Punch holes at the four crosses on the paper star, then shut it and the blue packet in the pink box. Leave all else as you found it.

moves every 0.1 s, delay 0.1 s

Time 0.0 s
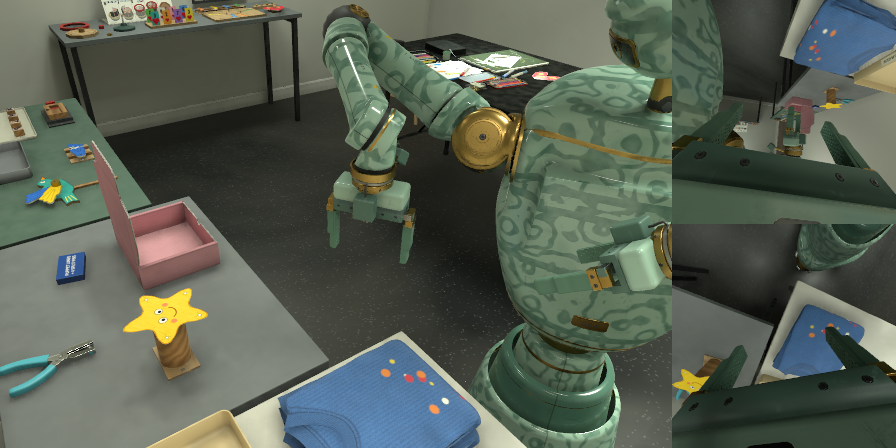C534 R516628424499600500594501465110e508557494 L578610387444563553426491433110e668614340

hold
R501497500 L500497501e502494500
R501491500e501489500 L501490501e505482500
R500483502e505475500 L501482501e508471501
R500476503e507467501 L501476502499500500500e508465502
R500472501499500500500e505469502 L501473502e507463503
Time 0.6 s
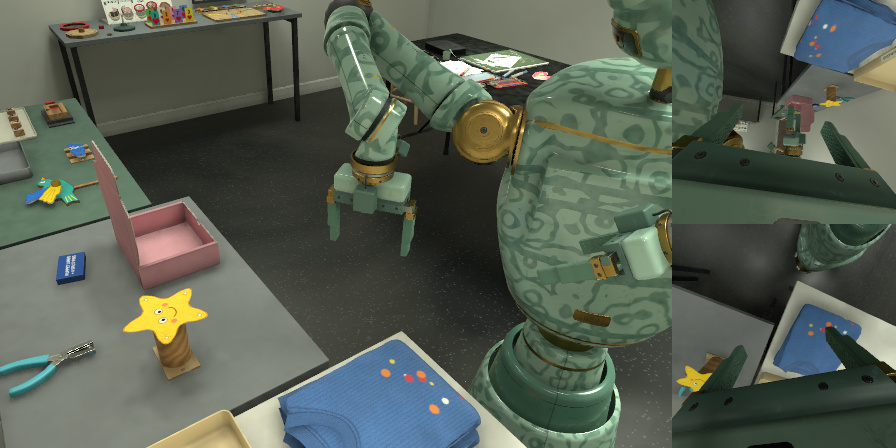C534 R516623424499600500594501465110e509552494 L578604387444563553426491433110e670607340

R501475500e502474501 L500475501e506467504
R500478500e499478500 L500478499e506472505
R500479500e498479500 L500478499e506473505
R500479500e498479499 L500479500e506473505
R500479500e499478499 L500479501e505472505
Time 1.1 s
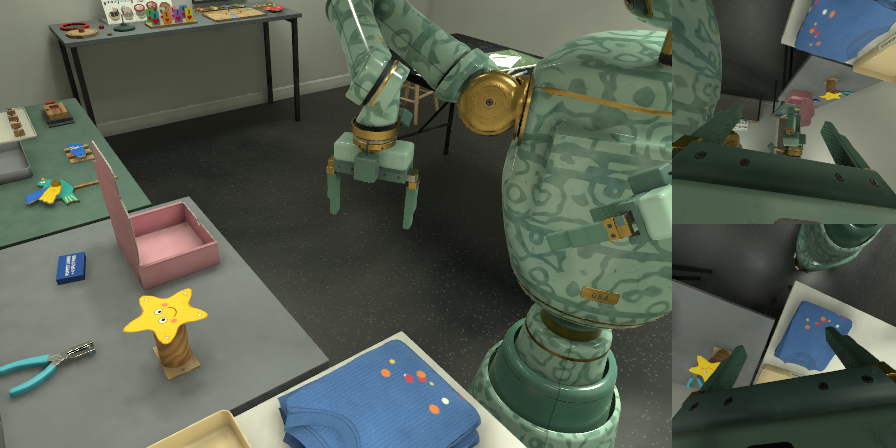C534 R516611424499600499594500465110e510538494 L578592387444563553426490433110e672590342

R500479500e499478499 L500479500e505473504
R500481500e498479498 L500481499501500500500e505475504
R500488500501500500500e497483496 L500489499e506480504
R500496500
hold
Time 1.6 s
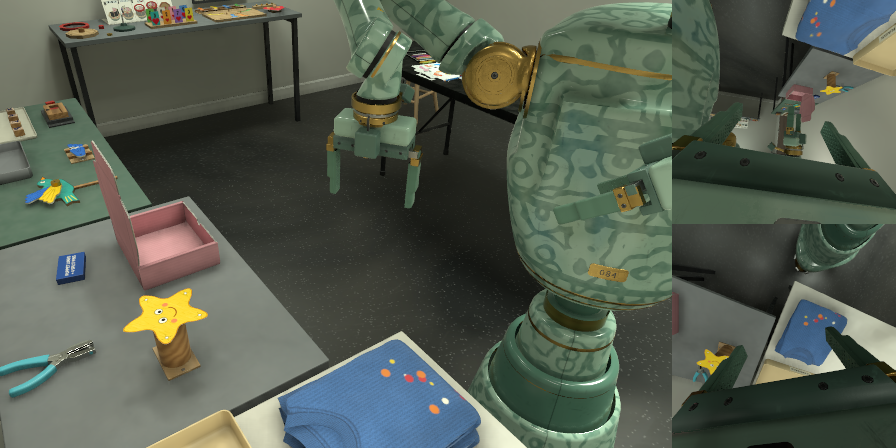C534 R516602424499600500594500465110e509527493 L578583387444563554426491433110e675576345

hold
hold
hold
hold
B499497500
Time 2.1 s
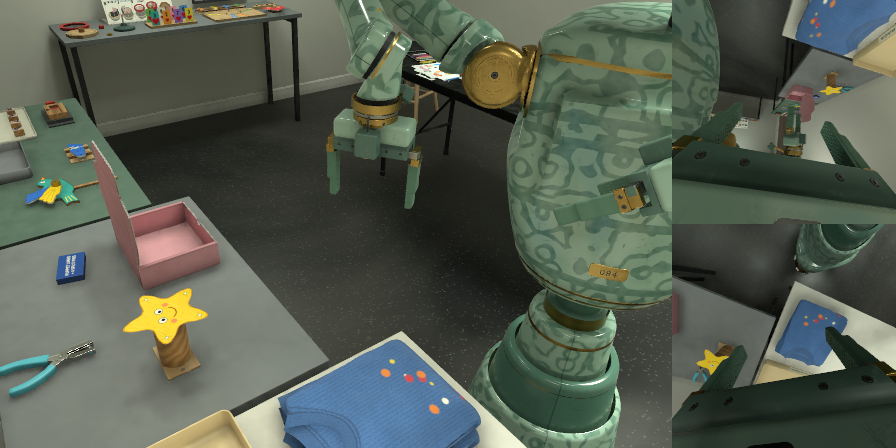C534 R516602424499600500594500465110e509527493 L578584387444563554426491433110e675576345

B498492499
B497486499
B495482498
B494478498
B493473498
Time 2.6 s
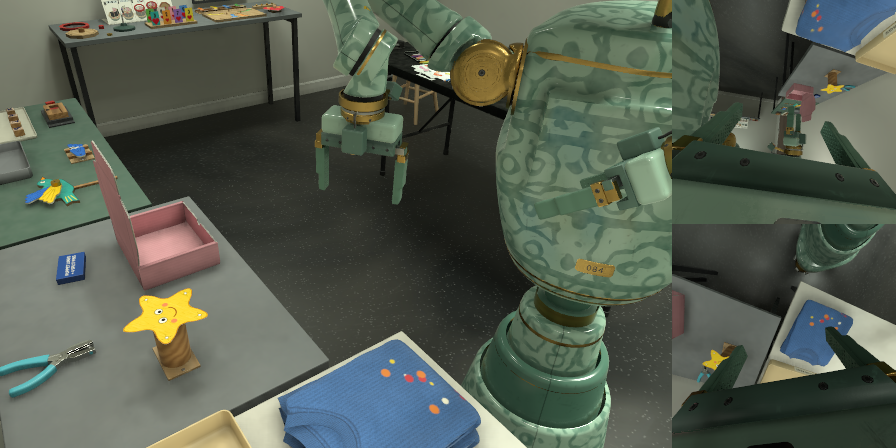C534 R511602428499600500594500465110e505527496 L573584391444563554426491433110e671576348

B492469498
B491466497
B491463497
B490459497
B489457497
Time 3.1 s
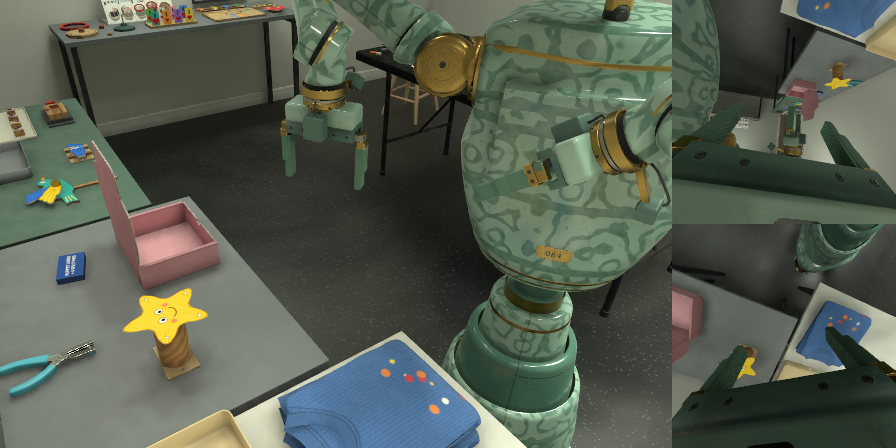C534 R496602439499600500593500464110e491527507 L557584401444563554425491434110e656576357

B488455496
B488454496
B488453496
B488453496
B488453496
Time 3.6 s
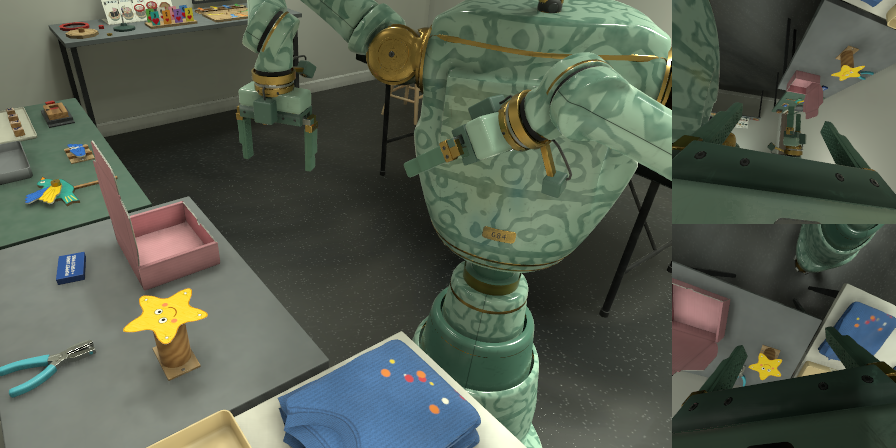C534 R475602455499600500593500463110e472527523 L536584417445563555424491435110e634576371

B488453497
B489454497
B489456496
B489458496
B490462497
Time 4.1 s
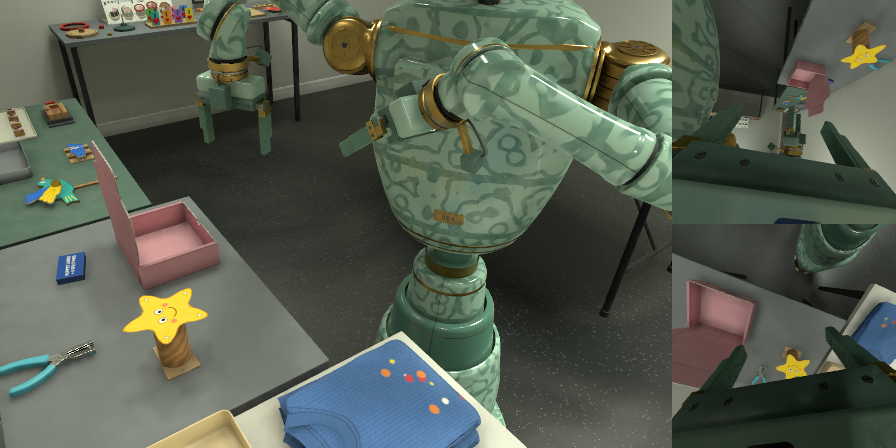C534 R455602472500600500592500461110e452527540 L515584432446563556424491436110e612576385

B491464497
B492467498
B493472498
B494476498
B495480498
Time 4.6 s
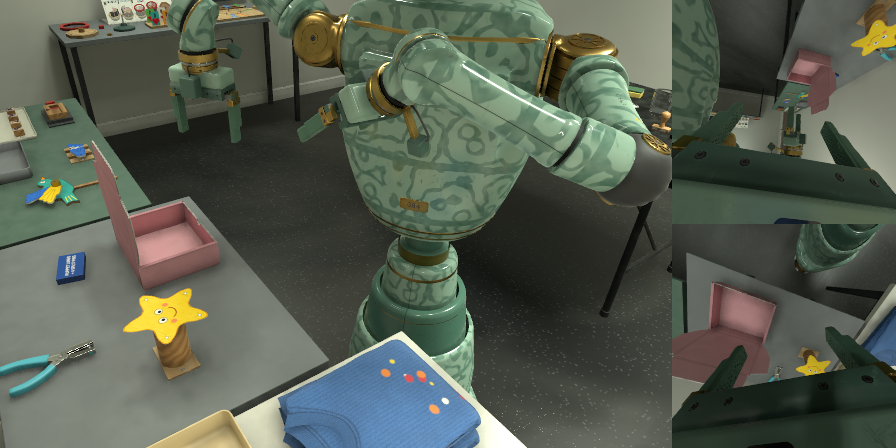C534 R440602484500600500592500460110e438527552 L500584444447563556423491437110e597576396

B496484499
B497489499
B498494499
B501495499
B505488498
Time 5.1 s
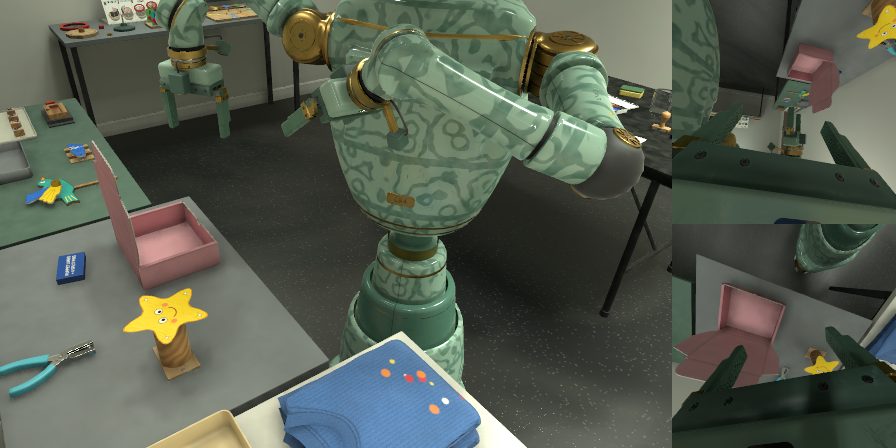C534 R435602488500600500592500460110e432527558 L495584448447563556423491437110e590576401

B511474496
B516461494
B519451492
B521445491
B522444491
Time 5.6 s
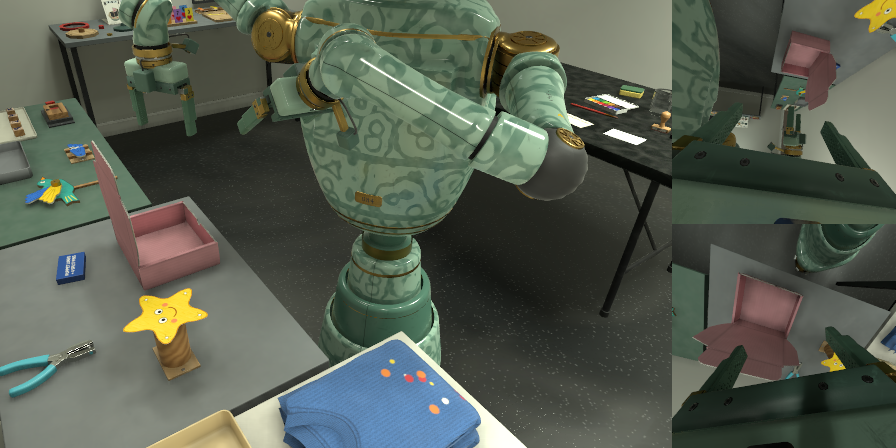C534 R415602491499600500591500458110e417527560 L474584450448563558422491439110e572576401

B522447491
B519453492
B515463494
B509476496
B504489498
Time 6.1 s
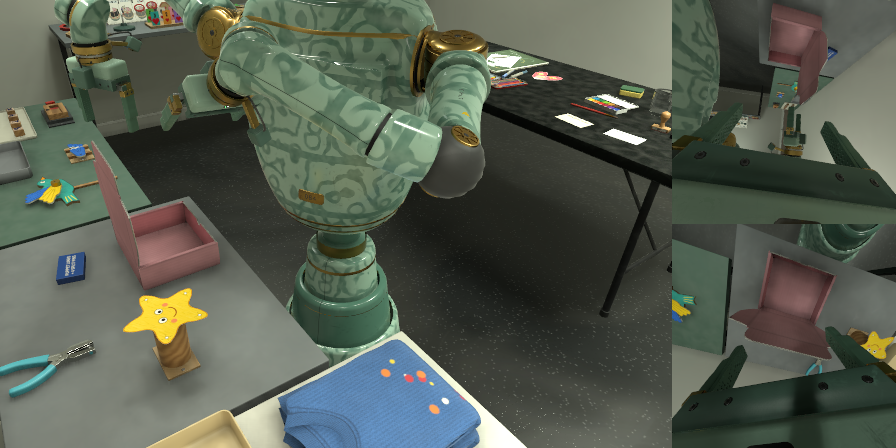C534 R388603496500600500590500456110e390527565 L446584453450563559420491441110e540576401

hold
hold
hold
hold
hold
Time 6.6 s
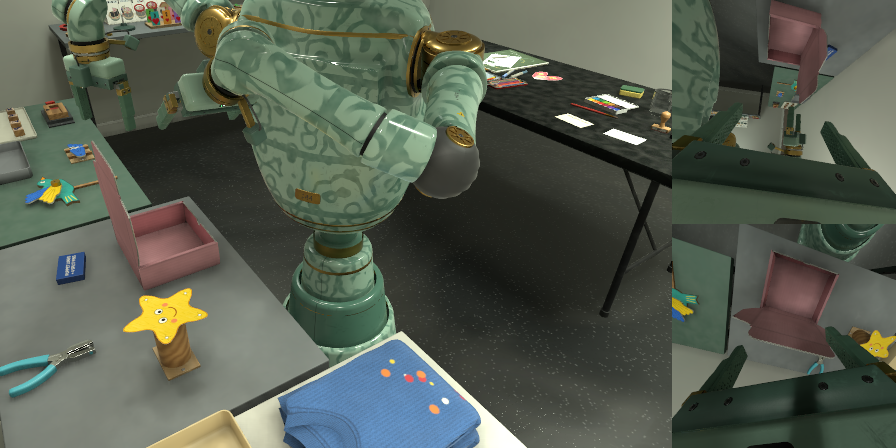C534 R388602496499600500590500456110e387527566 L445584453450563559420491441110e537576401

hold
hold
R500500495497502498490 L501504500503498503460
R499501489494505495500 L500509499507496505460
R499501482492508493500 L500514498510494508460
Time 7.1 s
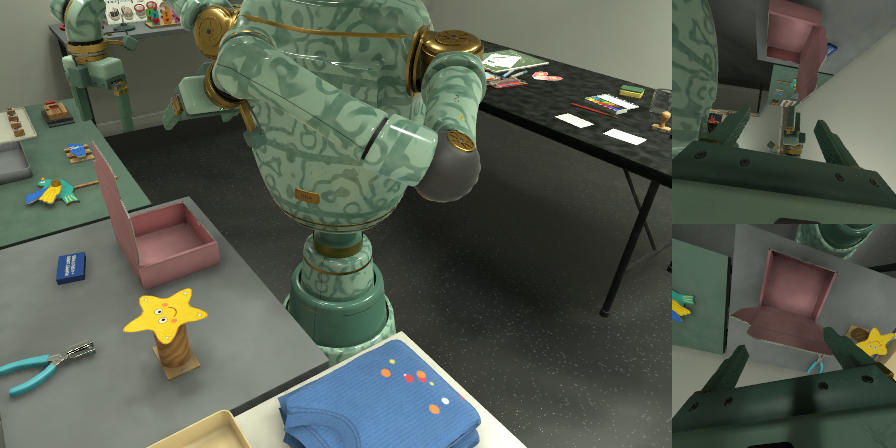C534 R387603495502600497589497454100e387527566 L445585453447560560421491439074e538577401

R499500478490509492500 L501516497513493510460
R498500476489510491500 L501517497514493510500
R498500476489510490500 L502517497515493510500
R498501476489510490500 L502516497515493510500
R498500475488510490500 L502516497516494510500
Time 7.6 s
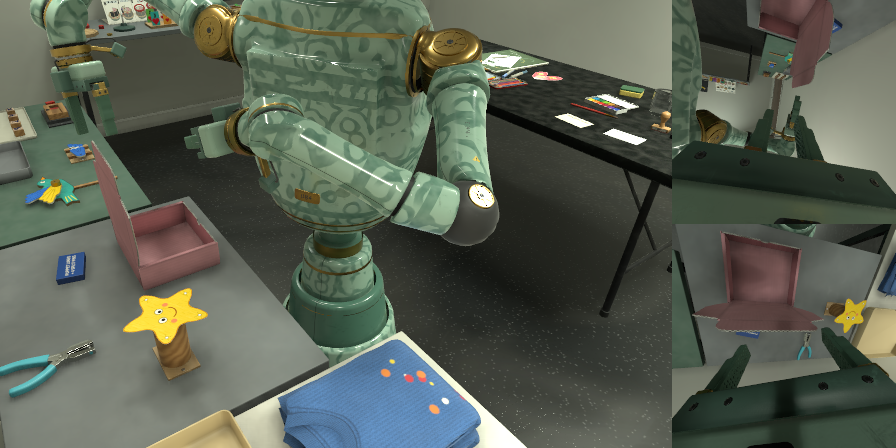C534 R386603483515596478577474442100e382537567 L446593452431534564431494428030e549598406

R498500475489510490500 L502514497516495510500
R498500476490510489500 L503513497516496510500
R498500476490510489500 L503513496517497509500
R498499477490510489500 L503512496517498509500
R499498477491510488500 L504511497517498509500
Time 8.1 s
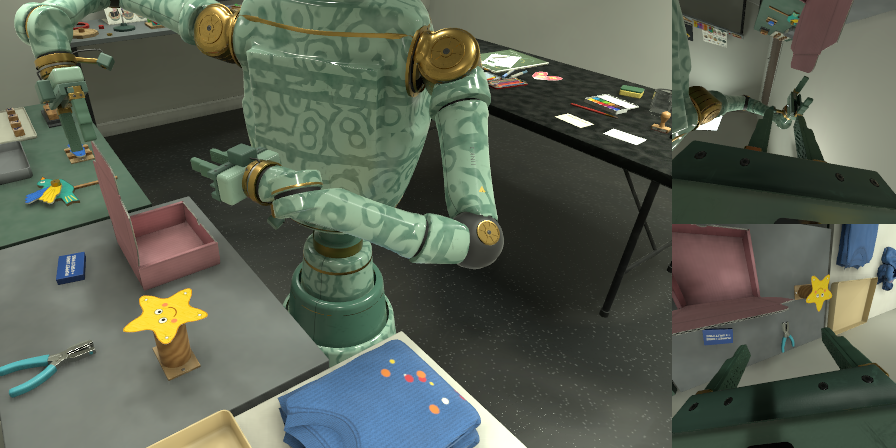C534 R385603470527586456559449437100e377549567 L447600450423503564436506423030e558618418

R499499477491510488500 L505511497517499509500
R499499477491510487500 L505510496517500509500
R498499477492510487500 L505509496517501509500
R498498477492509487500 L506508496517502508500
R499498477493509486500 L506508496518503508500
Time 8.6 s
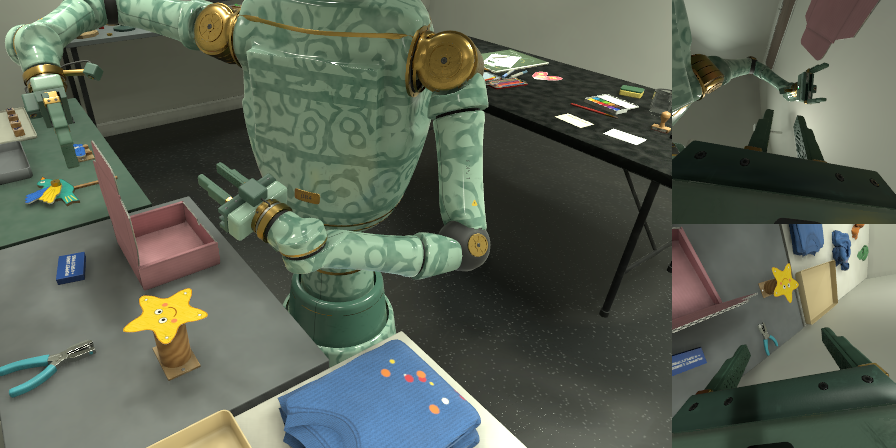C534 R384603458536570438533429438100e374558564 L449606448425471559435519427030e559632435

R500498478493509486500 L506507497517504508500
R500498479493508486500 L506506497517505508500
R500498479494508485500 L507505496517506508500
R500499479494508485500 L507505496516506508500
R500499479495508485500 L507505496515507508500
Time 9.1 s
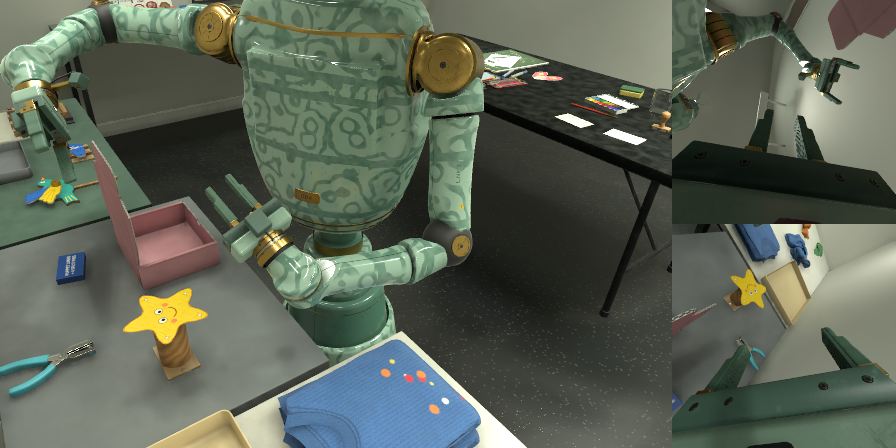C534 R383602447542551425503417445100e372568560 L453609446436444552426531441030e555639446

R500498479495507484500 L507505496516508508500
R501497479495507484500 L508504496515510507500
R501498480496507484500 L508503496514511507500
R502498480497506483500 L508502496514511508500
R502498481497505483500 L507502496514511507500
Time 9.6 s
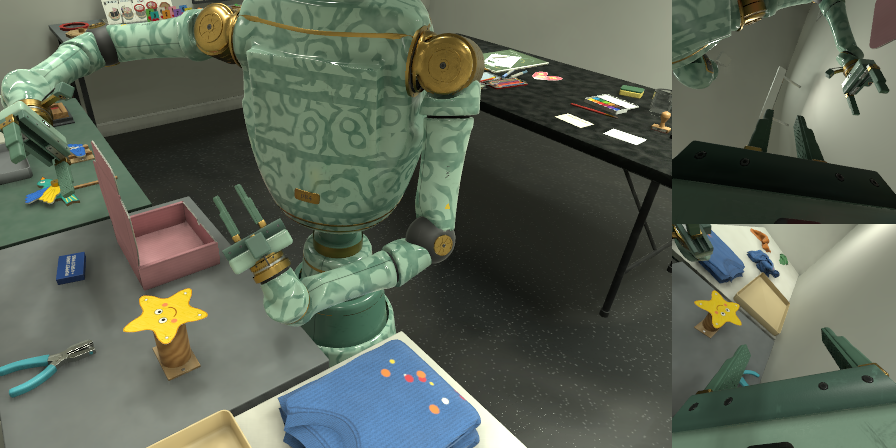C534 R383601436544532416472416453100e371579554 L457611444452423543413533463030e548640450

R502498482497505483500 L508502497513513507500
R503499482498505483500 L508502497512514507500
R504499482499505483500 L508501496511514506500
R505499483500505483500 L508501496510514506500
R505499484501504483500 L508501497510515506500
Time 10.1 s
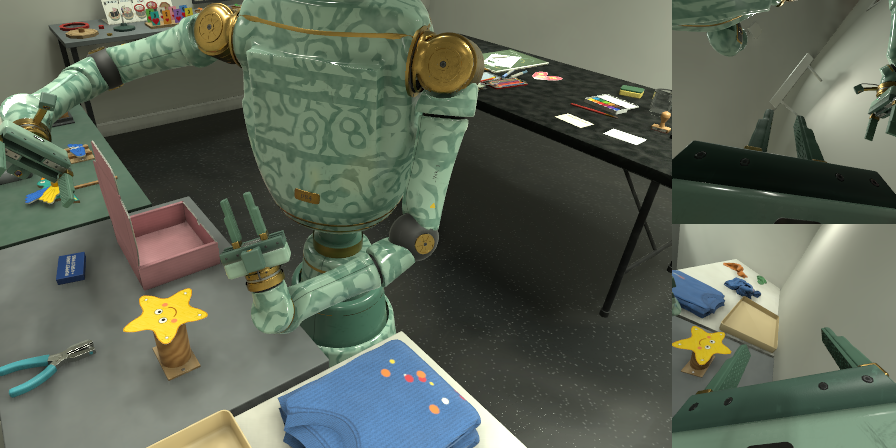C534 R385601426544515411443429460100e372590547 L461612441471410532404528493030e540640451

R505499485501504483500 L507500497509516506500
R506499486501504483500 L507499497508517505500
R506500486502503483500 L507499497507517504500
R507501487504503482500 L507500497507517504500
R508501488505503483500 L506499497506517504500
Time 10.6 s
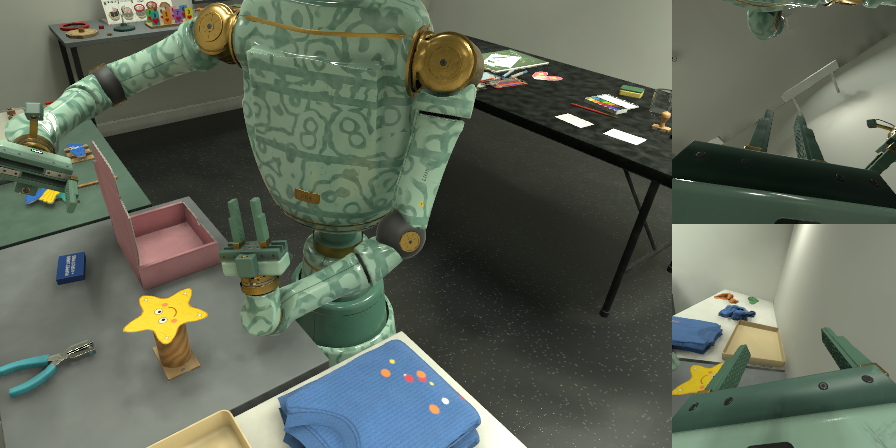C534 R387601418541504409421452462100e374598541 L464613439487404524405519525030e534638451

R509502490505503484500 L505499498505515503500
R509502492506503484500 L504499498504514502500
R510503493508503484500 L504499498503514501500
R510504494509504485500 L504499498503516501500
R510505495510504486500 L504499498504518500500
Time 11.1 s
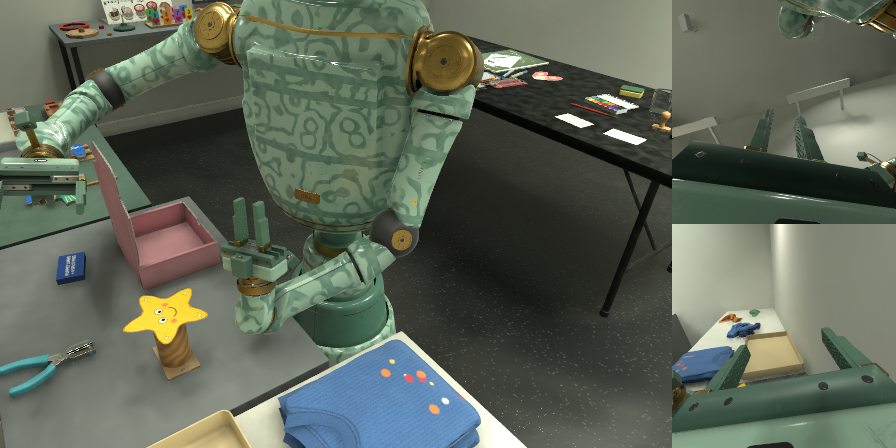C534 R392603413537503407409482463100e374599537 L467612438497402518415512552030e531637450

R511506497511504486500 L503498498504519499500
R511507498511505487500 L503499498503519498500
R511508499512506488500 L503499498503519498500
R510509501513506489500 L502500498503518497500e505498492
R509509503513507489500 L501500499503518497500
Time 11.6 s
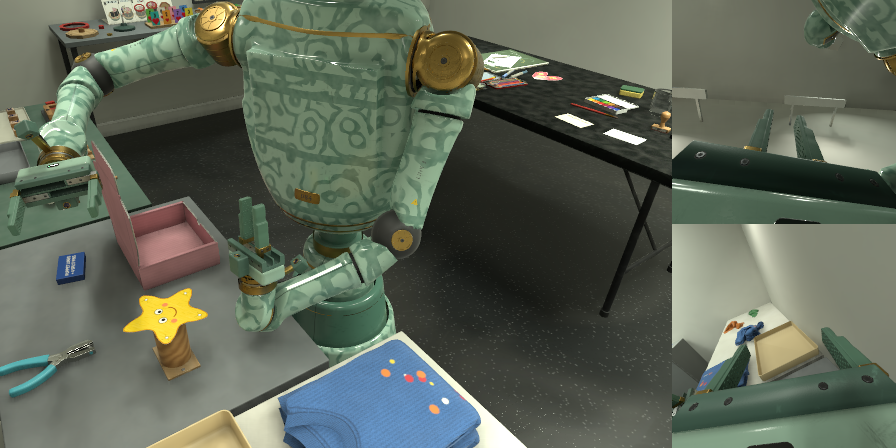C534 R398606411530513406405512471100e370590534 L468612437499401512438510578030e531636449

R508511504514508490500 L500500499503518496500
R508513504514508492500 L499500499504518495500
R506514505514509493500 L499500499504518494500
R506516505515510494500 L498501499504518493500
R505516506515510495500 L498502499504517493500
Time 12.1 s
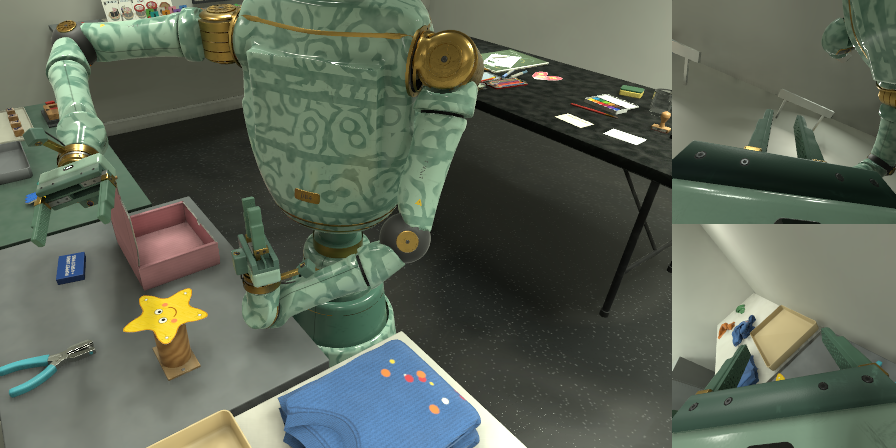C534 R402612413520531407406533491100e367572529 L468612436493400506468508595030e535636444

R504517506514511496500 L497503499505516492500e511496487
R503518506514511496500 L496503499506516492500
R502518506514512497500 L496503499507515491500
R500519506513513498500 L496504499507515491500
R499520506513513499500 L495505500508515491500
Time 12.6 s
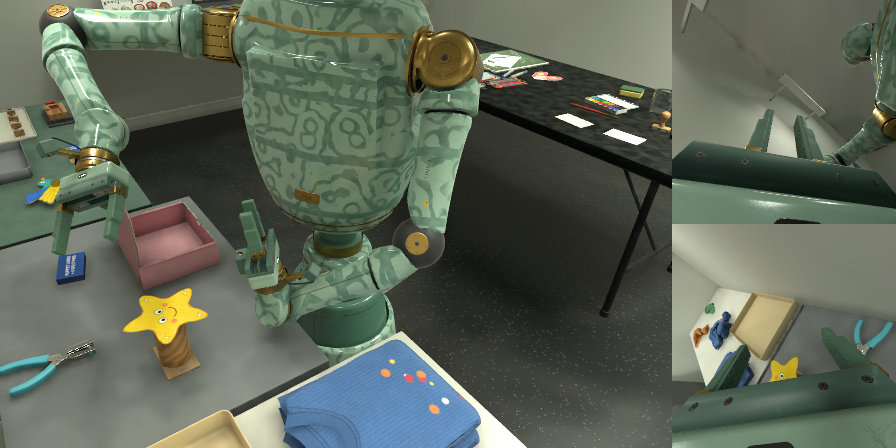C534 R403621415504552415410539519100e368562520 L466614435479402499498500600030e540634439

R497520505512512500500 L495505500508513491500
R495519504510512501500e504502482 L495505500508512491500
R496514502507509501500e503506487 L496504499506509493500
R498509501505506501500e501506493 L498502500504505496500
R499504501 L499500501
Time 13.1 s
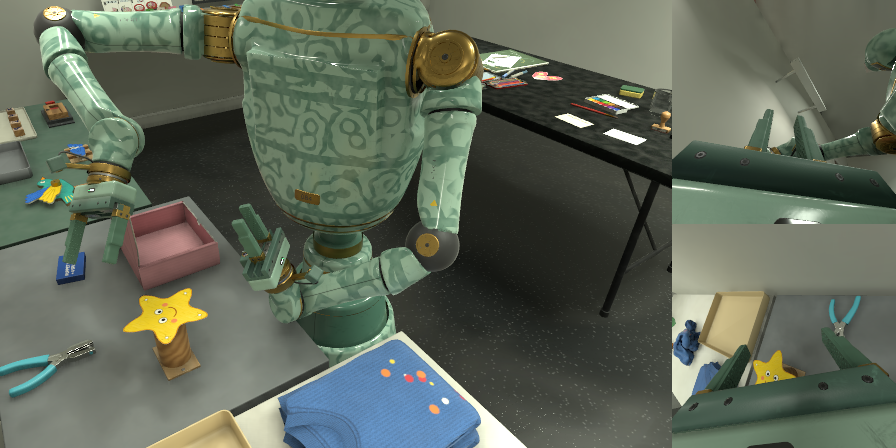C534 R402631417489566426416534543100e370562511 L463617435464407493518486597030e545632434

L500500501
L500500501500500500500
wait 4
L501499500
hold
hold
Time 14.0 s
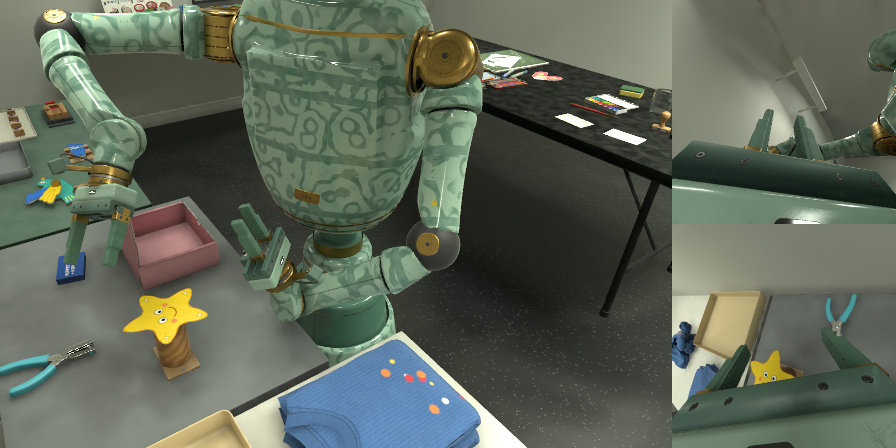C534 R402631417487567427417533544100e370563510 L463617435464407492519484597030e546632434

hold
R498503501502502500500 L498501500503503498500
R496508501504505501500 L497504500506505495500
R493514500505508502500 L496506500509508493500
R491519500507510502500 L494508499511509492500
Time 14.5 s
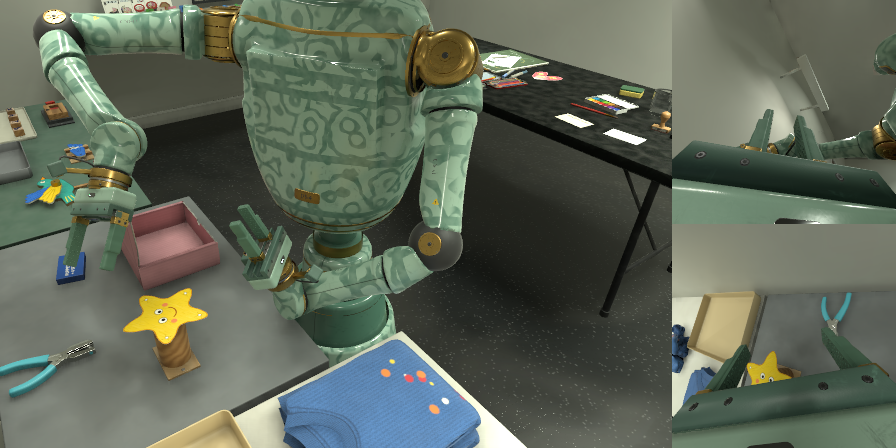C534 R400634417484570430419530549100e370563508 L462618435459410489522478595030e547631433

R488522499507511503500 L493509499513509491500e506494492
R486523499507511504500 L493510500514508490500
R485523498507511504500 L493511500514508490500
R485522497506510504500 L492511500515507491500
R485521496505508504500 L492512499515505492500
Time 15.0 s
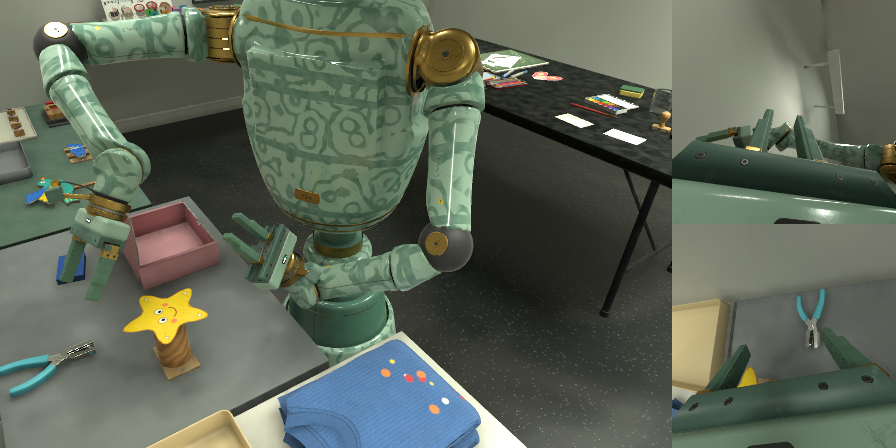C534 R394646416467576444429519568100e374566498 L459623435442422476530452582030e550629430

R484521495504508504500e508514486 L493513499516504492500
R480524492504509504500e509521486 L493513500517503492500
R477528490505509505500e511522485 L493513500517502492500
R475529489505508505500e514521482 L492515500517500492500
R475528488504508505500e516519482 L492516499517499493500
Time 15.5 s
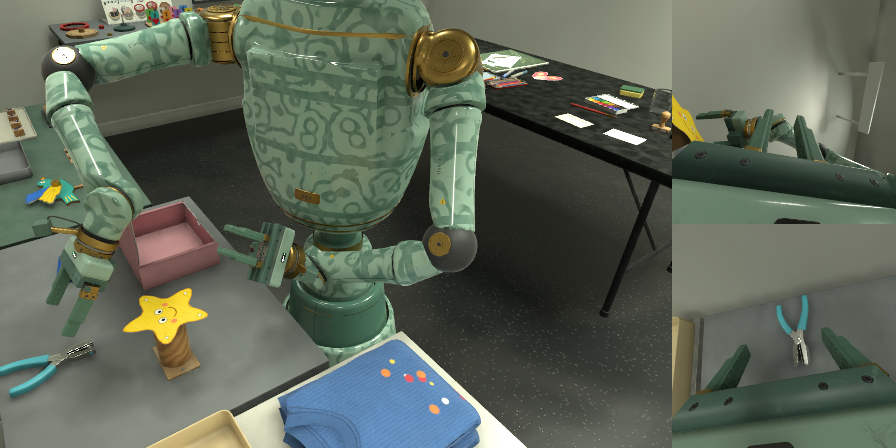C534 R383659412454578457439508579100e379574490 L455630434430442459525426562030e552629430

R477524489503507504500e516517483 L493516499517498494500
R481520490502505504500 L493516499517497494500
R486514493501503503500 L494516500517495494500e494506509
R492508496501502501500 L494517500517493495500
R496503498 L494517500516492496500
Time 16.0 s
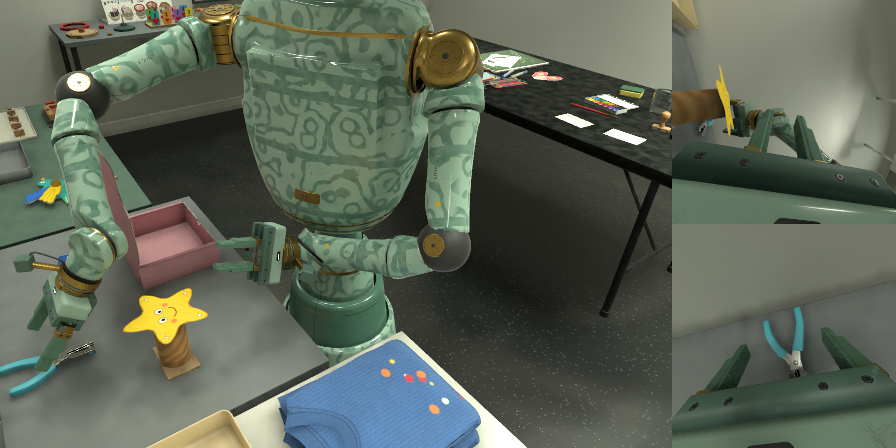C534 R373671408445577466447500585100e387583482 L451639434428466440513408537030e550632434

L494518500516491496500
L494518500515490497500
L495518500514489497500
R500499501 L496517500513488498500
L496516501513489498500
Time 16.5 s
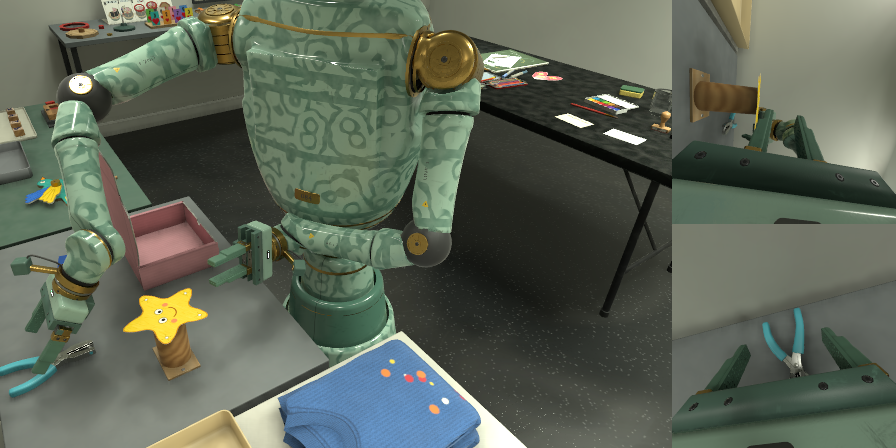C534 R373671407446577467448500585100e388584481 L448649433439489421503401512030e545637443

L497512501509492498500
L498507501506495499500
hold
L500500500
hold
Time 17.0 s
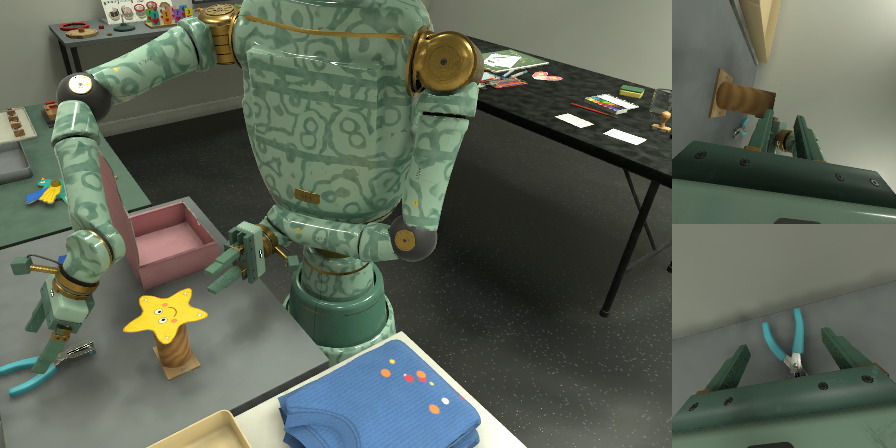C534 R373671407445577467448500585100e388584481 L446653434448500415500400500030e540639451

hold
R497504497502500498500
R493508494504501494500
R490513492505502491500
R488515491506501490500
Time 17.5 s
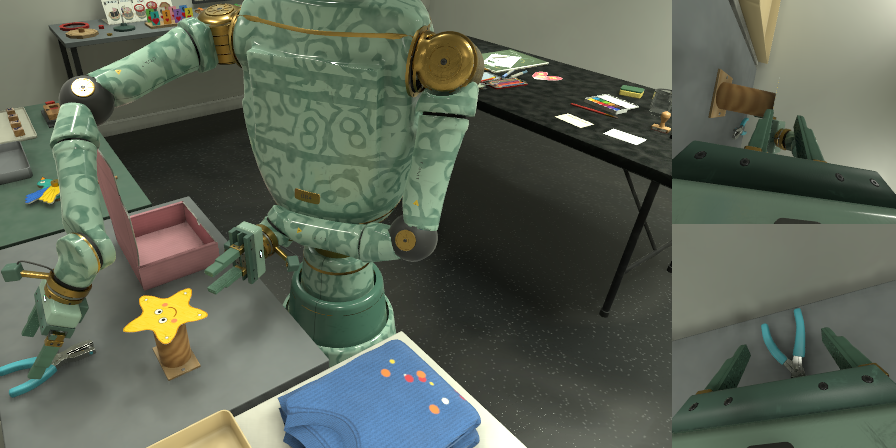C534 R370673406450581470449500586100e389585480 L446653434448500415500400500030e540639451

R488517491504501493500
R490518492502500497500
R493516495500500499500
R495512497
R496508498
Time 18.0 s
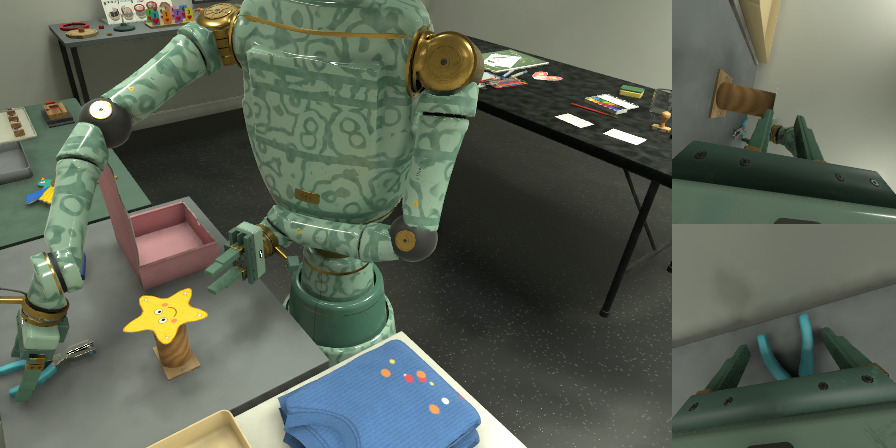C534 R365682402457587475450500587100e397594476 L446653433448500415500400500030e540639451

R498506498
R497506499
hold
hold
R497502500501500501469
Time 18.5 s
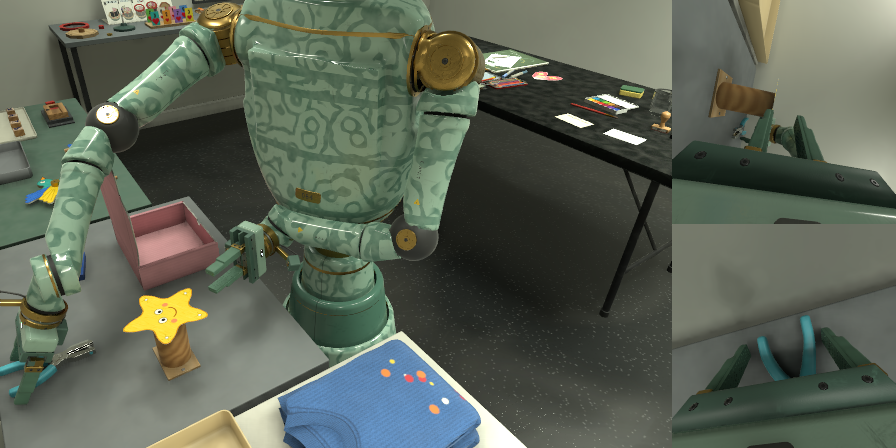C534 R365683402457586474449501586099e399596475 L447653434448500415500400500030e540639451

R497499500
R498498500501501501500
R500498503
R505498506503501497500
R509499512505500492497
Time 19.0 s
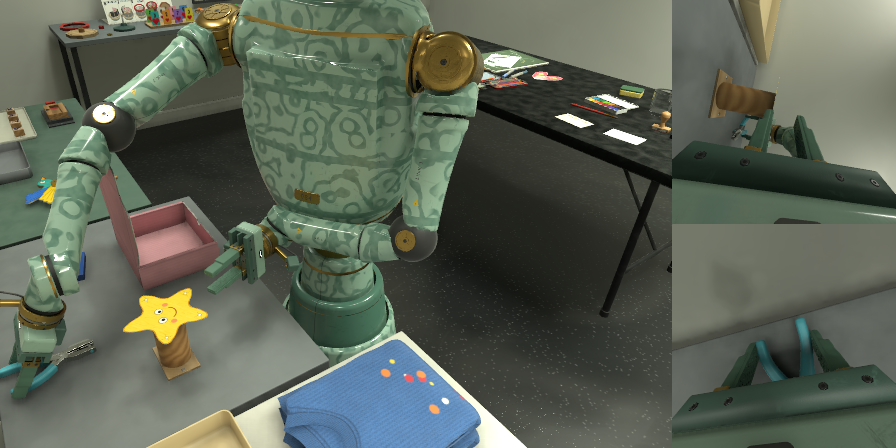C534 R364683402457587475449500586071e398596475 L446653433448500415500400500030e540639451

R513500517507500488500
R516501522509500486500
R519501524510500484500
R520501524510500483500
R519501523510500484500e494499505
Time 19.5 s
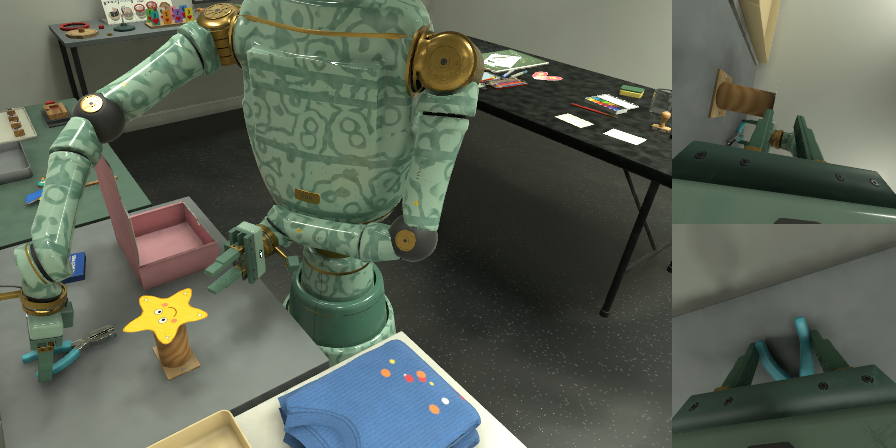C534 R372683412479597488449500586070e392593480 L446653434448500415500400500030e540639451

R517501521509500485500e497500503
R514501516507500488500e498501503
R509501511504500492500
R505501505502500496500
R502501502
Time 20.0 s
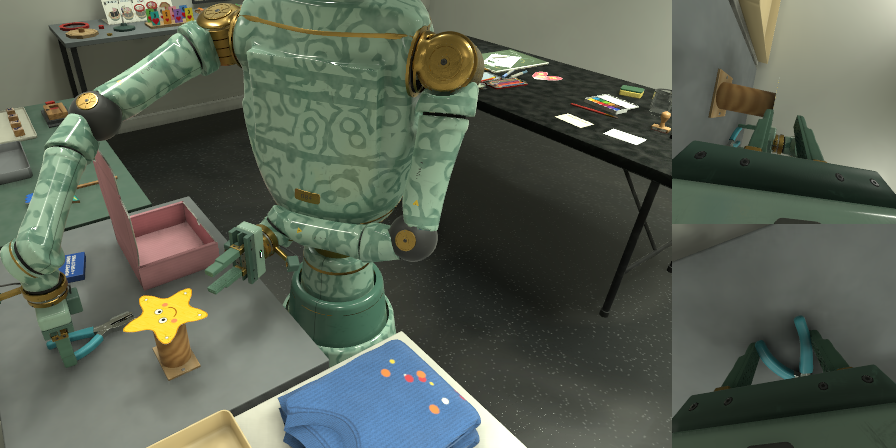C534 R379684419499600499449500586070e390593482 L446653434448500415500400500030e540639451

hold
hold
R500501501500500500526
hold
hold
hold
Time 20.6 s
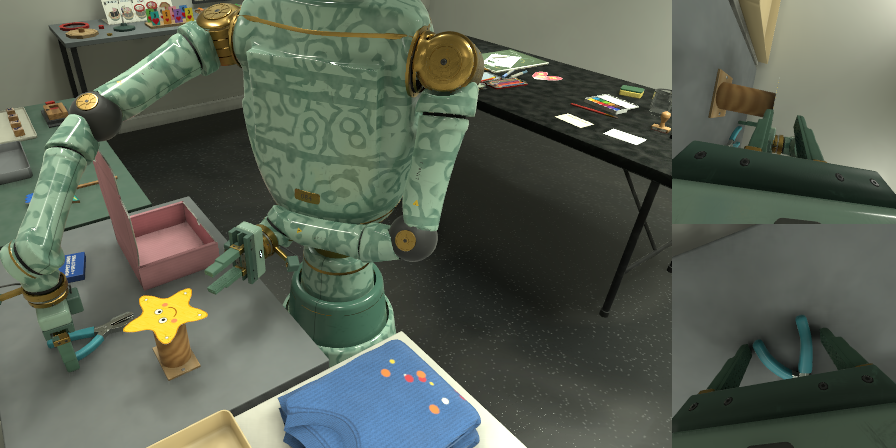C534 R379684420500600500449500586096e390593482 L446653433448500415500400500030e540639451

L499500499e497498497
R500502500 L494504493e492496494
R500505500501501500500 L488508486
R500505500 L486510482501500500500
L486508481
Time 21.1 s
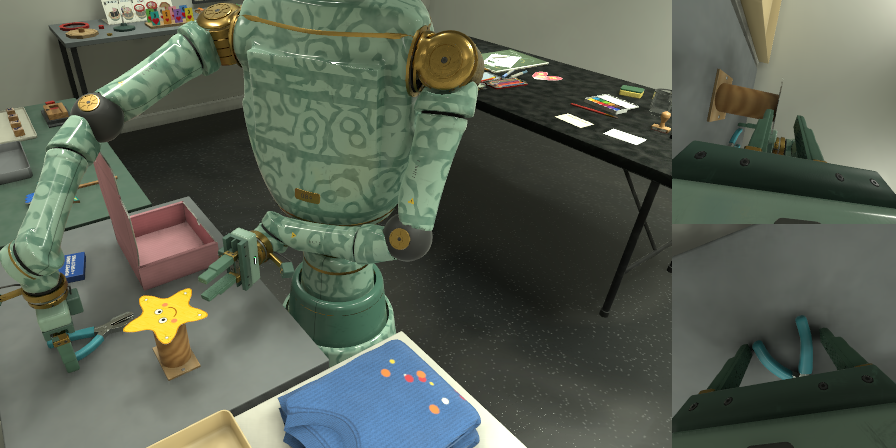C534 R379684420500600500450500586096e391594482 L443655430448499415500400500030e537638449

L487505482
L489502484
L492501487
L493500489
L496500493
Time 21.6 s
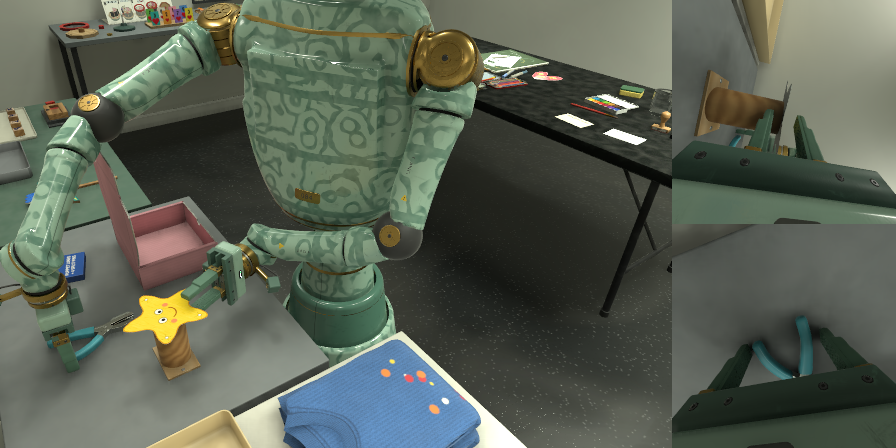C534 R379684420500600499450501586096e391594482 L437657422448500415500400500030e531635446

hold
hold
R500502500501500500460 L499500499500500500470
R500501500501500501460 L500500500
R500500501502500501460
R500500501501500501490
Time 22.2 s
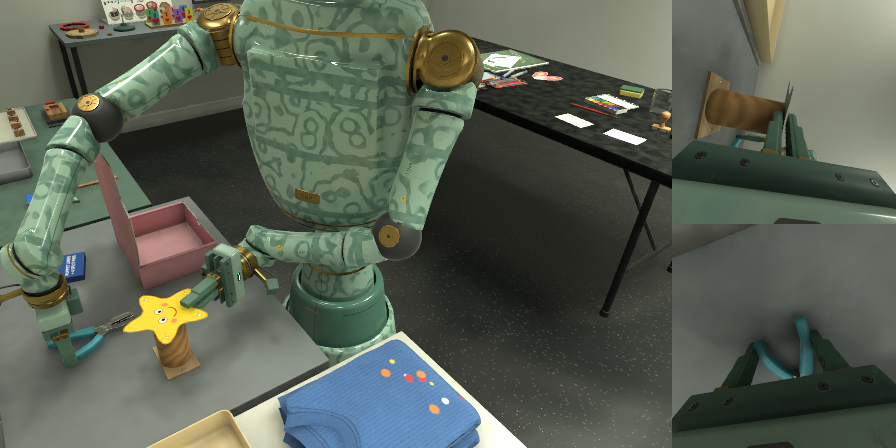C534 R379684419500600499449501586061e390594482 L437657421448501415500400499002e531635446

R500500501501500500490
R500500501501500500490 L500499500
hold
hold
R500488501 L501492501e501498495
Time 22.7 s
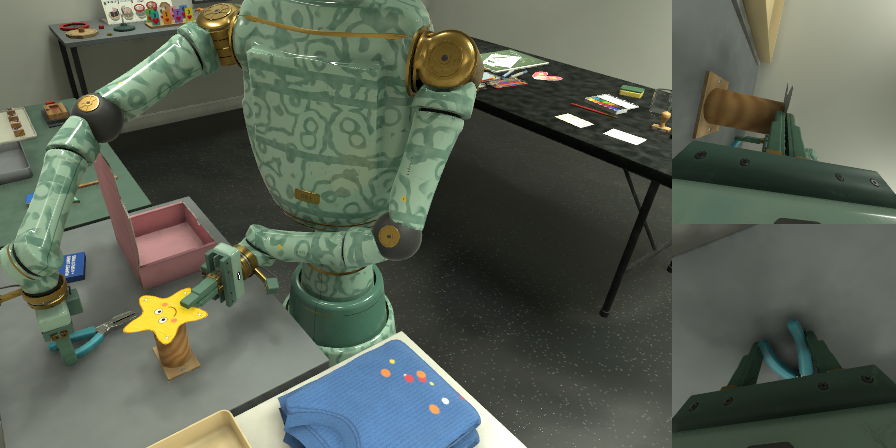C534 R379684420500600500449500586060e391594482 L437657421448501415500400499002e531635446

R501476500499500500500 L503484502
R507472498496500498500 L512480499500497501500
R515476497493499496500 L521479494500493503500
R522479495489498493500 L528483489499490503500
R527480495487497492500 L531488487499488503500
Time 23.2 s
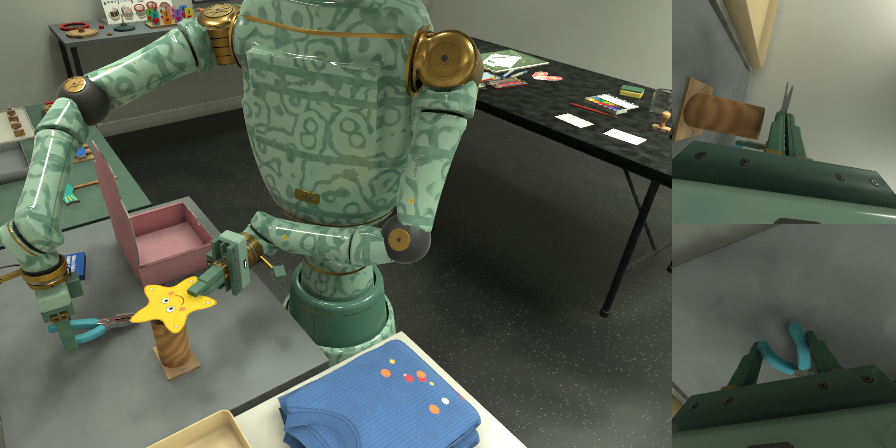C534 R383674419503600493449508585060e384587487 L443649420453500412502400499002e535635444

R529475497485497491500 L530492487500489502500e513503501
R530468499484498491500 L527495488500490501500
R527466502486499491500e484488526 L528497486500490500500
R523467503488499492500e487488523 L532500485500489499500
R523463503488499492500 L532502485500489498500
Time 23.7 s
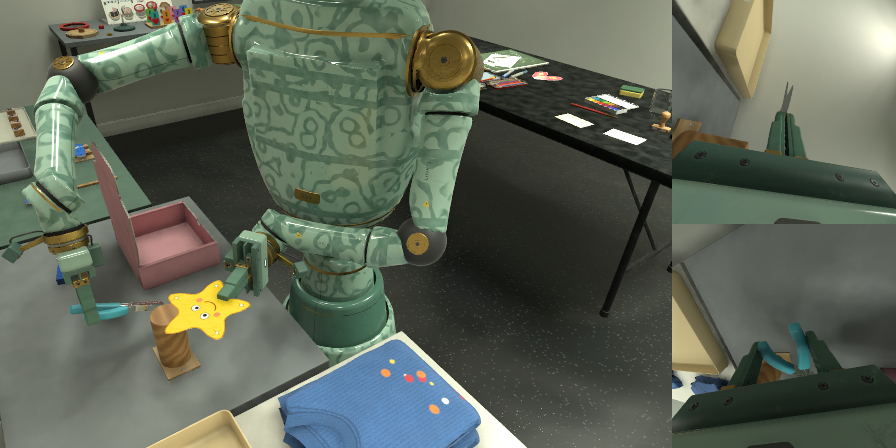C534 R396659417517593467449537578060e375582501 L458646412470499405504400499002e543637445

R525458505486500492500 L528503486500490497500
R526453506485500491500 L519502491500492498500
R526451507485501490500 L512502494500495499500
R523457507487501491500 L506502497500497499500
R520463506489501492500
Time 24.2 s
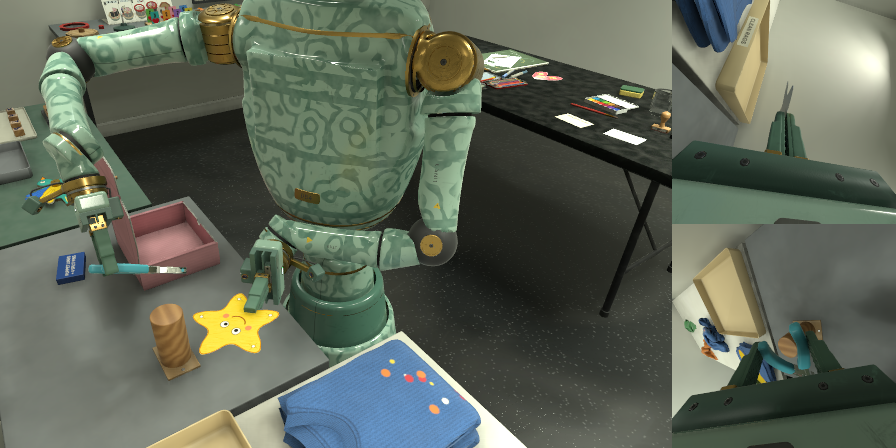C534 R409636420529578445456562565060e369577515 L469647407484500401501400500002e548639446

R521464505488502492500
R522462505487503491500 L500499501
R522464505486504490500
R522467504485505490500
R521475503485505490500
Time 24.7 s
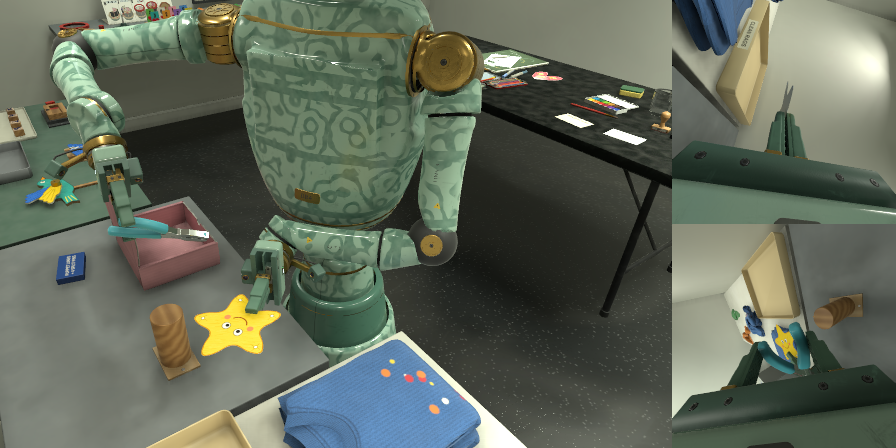C534 R420617423536558427471581550060e367576526 L469647407484500401500400500002e548639447

R521482501485506489500
R519493498485507489500
R518502495485507489500
R516513493486508489500
R514522490487508489500
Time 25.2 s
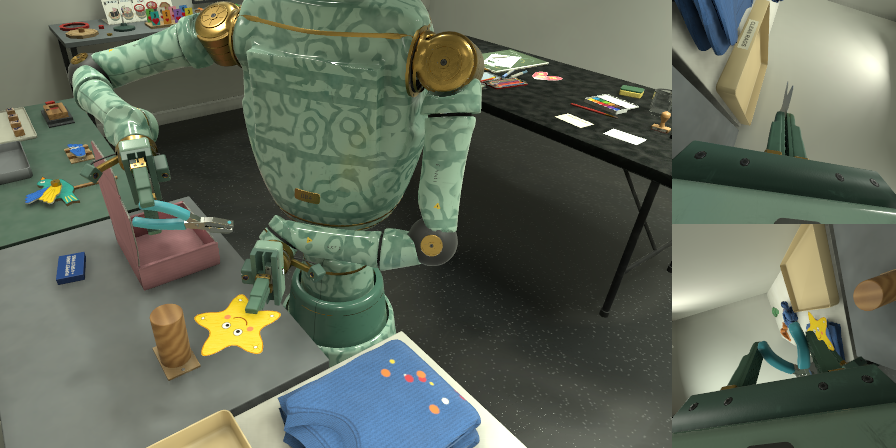C534 R430613422535530411492595529060e370589531 L469647406484501401500400499002e548639447

R512533487487509489500
R510541485487509490500
R508544486489509491500
R506542488492508493500
R504533491495506495500
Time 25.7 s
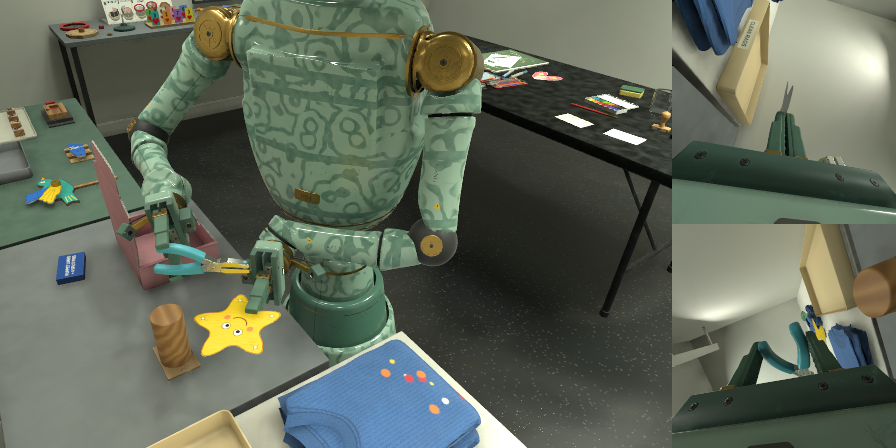C534 R435632416524505403512599508060e393625536 L469647406484501401500400499002e548639447

R503522494497504497500
R502510496
hold
R501501500
hold
R501502500500500501510 L500498499500501500500
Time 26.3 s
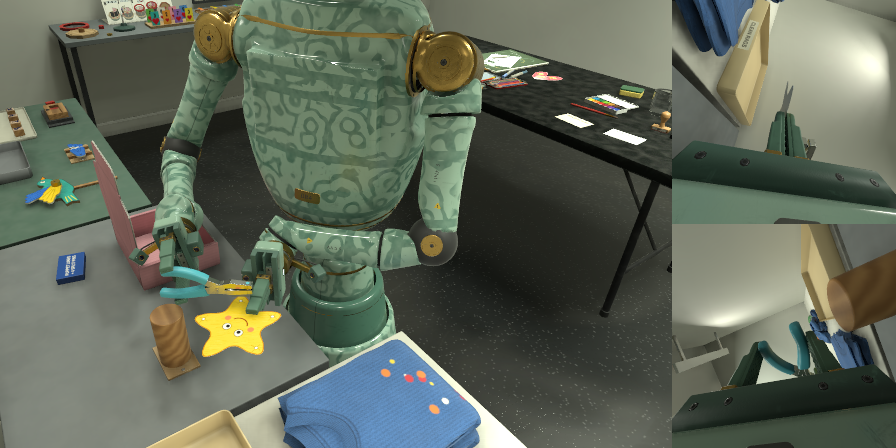C534 R435640414519500402517598503060e409636538 L469647406484501401500400499002e548639447

R501506500501499499507 L500496495500505500500
R501510500501499497500 L500494489500509501500
R501512500501499497500 L499491484500513501500
R501511500501499498496 L500490482500514500500e522480466
L500492486500511500500
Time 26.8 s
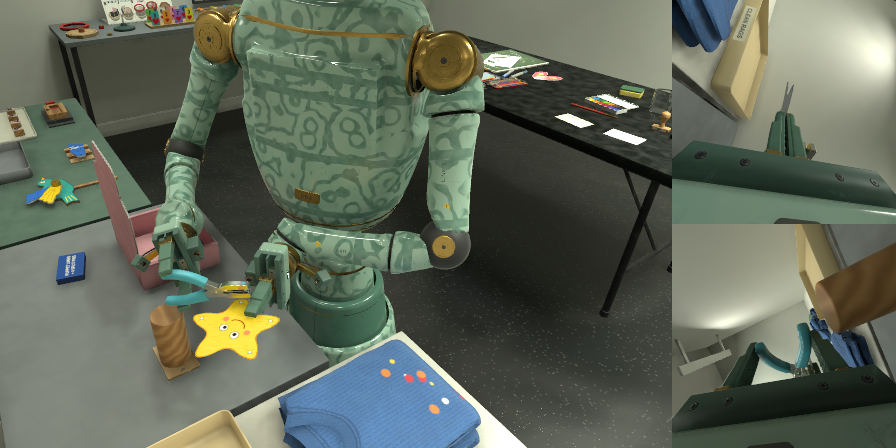C534 R435643414520499402522597504070e412638538 L469646402473501404501400499002e554635439

L500495491500508500500
L501498496
L501499499
hold
hold
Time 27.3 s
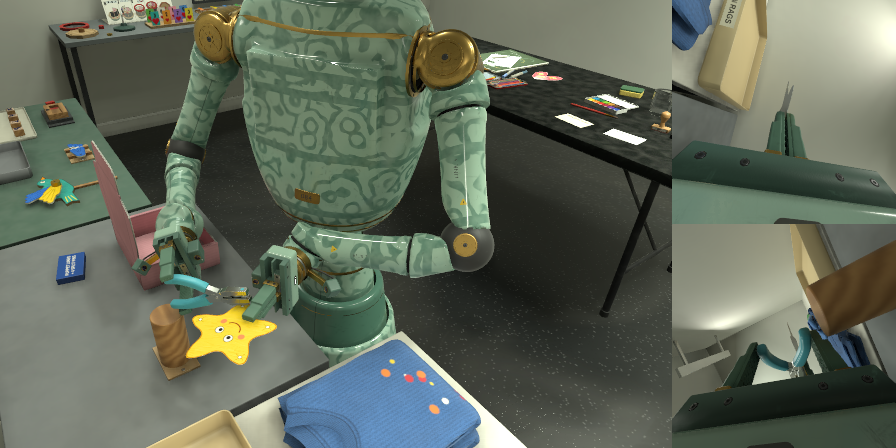C534 R436645414521500402522597505069e412638538 L469643398461501408500400499002e559630431

hold
R501501500500500499500
R501502500
hold
hold
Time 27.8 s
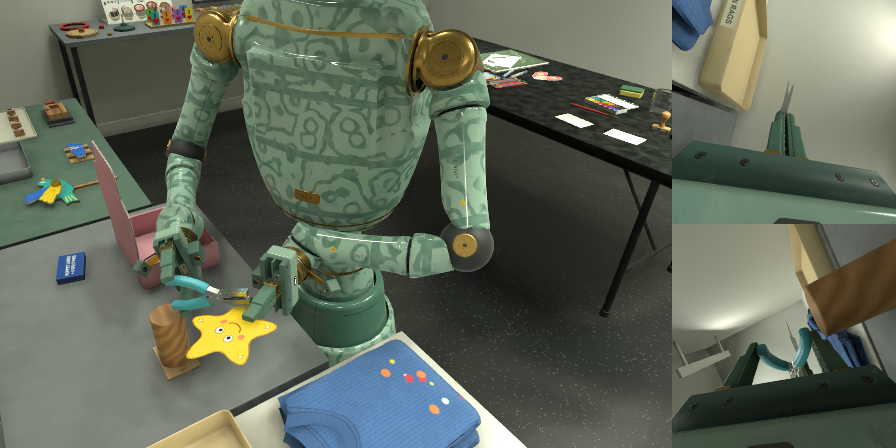C534 R436646413521500402523597505069e412638538 L469643398461501408500400499002e559630431

hold
R500501500
R500502500
hold
R500500501
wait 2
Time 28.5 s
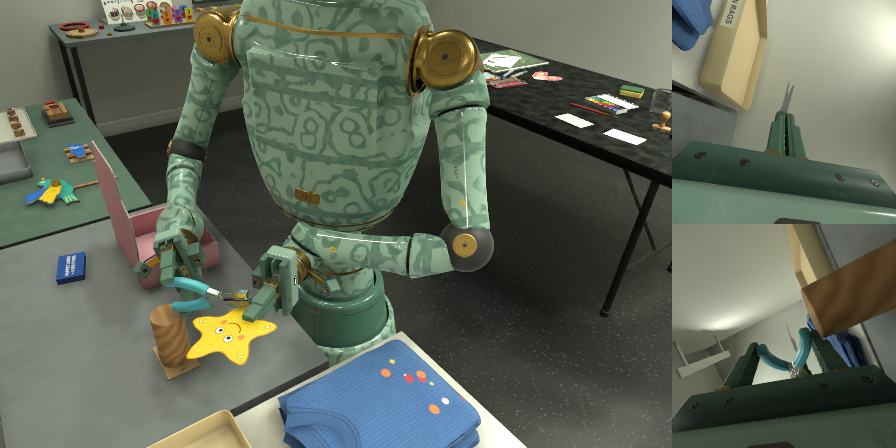C534 R436647414521500402523597505069e413638538 L469643398461501408500400499002e559630431

R500501500
R500502500
hold
hold
R500503500
R500504500
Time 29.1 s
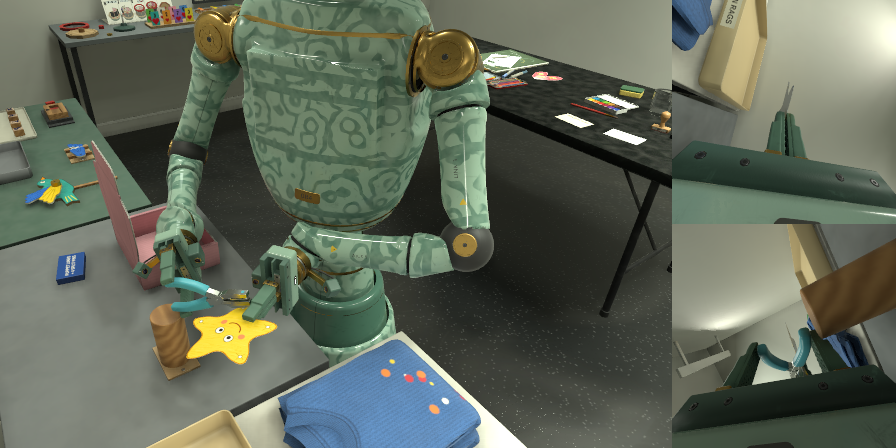C534 R436647414521500402523597505068e413638538 L469643398461501408500400499002e559630431

hold
R500504500
hold
R500504500501500500496
R500504500501500500509 L500501499
R500502500501500500490 L502506498
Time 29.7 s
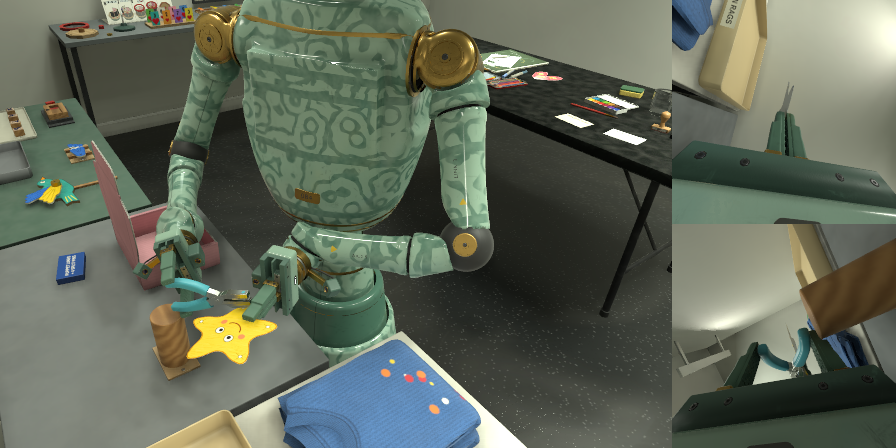C534 R436647414521500402523597505066e414638538 L469643398461501408500400499002e559630431

R500500500 L504510496
R500498499500500500506 L504507497
hold
R500501500500500500497
hold
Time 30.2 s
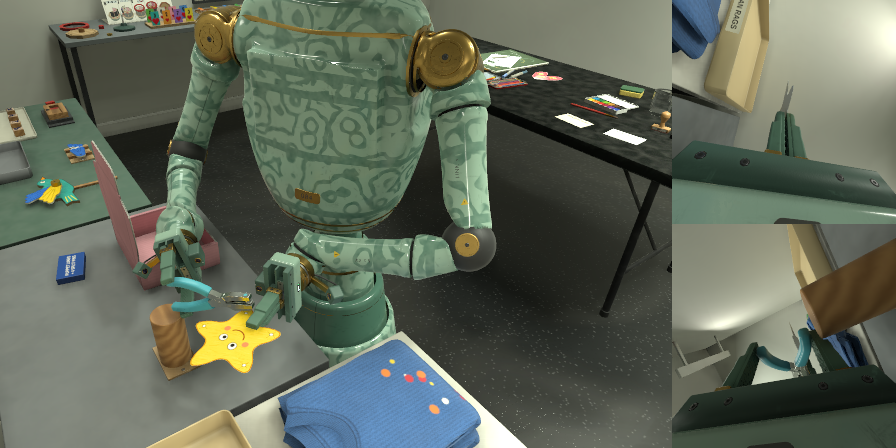C534 R436647413521500402523597505069e413638538 L470646397461501408500400499002e560630431

hold
R500499500
hold
hold
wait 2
R500497500 L498501492500501500500
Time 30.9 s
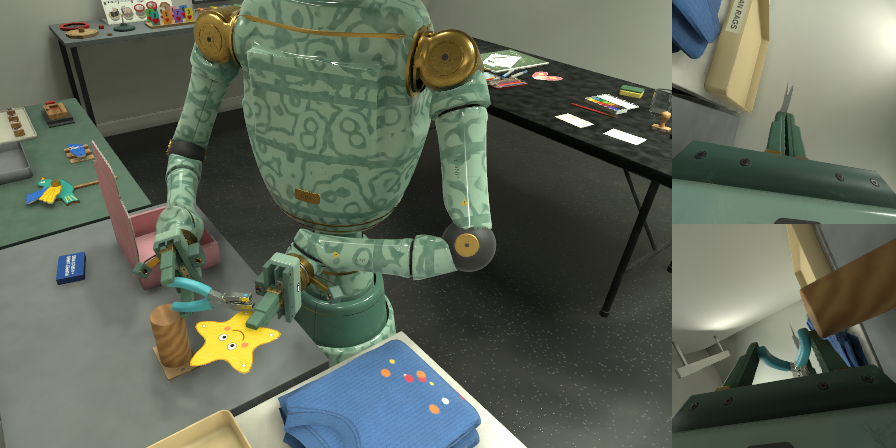C534 R436647413521500402523597505068e413638538 L470646397461501408500400499002e560630431

R499495500 L495502485500502500500
R494495501 L492501481500505500500
R489496501 L490499483500507500500
R490498501 L490497492500511500500
L490496501500513500500
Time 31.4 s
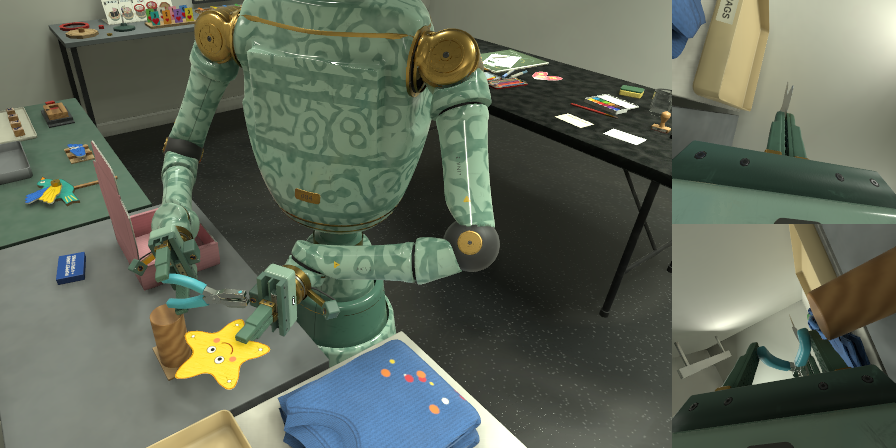C534 R433645414521500402523597505069e410637538 L467647390454500411500400499002e560627427

R500500500499500503500 L492496505500511500500
R500500500499500506500 L495497505500508500500
R499502500499500507500
R499503500499500506500
R500505500499500504500
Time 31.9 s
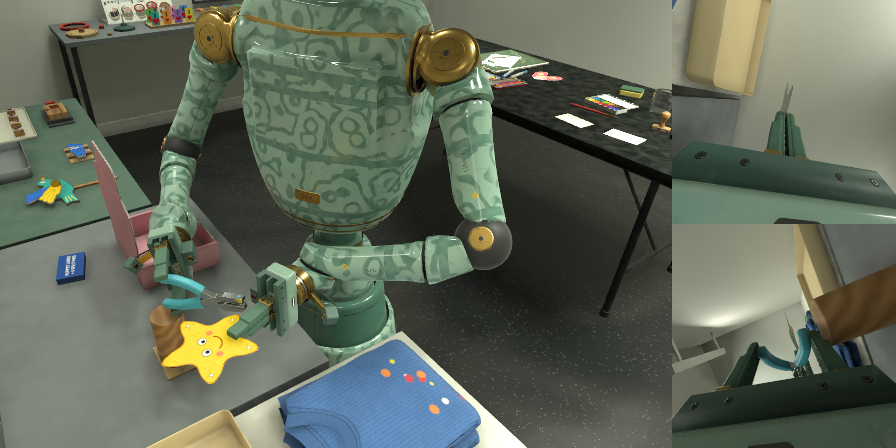C534 R433645414521501402515599504068e410636538 L464646391442501419500400499002e563623423

R499506500
L499500500
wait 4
L499500499
L499500498
hold
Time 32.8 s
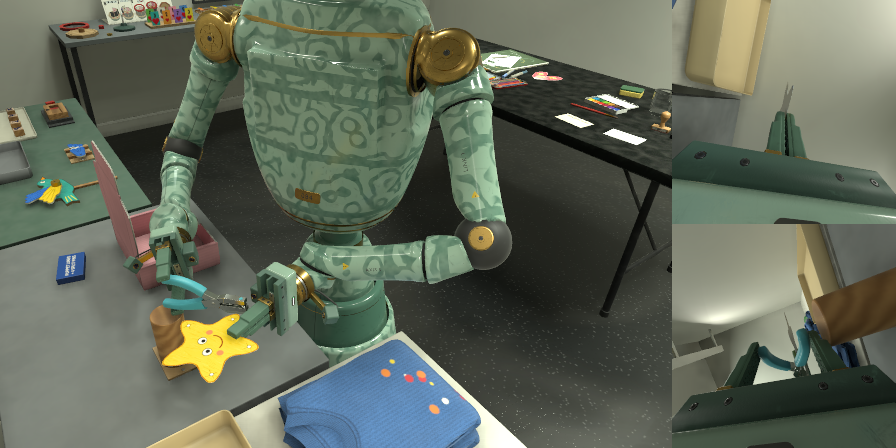C534 R433646414522501402513599503066e410637538 L464645392442501419500400499002e563623423

L499500499
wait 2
R498502500 L499499502
R498499500500500502500 L498498503
R498499500 L498499503
R499499500
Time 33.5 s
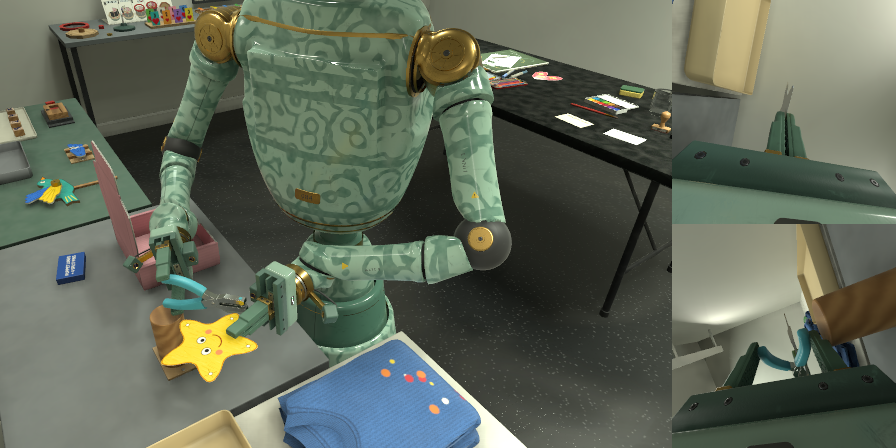C534 R433645414522501402512599504068e409636538 L463645392442501419500400499002e563623423

hold
L501499500
hold
L502499503e501498498
L504500506
L504500507
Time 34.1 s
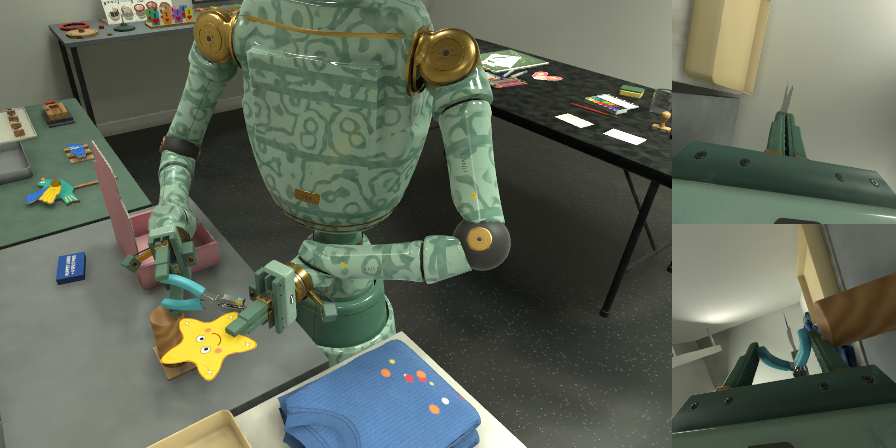C534 R432645414522501402511599504069e409636538 L463645393442501419500400499002e563623423

L503500507
hold
hold
L500499500
hold
hold
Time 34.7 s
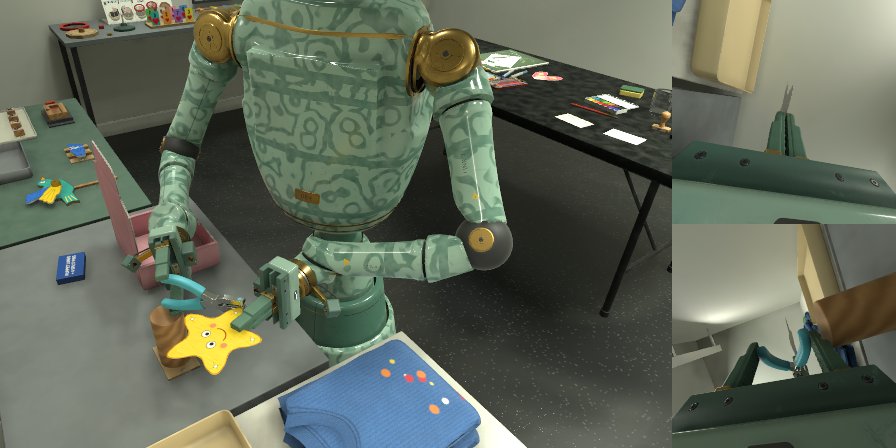C534 R432645414522501402511599504069e409636538 L465645395442501419500400499002e564623424

hold
L501499501
hold
L501500501
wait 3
L502499505
L504499508
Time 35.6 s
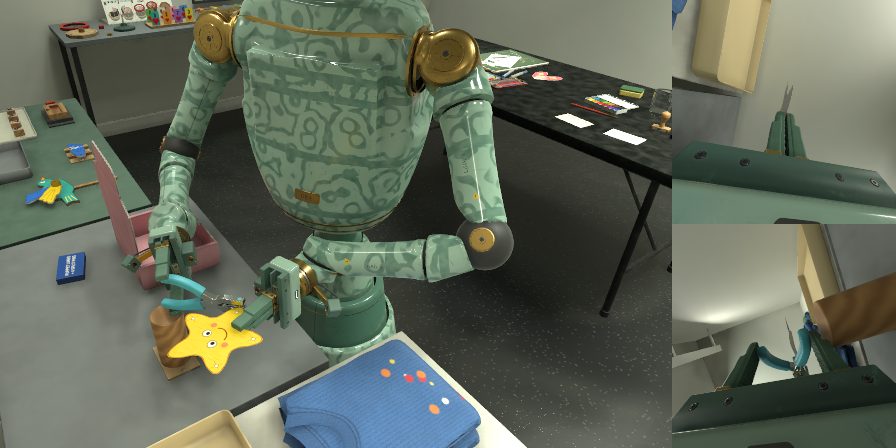C534 R432645414522501402511599504069e409636538 L465645395442501419500400499002e564623424

L504500509
L504500507
L502500505
hold
hold
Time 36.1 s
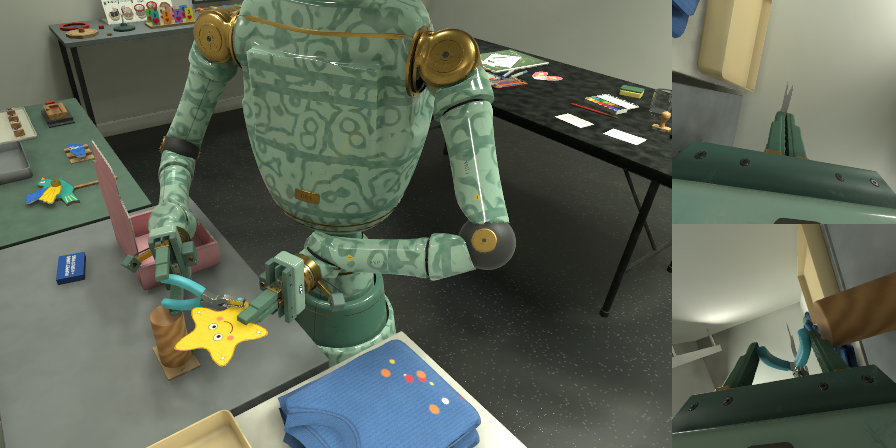C534 R432645414522501402511599504069e409636538 L467645399442501419500400499002e566624425

hold
R500503500500500499490 L500502500
R500508500500500499490 L500505500
R500512500500500500490 L500505500
R500517500501500500490 L500503499500501500500
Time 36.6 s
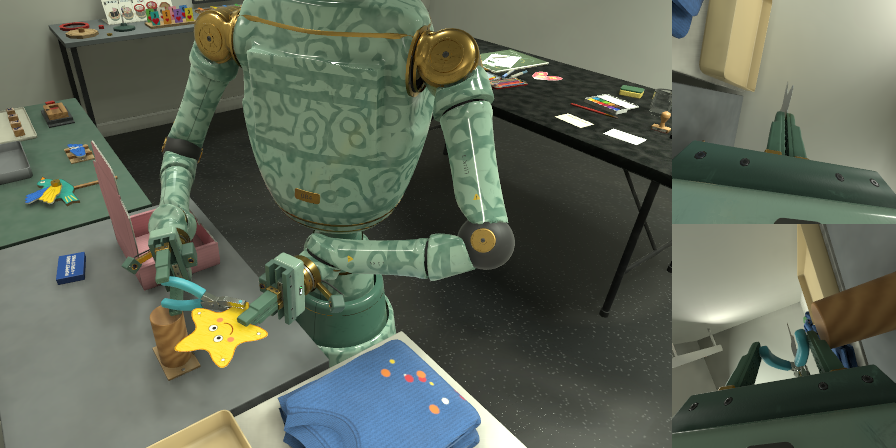C534 R432646414522500402512599503062e410637538 L467646399442500419500400499002e565625426

R500517500501501500490 L500502498
R500516500502501499490 L499502497500500500500
R499516499502501499490
R499516500502500499490
hold
hold
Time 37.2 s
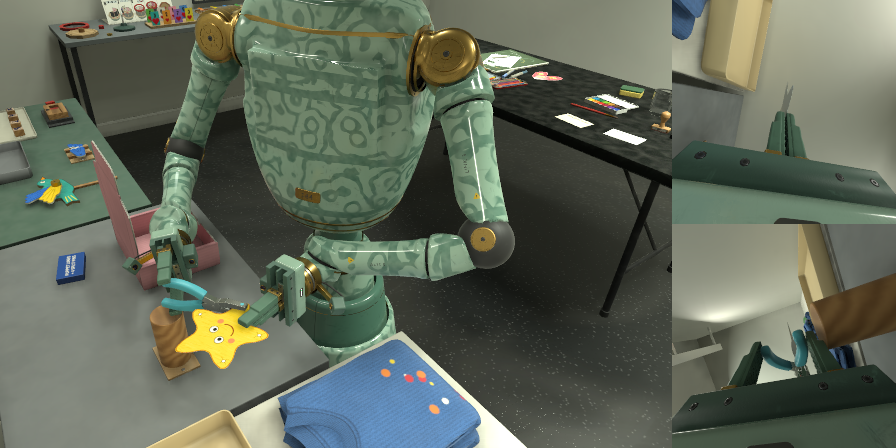C534 R433647414522500402510599502059e411637538 L467647399442500419500400500002e565625426

hold
hold
hold
L498501497
L498501496
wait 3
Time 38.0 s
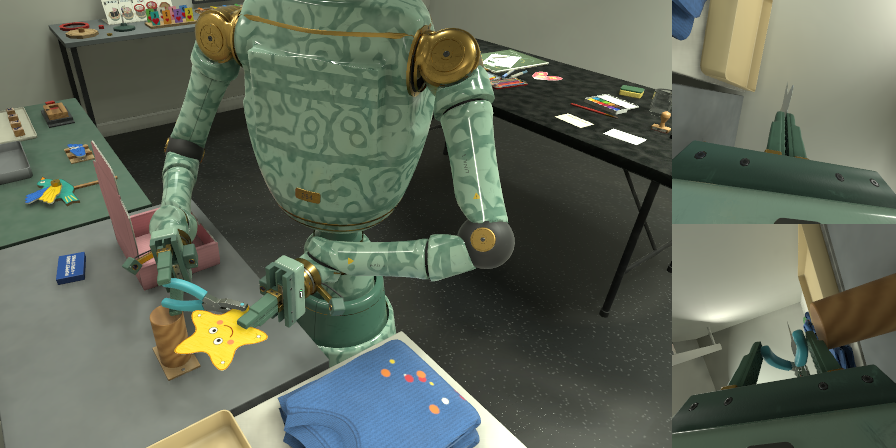C534 R433647414522500402510599502059e411637538 L467647398442500419500400500002e565625426

R499508500502500498510 L499499499
R499501500502500498508 L499498500
R500501500 L499496500
R500499501500500499497 L499495499
L497495493
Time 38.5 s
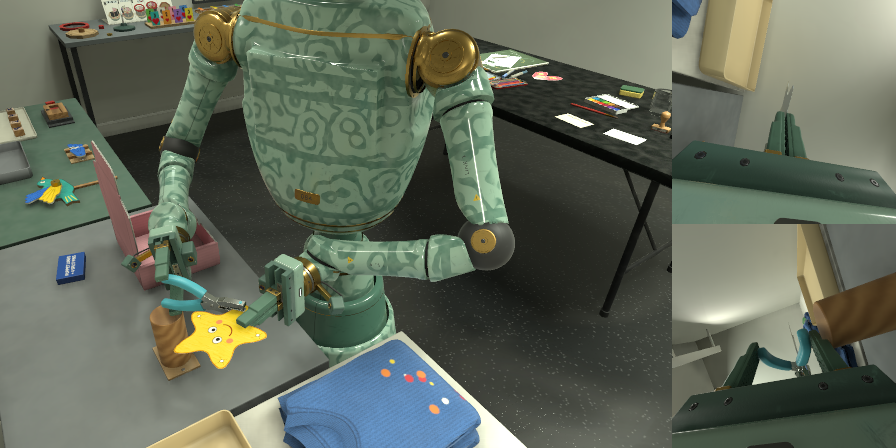C534 R432645414521502402511599504068e409636538 L466646398442501419500400499002e566625426

R501498500 L495497486
R501498500500500500496 L496499482500503500500
R500498500500499500508 L500500483500506500500
L508500485500511500500e518478485
R500499501500499499500 L515499488500515500500e527473485
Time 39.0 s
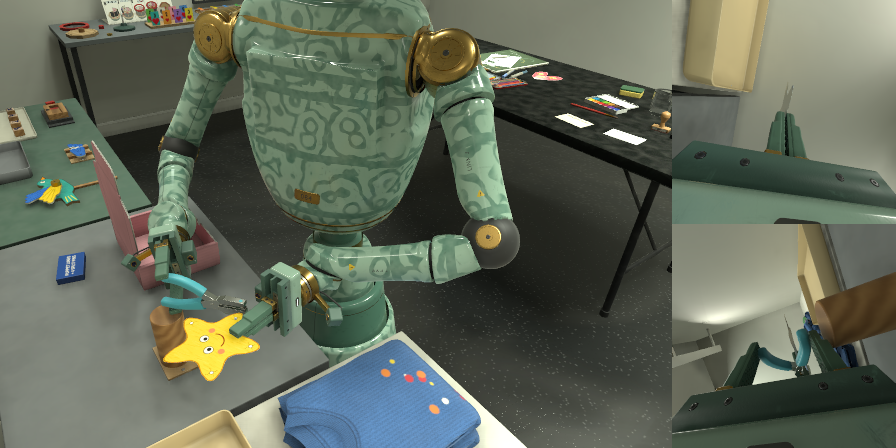C534 R432645414522501402511599504069e408636538 L465645391437500422500400500002e566621422

R500499501500499499500 L519500492500516500500e531473488
R501500500500499500500 L520500495500516500500
R500500500500499500500 L518500498500514500500
R500500500500499500500 L515500499500512500500
R500500501 L515499500499512501500
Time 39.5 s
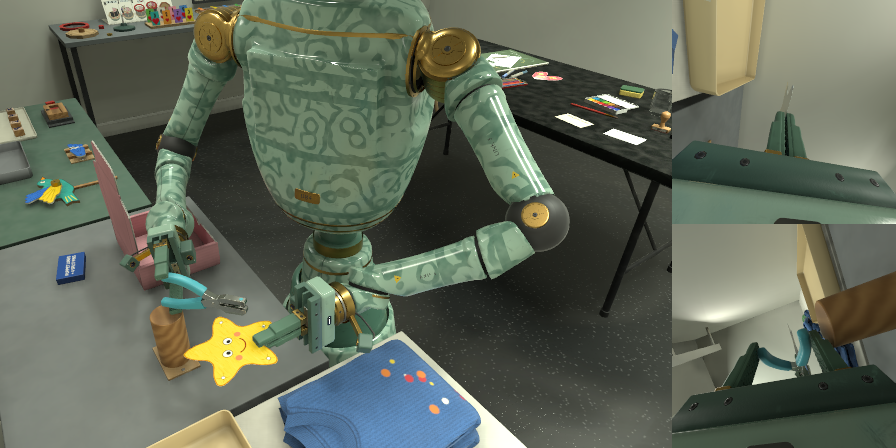C534 R432645414524502403511599504069e407635538 L474645387419500442500400499002e580608417

R500501501500499500500 L515500501500513500500
L511500503500510500500
L506500505500506500500
hold
L500499502500501500500
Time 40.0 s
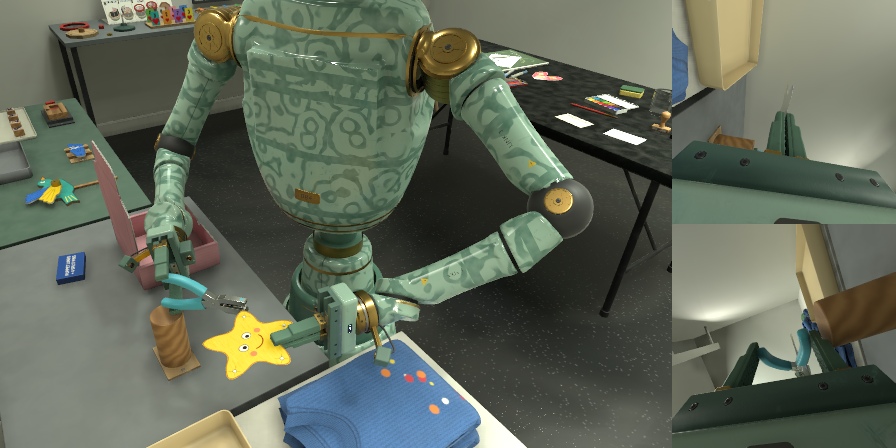C534 R432645414525502403511599505069e406635538 L480645389410500456500400499002e587602416

hold
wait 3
L501499501
L501499502
hold
hold
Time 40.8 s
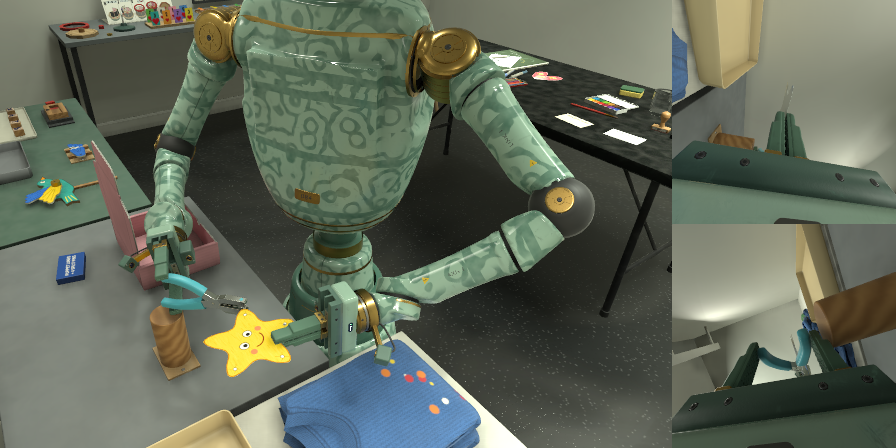C534 R432645414525502403511599505069e406635538 L480645389410500456500400499002e588602417

L501503501
L501505503
L499504505
L498502506
L499500505
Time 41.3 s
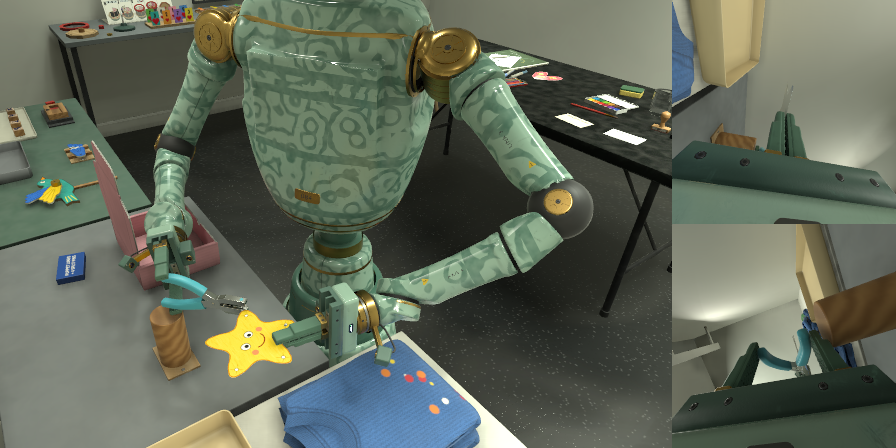C534 R432645414525502403511599505069e406635538 L480646390410500456500400499002e588603417

hold
hold
hold
L498500504
L497500509
L496499511
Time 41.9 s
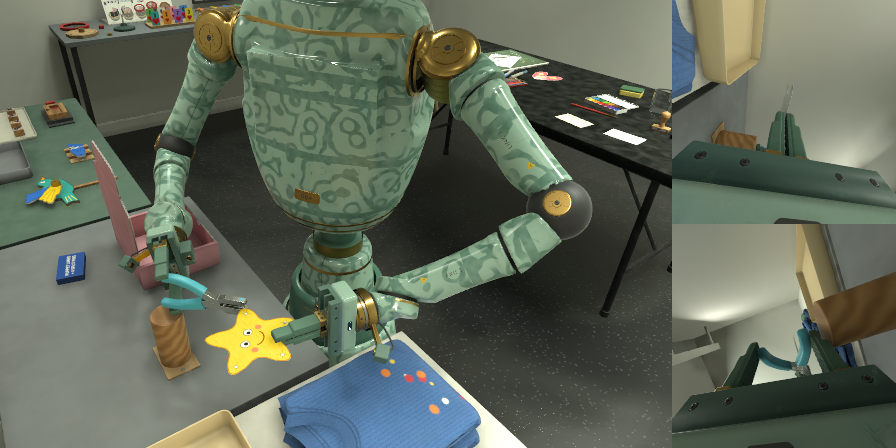C534 R432645414525502403511599505069e406635538 L480646392410500456500400499002e588603417

L497499509
hold
hold
hold
L499500502
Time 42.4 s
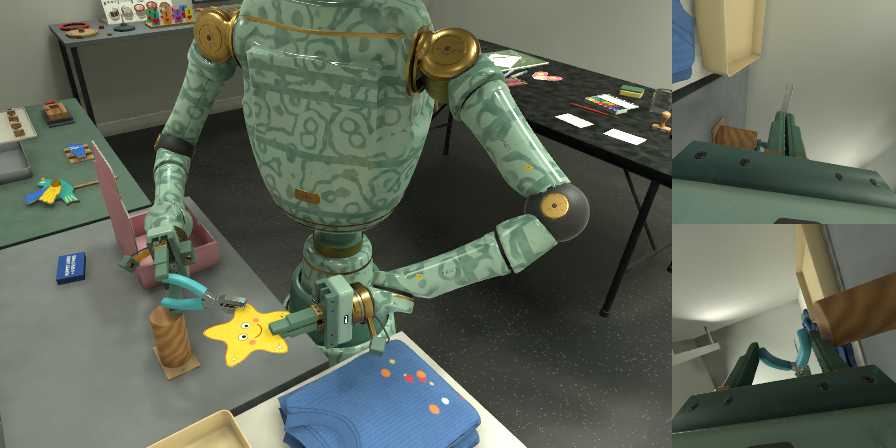C534 R432645414525502403511599505069e406635538 L478646395410500456500400499002e587604418

hold
hold
L500499501
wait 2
L501500500
L501500499
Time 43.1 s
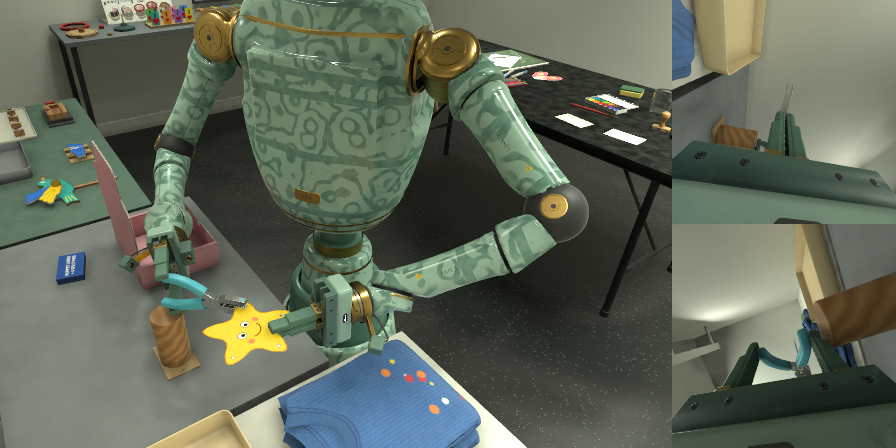C534 R432645414525502403511599505069e406635538 L478646396410500456500400499002e587605418

hold
hold
hold
R501503500499499499490 L500502500
R501508500 L500505500
R500512500500500500490 L500505499
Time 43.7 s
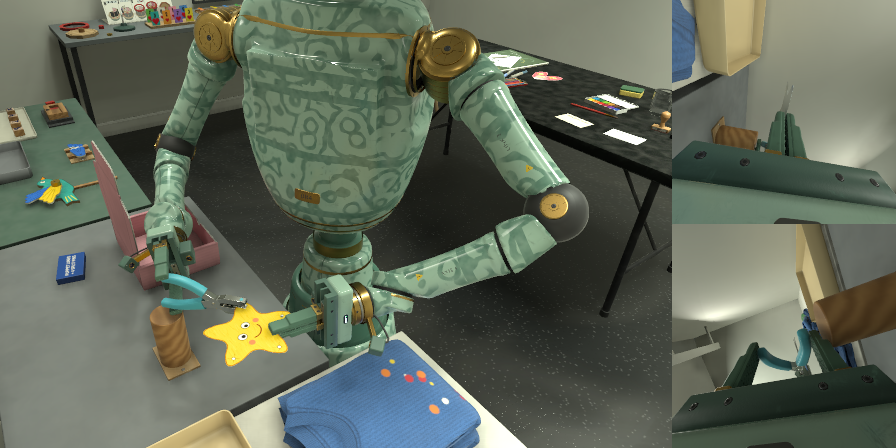C534 R432646414525501403511599504063e407635538 L478647395410500456500400499002e587605418

R499517500501501500490 L500503498
R499517500501501500490
R499500498500500500490 L499500500
R499500499500500500490
R499500499499500500490
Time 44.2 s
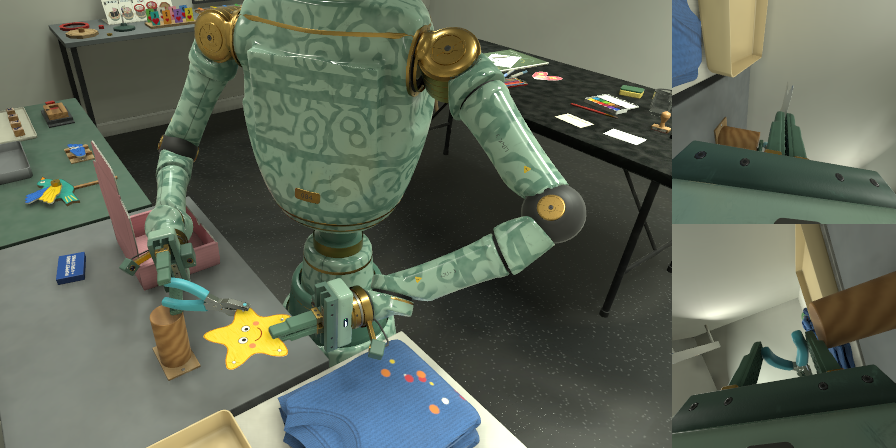C534 R433646414526501403511599504059e408635538 L478648395410500457500400499002e586606418

hold
L500499500
R500500499501500499510
R500500500501500499508 L501499500
R500505500502501499500 L501498500
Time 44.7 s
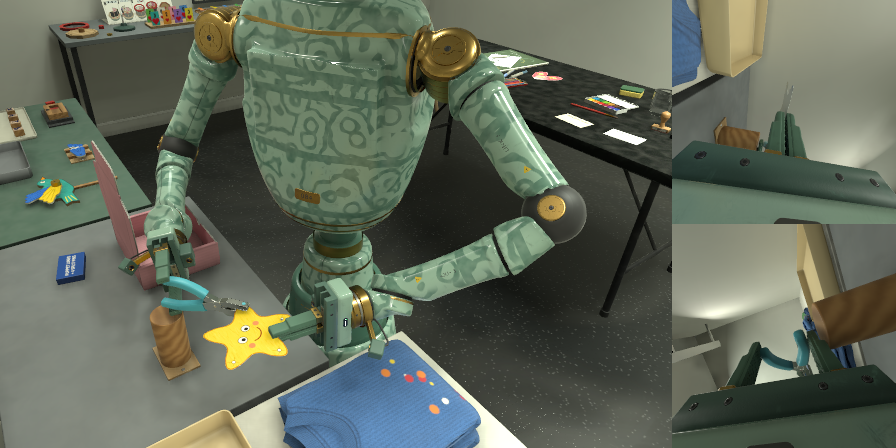C534 R432645414526500403511599503069e407635537 L478648395410500457500400499002e586605418

R500501500 L501495500
R501499501 L501494498
R501499501 L503496490
R501499501 L508498486
R501499501500500498497 L518499493
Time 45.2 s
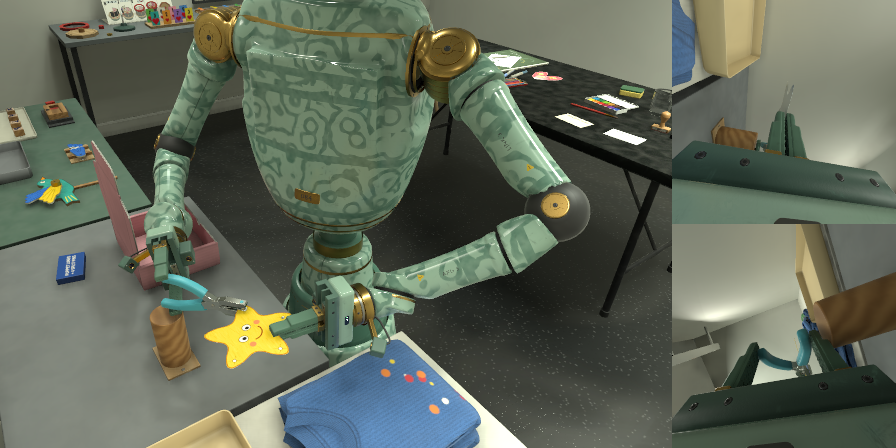C534 R432645414525502403511599505069e406635537 L479646394410500456500400499002e588604418

R500498501500500497500 L527498506
R501498500500501497500 L533497524
R500498500501501497500 L531497538500499500500
L520498548499498501500
R500499500500501500500 L506500552499498501500e506510512
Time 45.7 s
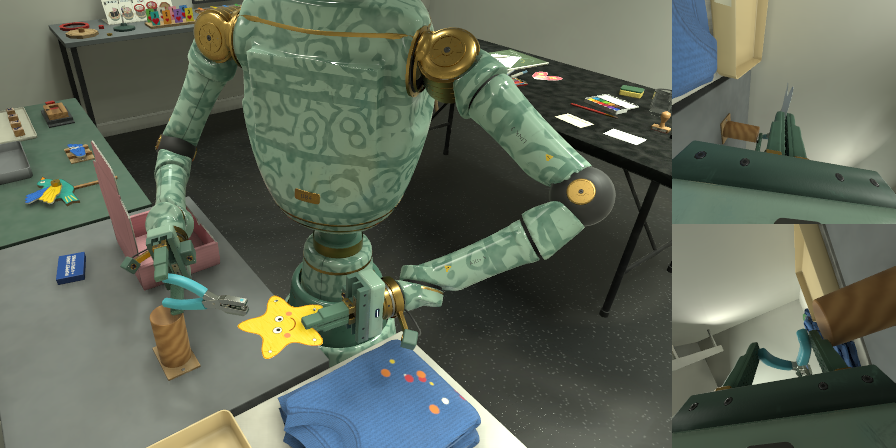C534 R433645414524502403515599506068e407635538 L492645400410501456500400499002e599600423

L490500553500498500500
R500499500500501500500 L478500549500498500500
R499500500500501499500 L467500541500498500500
L465500530
R500501500499501500500 L472499517500499500500
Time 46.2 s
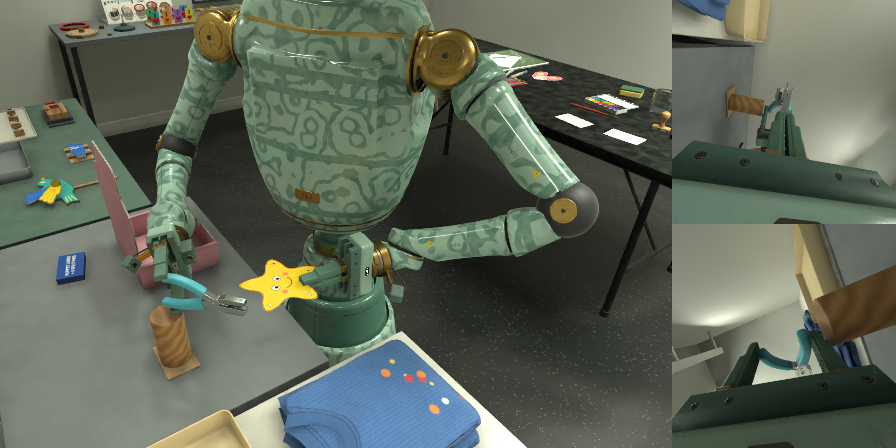C534 R432645414522502403515599506068e407635538 L487645425412500452500400499002e595611428

L483499507
hold
L499500500
hold
hold
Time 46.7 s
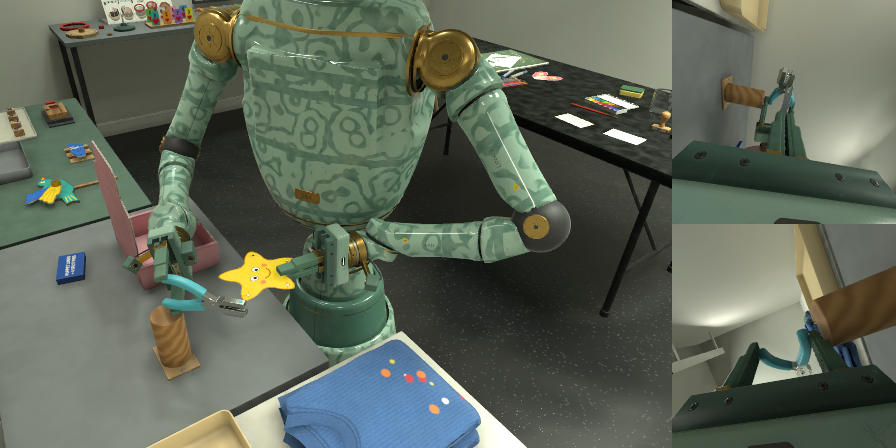C534 R432645413522502402515599505068e409636538 L478645429413500451500400500002e588618429

L500501496
L500503492
L500502490
L499501491
L499500494
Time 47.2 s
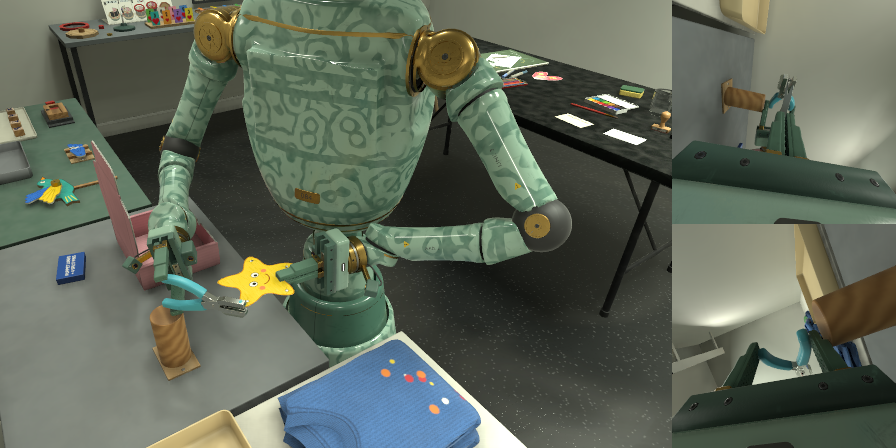C534 R432645414522502402515599505068e409636538 L478645426413500451501400500002e588617428

hold
hold
hold
L499499496
L498499492
L498500491
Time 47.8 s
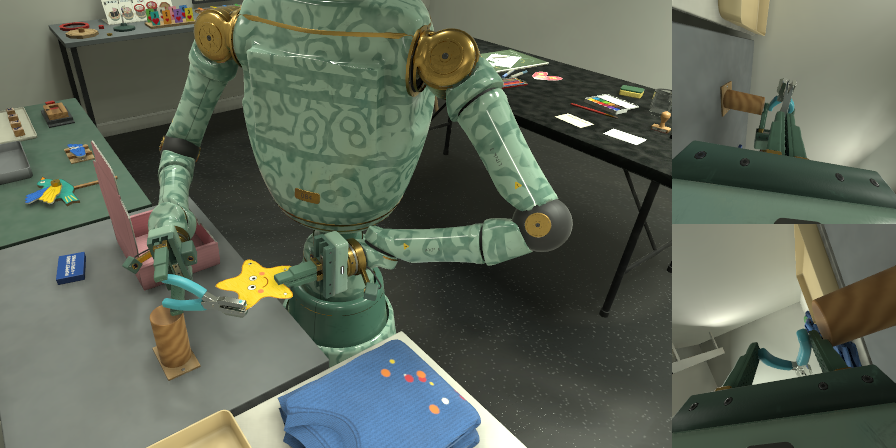C534 R432645414522502402515599505068e409636538 L478645424413500451500400499002e588616428

L499500493
L499500496
hold
hold
hold
R500504500500500499490 L500502501
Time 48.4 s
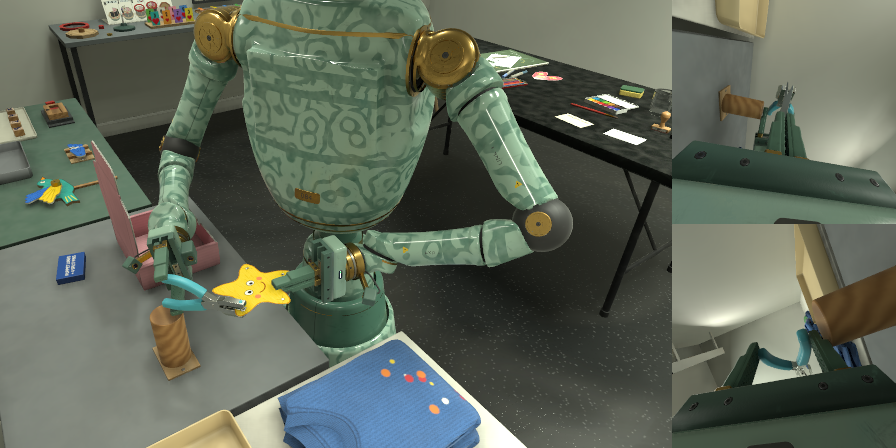C534 R432645414522502402515599505068e409636538 L477646421413500451500400500002e587615426

R500508500500500499490 L500505501e497501498
R500512500500500500490 L501505500
R500516500501500500490 L501503499
R500516500501500500490
R500516499501500500490
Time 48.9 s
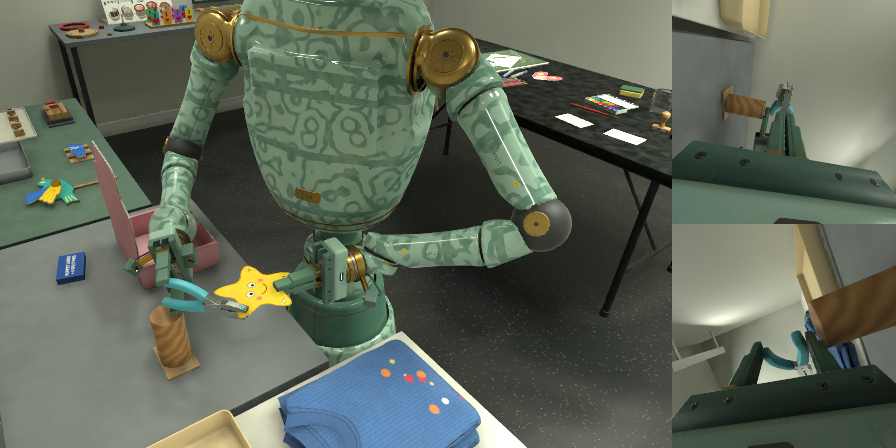C534 R432647414522500402515599504058e410637538 L477647422413500451500400500002e586616426

R500516499502500499490
R500516499502500499490
hold
hold
L498501497
L498501496
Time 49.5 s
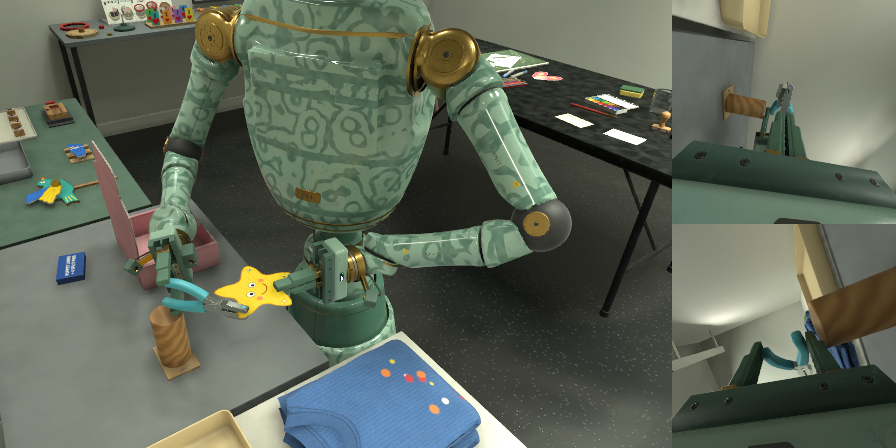C534 R433647414522500402515599504058e411637538 L477647422413500451500400500002e586616426

hold
hold
hold
R500508499502500499510 L498499498
R500501499502500499509 L498498498
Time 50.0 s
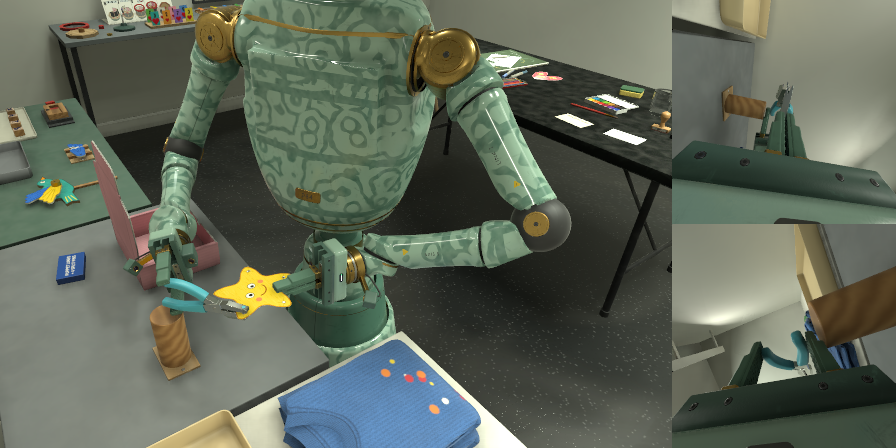C534 R433647414522501402515599504058e410637538 L477648422413500451500400500002e586616426

R500498500 L498496499
R500499500500500498497 L500494501
L502495509
R501498500 L504498517500501500500
R501498501500500499490 L503500518500504500500
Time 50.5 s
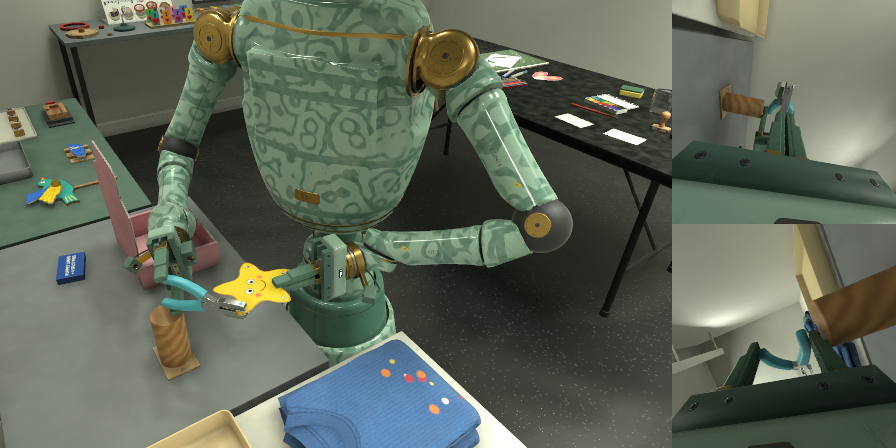C534 R432645413522502402516599505067e408636538 L477646423413500451500400499002e587616426

R500497501500500499490 L502499512500509500500
R500498501500499499506 L499497506500515501500
R500498500500499498500 L498497502500518501500
L497498499500520500500
R500499501 L497499498500520500500e498476482
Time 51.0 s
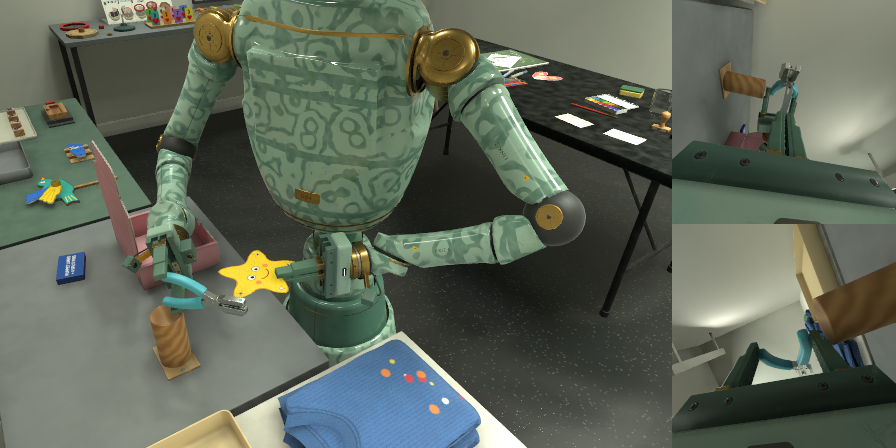C534 R432644414523502403518598506069e407635538 L477645428404499472501400499002e590611424

R500499501 L496499497500520500500
R500499501500499499497 L496500497500520500500
R500500500500499499497 L495500497500520499500
R500500500 L494500497500520499500
L494499497500519500500
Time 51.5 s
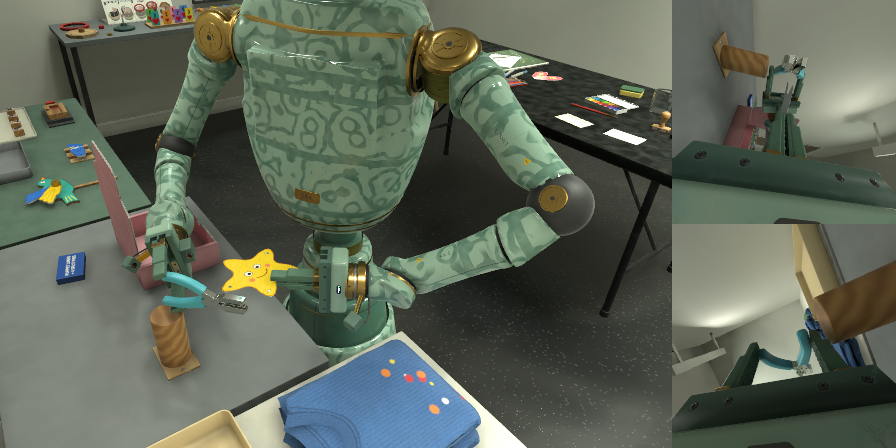C534 R432644414523502403518598506069e407635538 L475645426400500508500400499002e586599414

R500499501500499500500 L494499498500519500500
R500500501 L494499499500520500500
L493499499500520500500
L493500499500519501500e470494490
R501500500499499500500 L494500499500517501500e474500494
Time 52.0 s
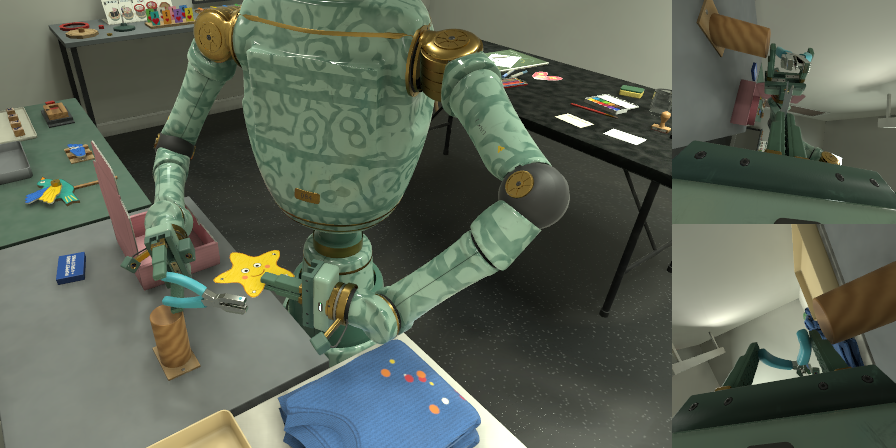C534 R432645414524502403518598507069e406634538 L472645425409499542500400499002e571590405

L496500498500513500500e481501497
R500500500 L497499496499508500500e489501499
R500500501 L499499497e495501500
L500500499500501500500e499501500
hold
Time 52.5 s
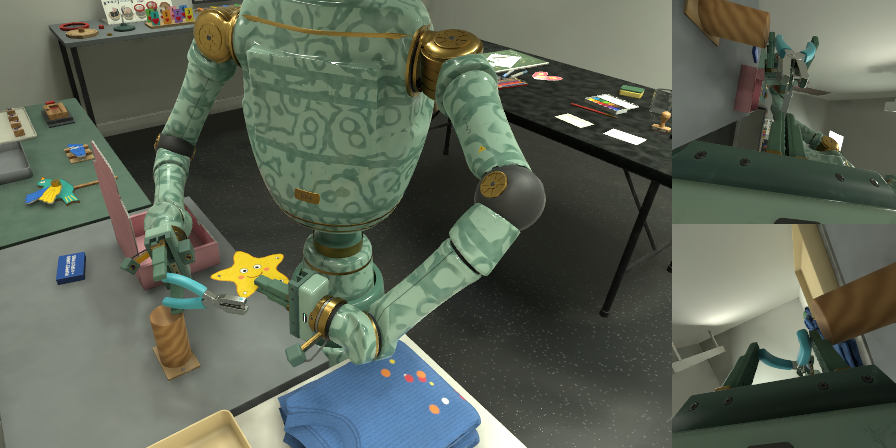C534 R432645414525501403518598506069e406635538 L471645423418499557501400500002e563590403

hold
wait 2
L500499501
L501500503
hold
hold
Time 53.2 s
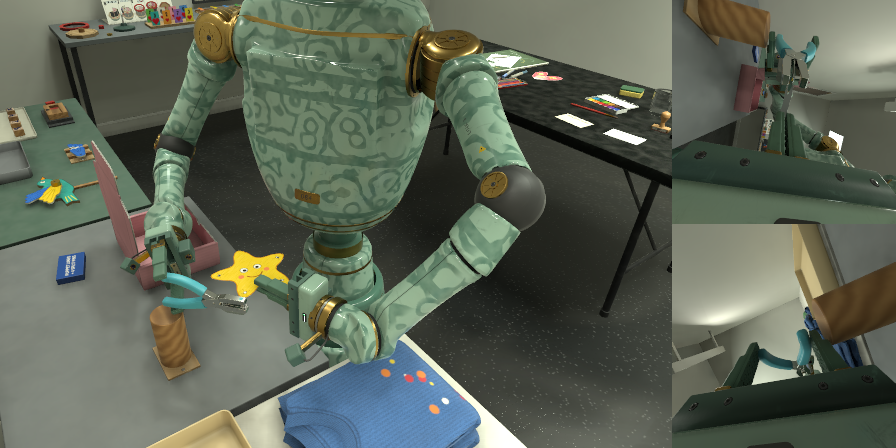C534 R432645414525501403518598506069e406635538 L471645424418499557500400500002e563591403

hold
L501501497
L502503493
L502503491
L500501491
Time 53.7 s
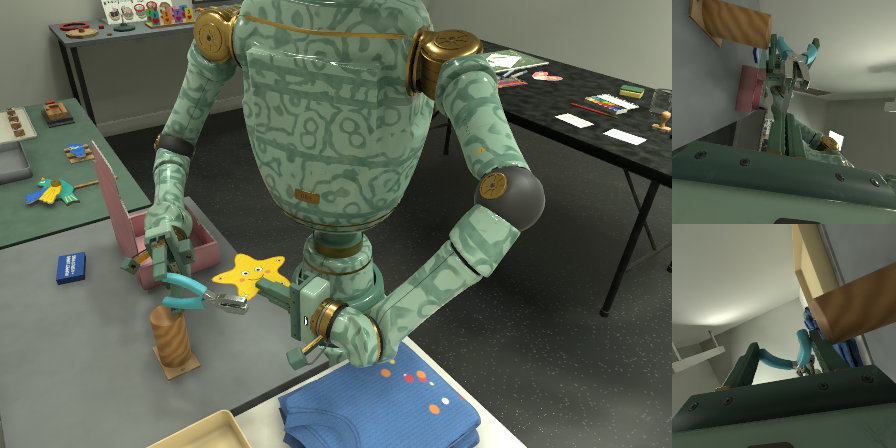C534 R432645414525501403518598506069e406635538 L471646422418499557500400499002e563591403

hold
L500499498
hold
hold
L500500496
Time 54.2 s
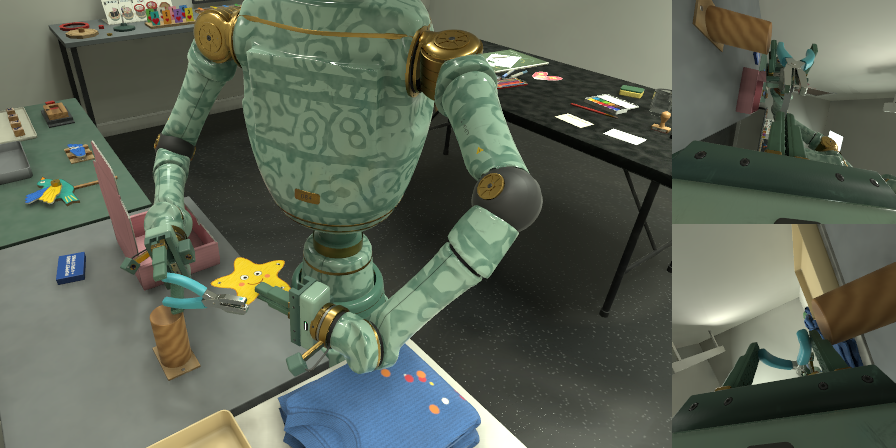C534 R432645414525501403518598506069e406635538 L471646420418499557500400500002e562591403

L499500492
L499500491
L499500493
L499500496
hold
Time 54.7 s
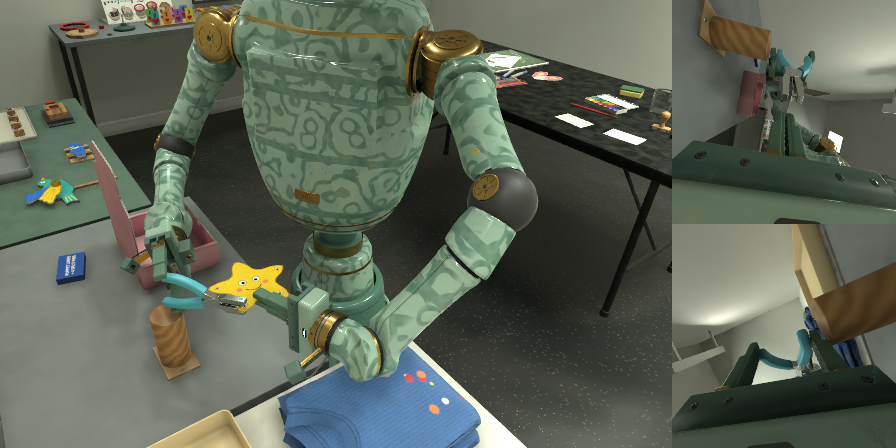C534 R432645414525501403518598506069e406635538 L471646416418500557500400500002e560591403

hold
hold
R500503500500500499490 L501502500
R500508500500500499490 L501505500
R501511500500500500490 L501505500
R501515500501500500490 L501503500
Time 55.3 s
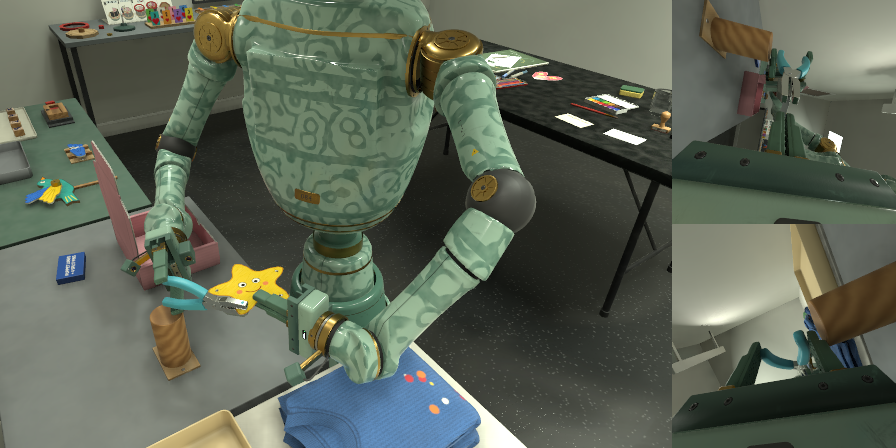C534 R432646414525501403518598506063e407635538 L471647416418499557500400499002e560592404

R500515500501500500490
R500514500501500500490
R500514500502500499490
R500514500502500499490
hold
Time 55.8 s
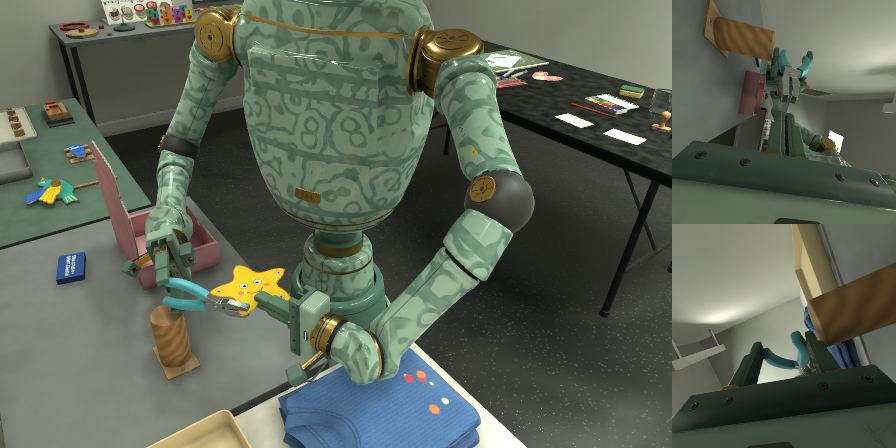C534 R433646414526500403517598505058e408636538 L471648416418500557500400500002e559593404

R500514500
L499500497
hold
L498500497
hold
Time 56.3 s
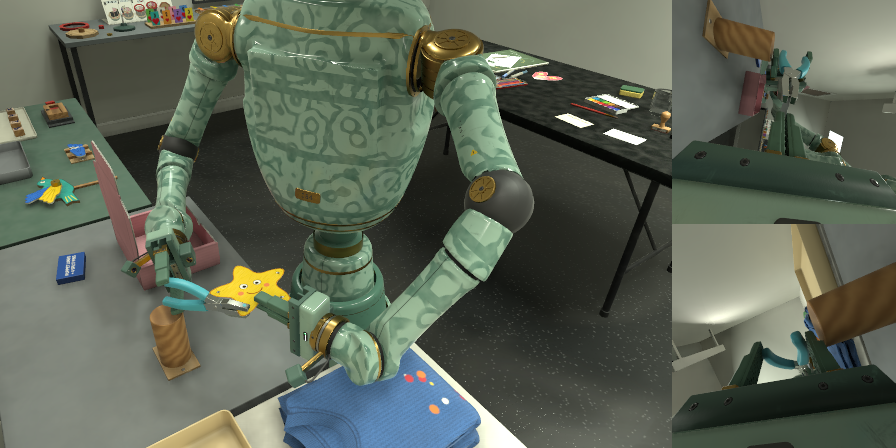C534 R433646414526500403517598505058e408636538 L471648416418500557500400500002e559593404

hold
hold
R500506500501500499510
R500499500502500499509 L499498499
R500496500501500499500 L499495499
R501498501500500499497 L500494501
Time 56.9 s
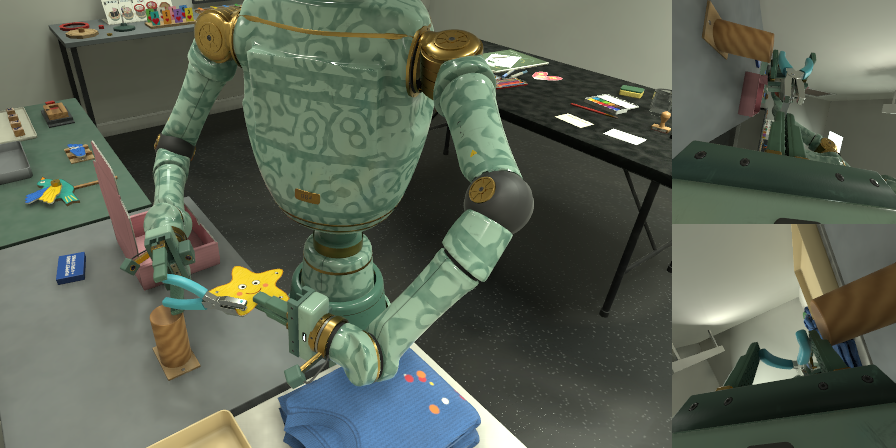C534 R432645414525502403517598507068e406635537 L471647415418499557500400500002e559593404

R501498501 L501496509
R500497501500500499490 L502498516
R500498500500500499490 L502500518
R500499500500500500504 L501500514
L501500509
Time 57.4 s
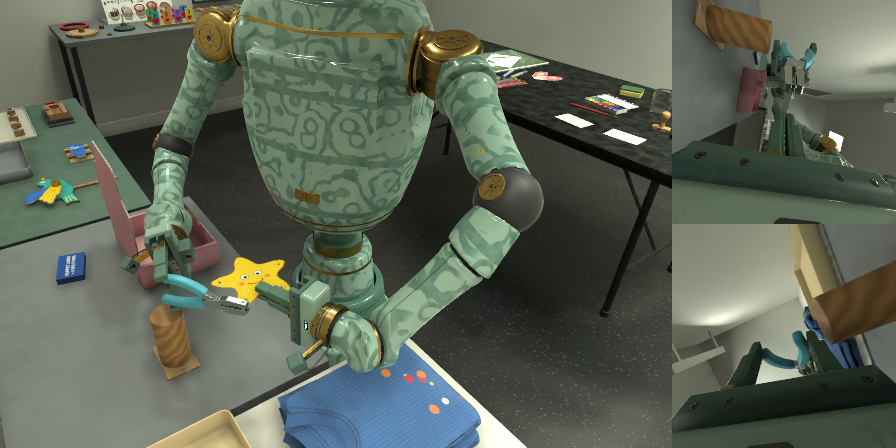C534 R433645414525502403518598507069e405634538 L471646421418499557500400499002e562591404

hold
hold
R500499500499500499497 L500500500
hold
R500499501500500500500
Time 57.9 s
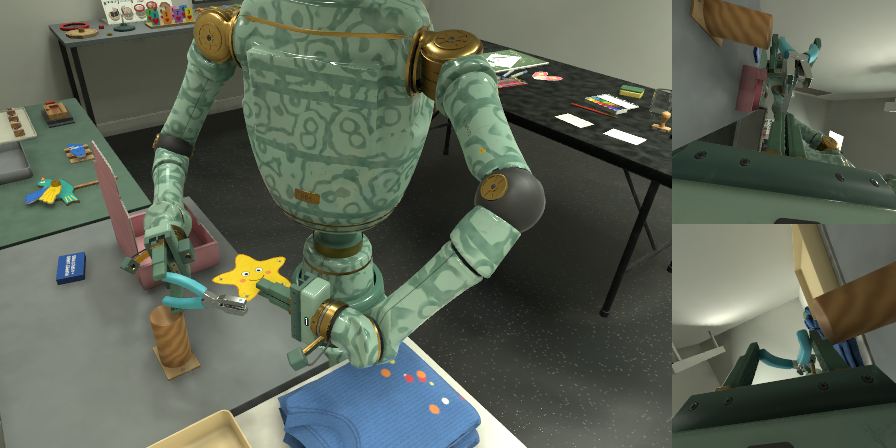C534 R432645414525501403518598506069e406634538 L471646422418499557500400500002e563591404

hold
hold
R501500500
hold
hold
L500500501
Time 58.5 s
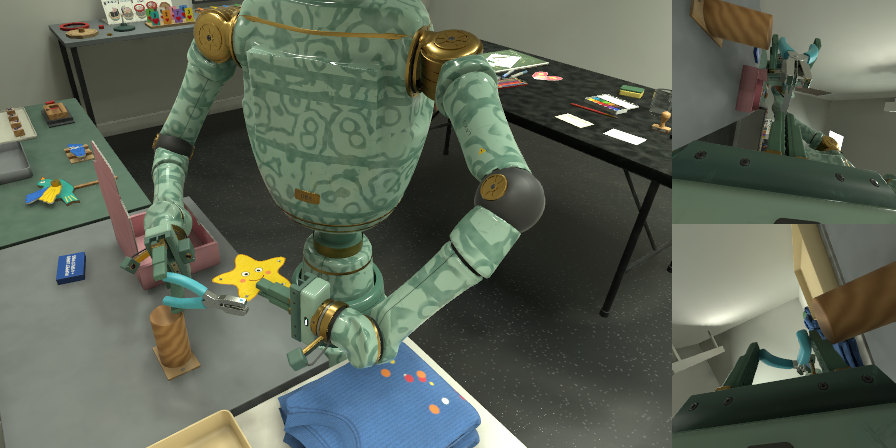C534 R433645414525502403518598507069e405634538 L471646422418499557500400500002e563591404

L501500502
hold
hold
hold
R499488497500500500490 L495500506500499500500
R500475495500499500490 L490500513499498499500
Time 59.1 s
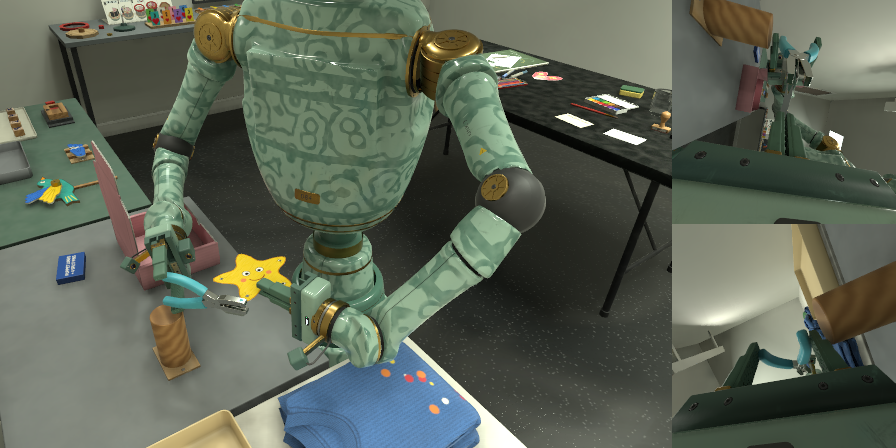C534 R433645414525502403518598506069e405634538 L472646423418499557500400499002e563592404

R504464504500498502490 L485501520498497498500
R509459517501496504490 L481501524498496498500
R510456525502494505490 L479502528498496498500
R508457526502494507490 L478502530498496497500
R501465521503495508490 L478503529497496496500
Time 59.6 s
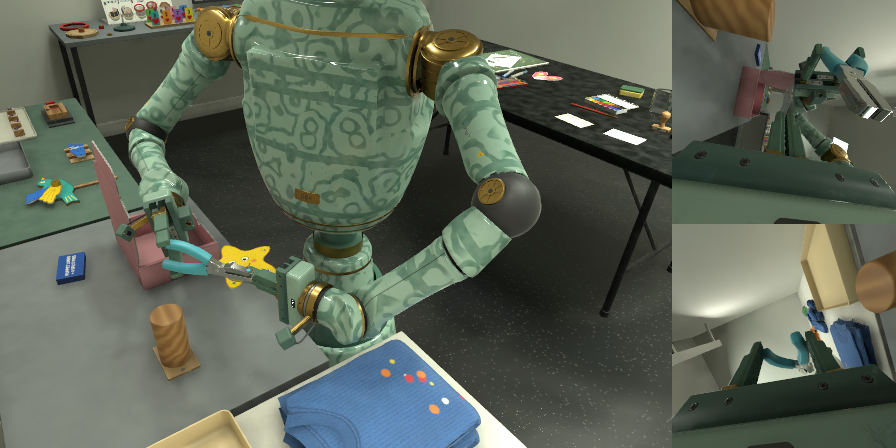C534 R435626418530505405512599509058e389622537 L463647433415503552498400502002e562594404

R493473515504496509500 L478503530497497496500
R482482508507497511500 L478503530497497496500
R471490502509498514500 L477504530497497495500
R463500495510500515500 L477504530497497494500
R459508491511501515500 L478504530497498494500
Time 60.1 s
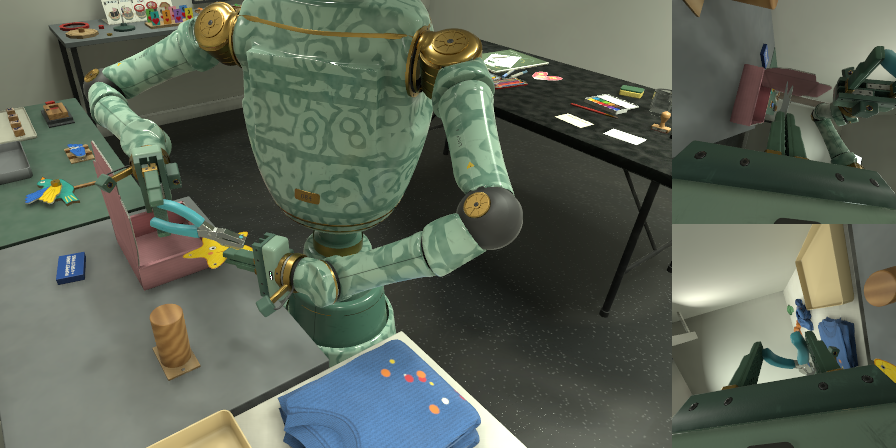C534 R430614425534521408492598519058e372596536 L451648449412511547491401507002e557601407

R459514488512502514500 L478503530496499494500
R458518486512503514500 L478504529496499494500
R461520485512503513500 L479504526496499494500
R462522485513504513500 L481503523497499494500
R465522486513504513500 L483502520497499494500
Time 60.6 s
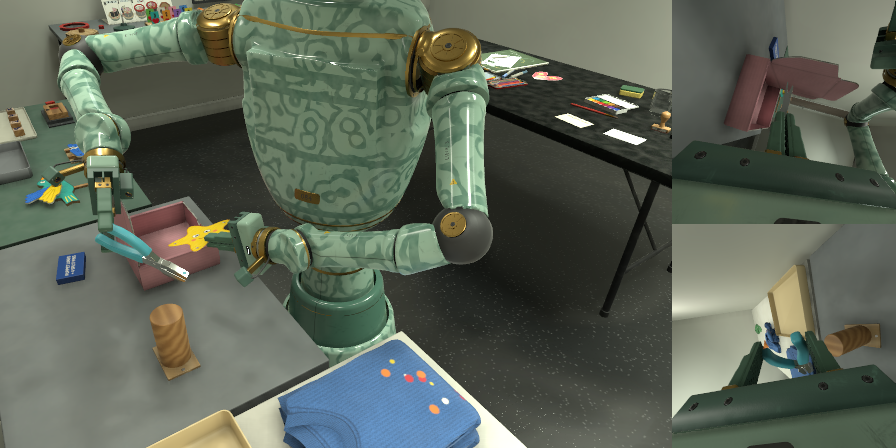C534 R408622418522547415469586540058e368578530 L439650464413524544480403513002e551613414

R466522488513504513500 L483502519497499494500
R468522489513504512500 L480502521497500494500
R470521490514504512500 L477502524497500492500
R473521491514504512500 L474502525496500491500
R475519493514505512500e507492471 L474502526496501491500
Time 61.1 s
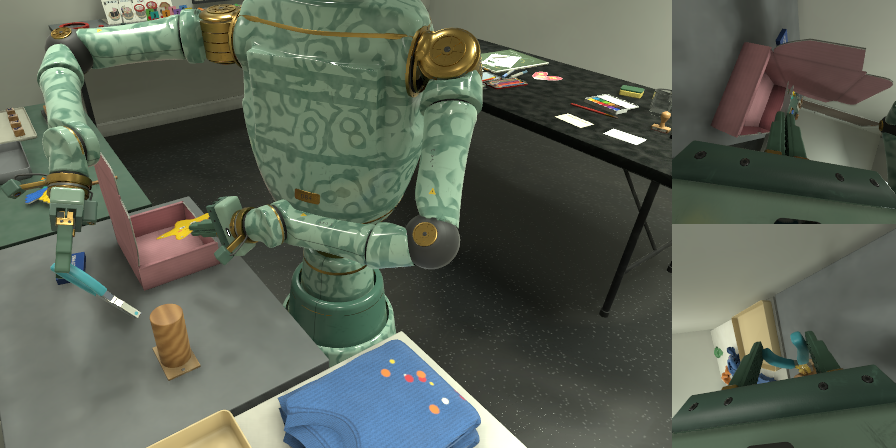C534 R391634412503570428455565561058e368573517 L429651476416536542469407518002e540622423

R478518495514505511500e508492471 L473501525496501491500
R480516496514505511500 L472500523496501490500
R483516499514504511500 L471500521495501489500
R485512500514504510500 L472499521495502489500
R488511502515505510500 L475498518496502491500
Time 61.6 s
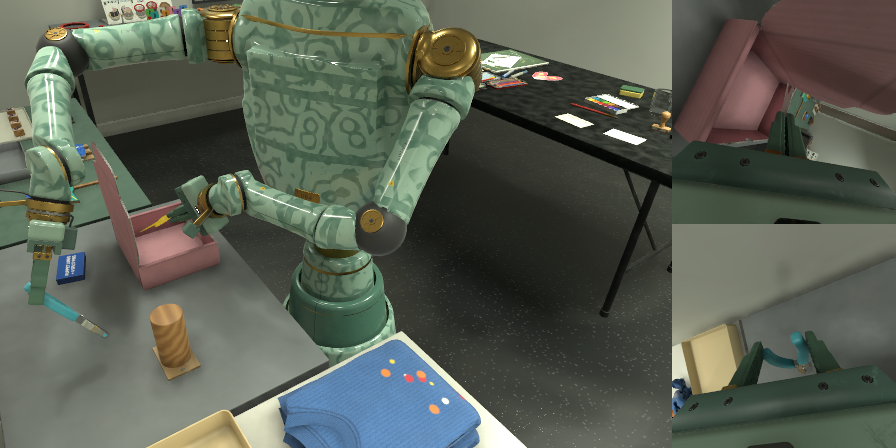C534 R379644409483584449450537578058e372570502 L414652488425553540454415526002e519620432

R491509503515505510500 L479498513497501493500
R494507503514505509500 L485498509498501495500
R496505505513504508500 L491498506499501496500
R498503504510503506500 L496499503
R499501503506502504500
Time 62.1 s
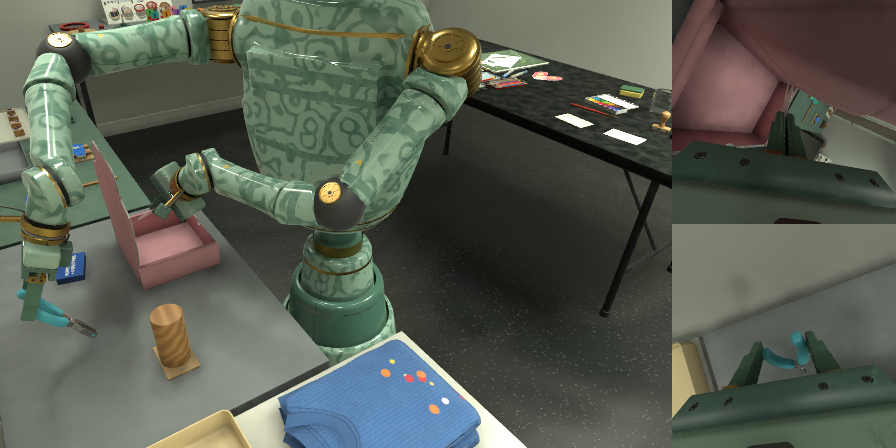C534 R375649410465590474453507588058e379569489 L404652494433563539445423531002e504613438

hold
R501500501
R501499501500500500500
hold
R501500500 L501500500
R502506499500502500500 L500506500
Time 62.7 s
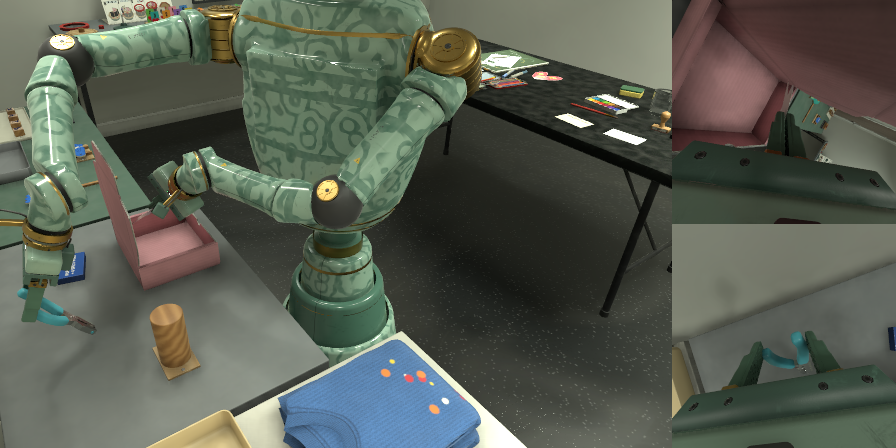C534 R375650411461590480455500589058e381569486 L403652495433564539444423531002e503613438

R503512498500504500500 L500512500499500500500
R498517495 L499517500
R491520492 L500519500
R486521489 L499520499
R485522489 L500520499
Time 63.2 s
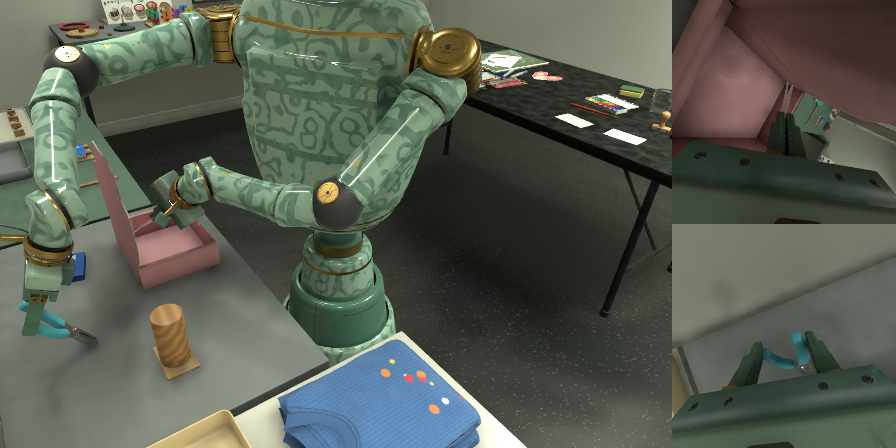C534 R373657409461590482458500591058e384574483 L403658494433564538444423532002e504615440

R488526491 L502519499e501503504
R493530495 L503517498e502502502
R496530497 L505515496e503504500
R498528498 L507513496
R498525498 L508512496
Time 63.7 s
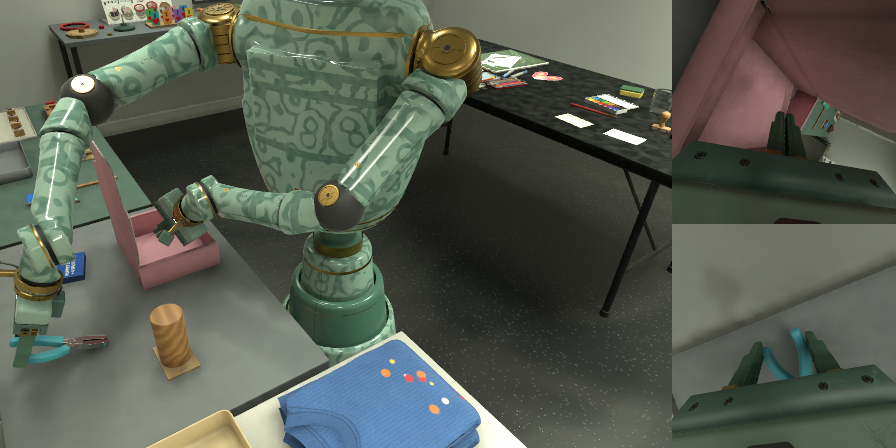C534 R368671405461590482458500591058e391585478 L404668493433564538444423532002e505617442

R498523498 L507510497
R499519499 L506508497
R500515499 L505506497
R500508500
hold
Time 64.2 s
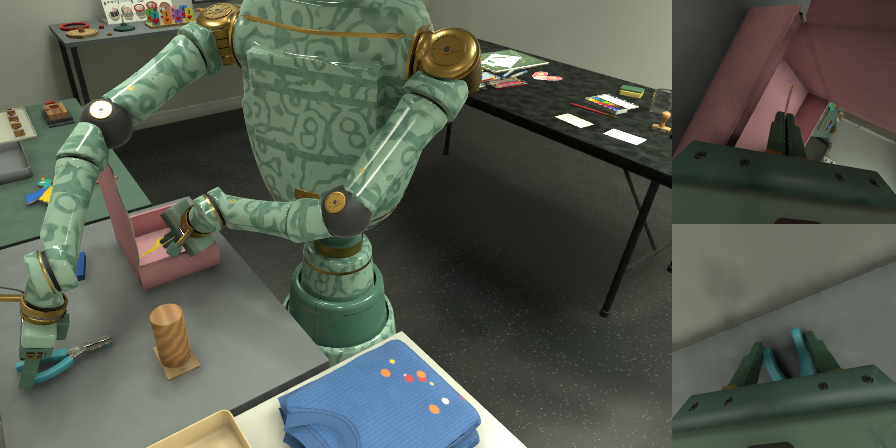C534 R367683405461590482458500591058e398595475 L407673491433564538444423532002e508620441

hold
R501503500500500500539 L500500500500500500529
hold
hold
R500500500500500500500
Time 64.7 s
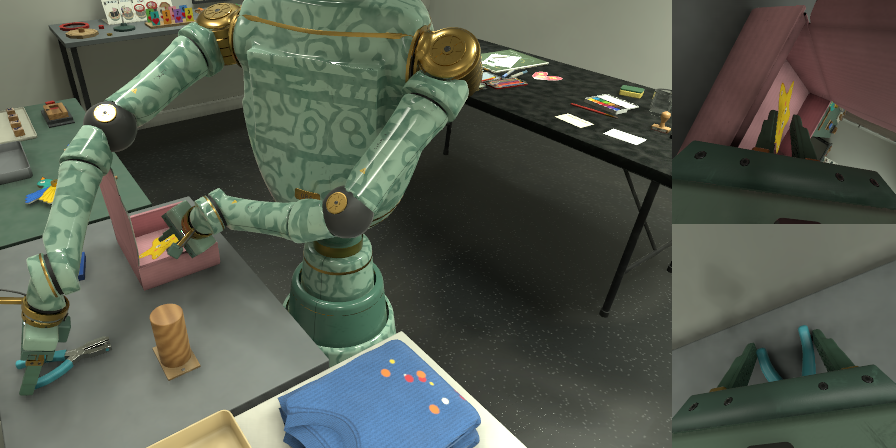C534 R367683405460590483458499591092e399595475 L408673491433564538445423532030e508620441

hold
R500500500501500500488
hold
hold
R500492501 L504496498
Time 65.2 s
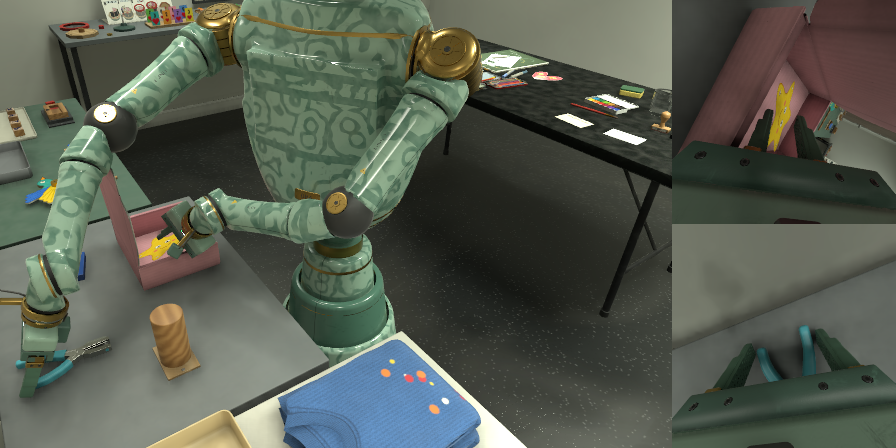C534 R367683404460590483458499591085e399595475 L408673491433564538444423532031e508620441

R500483502500501500500 L508492496
R502477502498504497500 L510490494
R505478502497507493500 L511489494
R505482502496510489500 L510485495
R506488502495512487500 L508480496
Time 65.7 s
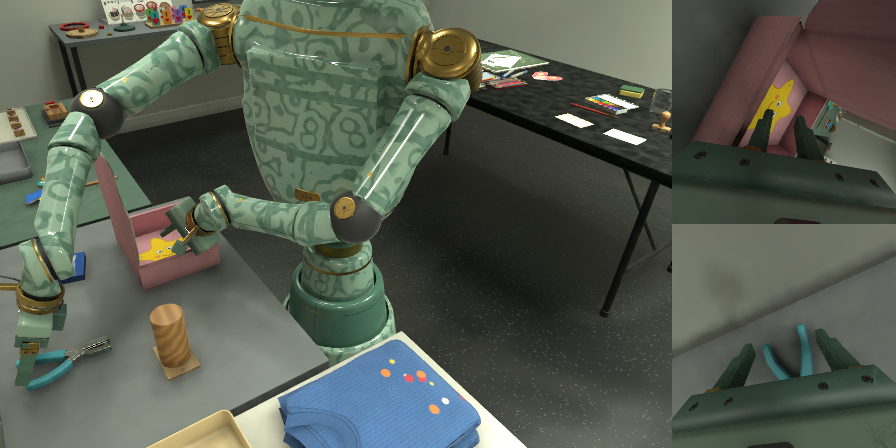C534 R368675405464591482463503593085e393589478 L411670489433564538444423532031e512620437

R507490502495513487500 L505478497
R507491502496513487500 L503477498
R506491502496513487500 L504474496
R505492502495514487500 L505470493
R505492501495514487500 L505472493e501486485
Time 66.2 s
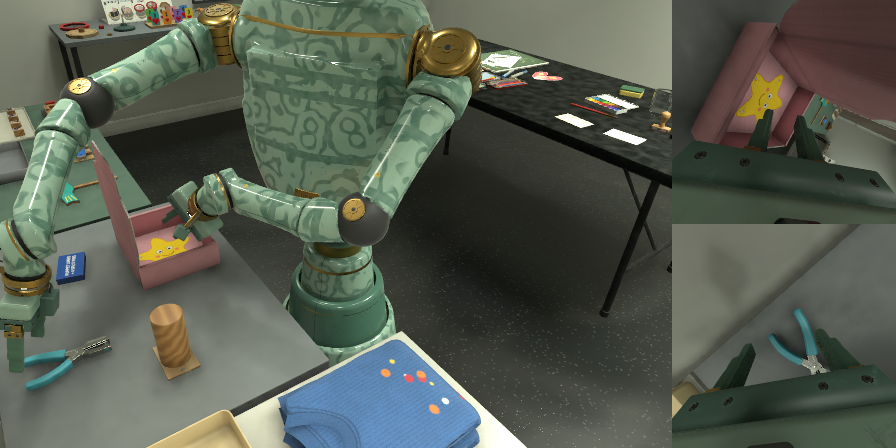C534 R371670406481596481488517598085e388586482 L414658487433564538444423532031e514617432

R505492501496514487500 L504478494
R506493501496513488500 L503484496
R506493501496513488500 L502490498
R506493500496514487500 L501495499
R505493500497514487500
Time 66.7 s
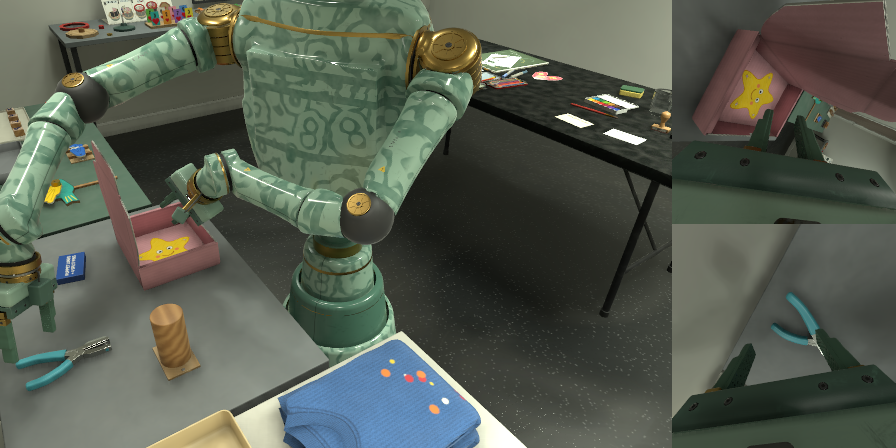C534 R373666406498597475517525595085e384586486 L416648484433564538444423531031e515612426

R505494500497514487500e495498507
R505494501496513487500e493498508 L501500500
R505494501497511489500
R505496501497510490500
R505496500497510490500
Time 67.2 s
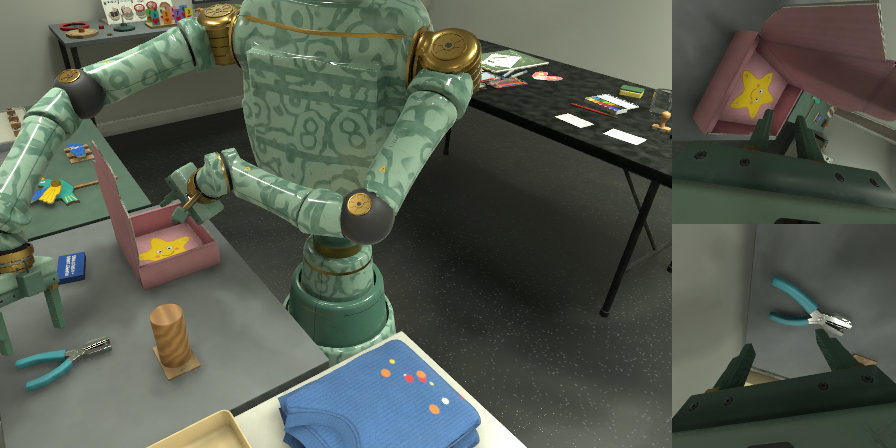C534 R376663406513594468545523586085e381585490 L416647484433564538444423531031e515612426

R506495500497511488500
R507495501497512487500
R507495501497513486500
R508495501497512486500
R508495501497512486500
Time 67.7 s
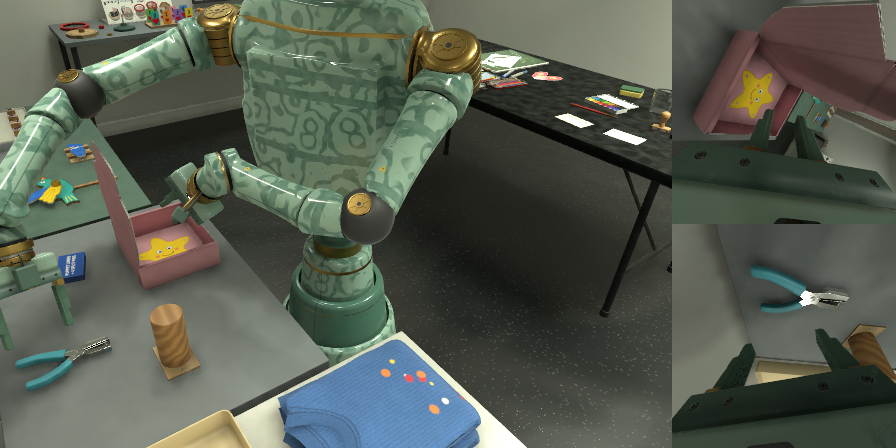C534 R379661406525587459566516573085e378587496 L416647484433564538444423531031e515612426

R509495501497511486500
R507495501497510487500
R507497501498508490500
R504498501498505494500
R503498501499502497500
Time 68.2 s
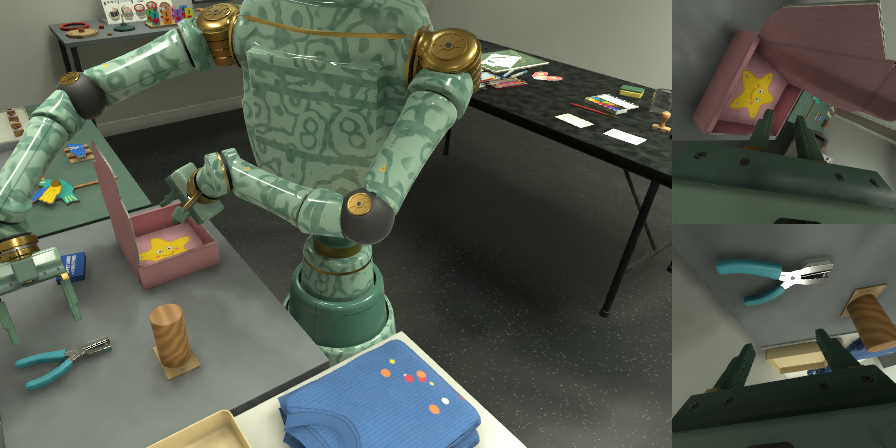C534 R382659406535578449581502559085e376590501 L416647484433564538444423531031e515612426

hold
hold
hold
B499499498
B495495494
B489489488
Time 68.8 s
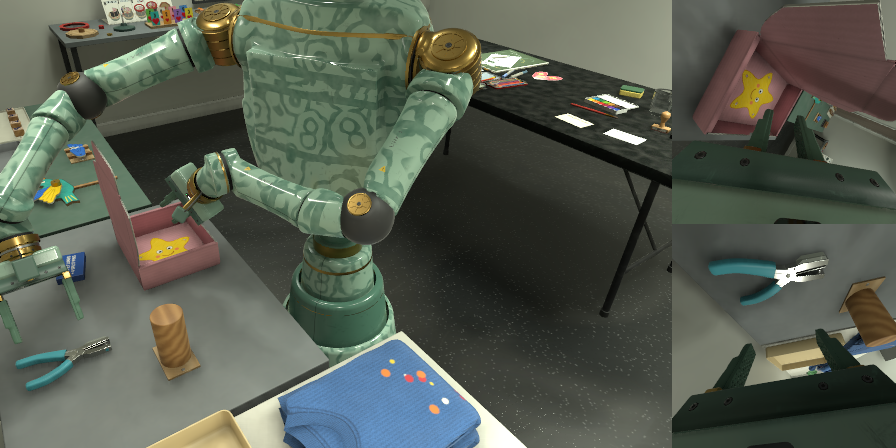C534 R383658407536577447582500557085e376590503 L416647484433564538444423532031e515612426

R499499502 B482483481
B477478475
B473474470
B470471468
B468469466
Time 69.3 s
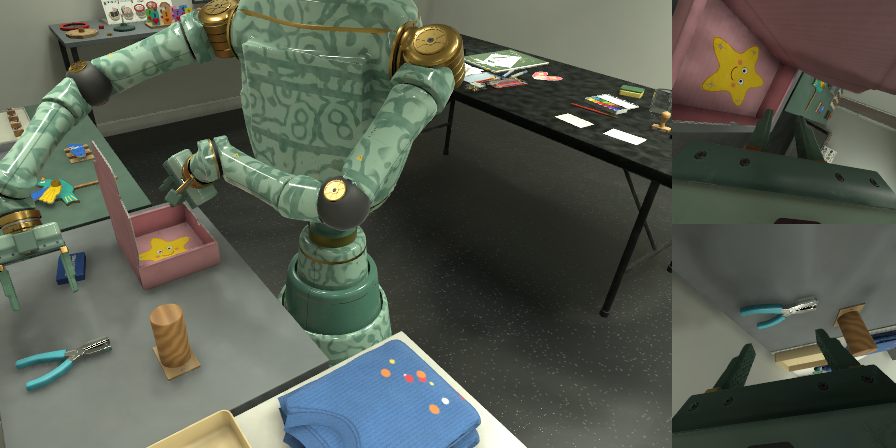C534 R371658429532577445586500551085e372590525 L410647503436564543447423536031e505612438

B467469465
B469471465
B470472467
B474475471
B478479477
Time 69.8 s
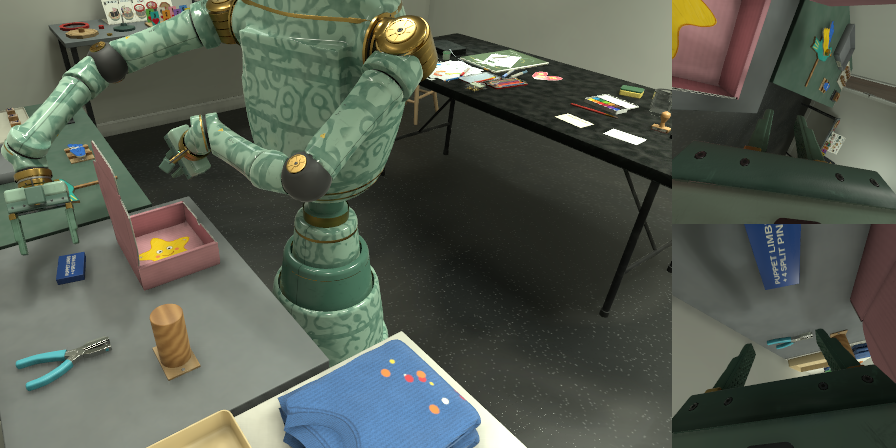C534 R355658469525577441592500540085e368590563 L403647537442564551452423542031e489612461

B484484482
B489489488
hold
hold
hold
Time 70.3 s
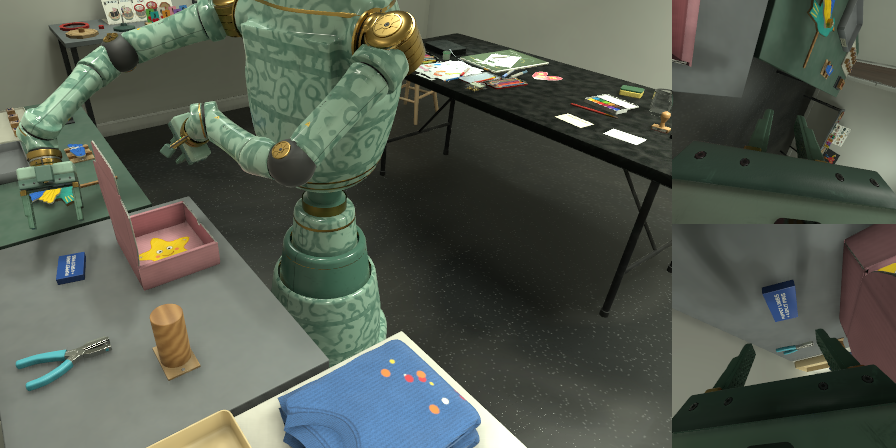C534 R349658488522576439594500534085e368590582 L401647554445564554454423545031e482612472

hold
hold
hold
hold
hold
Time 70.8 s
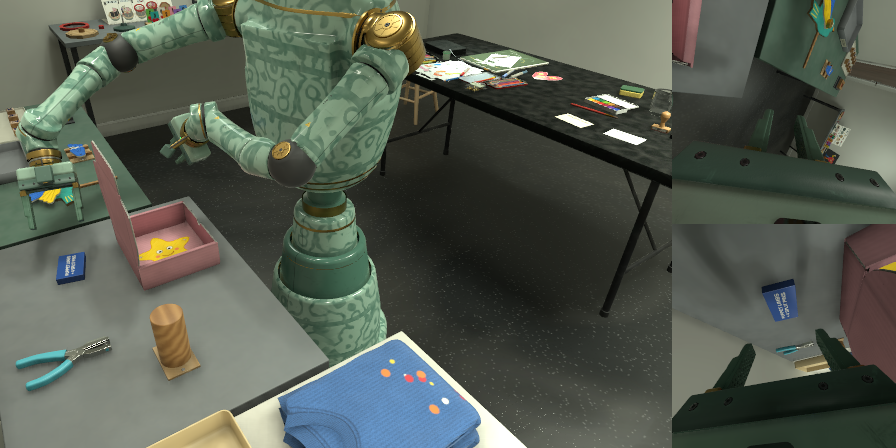C534 R349658487522577440594500535085e368590581 L401647553445564554454423545031e483612472

R502509498
R504520495
R506527492
R506528491500501500500
R506527491
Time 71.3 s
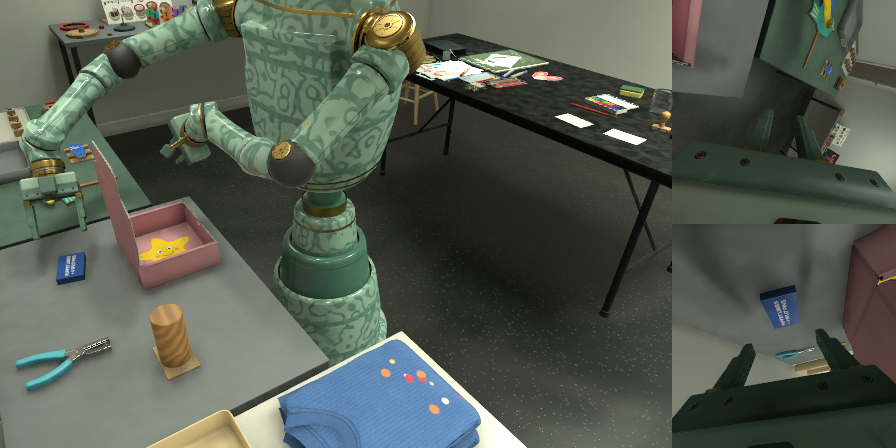C534 R351665485522577440594500535085e370595577 L401647553445564554454423545031e483612472

R505525491
R505522490
R504519489
R503515489
R503511491
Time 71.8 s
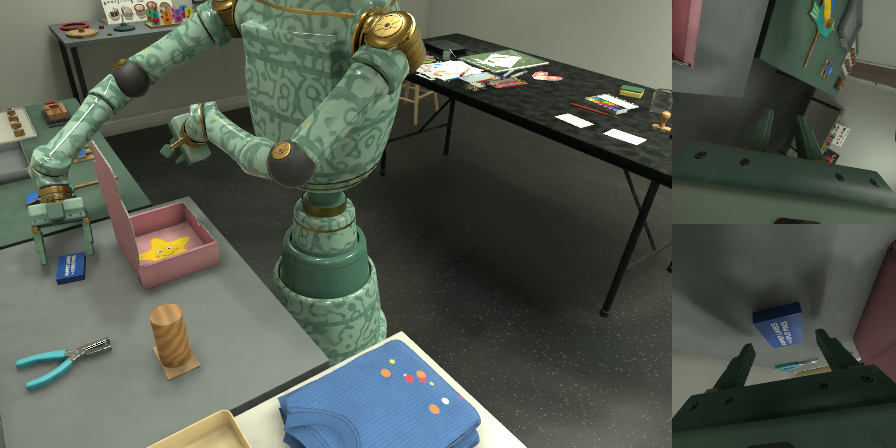C534 R353678480522577440594500534085e377603568 L401647553445564554454423545031e483612472

R502506495
R501502499
hold
hold
R501501501
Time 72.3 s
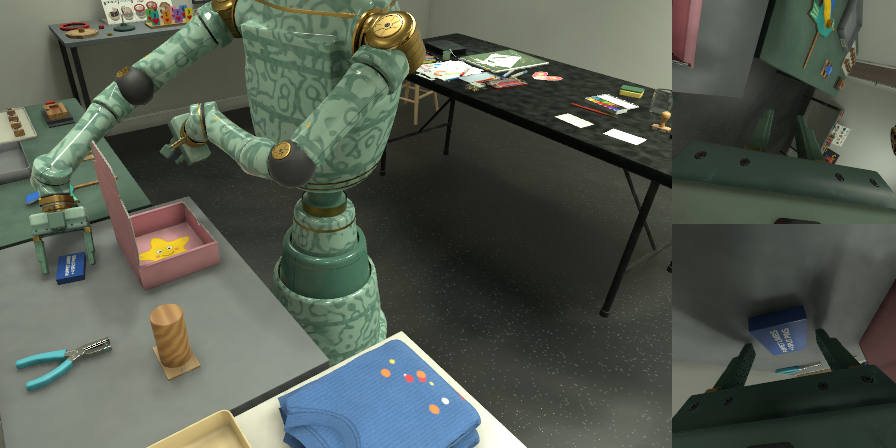C534 R354682478522577440594500534085e380605563 L401647553445564554454423545031e483612472

R502503502
hold
hold
hold
R500499500500500500467
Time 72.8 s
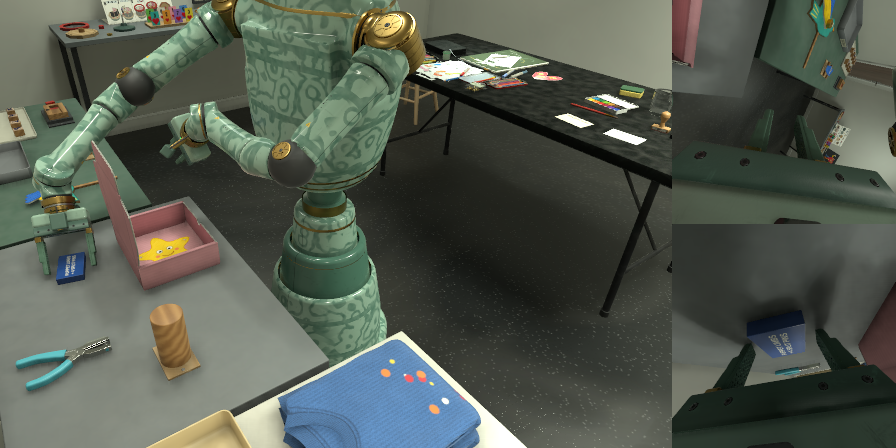C534 R355683478522577440594500534085e380606563 L401647553445564554454423545031e483612472

hold
hold
hold
R500493500 L500497497499501500500
R501482500 L500492492499503499500
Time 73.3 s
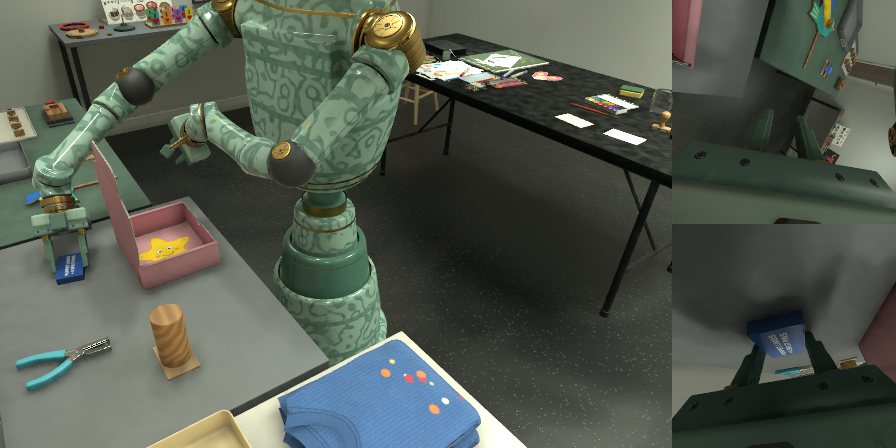C534 R355683478522577440594500534054e380606563 L401647553445564554454423545031e483612472

R497473508e480480522 L500485485498505497500
R490470520501500501500 L499481479496507496500
R482476534502501502500 L499478475495510497500
R478487543502501502500 L500478473496511497500
R479495549502501502500 L501480474496510497500
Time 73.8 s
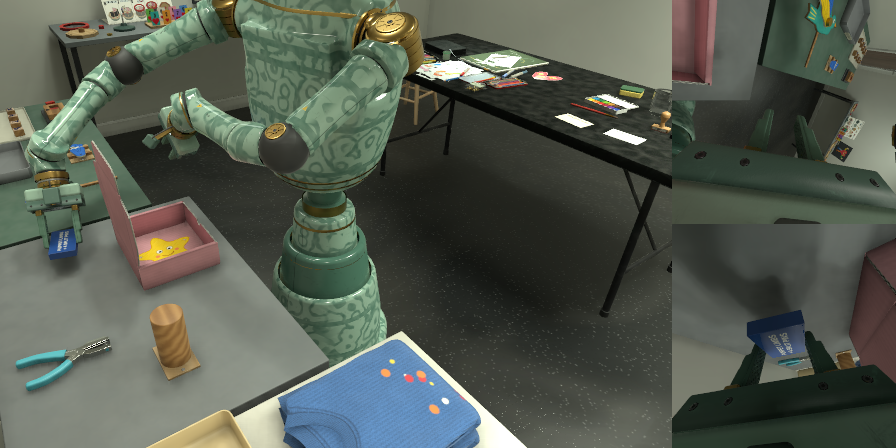C534 R349670488519578441595502533054e371597576 L401639543455570556457428555031e480601465

R484498551502502502500 L501483477496509498500
R491496552502503502500 L501485478497509499500
R499494553503504502500e496480549 L502485475496509500500
R507493550503505502500e498476547 L502484472496511501500
R515493543502506502500e502479544 L503485469495512501500
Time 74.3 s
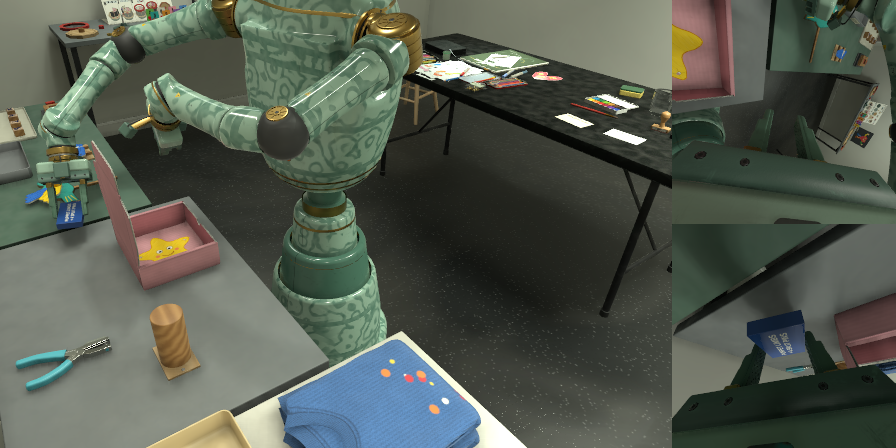C534 R344668515512582443596505528054e367590600 L401630530466575557466434566031e480591459

R522493535501507502500 L503486468495512501500
R528492528501508501500 L503487469495512502500
R536491522501509501500 L503489470495513503500
R544491515500510501500 L504490470495513504500
R550491506500511500500 L504491471495512504500
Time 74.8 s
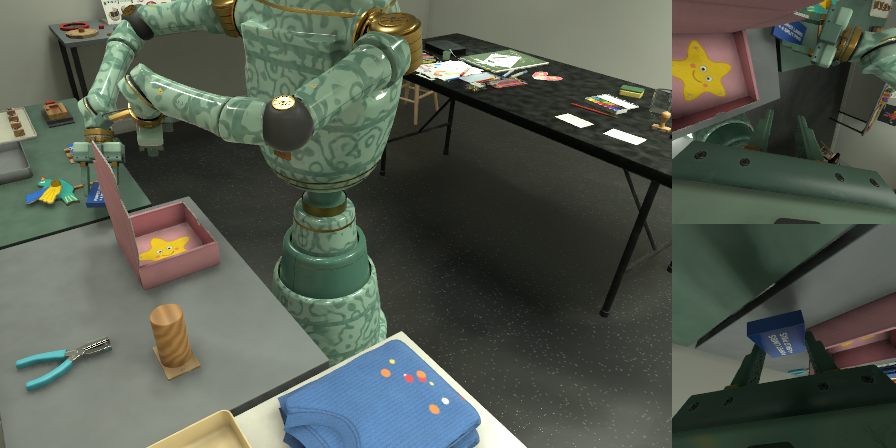C534 R358664530501583444599508514054e370581620 L402624513477579557485439578031e482585455

R552491496499513500500 L504493472495511504500
R549491486498514500500 L503495474496511504500
R545493478497514499500 L502496478496509504500
R542494470496514499500 L501497484497507503500
R538495465496514499500 L501498490498505502500
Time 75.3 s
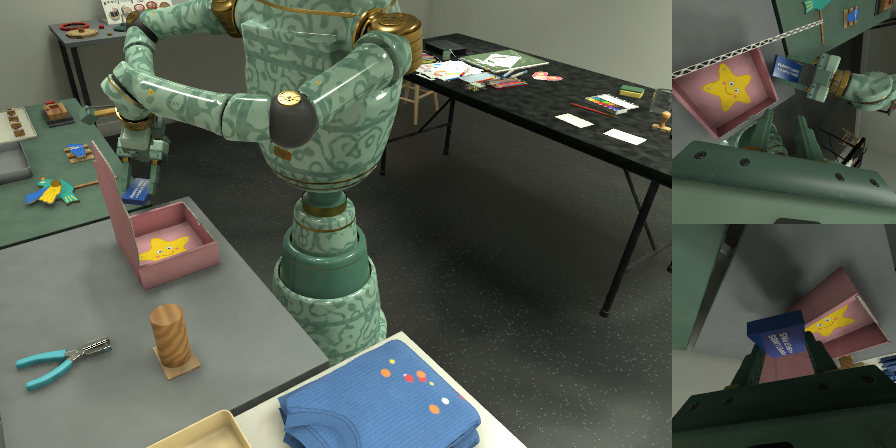C534 R383660525489581443599507491054e371585621 L404621500481581555505445583031e484583453

R533497460496513498500e498532453 L501499494
R529498456496513498500
R523499455496512499500
R519501456496512499500
R514501463497510498500
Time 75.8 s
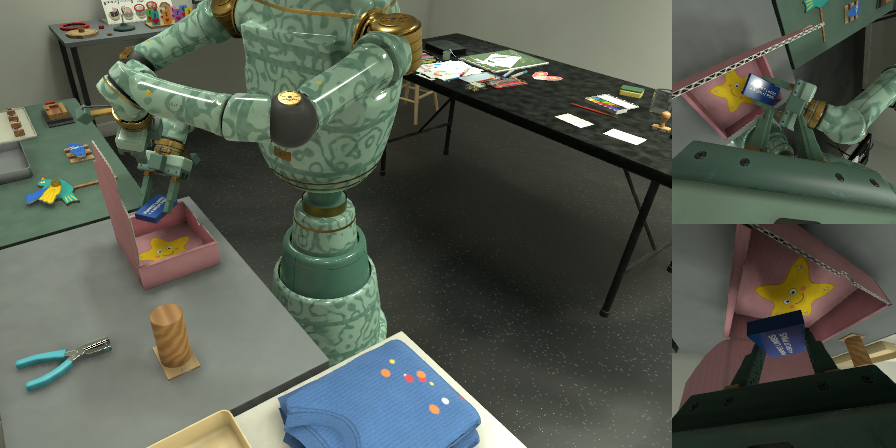C534 R399659502478578441595503467054e372602597 L404621497482582555508445583031e484582452

R510501474498506499500
R505500486499503500500
R502500495
R500499499
hold
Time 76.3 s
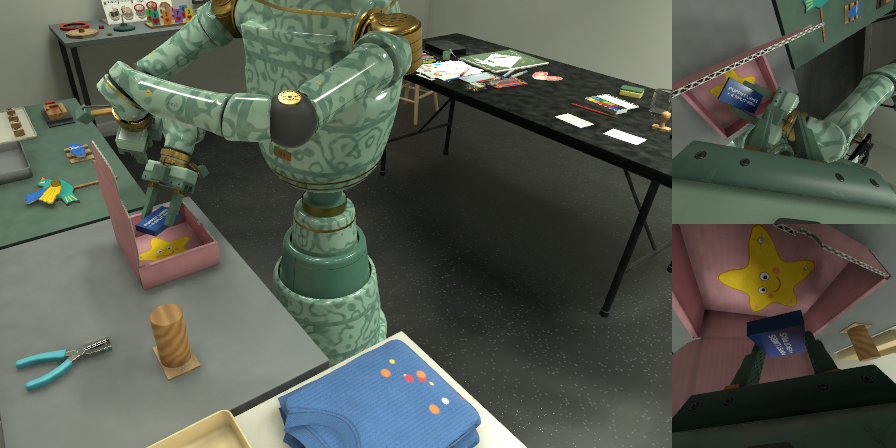C534 R402660492474577442591500459054e376609584 L404620497482582555508445583031e484582452

hold
R500510500e501501500
R499522500e503505500
R499532500e506510501
R498535500e508512501
R499531501e507510500
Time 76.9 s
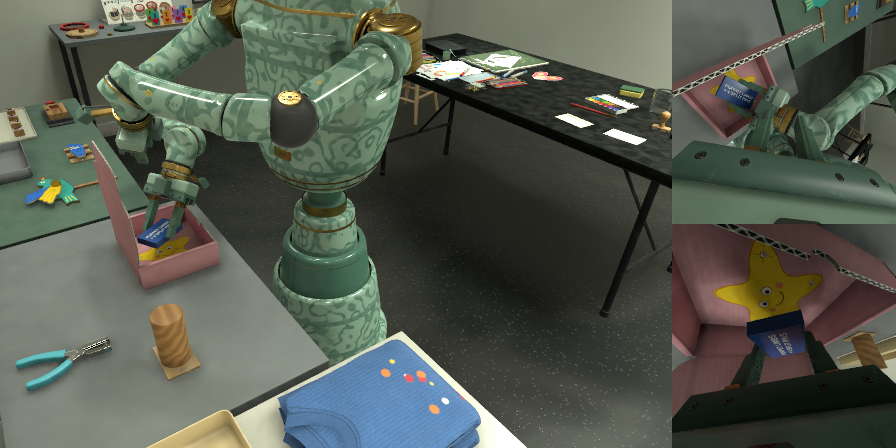C534 R401670492474577442591500459054e377611584 L404621497482582555508445583031e484582452

R500525501
R501519500
R501514501
R500507501
hold
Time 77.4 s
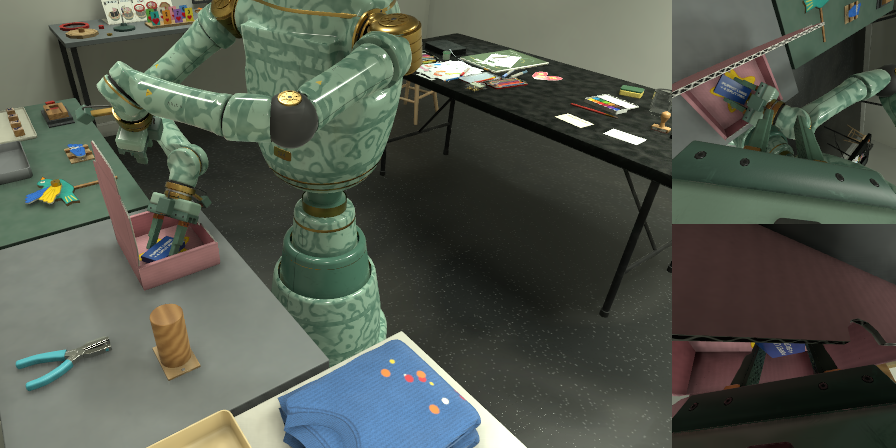C534 R401681492474577442591501459054e381616584 L404621497482582555508445583031e484582452

hold
hold
R500499500500500500516 L501500501500500500504
hold
hold
R501500500 L500499500
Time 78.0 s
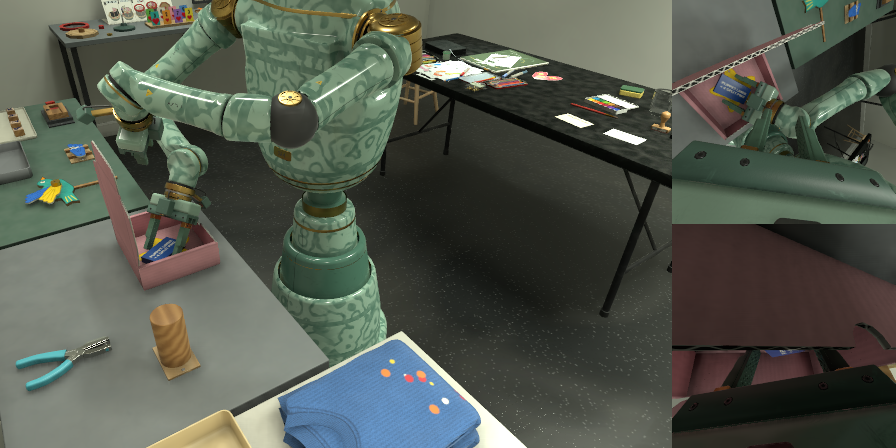C534 R401681492474577442591500459070e381616584 L404621498482582555508445583035e484582452

R501498500 L500499499499501500500
R500486500 L502499496498503501500
R500472501 L504498491498505503500
R503459504504501501500e489484496 L507497486497507505500
R505451507510501502500e488480487 L508497482495509506500
R506448510515500502500e489478481 L508498481495509506500
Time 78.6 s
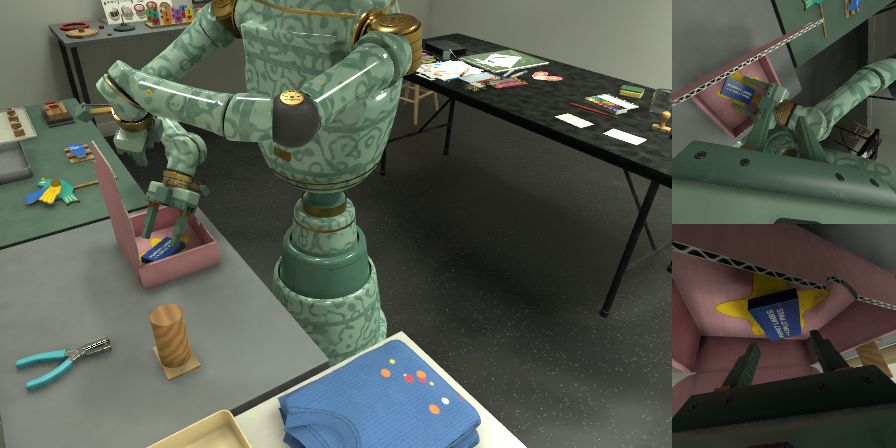C534 R402671493473578443591501459070e378612584 L405620494483583554516448584035e486582451

R505450514518499502500e489475478 L507499481495509505500
R501455515517497502500 L506499484496508505500
R495460515515494501500 L505499486496508505500
R489462517513491499500 L505499484495509505500
R484462518512489498500 L505500481495510505500
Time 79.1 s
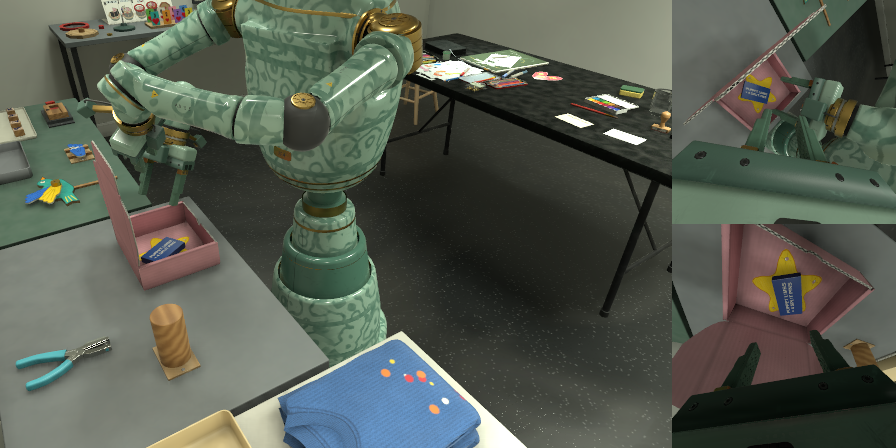C534 R403647500473590464593514465070e372599576 L409619485483585550534458584035e489582449

R479464519511486497500 L505500481495510506500
R474466518509483496500 L505501480494510507500
R472472516506482495500 L504501480494511507500
R471477514503482495500 L502502480494511507500
R471483512501482495500 L500503480494511507500
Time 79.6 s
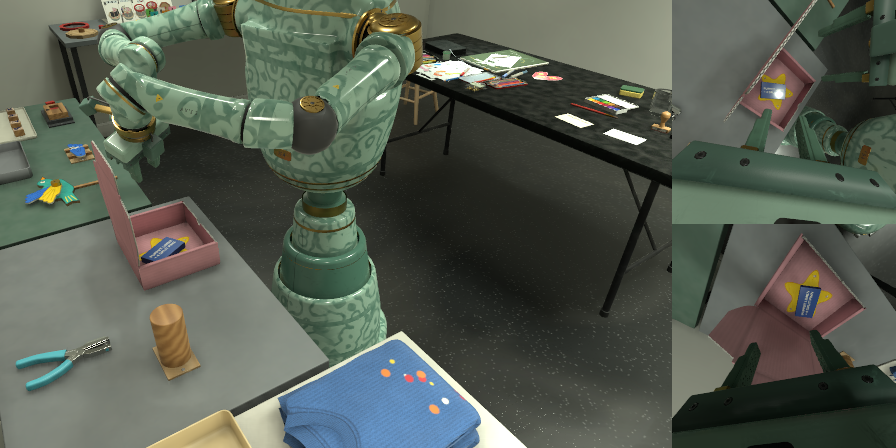C534 R392629509487596474599512494070e365584587 L411620474482588545554471579035e492582447

R471487509500481495500 L500503481494511506500
R472491507498481495500 L499503481495510506500
R473493506497481495500 L497504481494510507500
R475497505496482495500 L495505482494510507500
R476500503495482495500 L494505483494511507500
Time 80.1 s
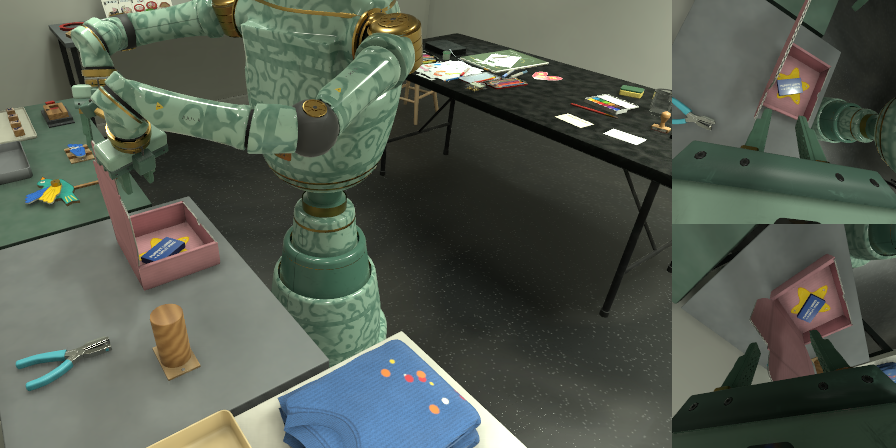C534 R377622513505595470596503527070e365582601 L410622464479589540571486569035e493584447

R478503501494482495500 L494505485495510506500
R481503500494483496500 L494504487495508505500
R487503499495488497500 L495503491496505504500
R492502499497493498500 L497502495498503503500
R497501500499496499500
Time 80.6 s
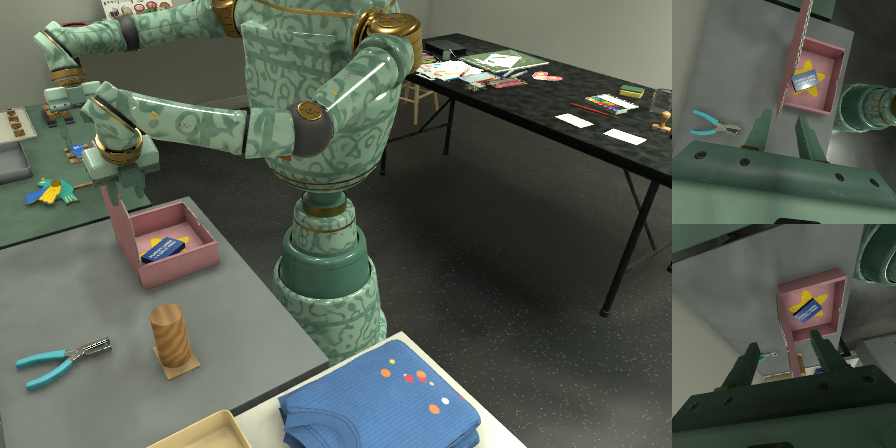C534 R366623514522591465584500554070e366584604 L407624456477590536582499557035e490585449

L500500499
hold
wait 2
R500499500
R501504499500500501465 L499504502
R504512496 L497511505499500500500
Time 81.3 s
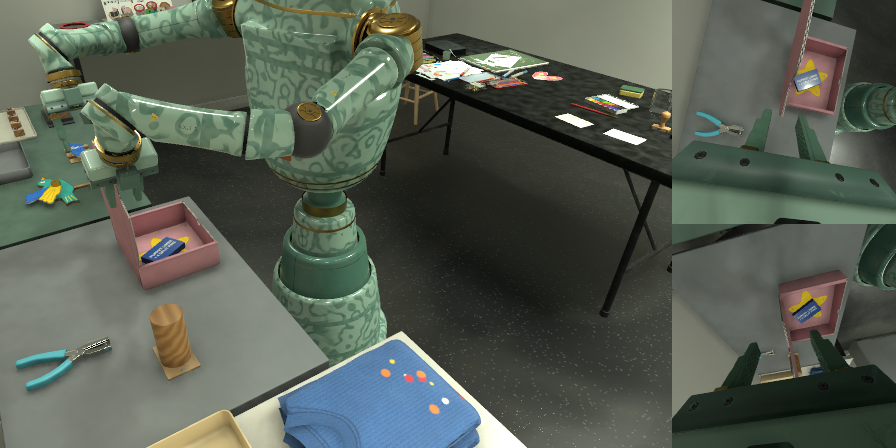C534 R365624514524591465582500557070e366585603 L406625456476590536583500556035e490585449

R506519493500501500500 L495518507
R506521492 L494521508
R506522492 L493522508500501500500
R507522493 L493522509
R506520494499501501500 L494520508
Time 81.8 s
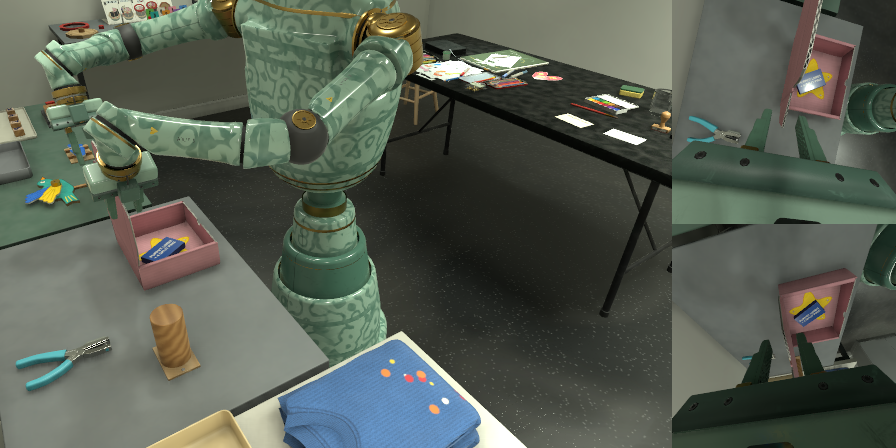C534 R367633511524591465583500556035e367589601 L404634459476591535583500556035e488590452

R505516494 L496517507
R504510496 L498510504
L499504502
R501500500
hold
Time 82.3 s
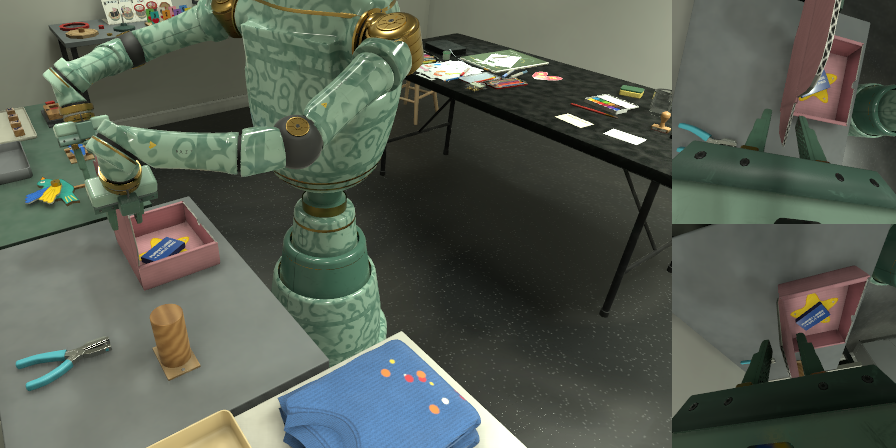C534 R369640508523591464583501555035e368593599 L402641462476591535583500556035e486593455

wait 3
L501499500
hold
hold
L500499500
hold
R500499500500500500465 L500499500499500500465
hold
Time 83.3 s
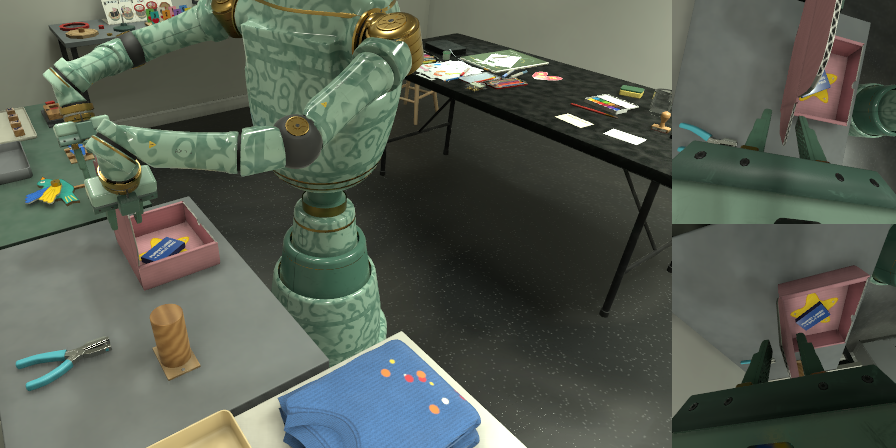C534 R369640508523591464583501555034e368593599 L402641462476591535583500556035e486593455

hold
hold
R501500501500501500500
R502500501500505500500 L502500501500496501500
R504500502499509501500 L503500502500491502500
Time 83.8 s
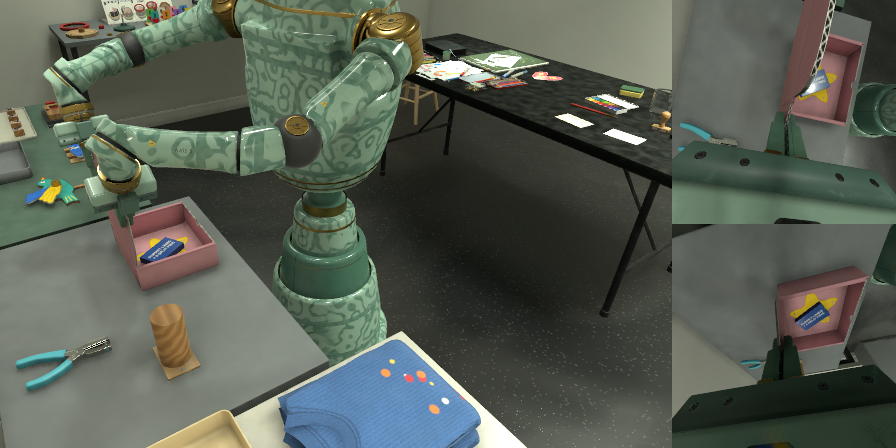C534 R369640508522591464584501554002e368593599 L402641462476591534583501556002e486593455

R505500502498513501500 L504500503500487502500
R506500502498517501500 L504500504500483502500
R506500503498519501500 L505500505500481503500
R507500503497519501500 L505500505499481503500
R507501503497519501500 L505500505499481503500
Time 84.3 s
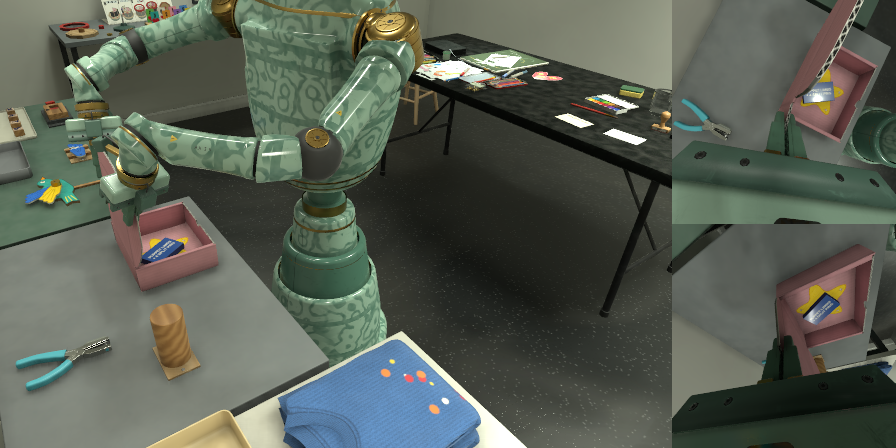C534 R371640509508590457596505529002e369593605 L404641463464590525564505576002e495597450

R507501502497518501500 L505501505500481503500
R507501502497518502500 L504501505500482503500
R507502502497519502500 L504501505500482504500
R507502502496519501500 L504501506500481504500
R507502502496518501500 L504501506500481504500
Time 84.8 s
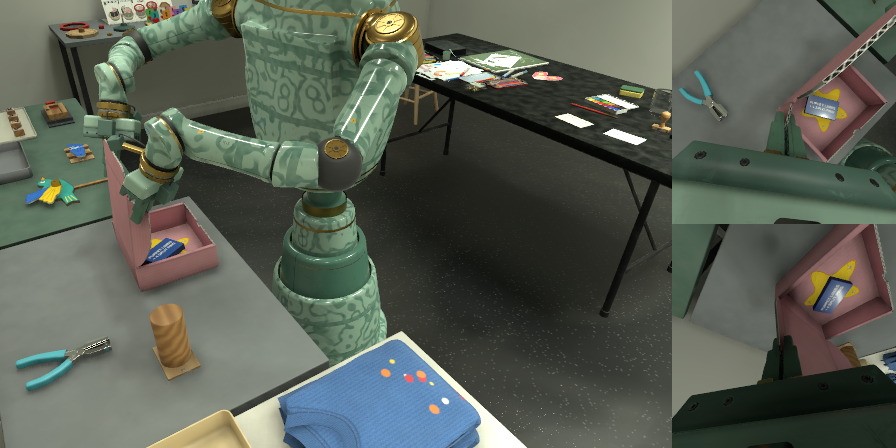C534 R375641511489587452599510495002e370594608 L406641466452587509535509593002e503600448

R507502501496518501500 L504502506500482503500
R507502501496518502500 L504503505500482504500
R508502501495518502500 L504503506500482504500
R508503500494518502500 L504503506500482505500
R507503500493518502500 L504503506500482505500
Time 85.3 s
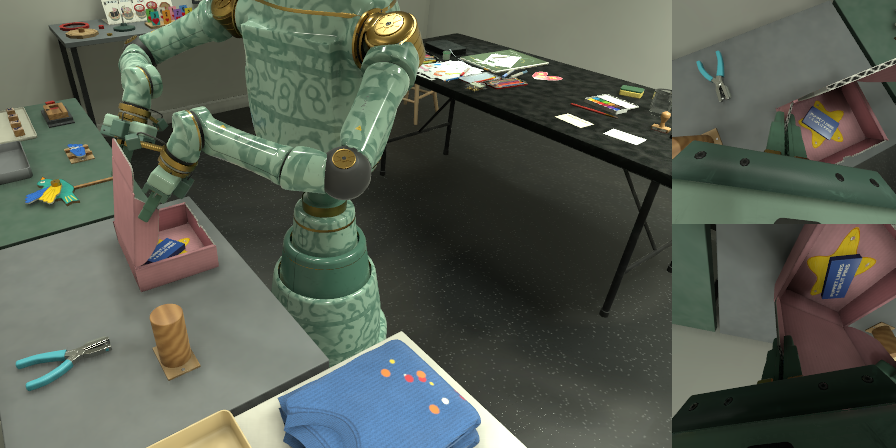C534 R378641512470583452592511462002e371598607 L408642468444582492501510599002e507605449

R508503500493517502500 L504504507500483505500
R508503500493517502500 L504504507500483506500
R508503500492517502500 L504505507500483506500
R509504501491516503500 L504506508500484508500
R511505501490515504500 L505507508499485509500e503518514
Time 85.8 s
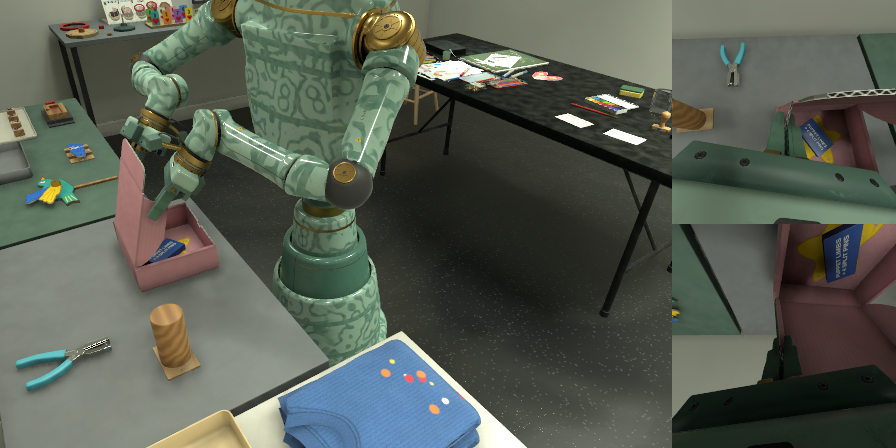C534 R382643513451575455574508434002e375607602 L411643472439574474468507595002e508613453

R512506502489514505500 L507508509498486510500
R512507502488512506500 L507509509498487511500
R513510504487509508500 L508511509496489513500
R514512505487507510500 L510513510493493514500
R515514506488504512500 L511516509491496514500
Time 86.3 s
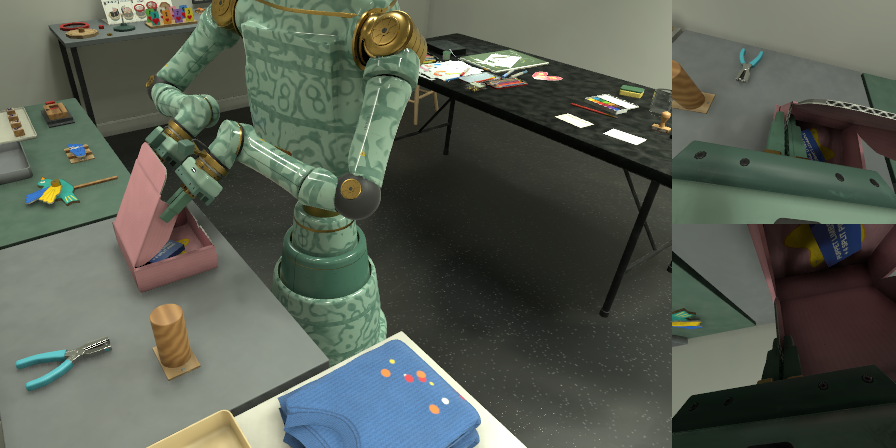C534 R387646515431557455556502417003e385620600 L415646476431557456446499584002e513623461

R514515507489501512500 L510517509490497514500e515512509
R513516507489500513500 L510518508489498514500
R513517506490499513500 L509518507488499513500
R512517505491498513500e509507499 L508518506488500512500
R511517505492498513500e508506497 L507517505488500511500
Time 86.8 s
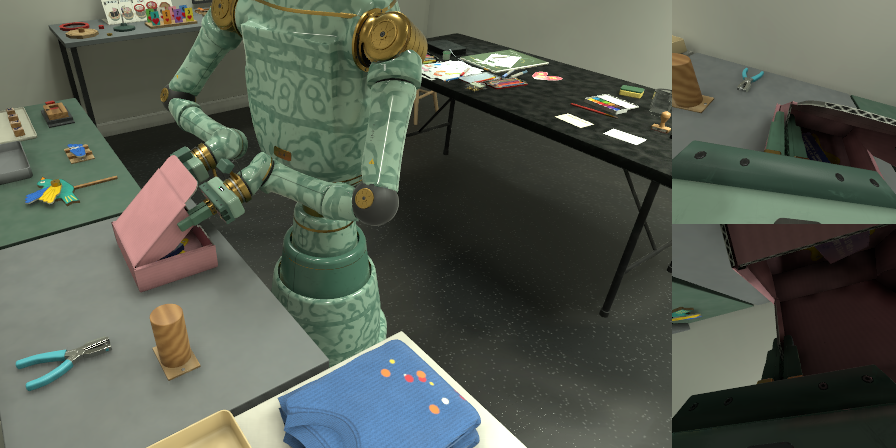C534 R393654518418527449553499415003e393628603 L421654480420528447444497583002e522630466

R509513503494498509500e507505498 L504514504491500508500
R507509502497498505500e505504500 L502509502494500504500
L500505501496499501500
R504503500500498500500
hold
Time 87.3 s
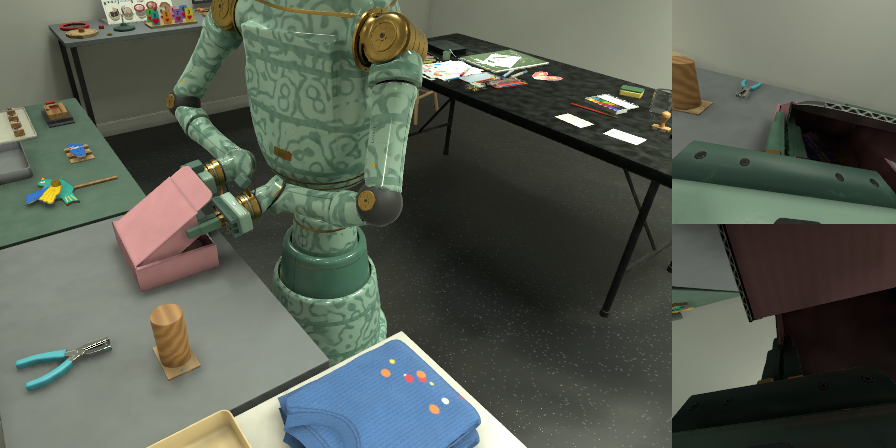C534 R395658520416511447554500416003e396630602 L423659481417512446445498584002e525632469

hold
R503502499501498499540
R503502499501498499540
R501500500501498499537
hold
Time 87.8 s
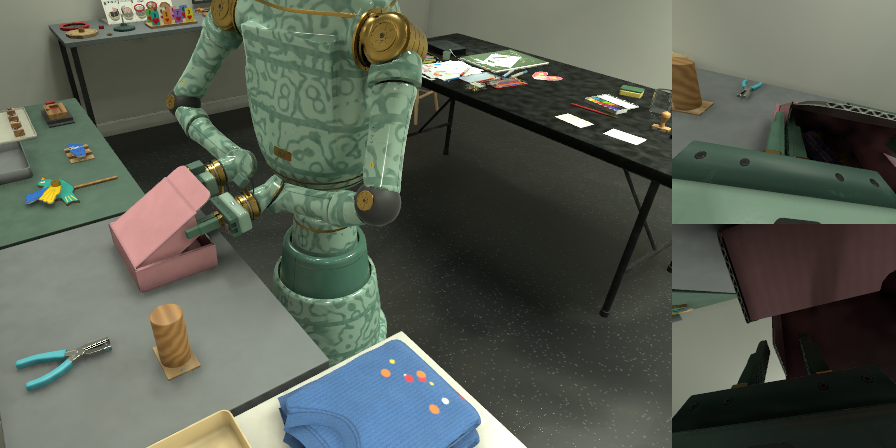C534 R396659520417511446555500416043e397630602 L423659482417512445445500583002e524632470

hold
hold
R501500501
R511498507 L500500500500501500500
R519496515501501501500 L500500500499501500500
R511496528505500502500 L501500500499501499500
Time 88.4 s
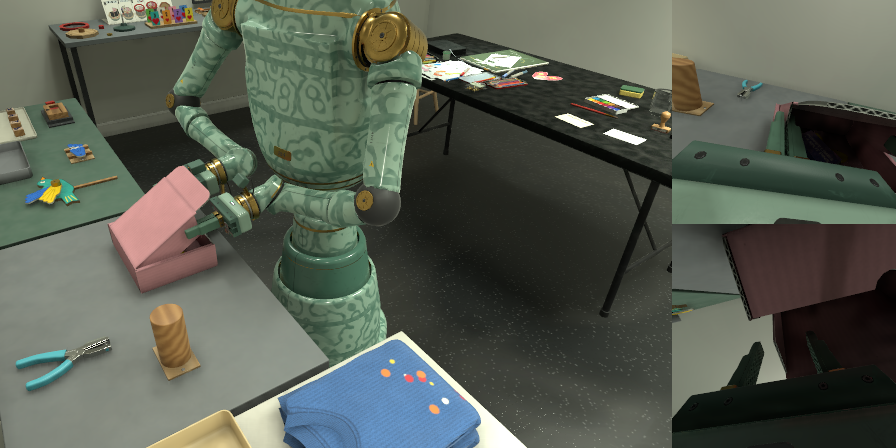C534 R397658521418512445556500417060e397630603 L423659481417512445445501583002e524632470

R495498537509499503500e488485527 L501500500498501499500
R481500534513497505500e477476525 L500500500498501499500
R474500523516496506500e475473517 L500500500499501499500
R473500513518496506500e476474511 L500500499498501499500
R474500508518496506500e478475506 L500500499498502499500
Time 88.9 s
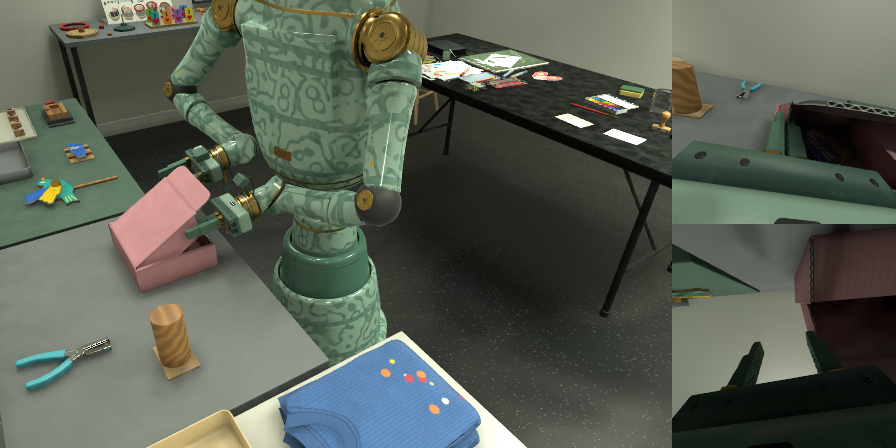C534 R394658536419517444558519421060e391623614 L423659481416512446446503584002e524632469

R477500505518495506500 L501500500498502499500
R479499502518495506500 L501500500498501498500
R481499500518494507500
R482498499518494506500
R484498498517493506500
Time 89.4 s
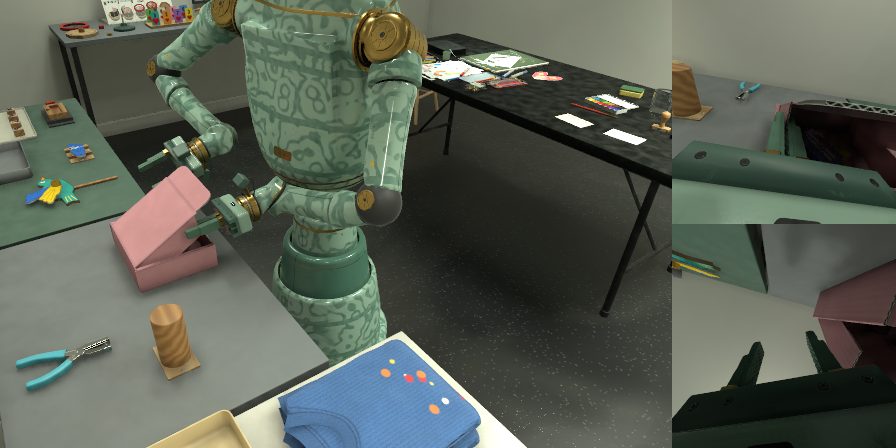C534 R382657538421526444561549438060e381611616 L423659481416512448448505585002e524631468

R486498496517493506500
R487497494517493506500
R488497492517492506500e489484494 L500500500
R490497491517492506500e490485493
R491497490517492506500e491487493
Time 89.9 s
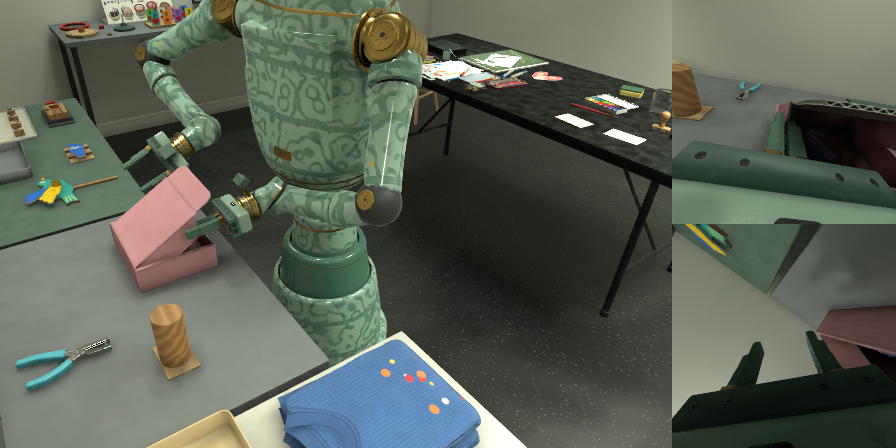C534 R375656535426536444561571465060e375602615 L423659481416512448448505585002e524631468

R493497489516491506500
R494497488516490505500
R495497487516490505500
R495497486516490506500
R497497485516490506500
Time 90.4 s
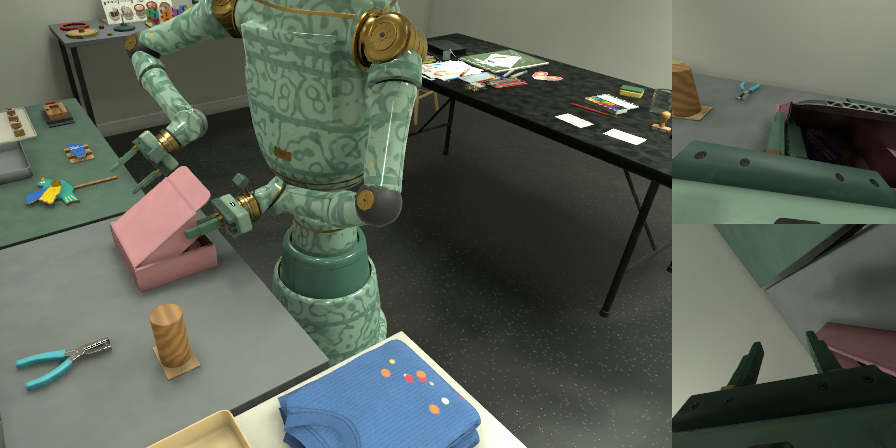C534 R371655529431545444556583498060e371596612 L423659481416512448448505585002e524631468

R498497485515489505500
R498497484515489505500
R499498483515489505500e493489483
R500498483515488505500
R500498483514487506500
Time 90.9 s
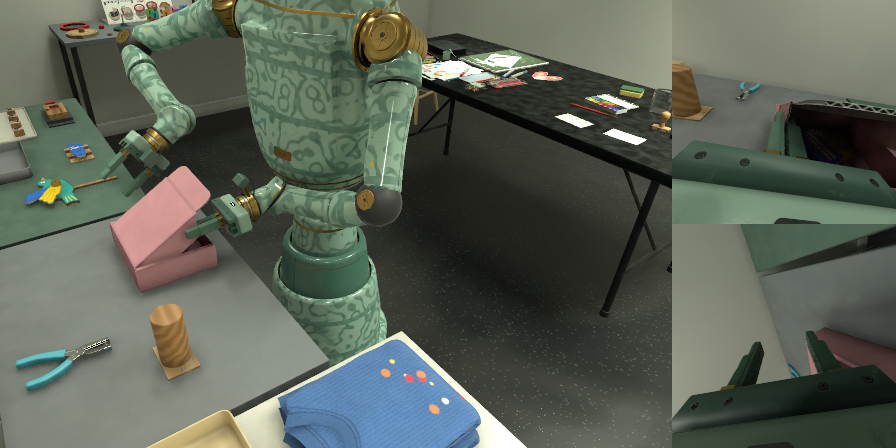C534 R369653521437555445545584532060e368591605 L423659481416512448448505585002e524631468

R501498483514488505500
R502499482514488505500
R502499482514487505500
R503500482513486505500
R503500482513486504500
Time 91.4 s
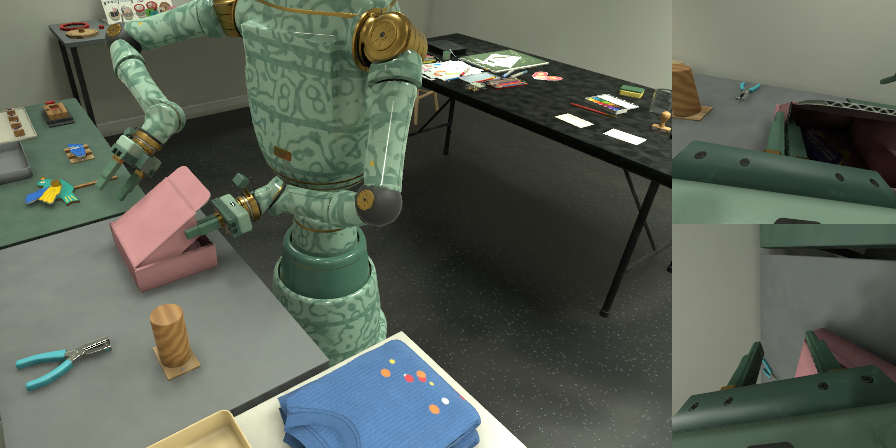C534 R370653511444563447526575561060e366586596 L423659481416512448448505585002e524631468

R503501483513486504500
R503501483513485504500e498486479
R503502484512485504500e499486479
R503503484512485504500
R504504484512485504500
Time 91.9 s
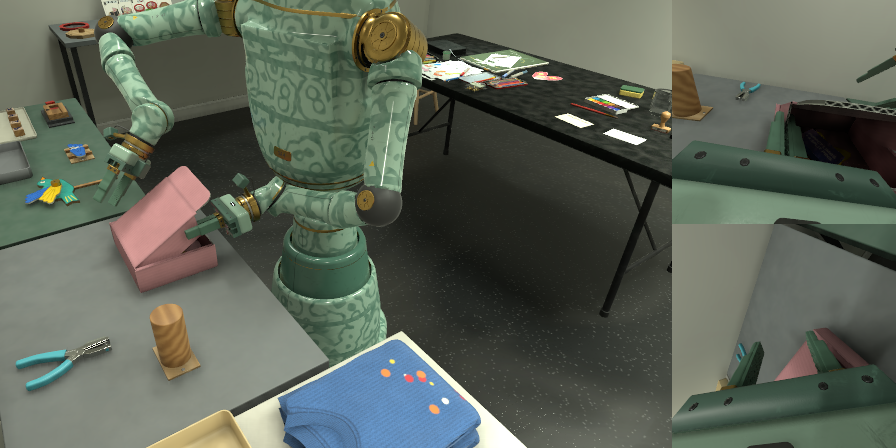C534 R371653502452571448502560580060e365580585 L423659481416512448448505585002e524631468

R504504485511485504500
R503505486511484504500
R503505487510484503500
R503507488510484503500
R503508489510483503500
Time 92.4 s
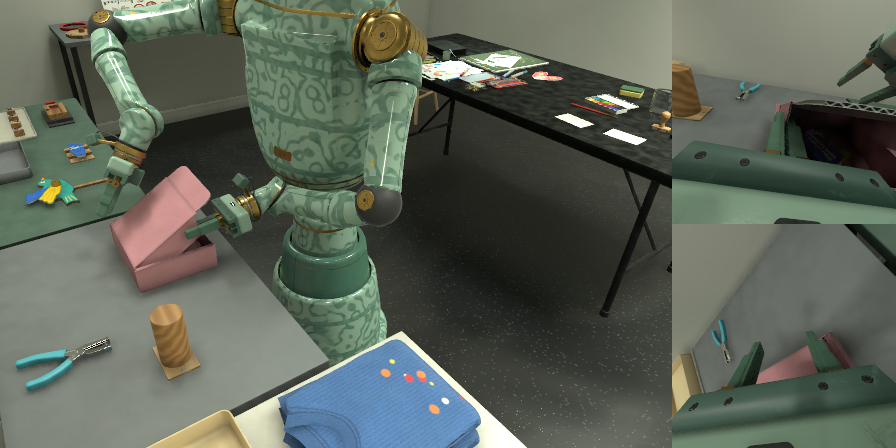C534 R373656494461578451474542587060e366575575 L423659481416512448448505585002e524631468

R502509489510483503500
R502509490509483503500e503497489
R502511492509483502500e503503491
R502517495507485502500
R502522497505489501500e504513493
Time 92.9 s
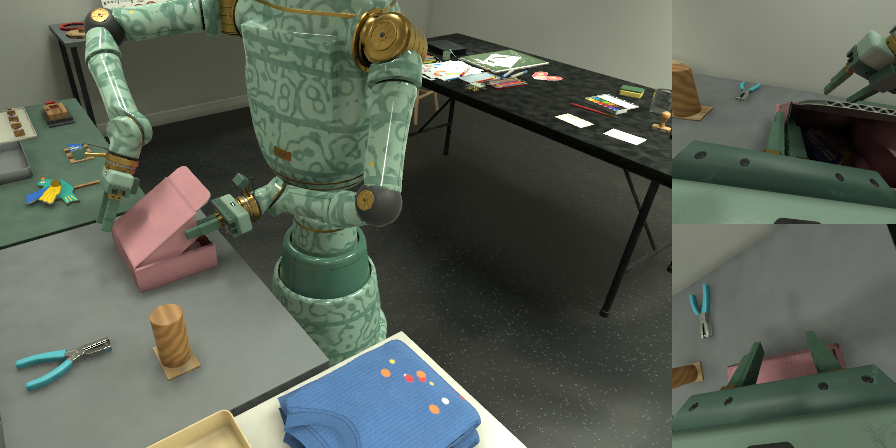C534 R374661488472585455446525581060e367573568 L423659481416512448448505585002e524631468

R502523499503494501500e503519498
R501518500e503518500
R501512501500499500500
hold
hold
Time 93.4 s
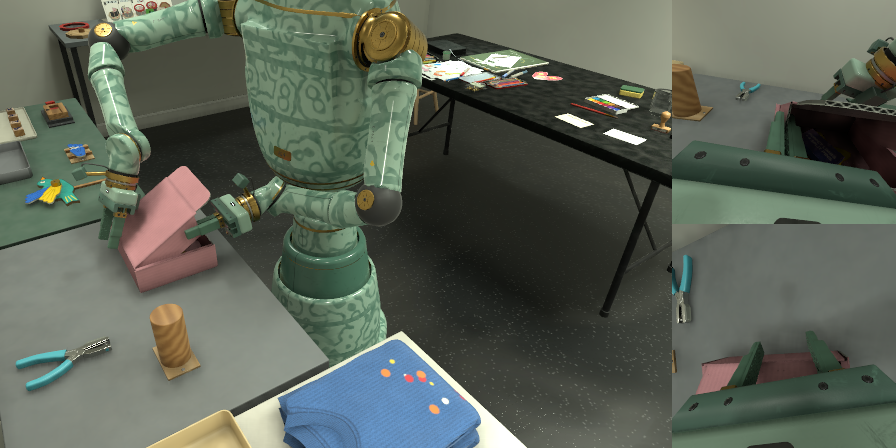C534 R375671487475586456438520575060e369580566 L423659481416512448448505585002e524631468

hold
R500506502 L501500500498500499540
R501511504499500499500 L502500501498500499540
R501509503 L510498508499500499540
L521497513500501499515
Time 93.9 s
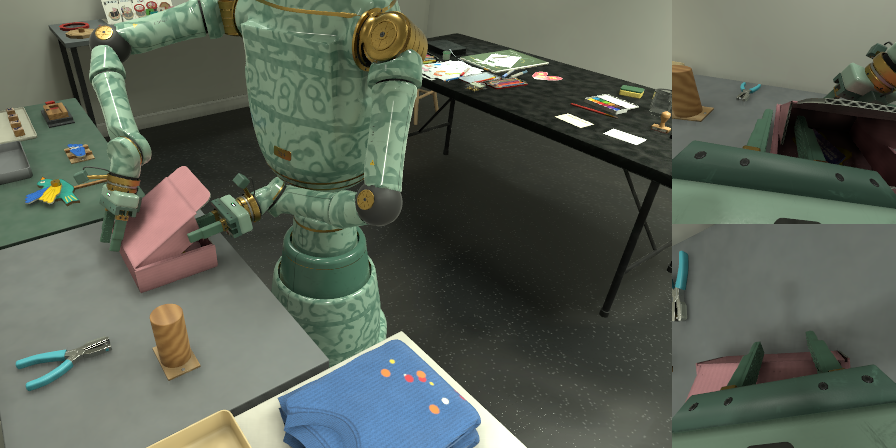C534 R375674488476586456437521575060e369582567 L423659481416512448448507585042e524631468

L531497503498502499500e524496491
L534495491496504499500e528487481
L530489490492508499500e527480475
L524483498490511498500e522476475
L515479509488513498500e513478478
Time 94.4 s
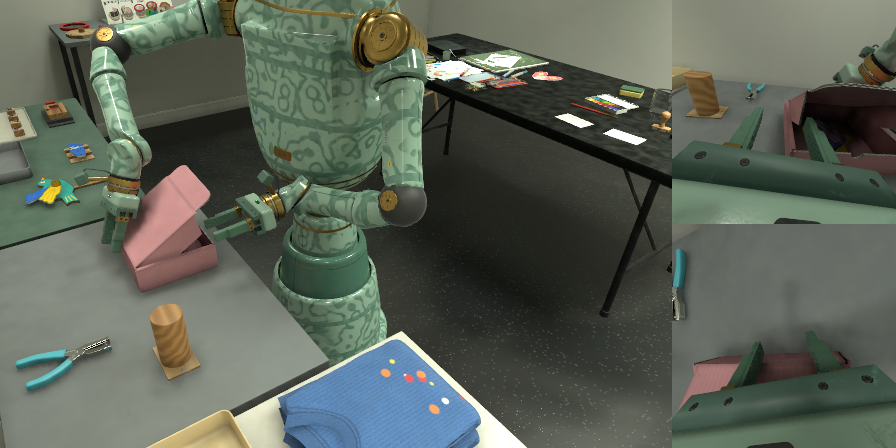C534 R375674488476587456437521575060e369583567 L438656481413511453454513588057e536627462

L508478517488515498500
L503480521487515498500
L500481521487514498500
L496482522487514498500
L494483522487514497500
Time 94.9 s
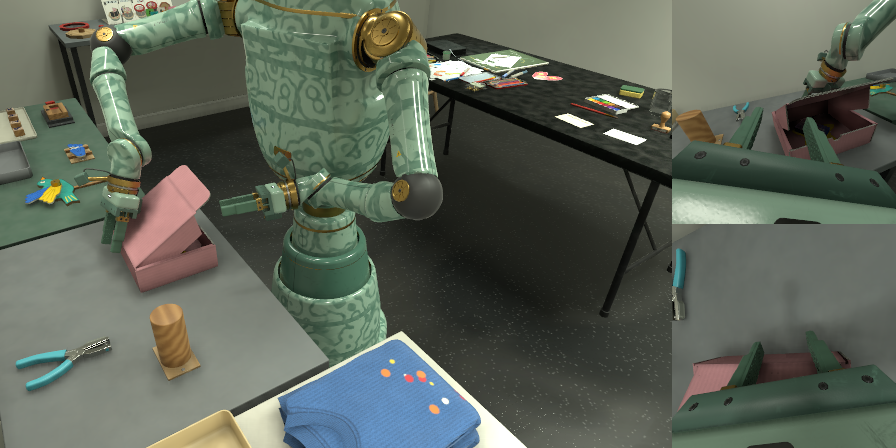C534 R375674488476587456437521575060e369583567 L442646489404507474478534591057e540617452

L491485522487513497500e483485488
L489486522487513497500e478485488
L486487522487513496500e476484489
L484489522487513495500e475484491
L484490521487512495500e473483492
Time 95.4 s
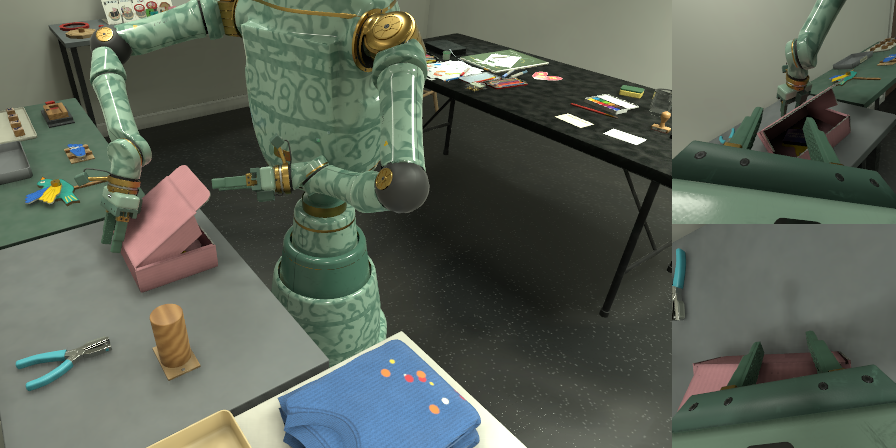C534 R375674488476587456438521575060e369583567 L438639500400509496502556583057e531609446

L485492519488511496500e472483493
L485493516489510496500
L486494515490509495500
L485494516490510494500
L484493517489511493500
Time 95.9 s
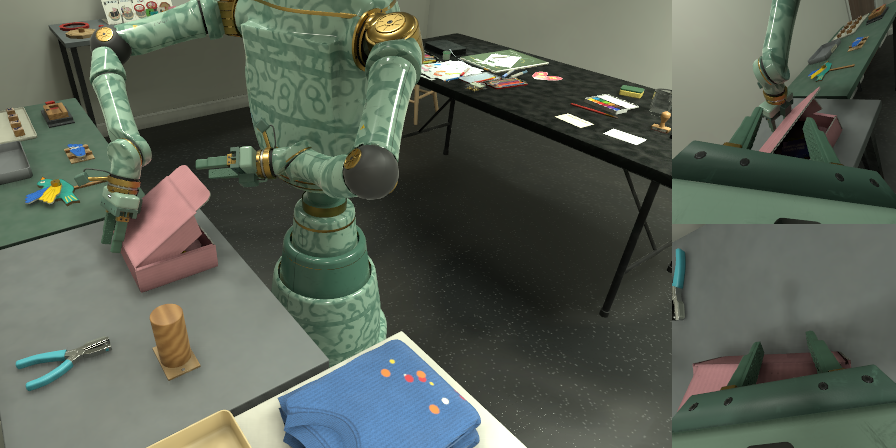C534 R375674488476587456438521575060e369583567 L430635510402518512521571567057e517601443

L483493517488511493500
L484494517487512492500e462461501
L486495515488511491500e463457504
L489496512490510491500e469459506
L493497509493507493500e478469506
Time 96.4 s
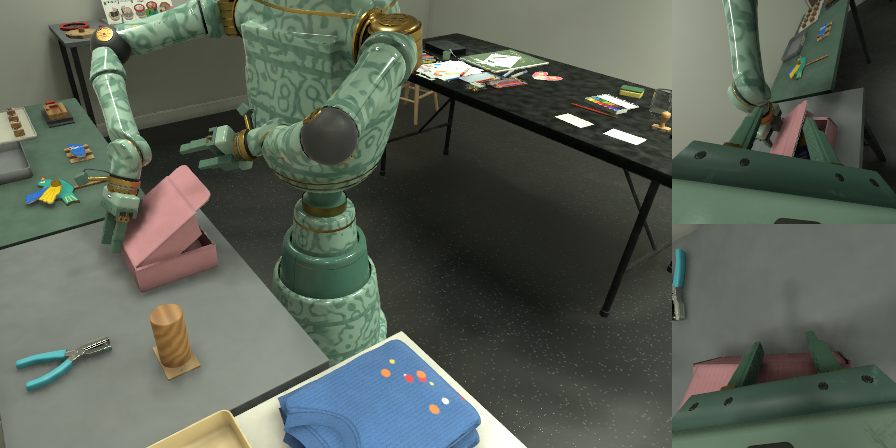C534 R375674488476587456438521575060e369583567 L421632518410534526543579544057e499583444

L496498506495504496500
L498498503498502498500
hold
hold
hold
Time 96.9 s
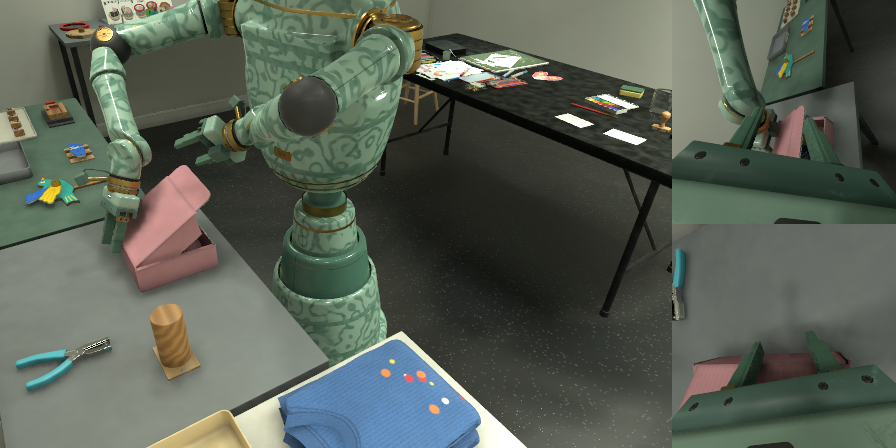C534 R375674488476587456438521575060e369583567 L419631521415543530552579534057e492574446

L496503497500501500500
L492507493
L491509493500501500500
L494509495
L497511498
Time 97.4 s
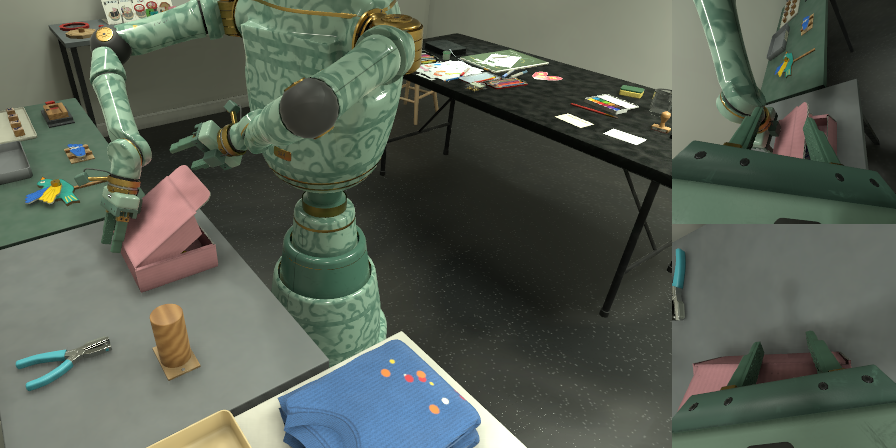C534 R375674488476587456438521575060e369583567 L416634519415543531552578534057e493575445

L498513498
L499516499e499512502
R502501501 L500517498e499513503
L499519498e500516503
L496521496e501518504
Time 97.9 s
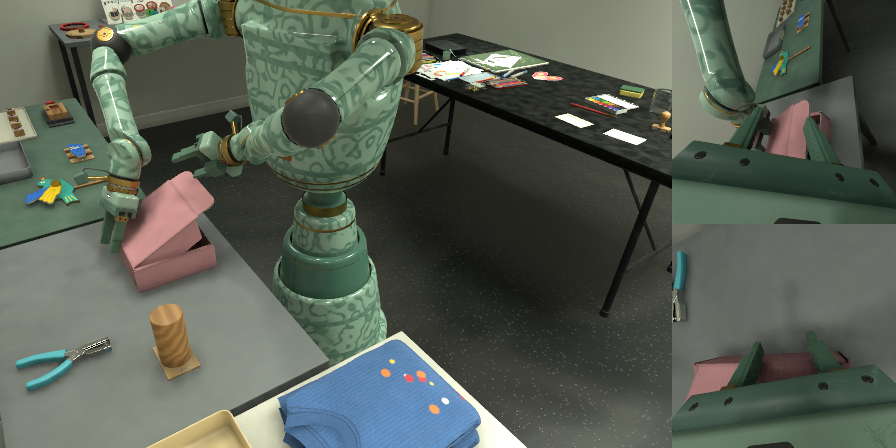C534 R375674488475586456438521575060e369583567 L417640519416543533553578534058e493580446

L493523494e501519505
L490522492e500518505
L485520488e498514505
L480517486498498502500e497511505
L482512488499499500500
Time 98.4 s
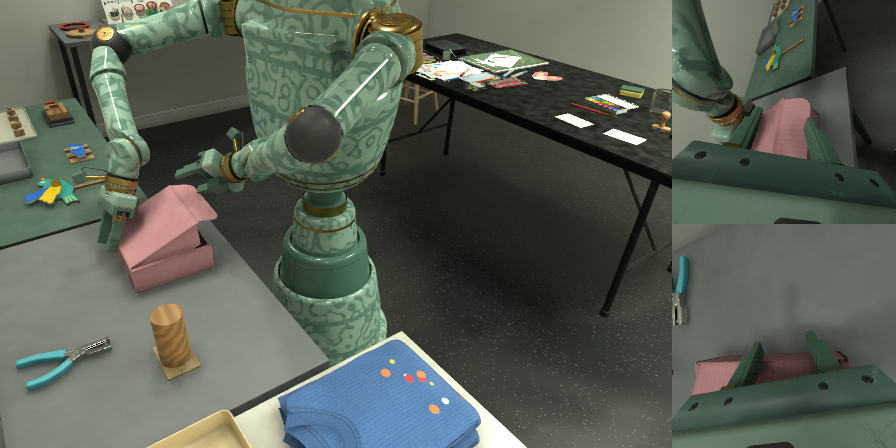C534 R374673487475586455438521575060e369582567 L416650518417544533554577534058e493587447

L487507490499499500500
L492504494
hold
L496500497499499501500
hold
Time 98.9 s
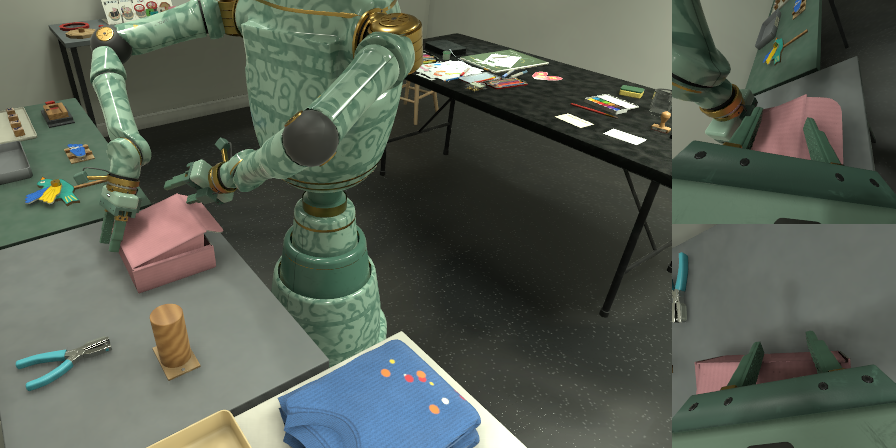C534 R374674488475586455438521575060e369583567 L411654515417545533555576535058e492589449

hold
L501492500498499503500
L505484503497499504500
L509480506497500505500
L512480508498501505500
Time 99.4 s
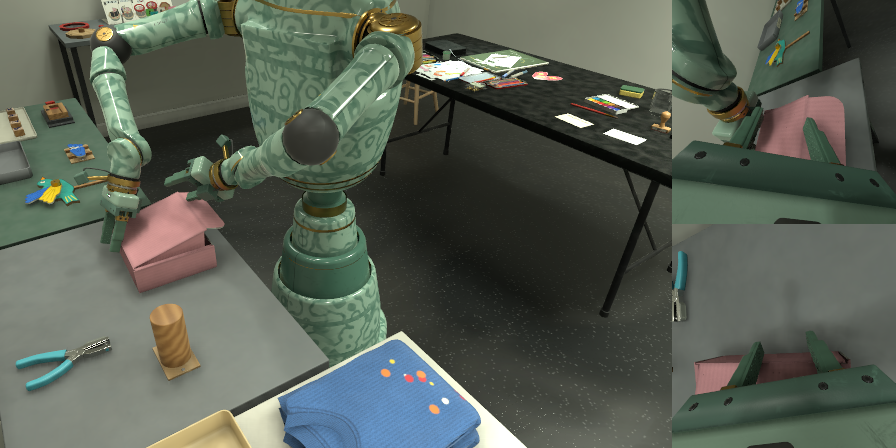C534 R375674488476586455438521575060e369583567 L412651516416544532553577534057e493588448

L513480509498501505500e504494496
L513480509497501506500e503495497
L515482511496502508500e505501497
L518485512495502510500
L516488510495501509500
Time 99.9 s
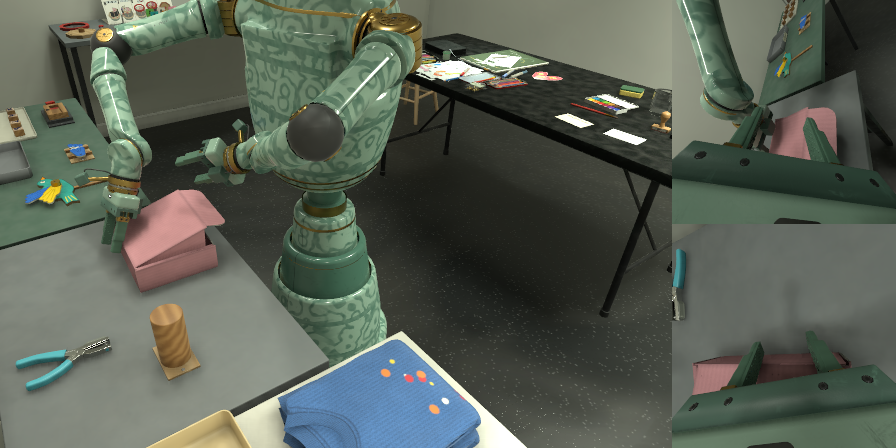C534 R375675488476586456438521575060e369583567 L419641520412536532545584529057e495585446

L511491507496501507500
L506495504
hold
hold
hold
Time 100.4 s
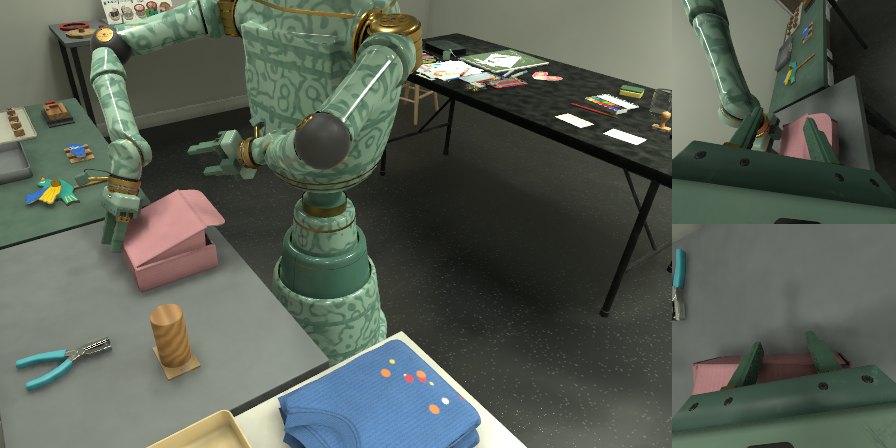C534 R375675488476586456437521575060e369583567 L424637523410529532537590523057e498589445

hold
hold
L500501501
L500502501
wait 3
L502510502501500499500
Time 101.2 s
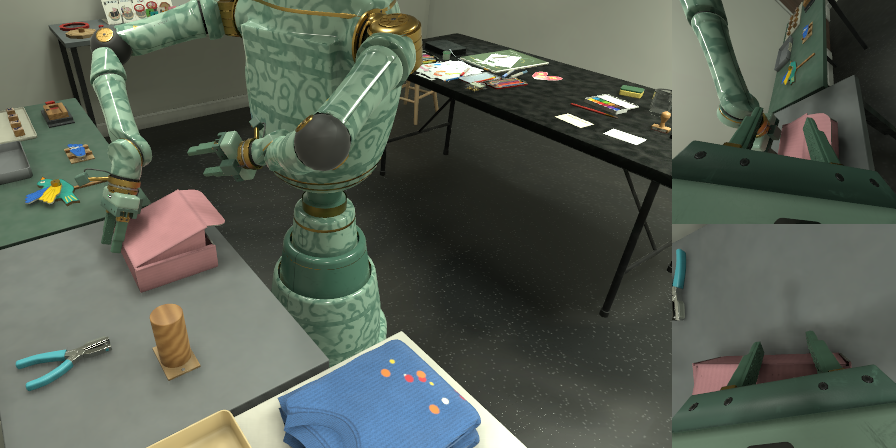C534 R375674488476586456437521575060e369583567 L424638523410529532537590523057e498589446

L504521503502500498500e501513504
L506529503502500497500e501516506
L505530502502500496500
L502531501503500496500
L499530500503500496500e510522506
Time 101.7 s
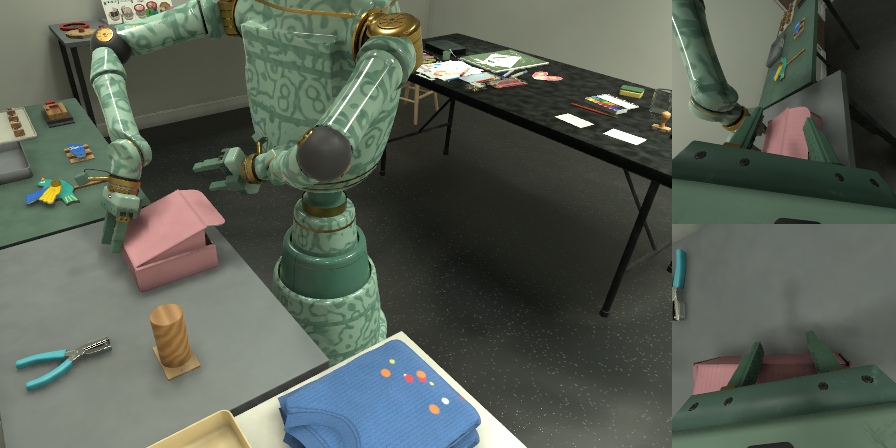C534 R375674488476586456437521575060e369583567 L426650524411533533542587527057e498595448

L493522495502500497500e507515504
L488513491
L487502491
L489493493499500501500
L494485496498500502500
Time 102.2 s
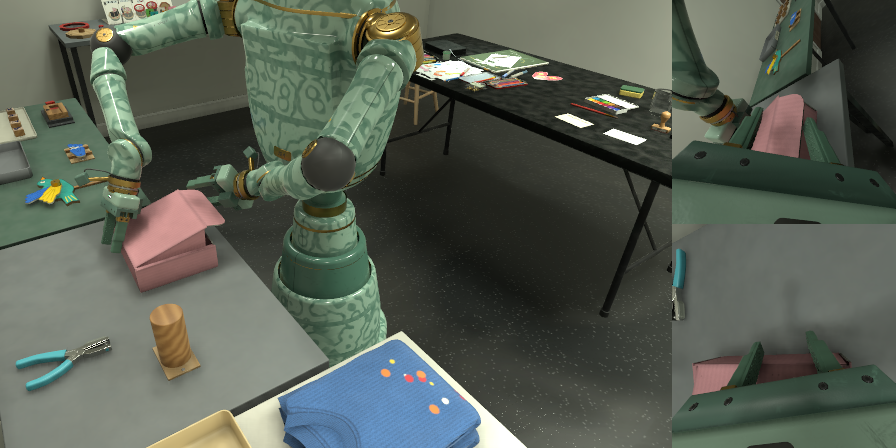C534 R375675488476586456437521575060e369583567 L421658521412534534544585529057e500601450

L497481498498500503500
L498480498498500503500
L497481499498500503500
L496481498498500502500e496487496
L496481498498500502500e496486496
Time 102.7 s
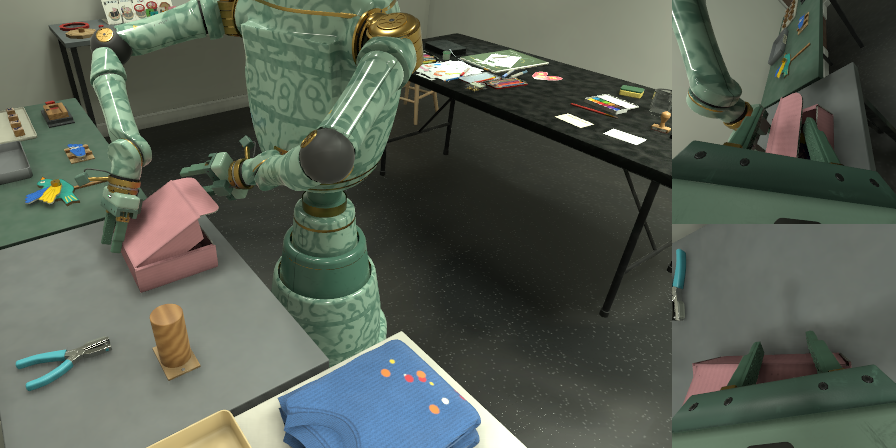C534 R375675488476586456437521575060e369583567 L419648520411531532540588526057e500596447

L497482498498500503500e497488497
L500483500499500503500
L506487504
L510490507
L512492508
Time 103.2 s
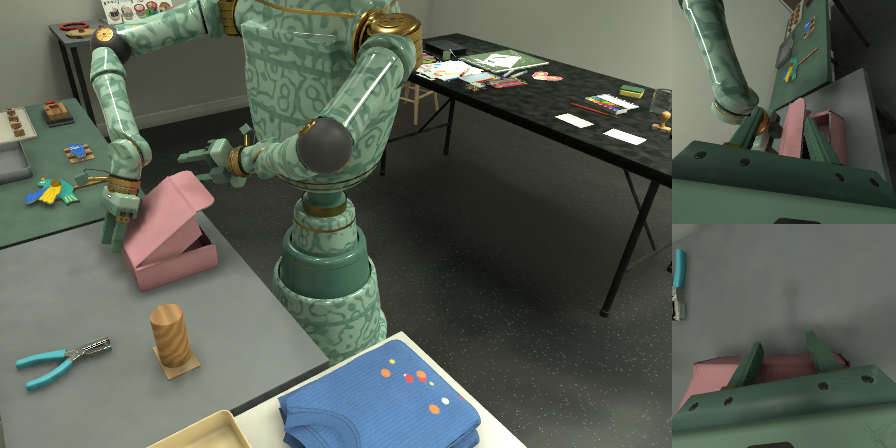C534 R375674488476586456437521575060e369583567 L419640520410529532537590524057e499591446

L510493507
L506496504
L502499502
hold
hold
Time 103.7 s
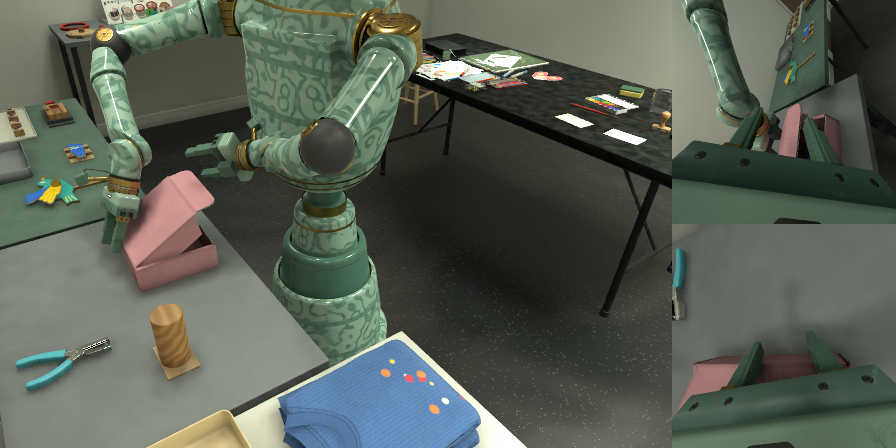C534 R375674488476586456437521575060e369583567 L422638522410529532537590524057e500591445

L495500497
L491501494500499500500
L491503494e496497501
L494506495
L496509497
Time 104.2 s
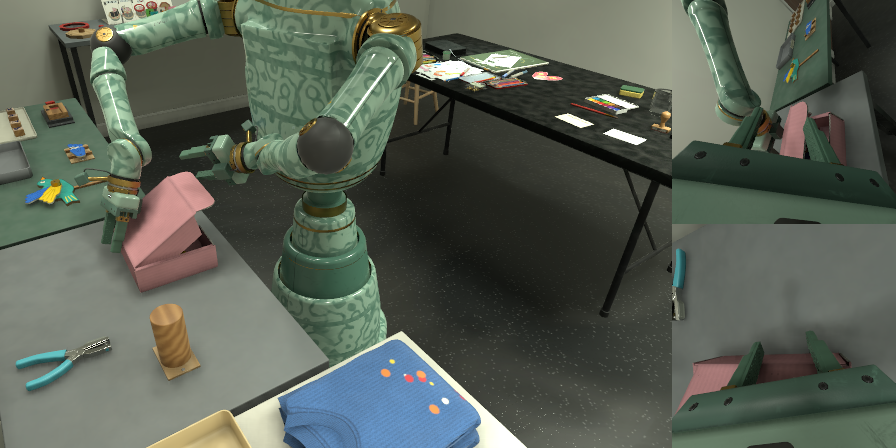C534 R375674488476586456437521575060e369583567 L419639521409529531537590524057e499591446

L496512497
L496514497
L495515497
L494515496
L492515494
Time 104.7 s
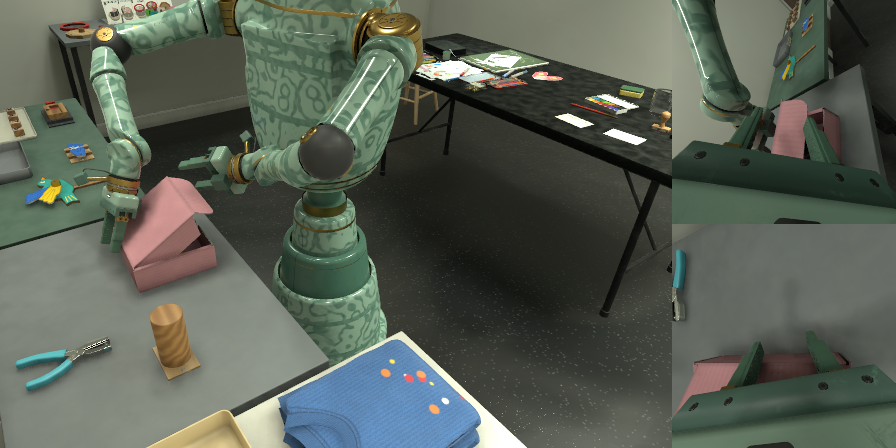C534 R375674488476586456438521575060e369583567 L418646520410529532538589524058e499594447

L491514493e497506504
L490514493e495504504
L490512493500500498500
L491509494502499496500
L492505494505499493500
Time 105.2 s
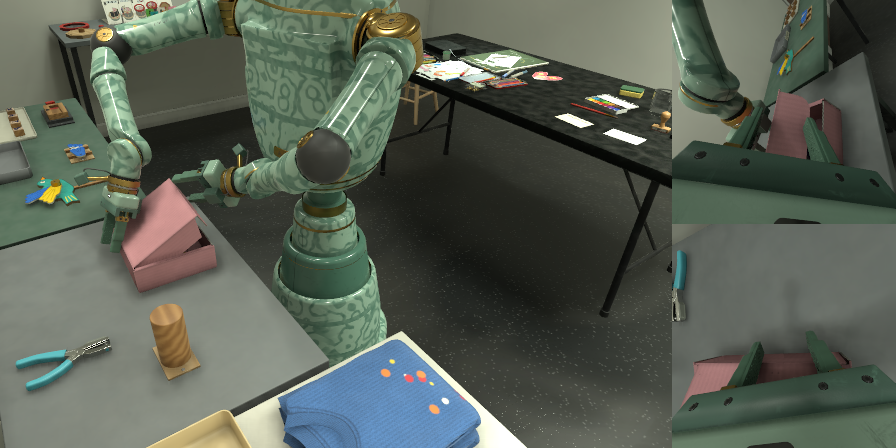C534 R375674488476586455438521575060e369583567 L414653517410531532539589525057e498597449

L492504495507500490500
L493502496506500491500
L495502497503499494500
L498501497501499497500
L499500498
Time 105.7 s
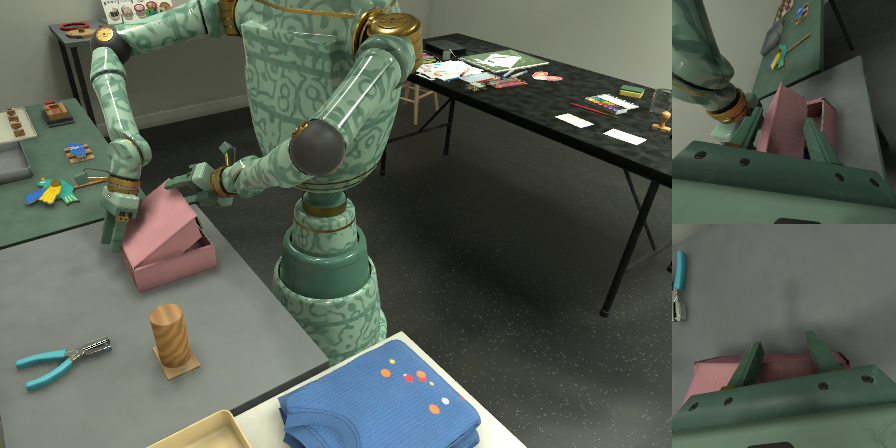C534 R375674488476586455438521575060e369583567 L411654515415540534550580533058e495593448

hold
hold
L499500499500500501478
hold
hold
hold
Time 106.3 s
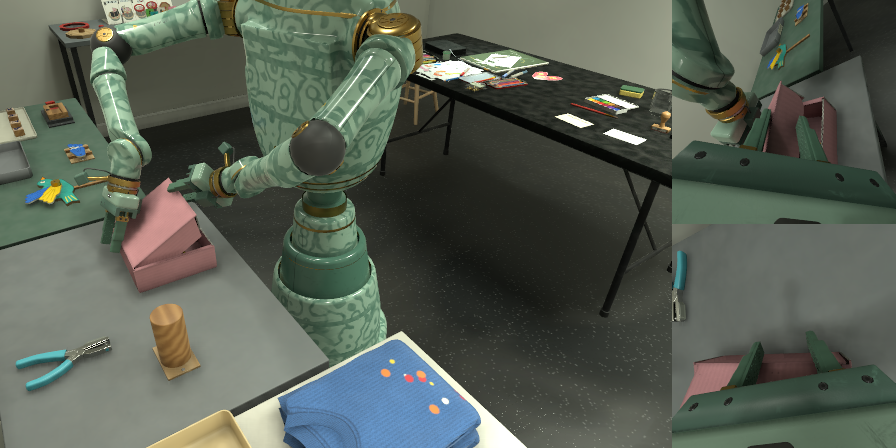C534 R375674488476586455438521575060e369583567 L411654515415539535551580533036e496593448

L499500500501500498500
L499501500503500495500
L499503500505500492500
L499508500505500491500
L500512500505500492500
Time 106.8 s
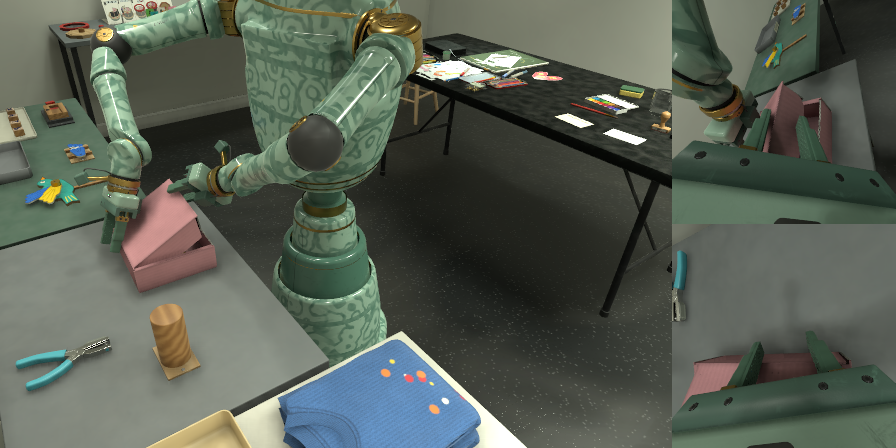C534 R375674488476586455438521575060e369583567 L411655515419544537557574537036e495591448

L500516500504500493500
L500517499505500493500
L499514499506500491500
L499510499507499488500
L499506499507499487500
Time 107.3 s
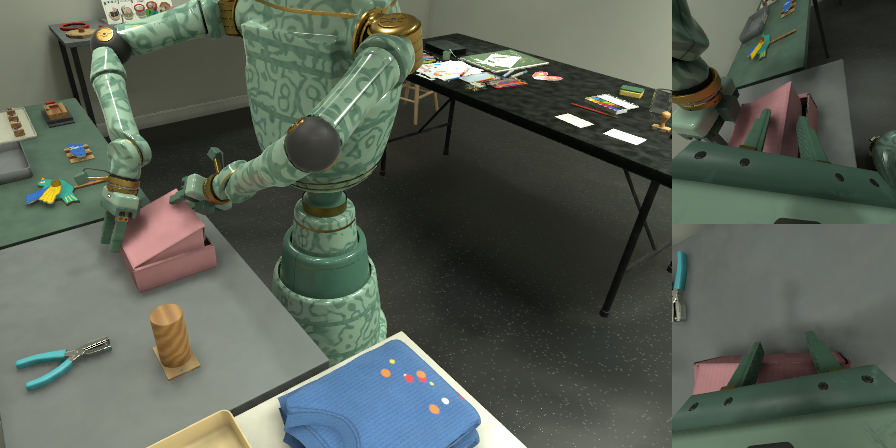C534 R375674488476586455438521575060e369583567 L412662516426552543567561543037e493592449

L499504499507499489500
L499503499505500492500
L498503498503500495500
L498502498501499497500
hold
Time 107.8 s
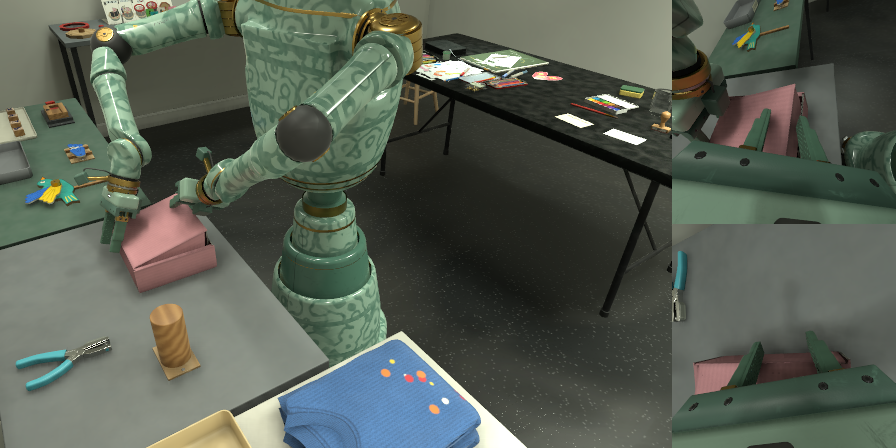C534 R375674488476586455438521575060e369583567 L412663516434558548575546547037e490587450

hold
hold
L498500499499499500531
hold
L499500500500500500500
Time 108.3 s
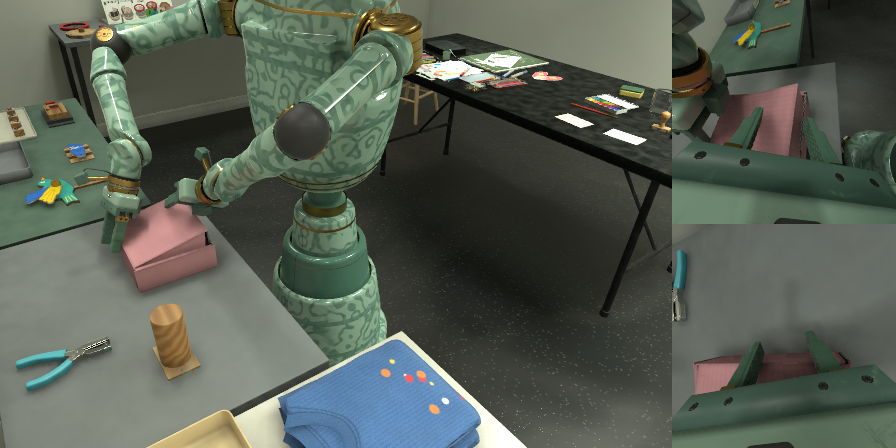C534 R375674488476586456438521575060e369583567 L411664515434559547575545548068e489586450

hold
L505501502
L512502508501500499500
L515508510
L511518507
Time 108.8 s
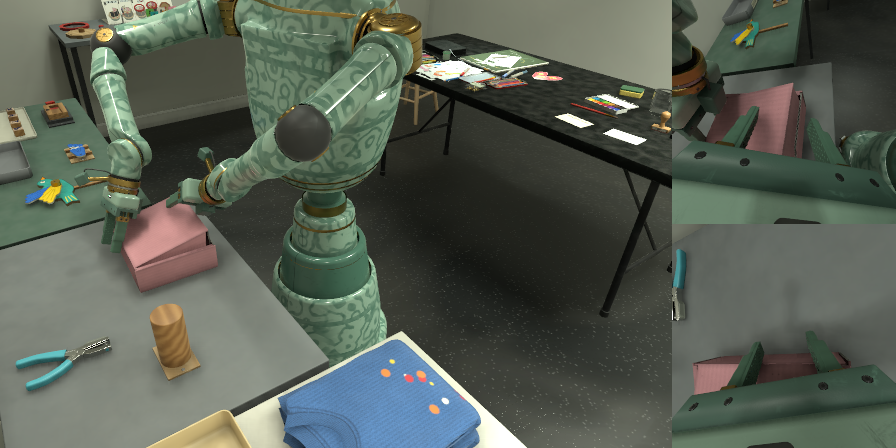C534 R375674488476586456438521575060e369583567 L414664517435559548576544548068e490587450

L505524503e503520506
L503522501500500499500e502517506
L502516501e502512504
hold
hold
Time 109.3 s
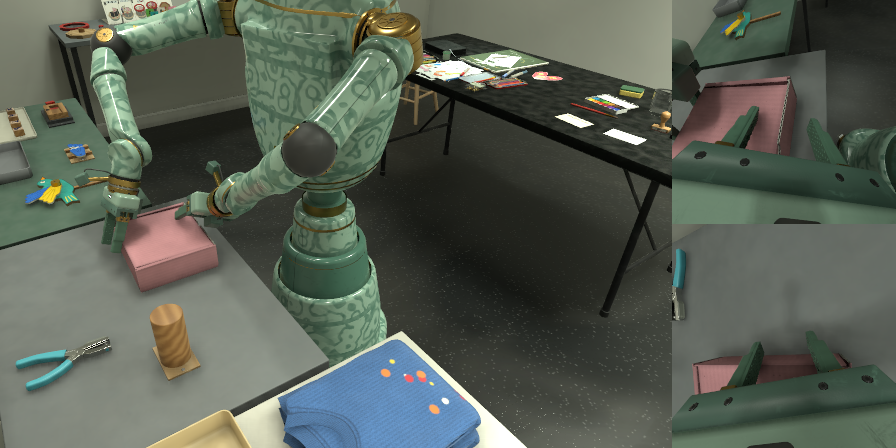C534 R375675488476586456437521575060e369583567 L416674519435559548576545548069e492595452

hold
R497487499500500500530 L502490501500500499522
R496473499 L504478503
R499460504 L508463506
R504454512 L513457510
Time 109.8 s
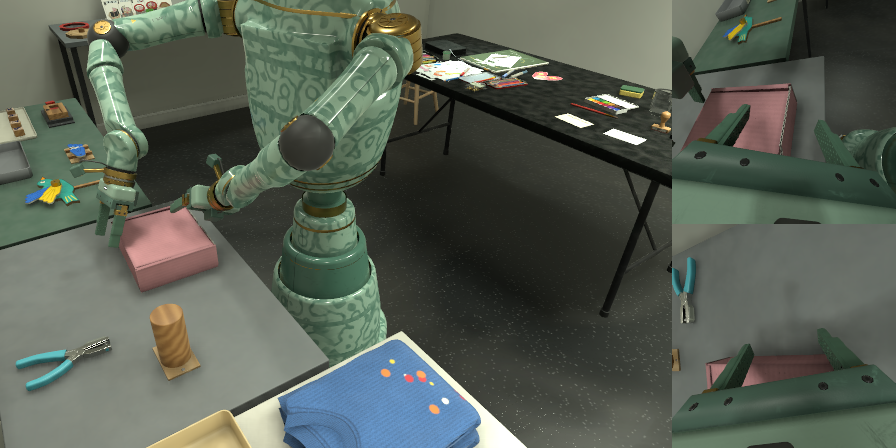C534 R374667488476586455437521575090e368579568 L418668519435559548576544548090e491592450

R506451515 L515455511
R506455515 L515460510e497462495
R505467511 L511471507e497470498
R504480507 L506481505e499482499
R502491503 L503491503e500494500
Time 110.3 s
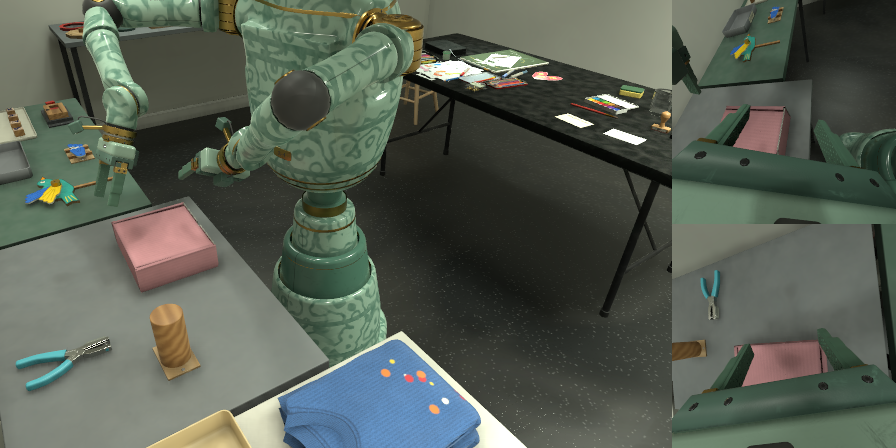C534 R376646494476586455437521575090e365565578 L424648523435559547576544548090e489572447

R501497501 Le501498499
L500499500
hold
hold
hold
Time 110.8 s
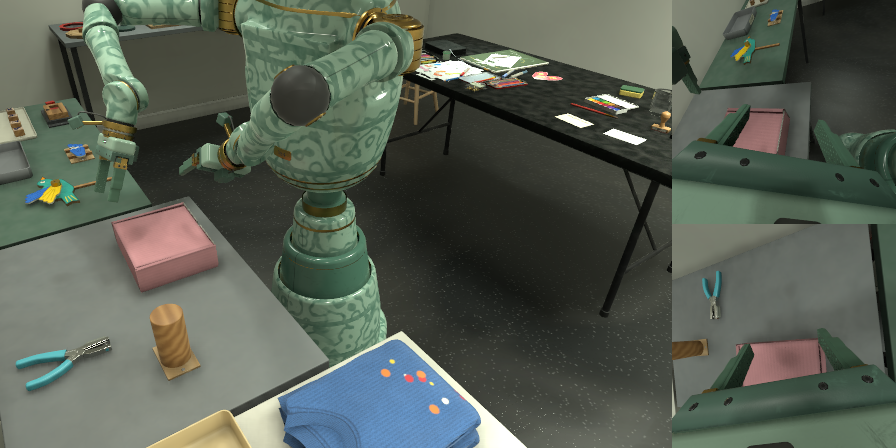C534 R377645495476586455437521575090e365564579 L425647524435559548576544548090e489570447

hold
L500499500
hold
hold
hold
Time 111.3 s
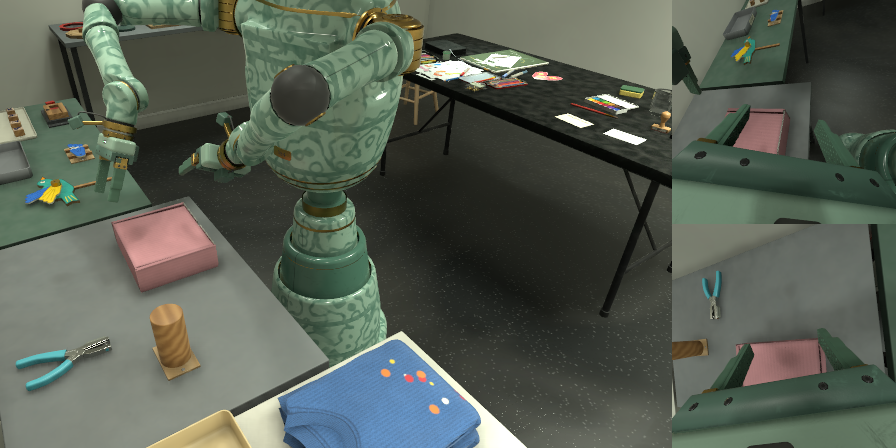C534 R377645495476586455437521575090e365564579 L424647524435559548576544548090e489570447

done
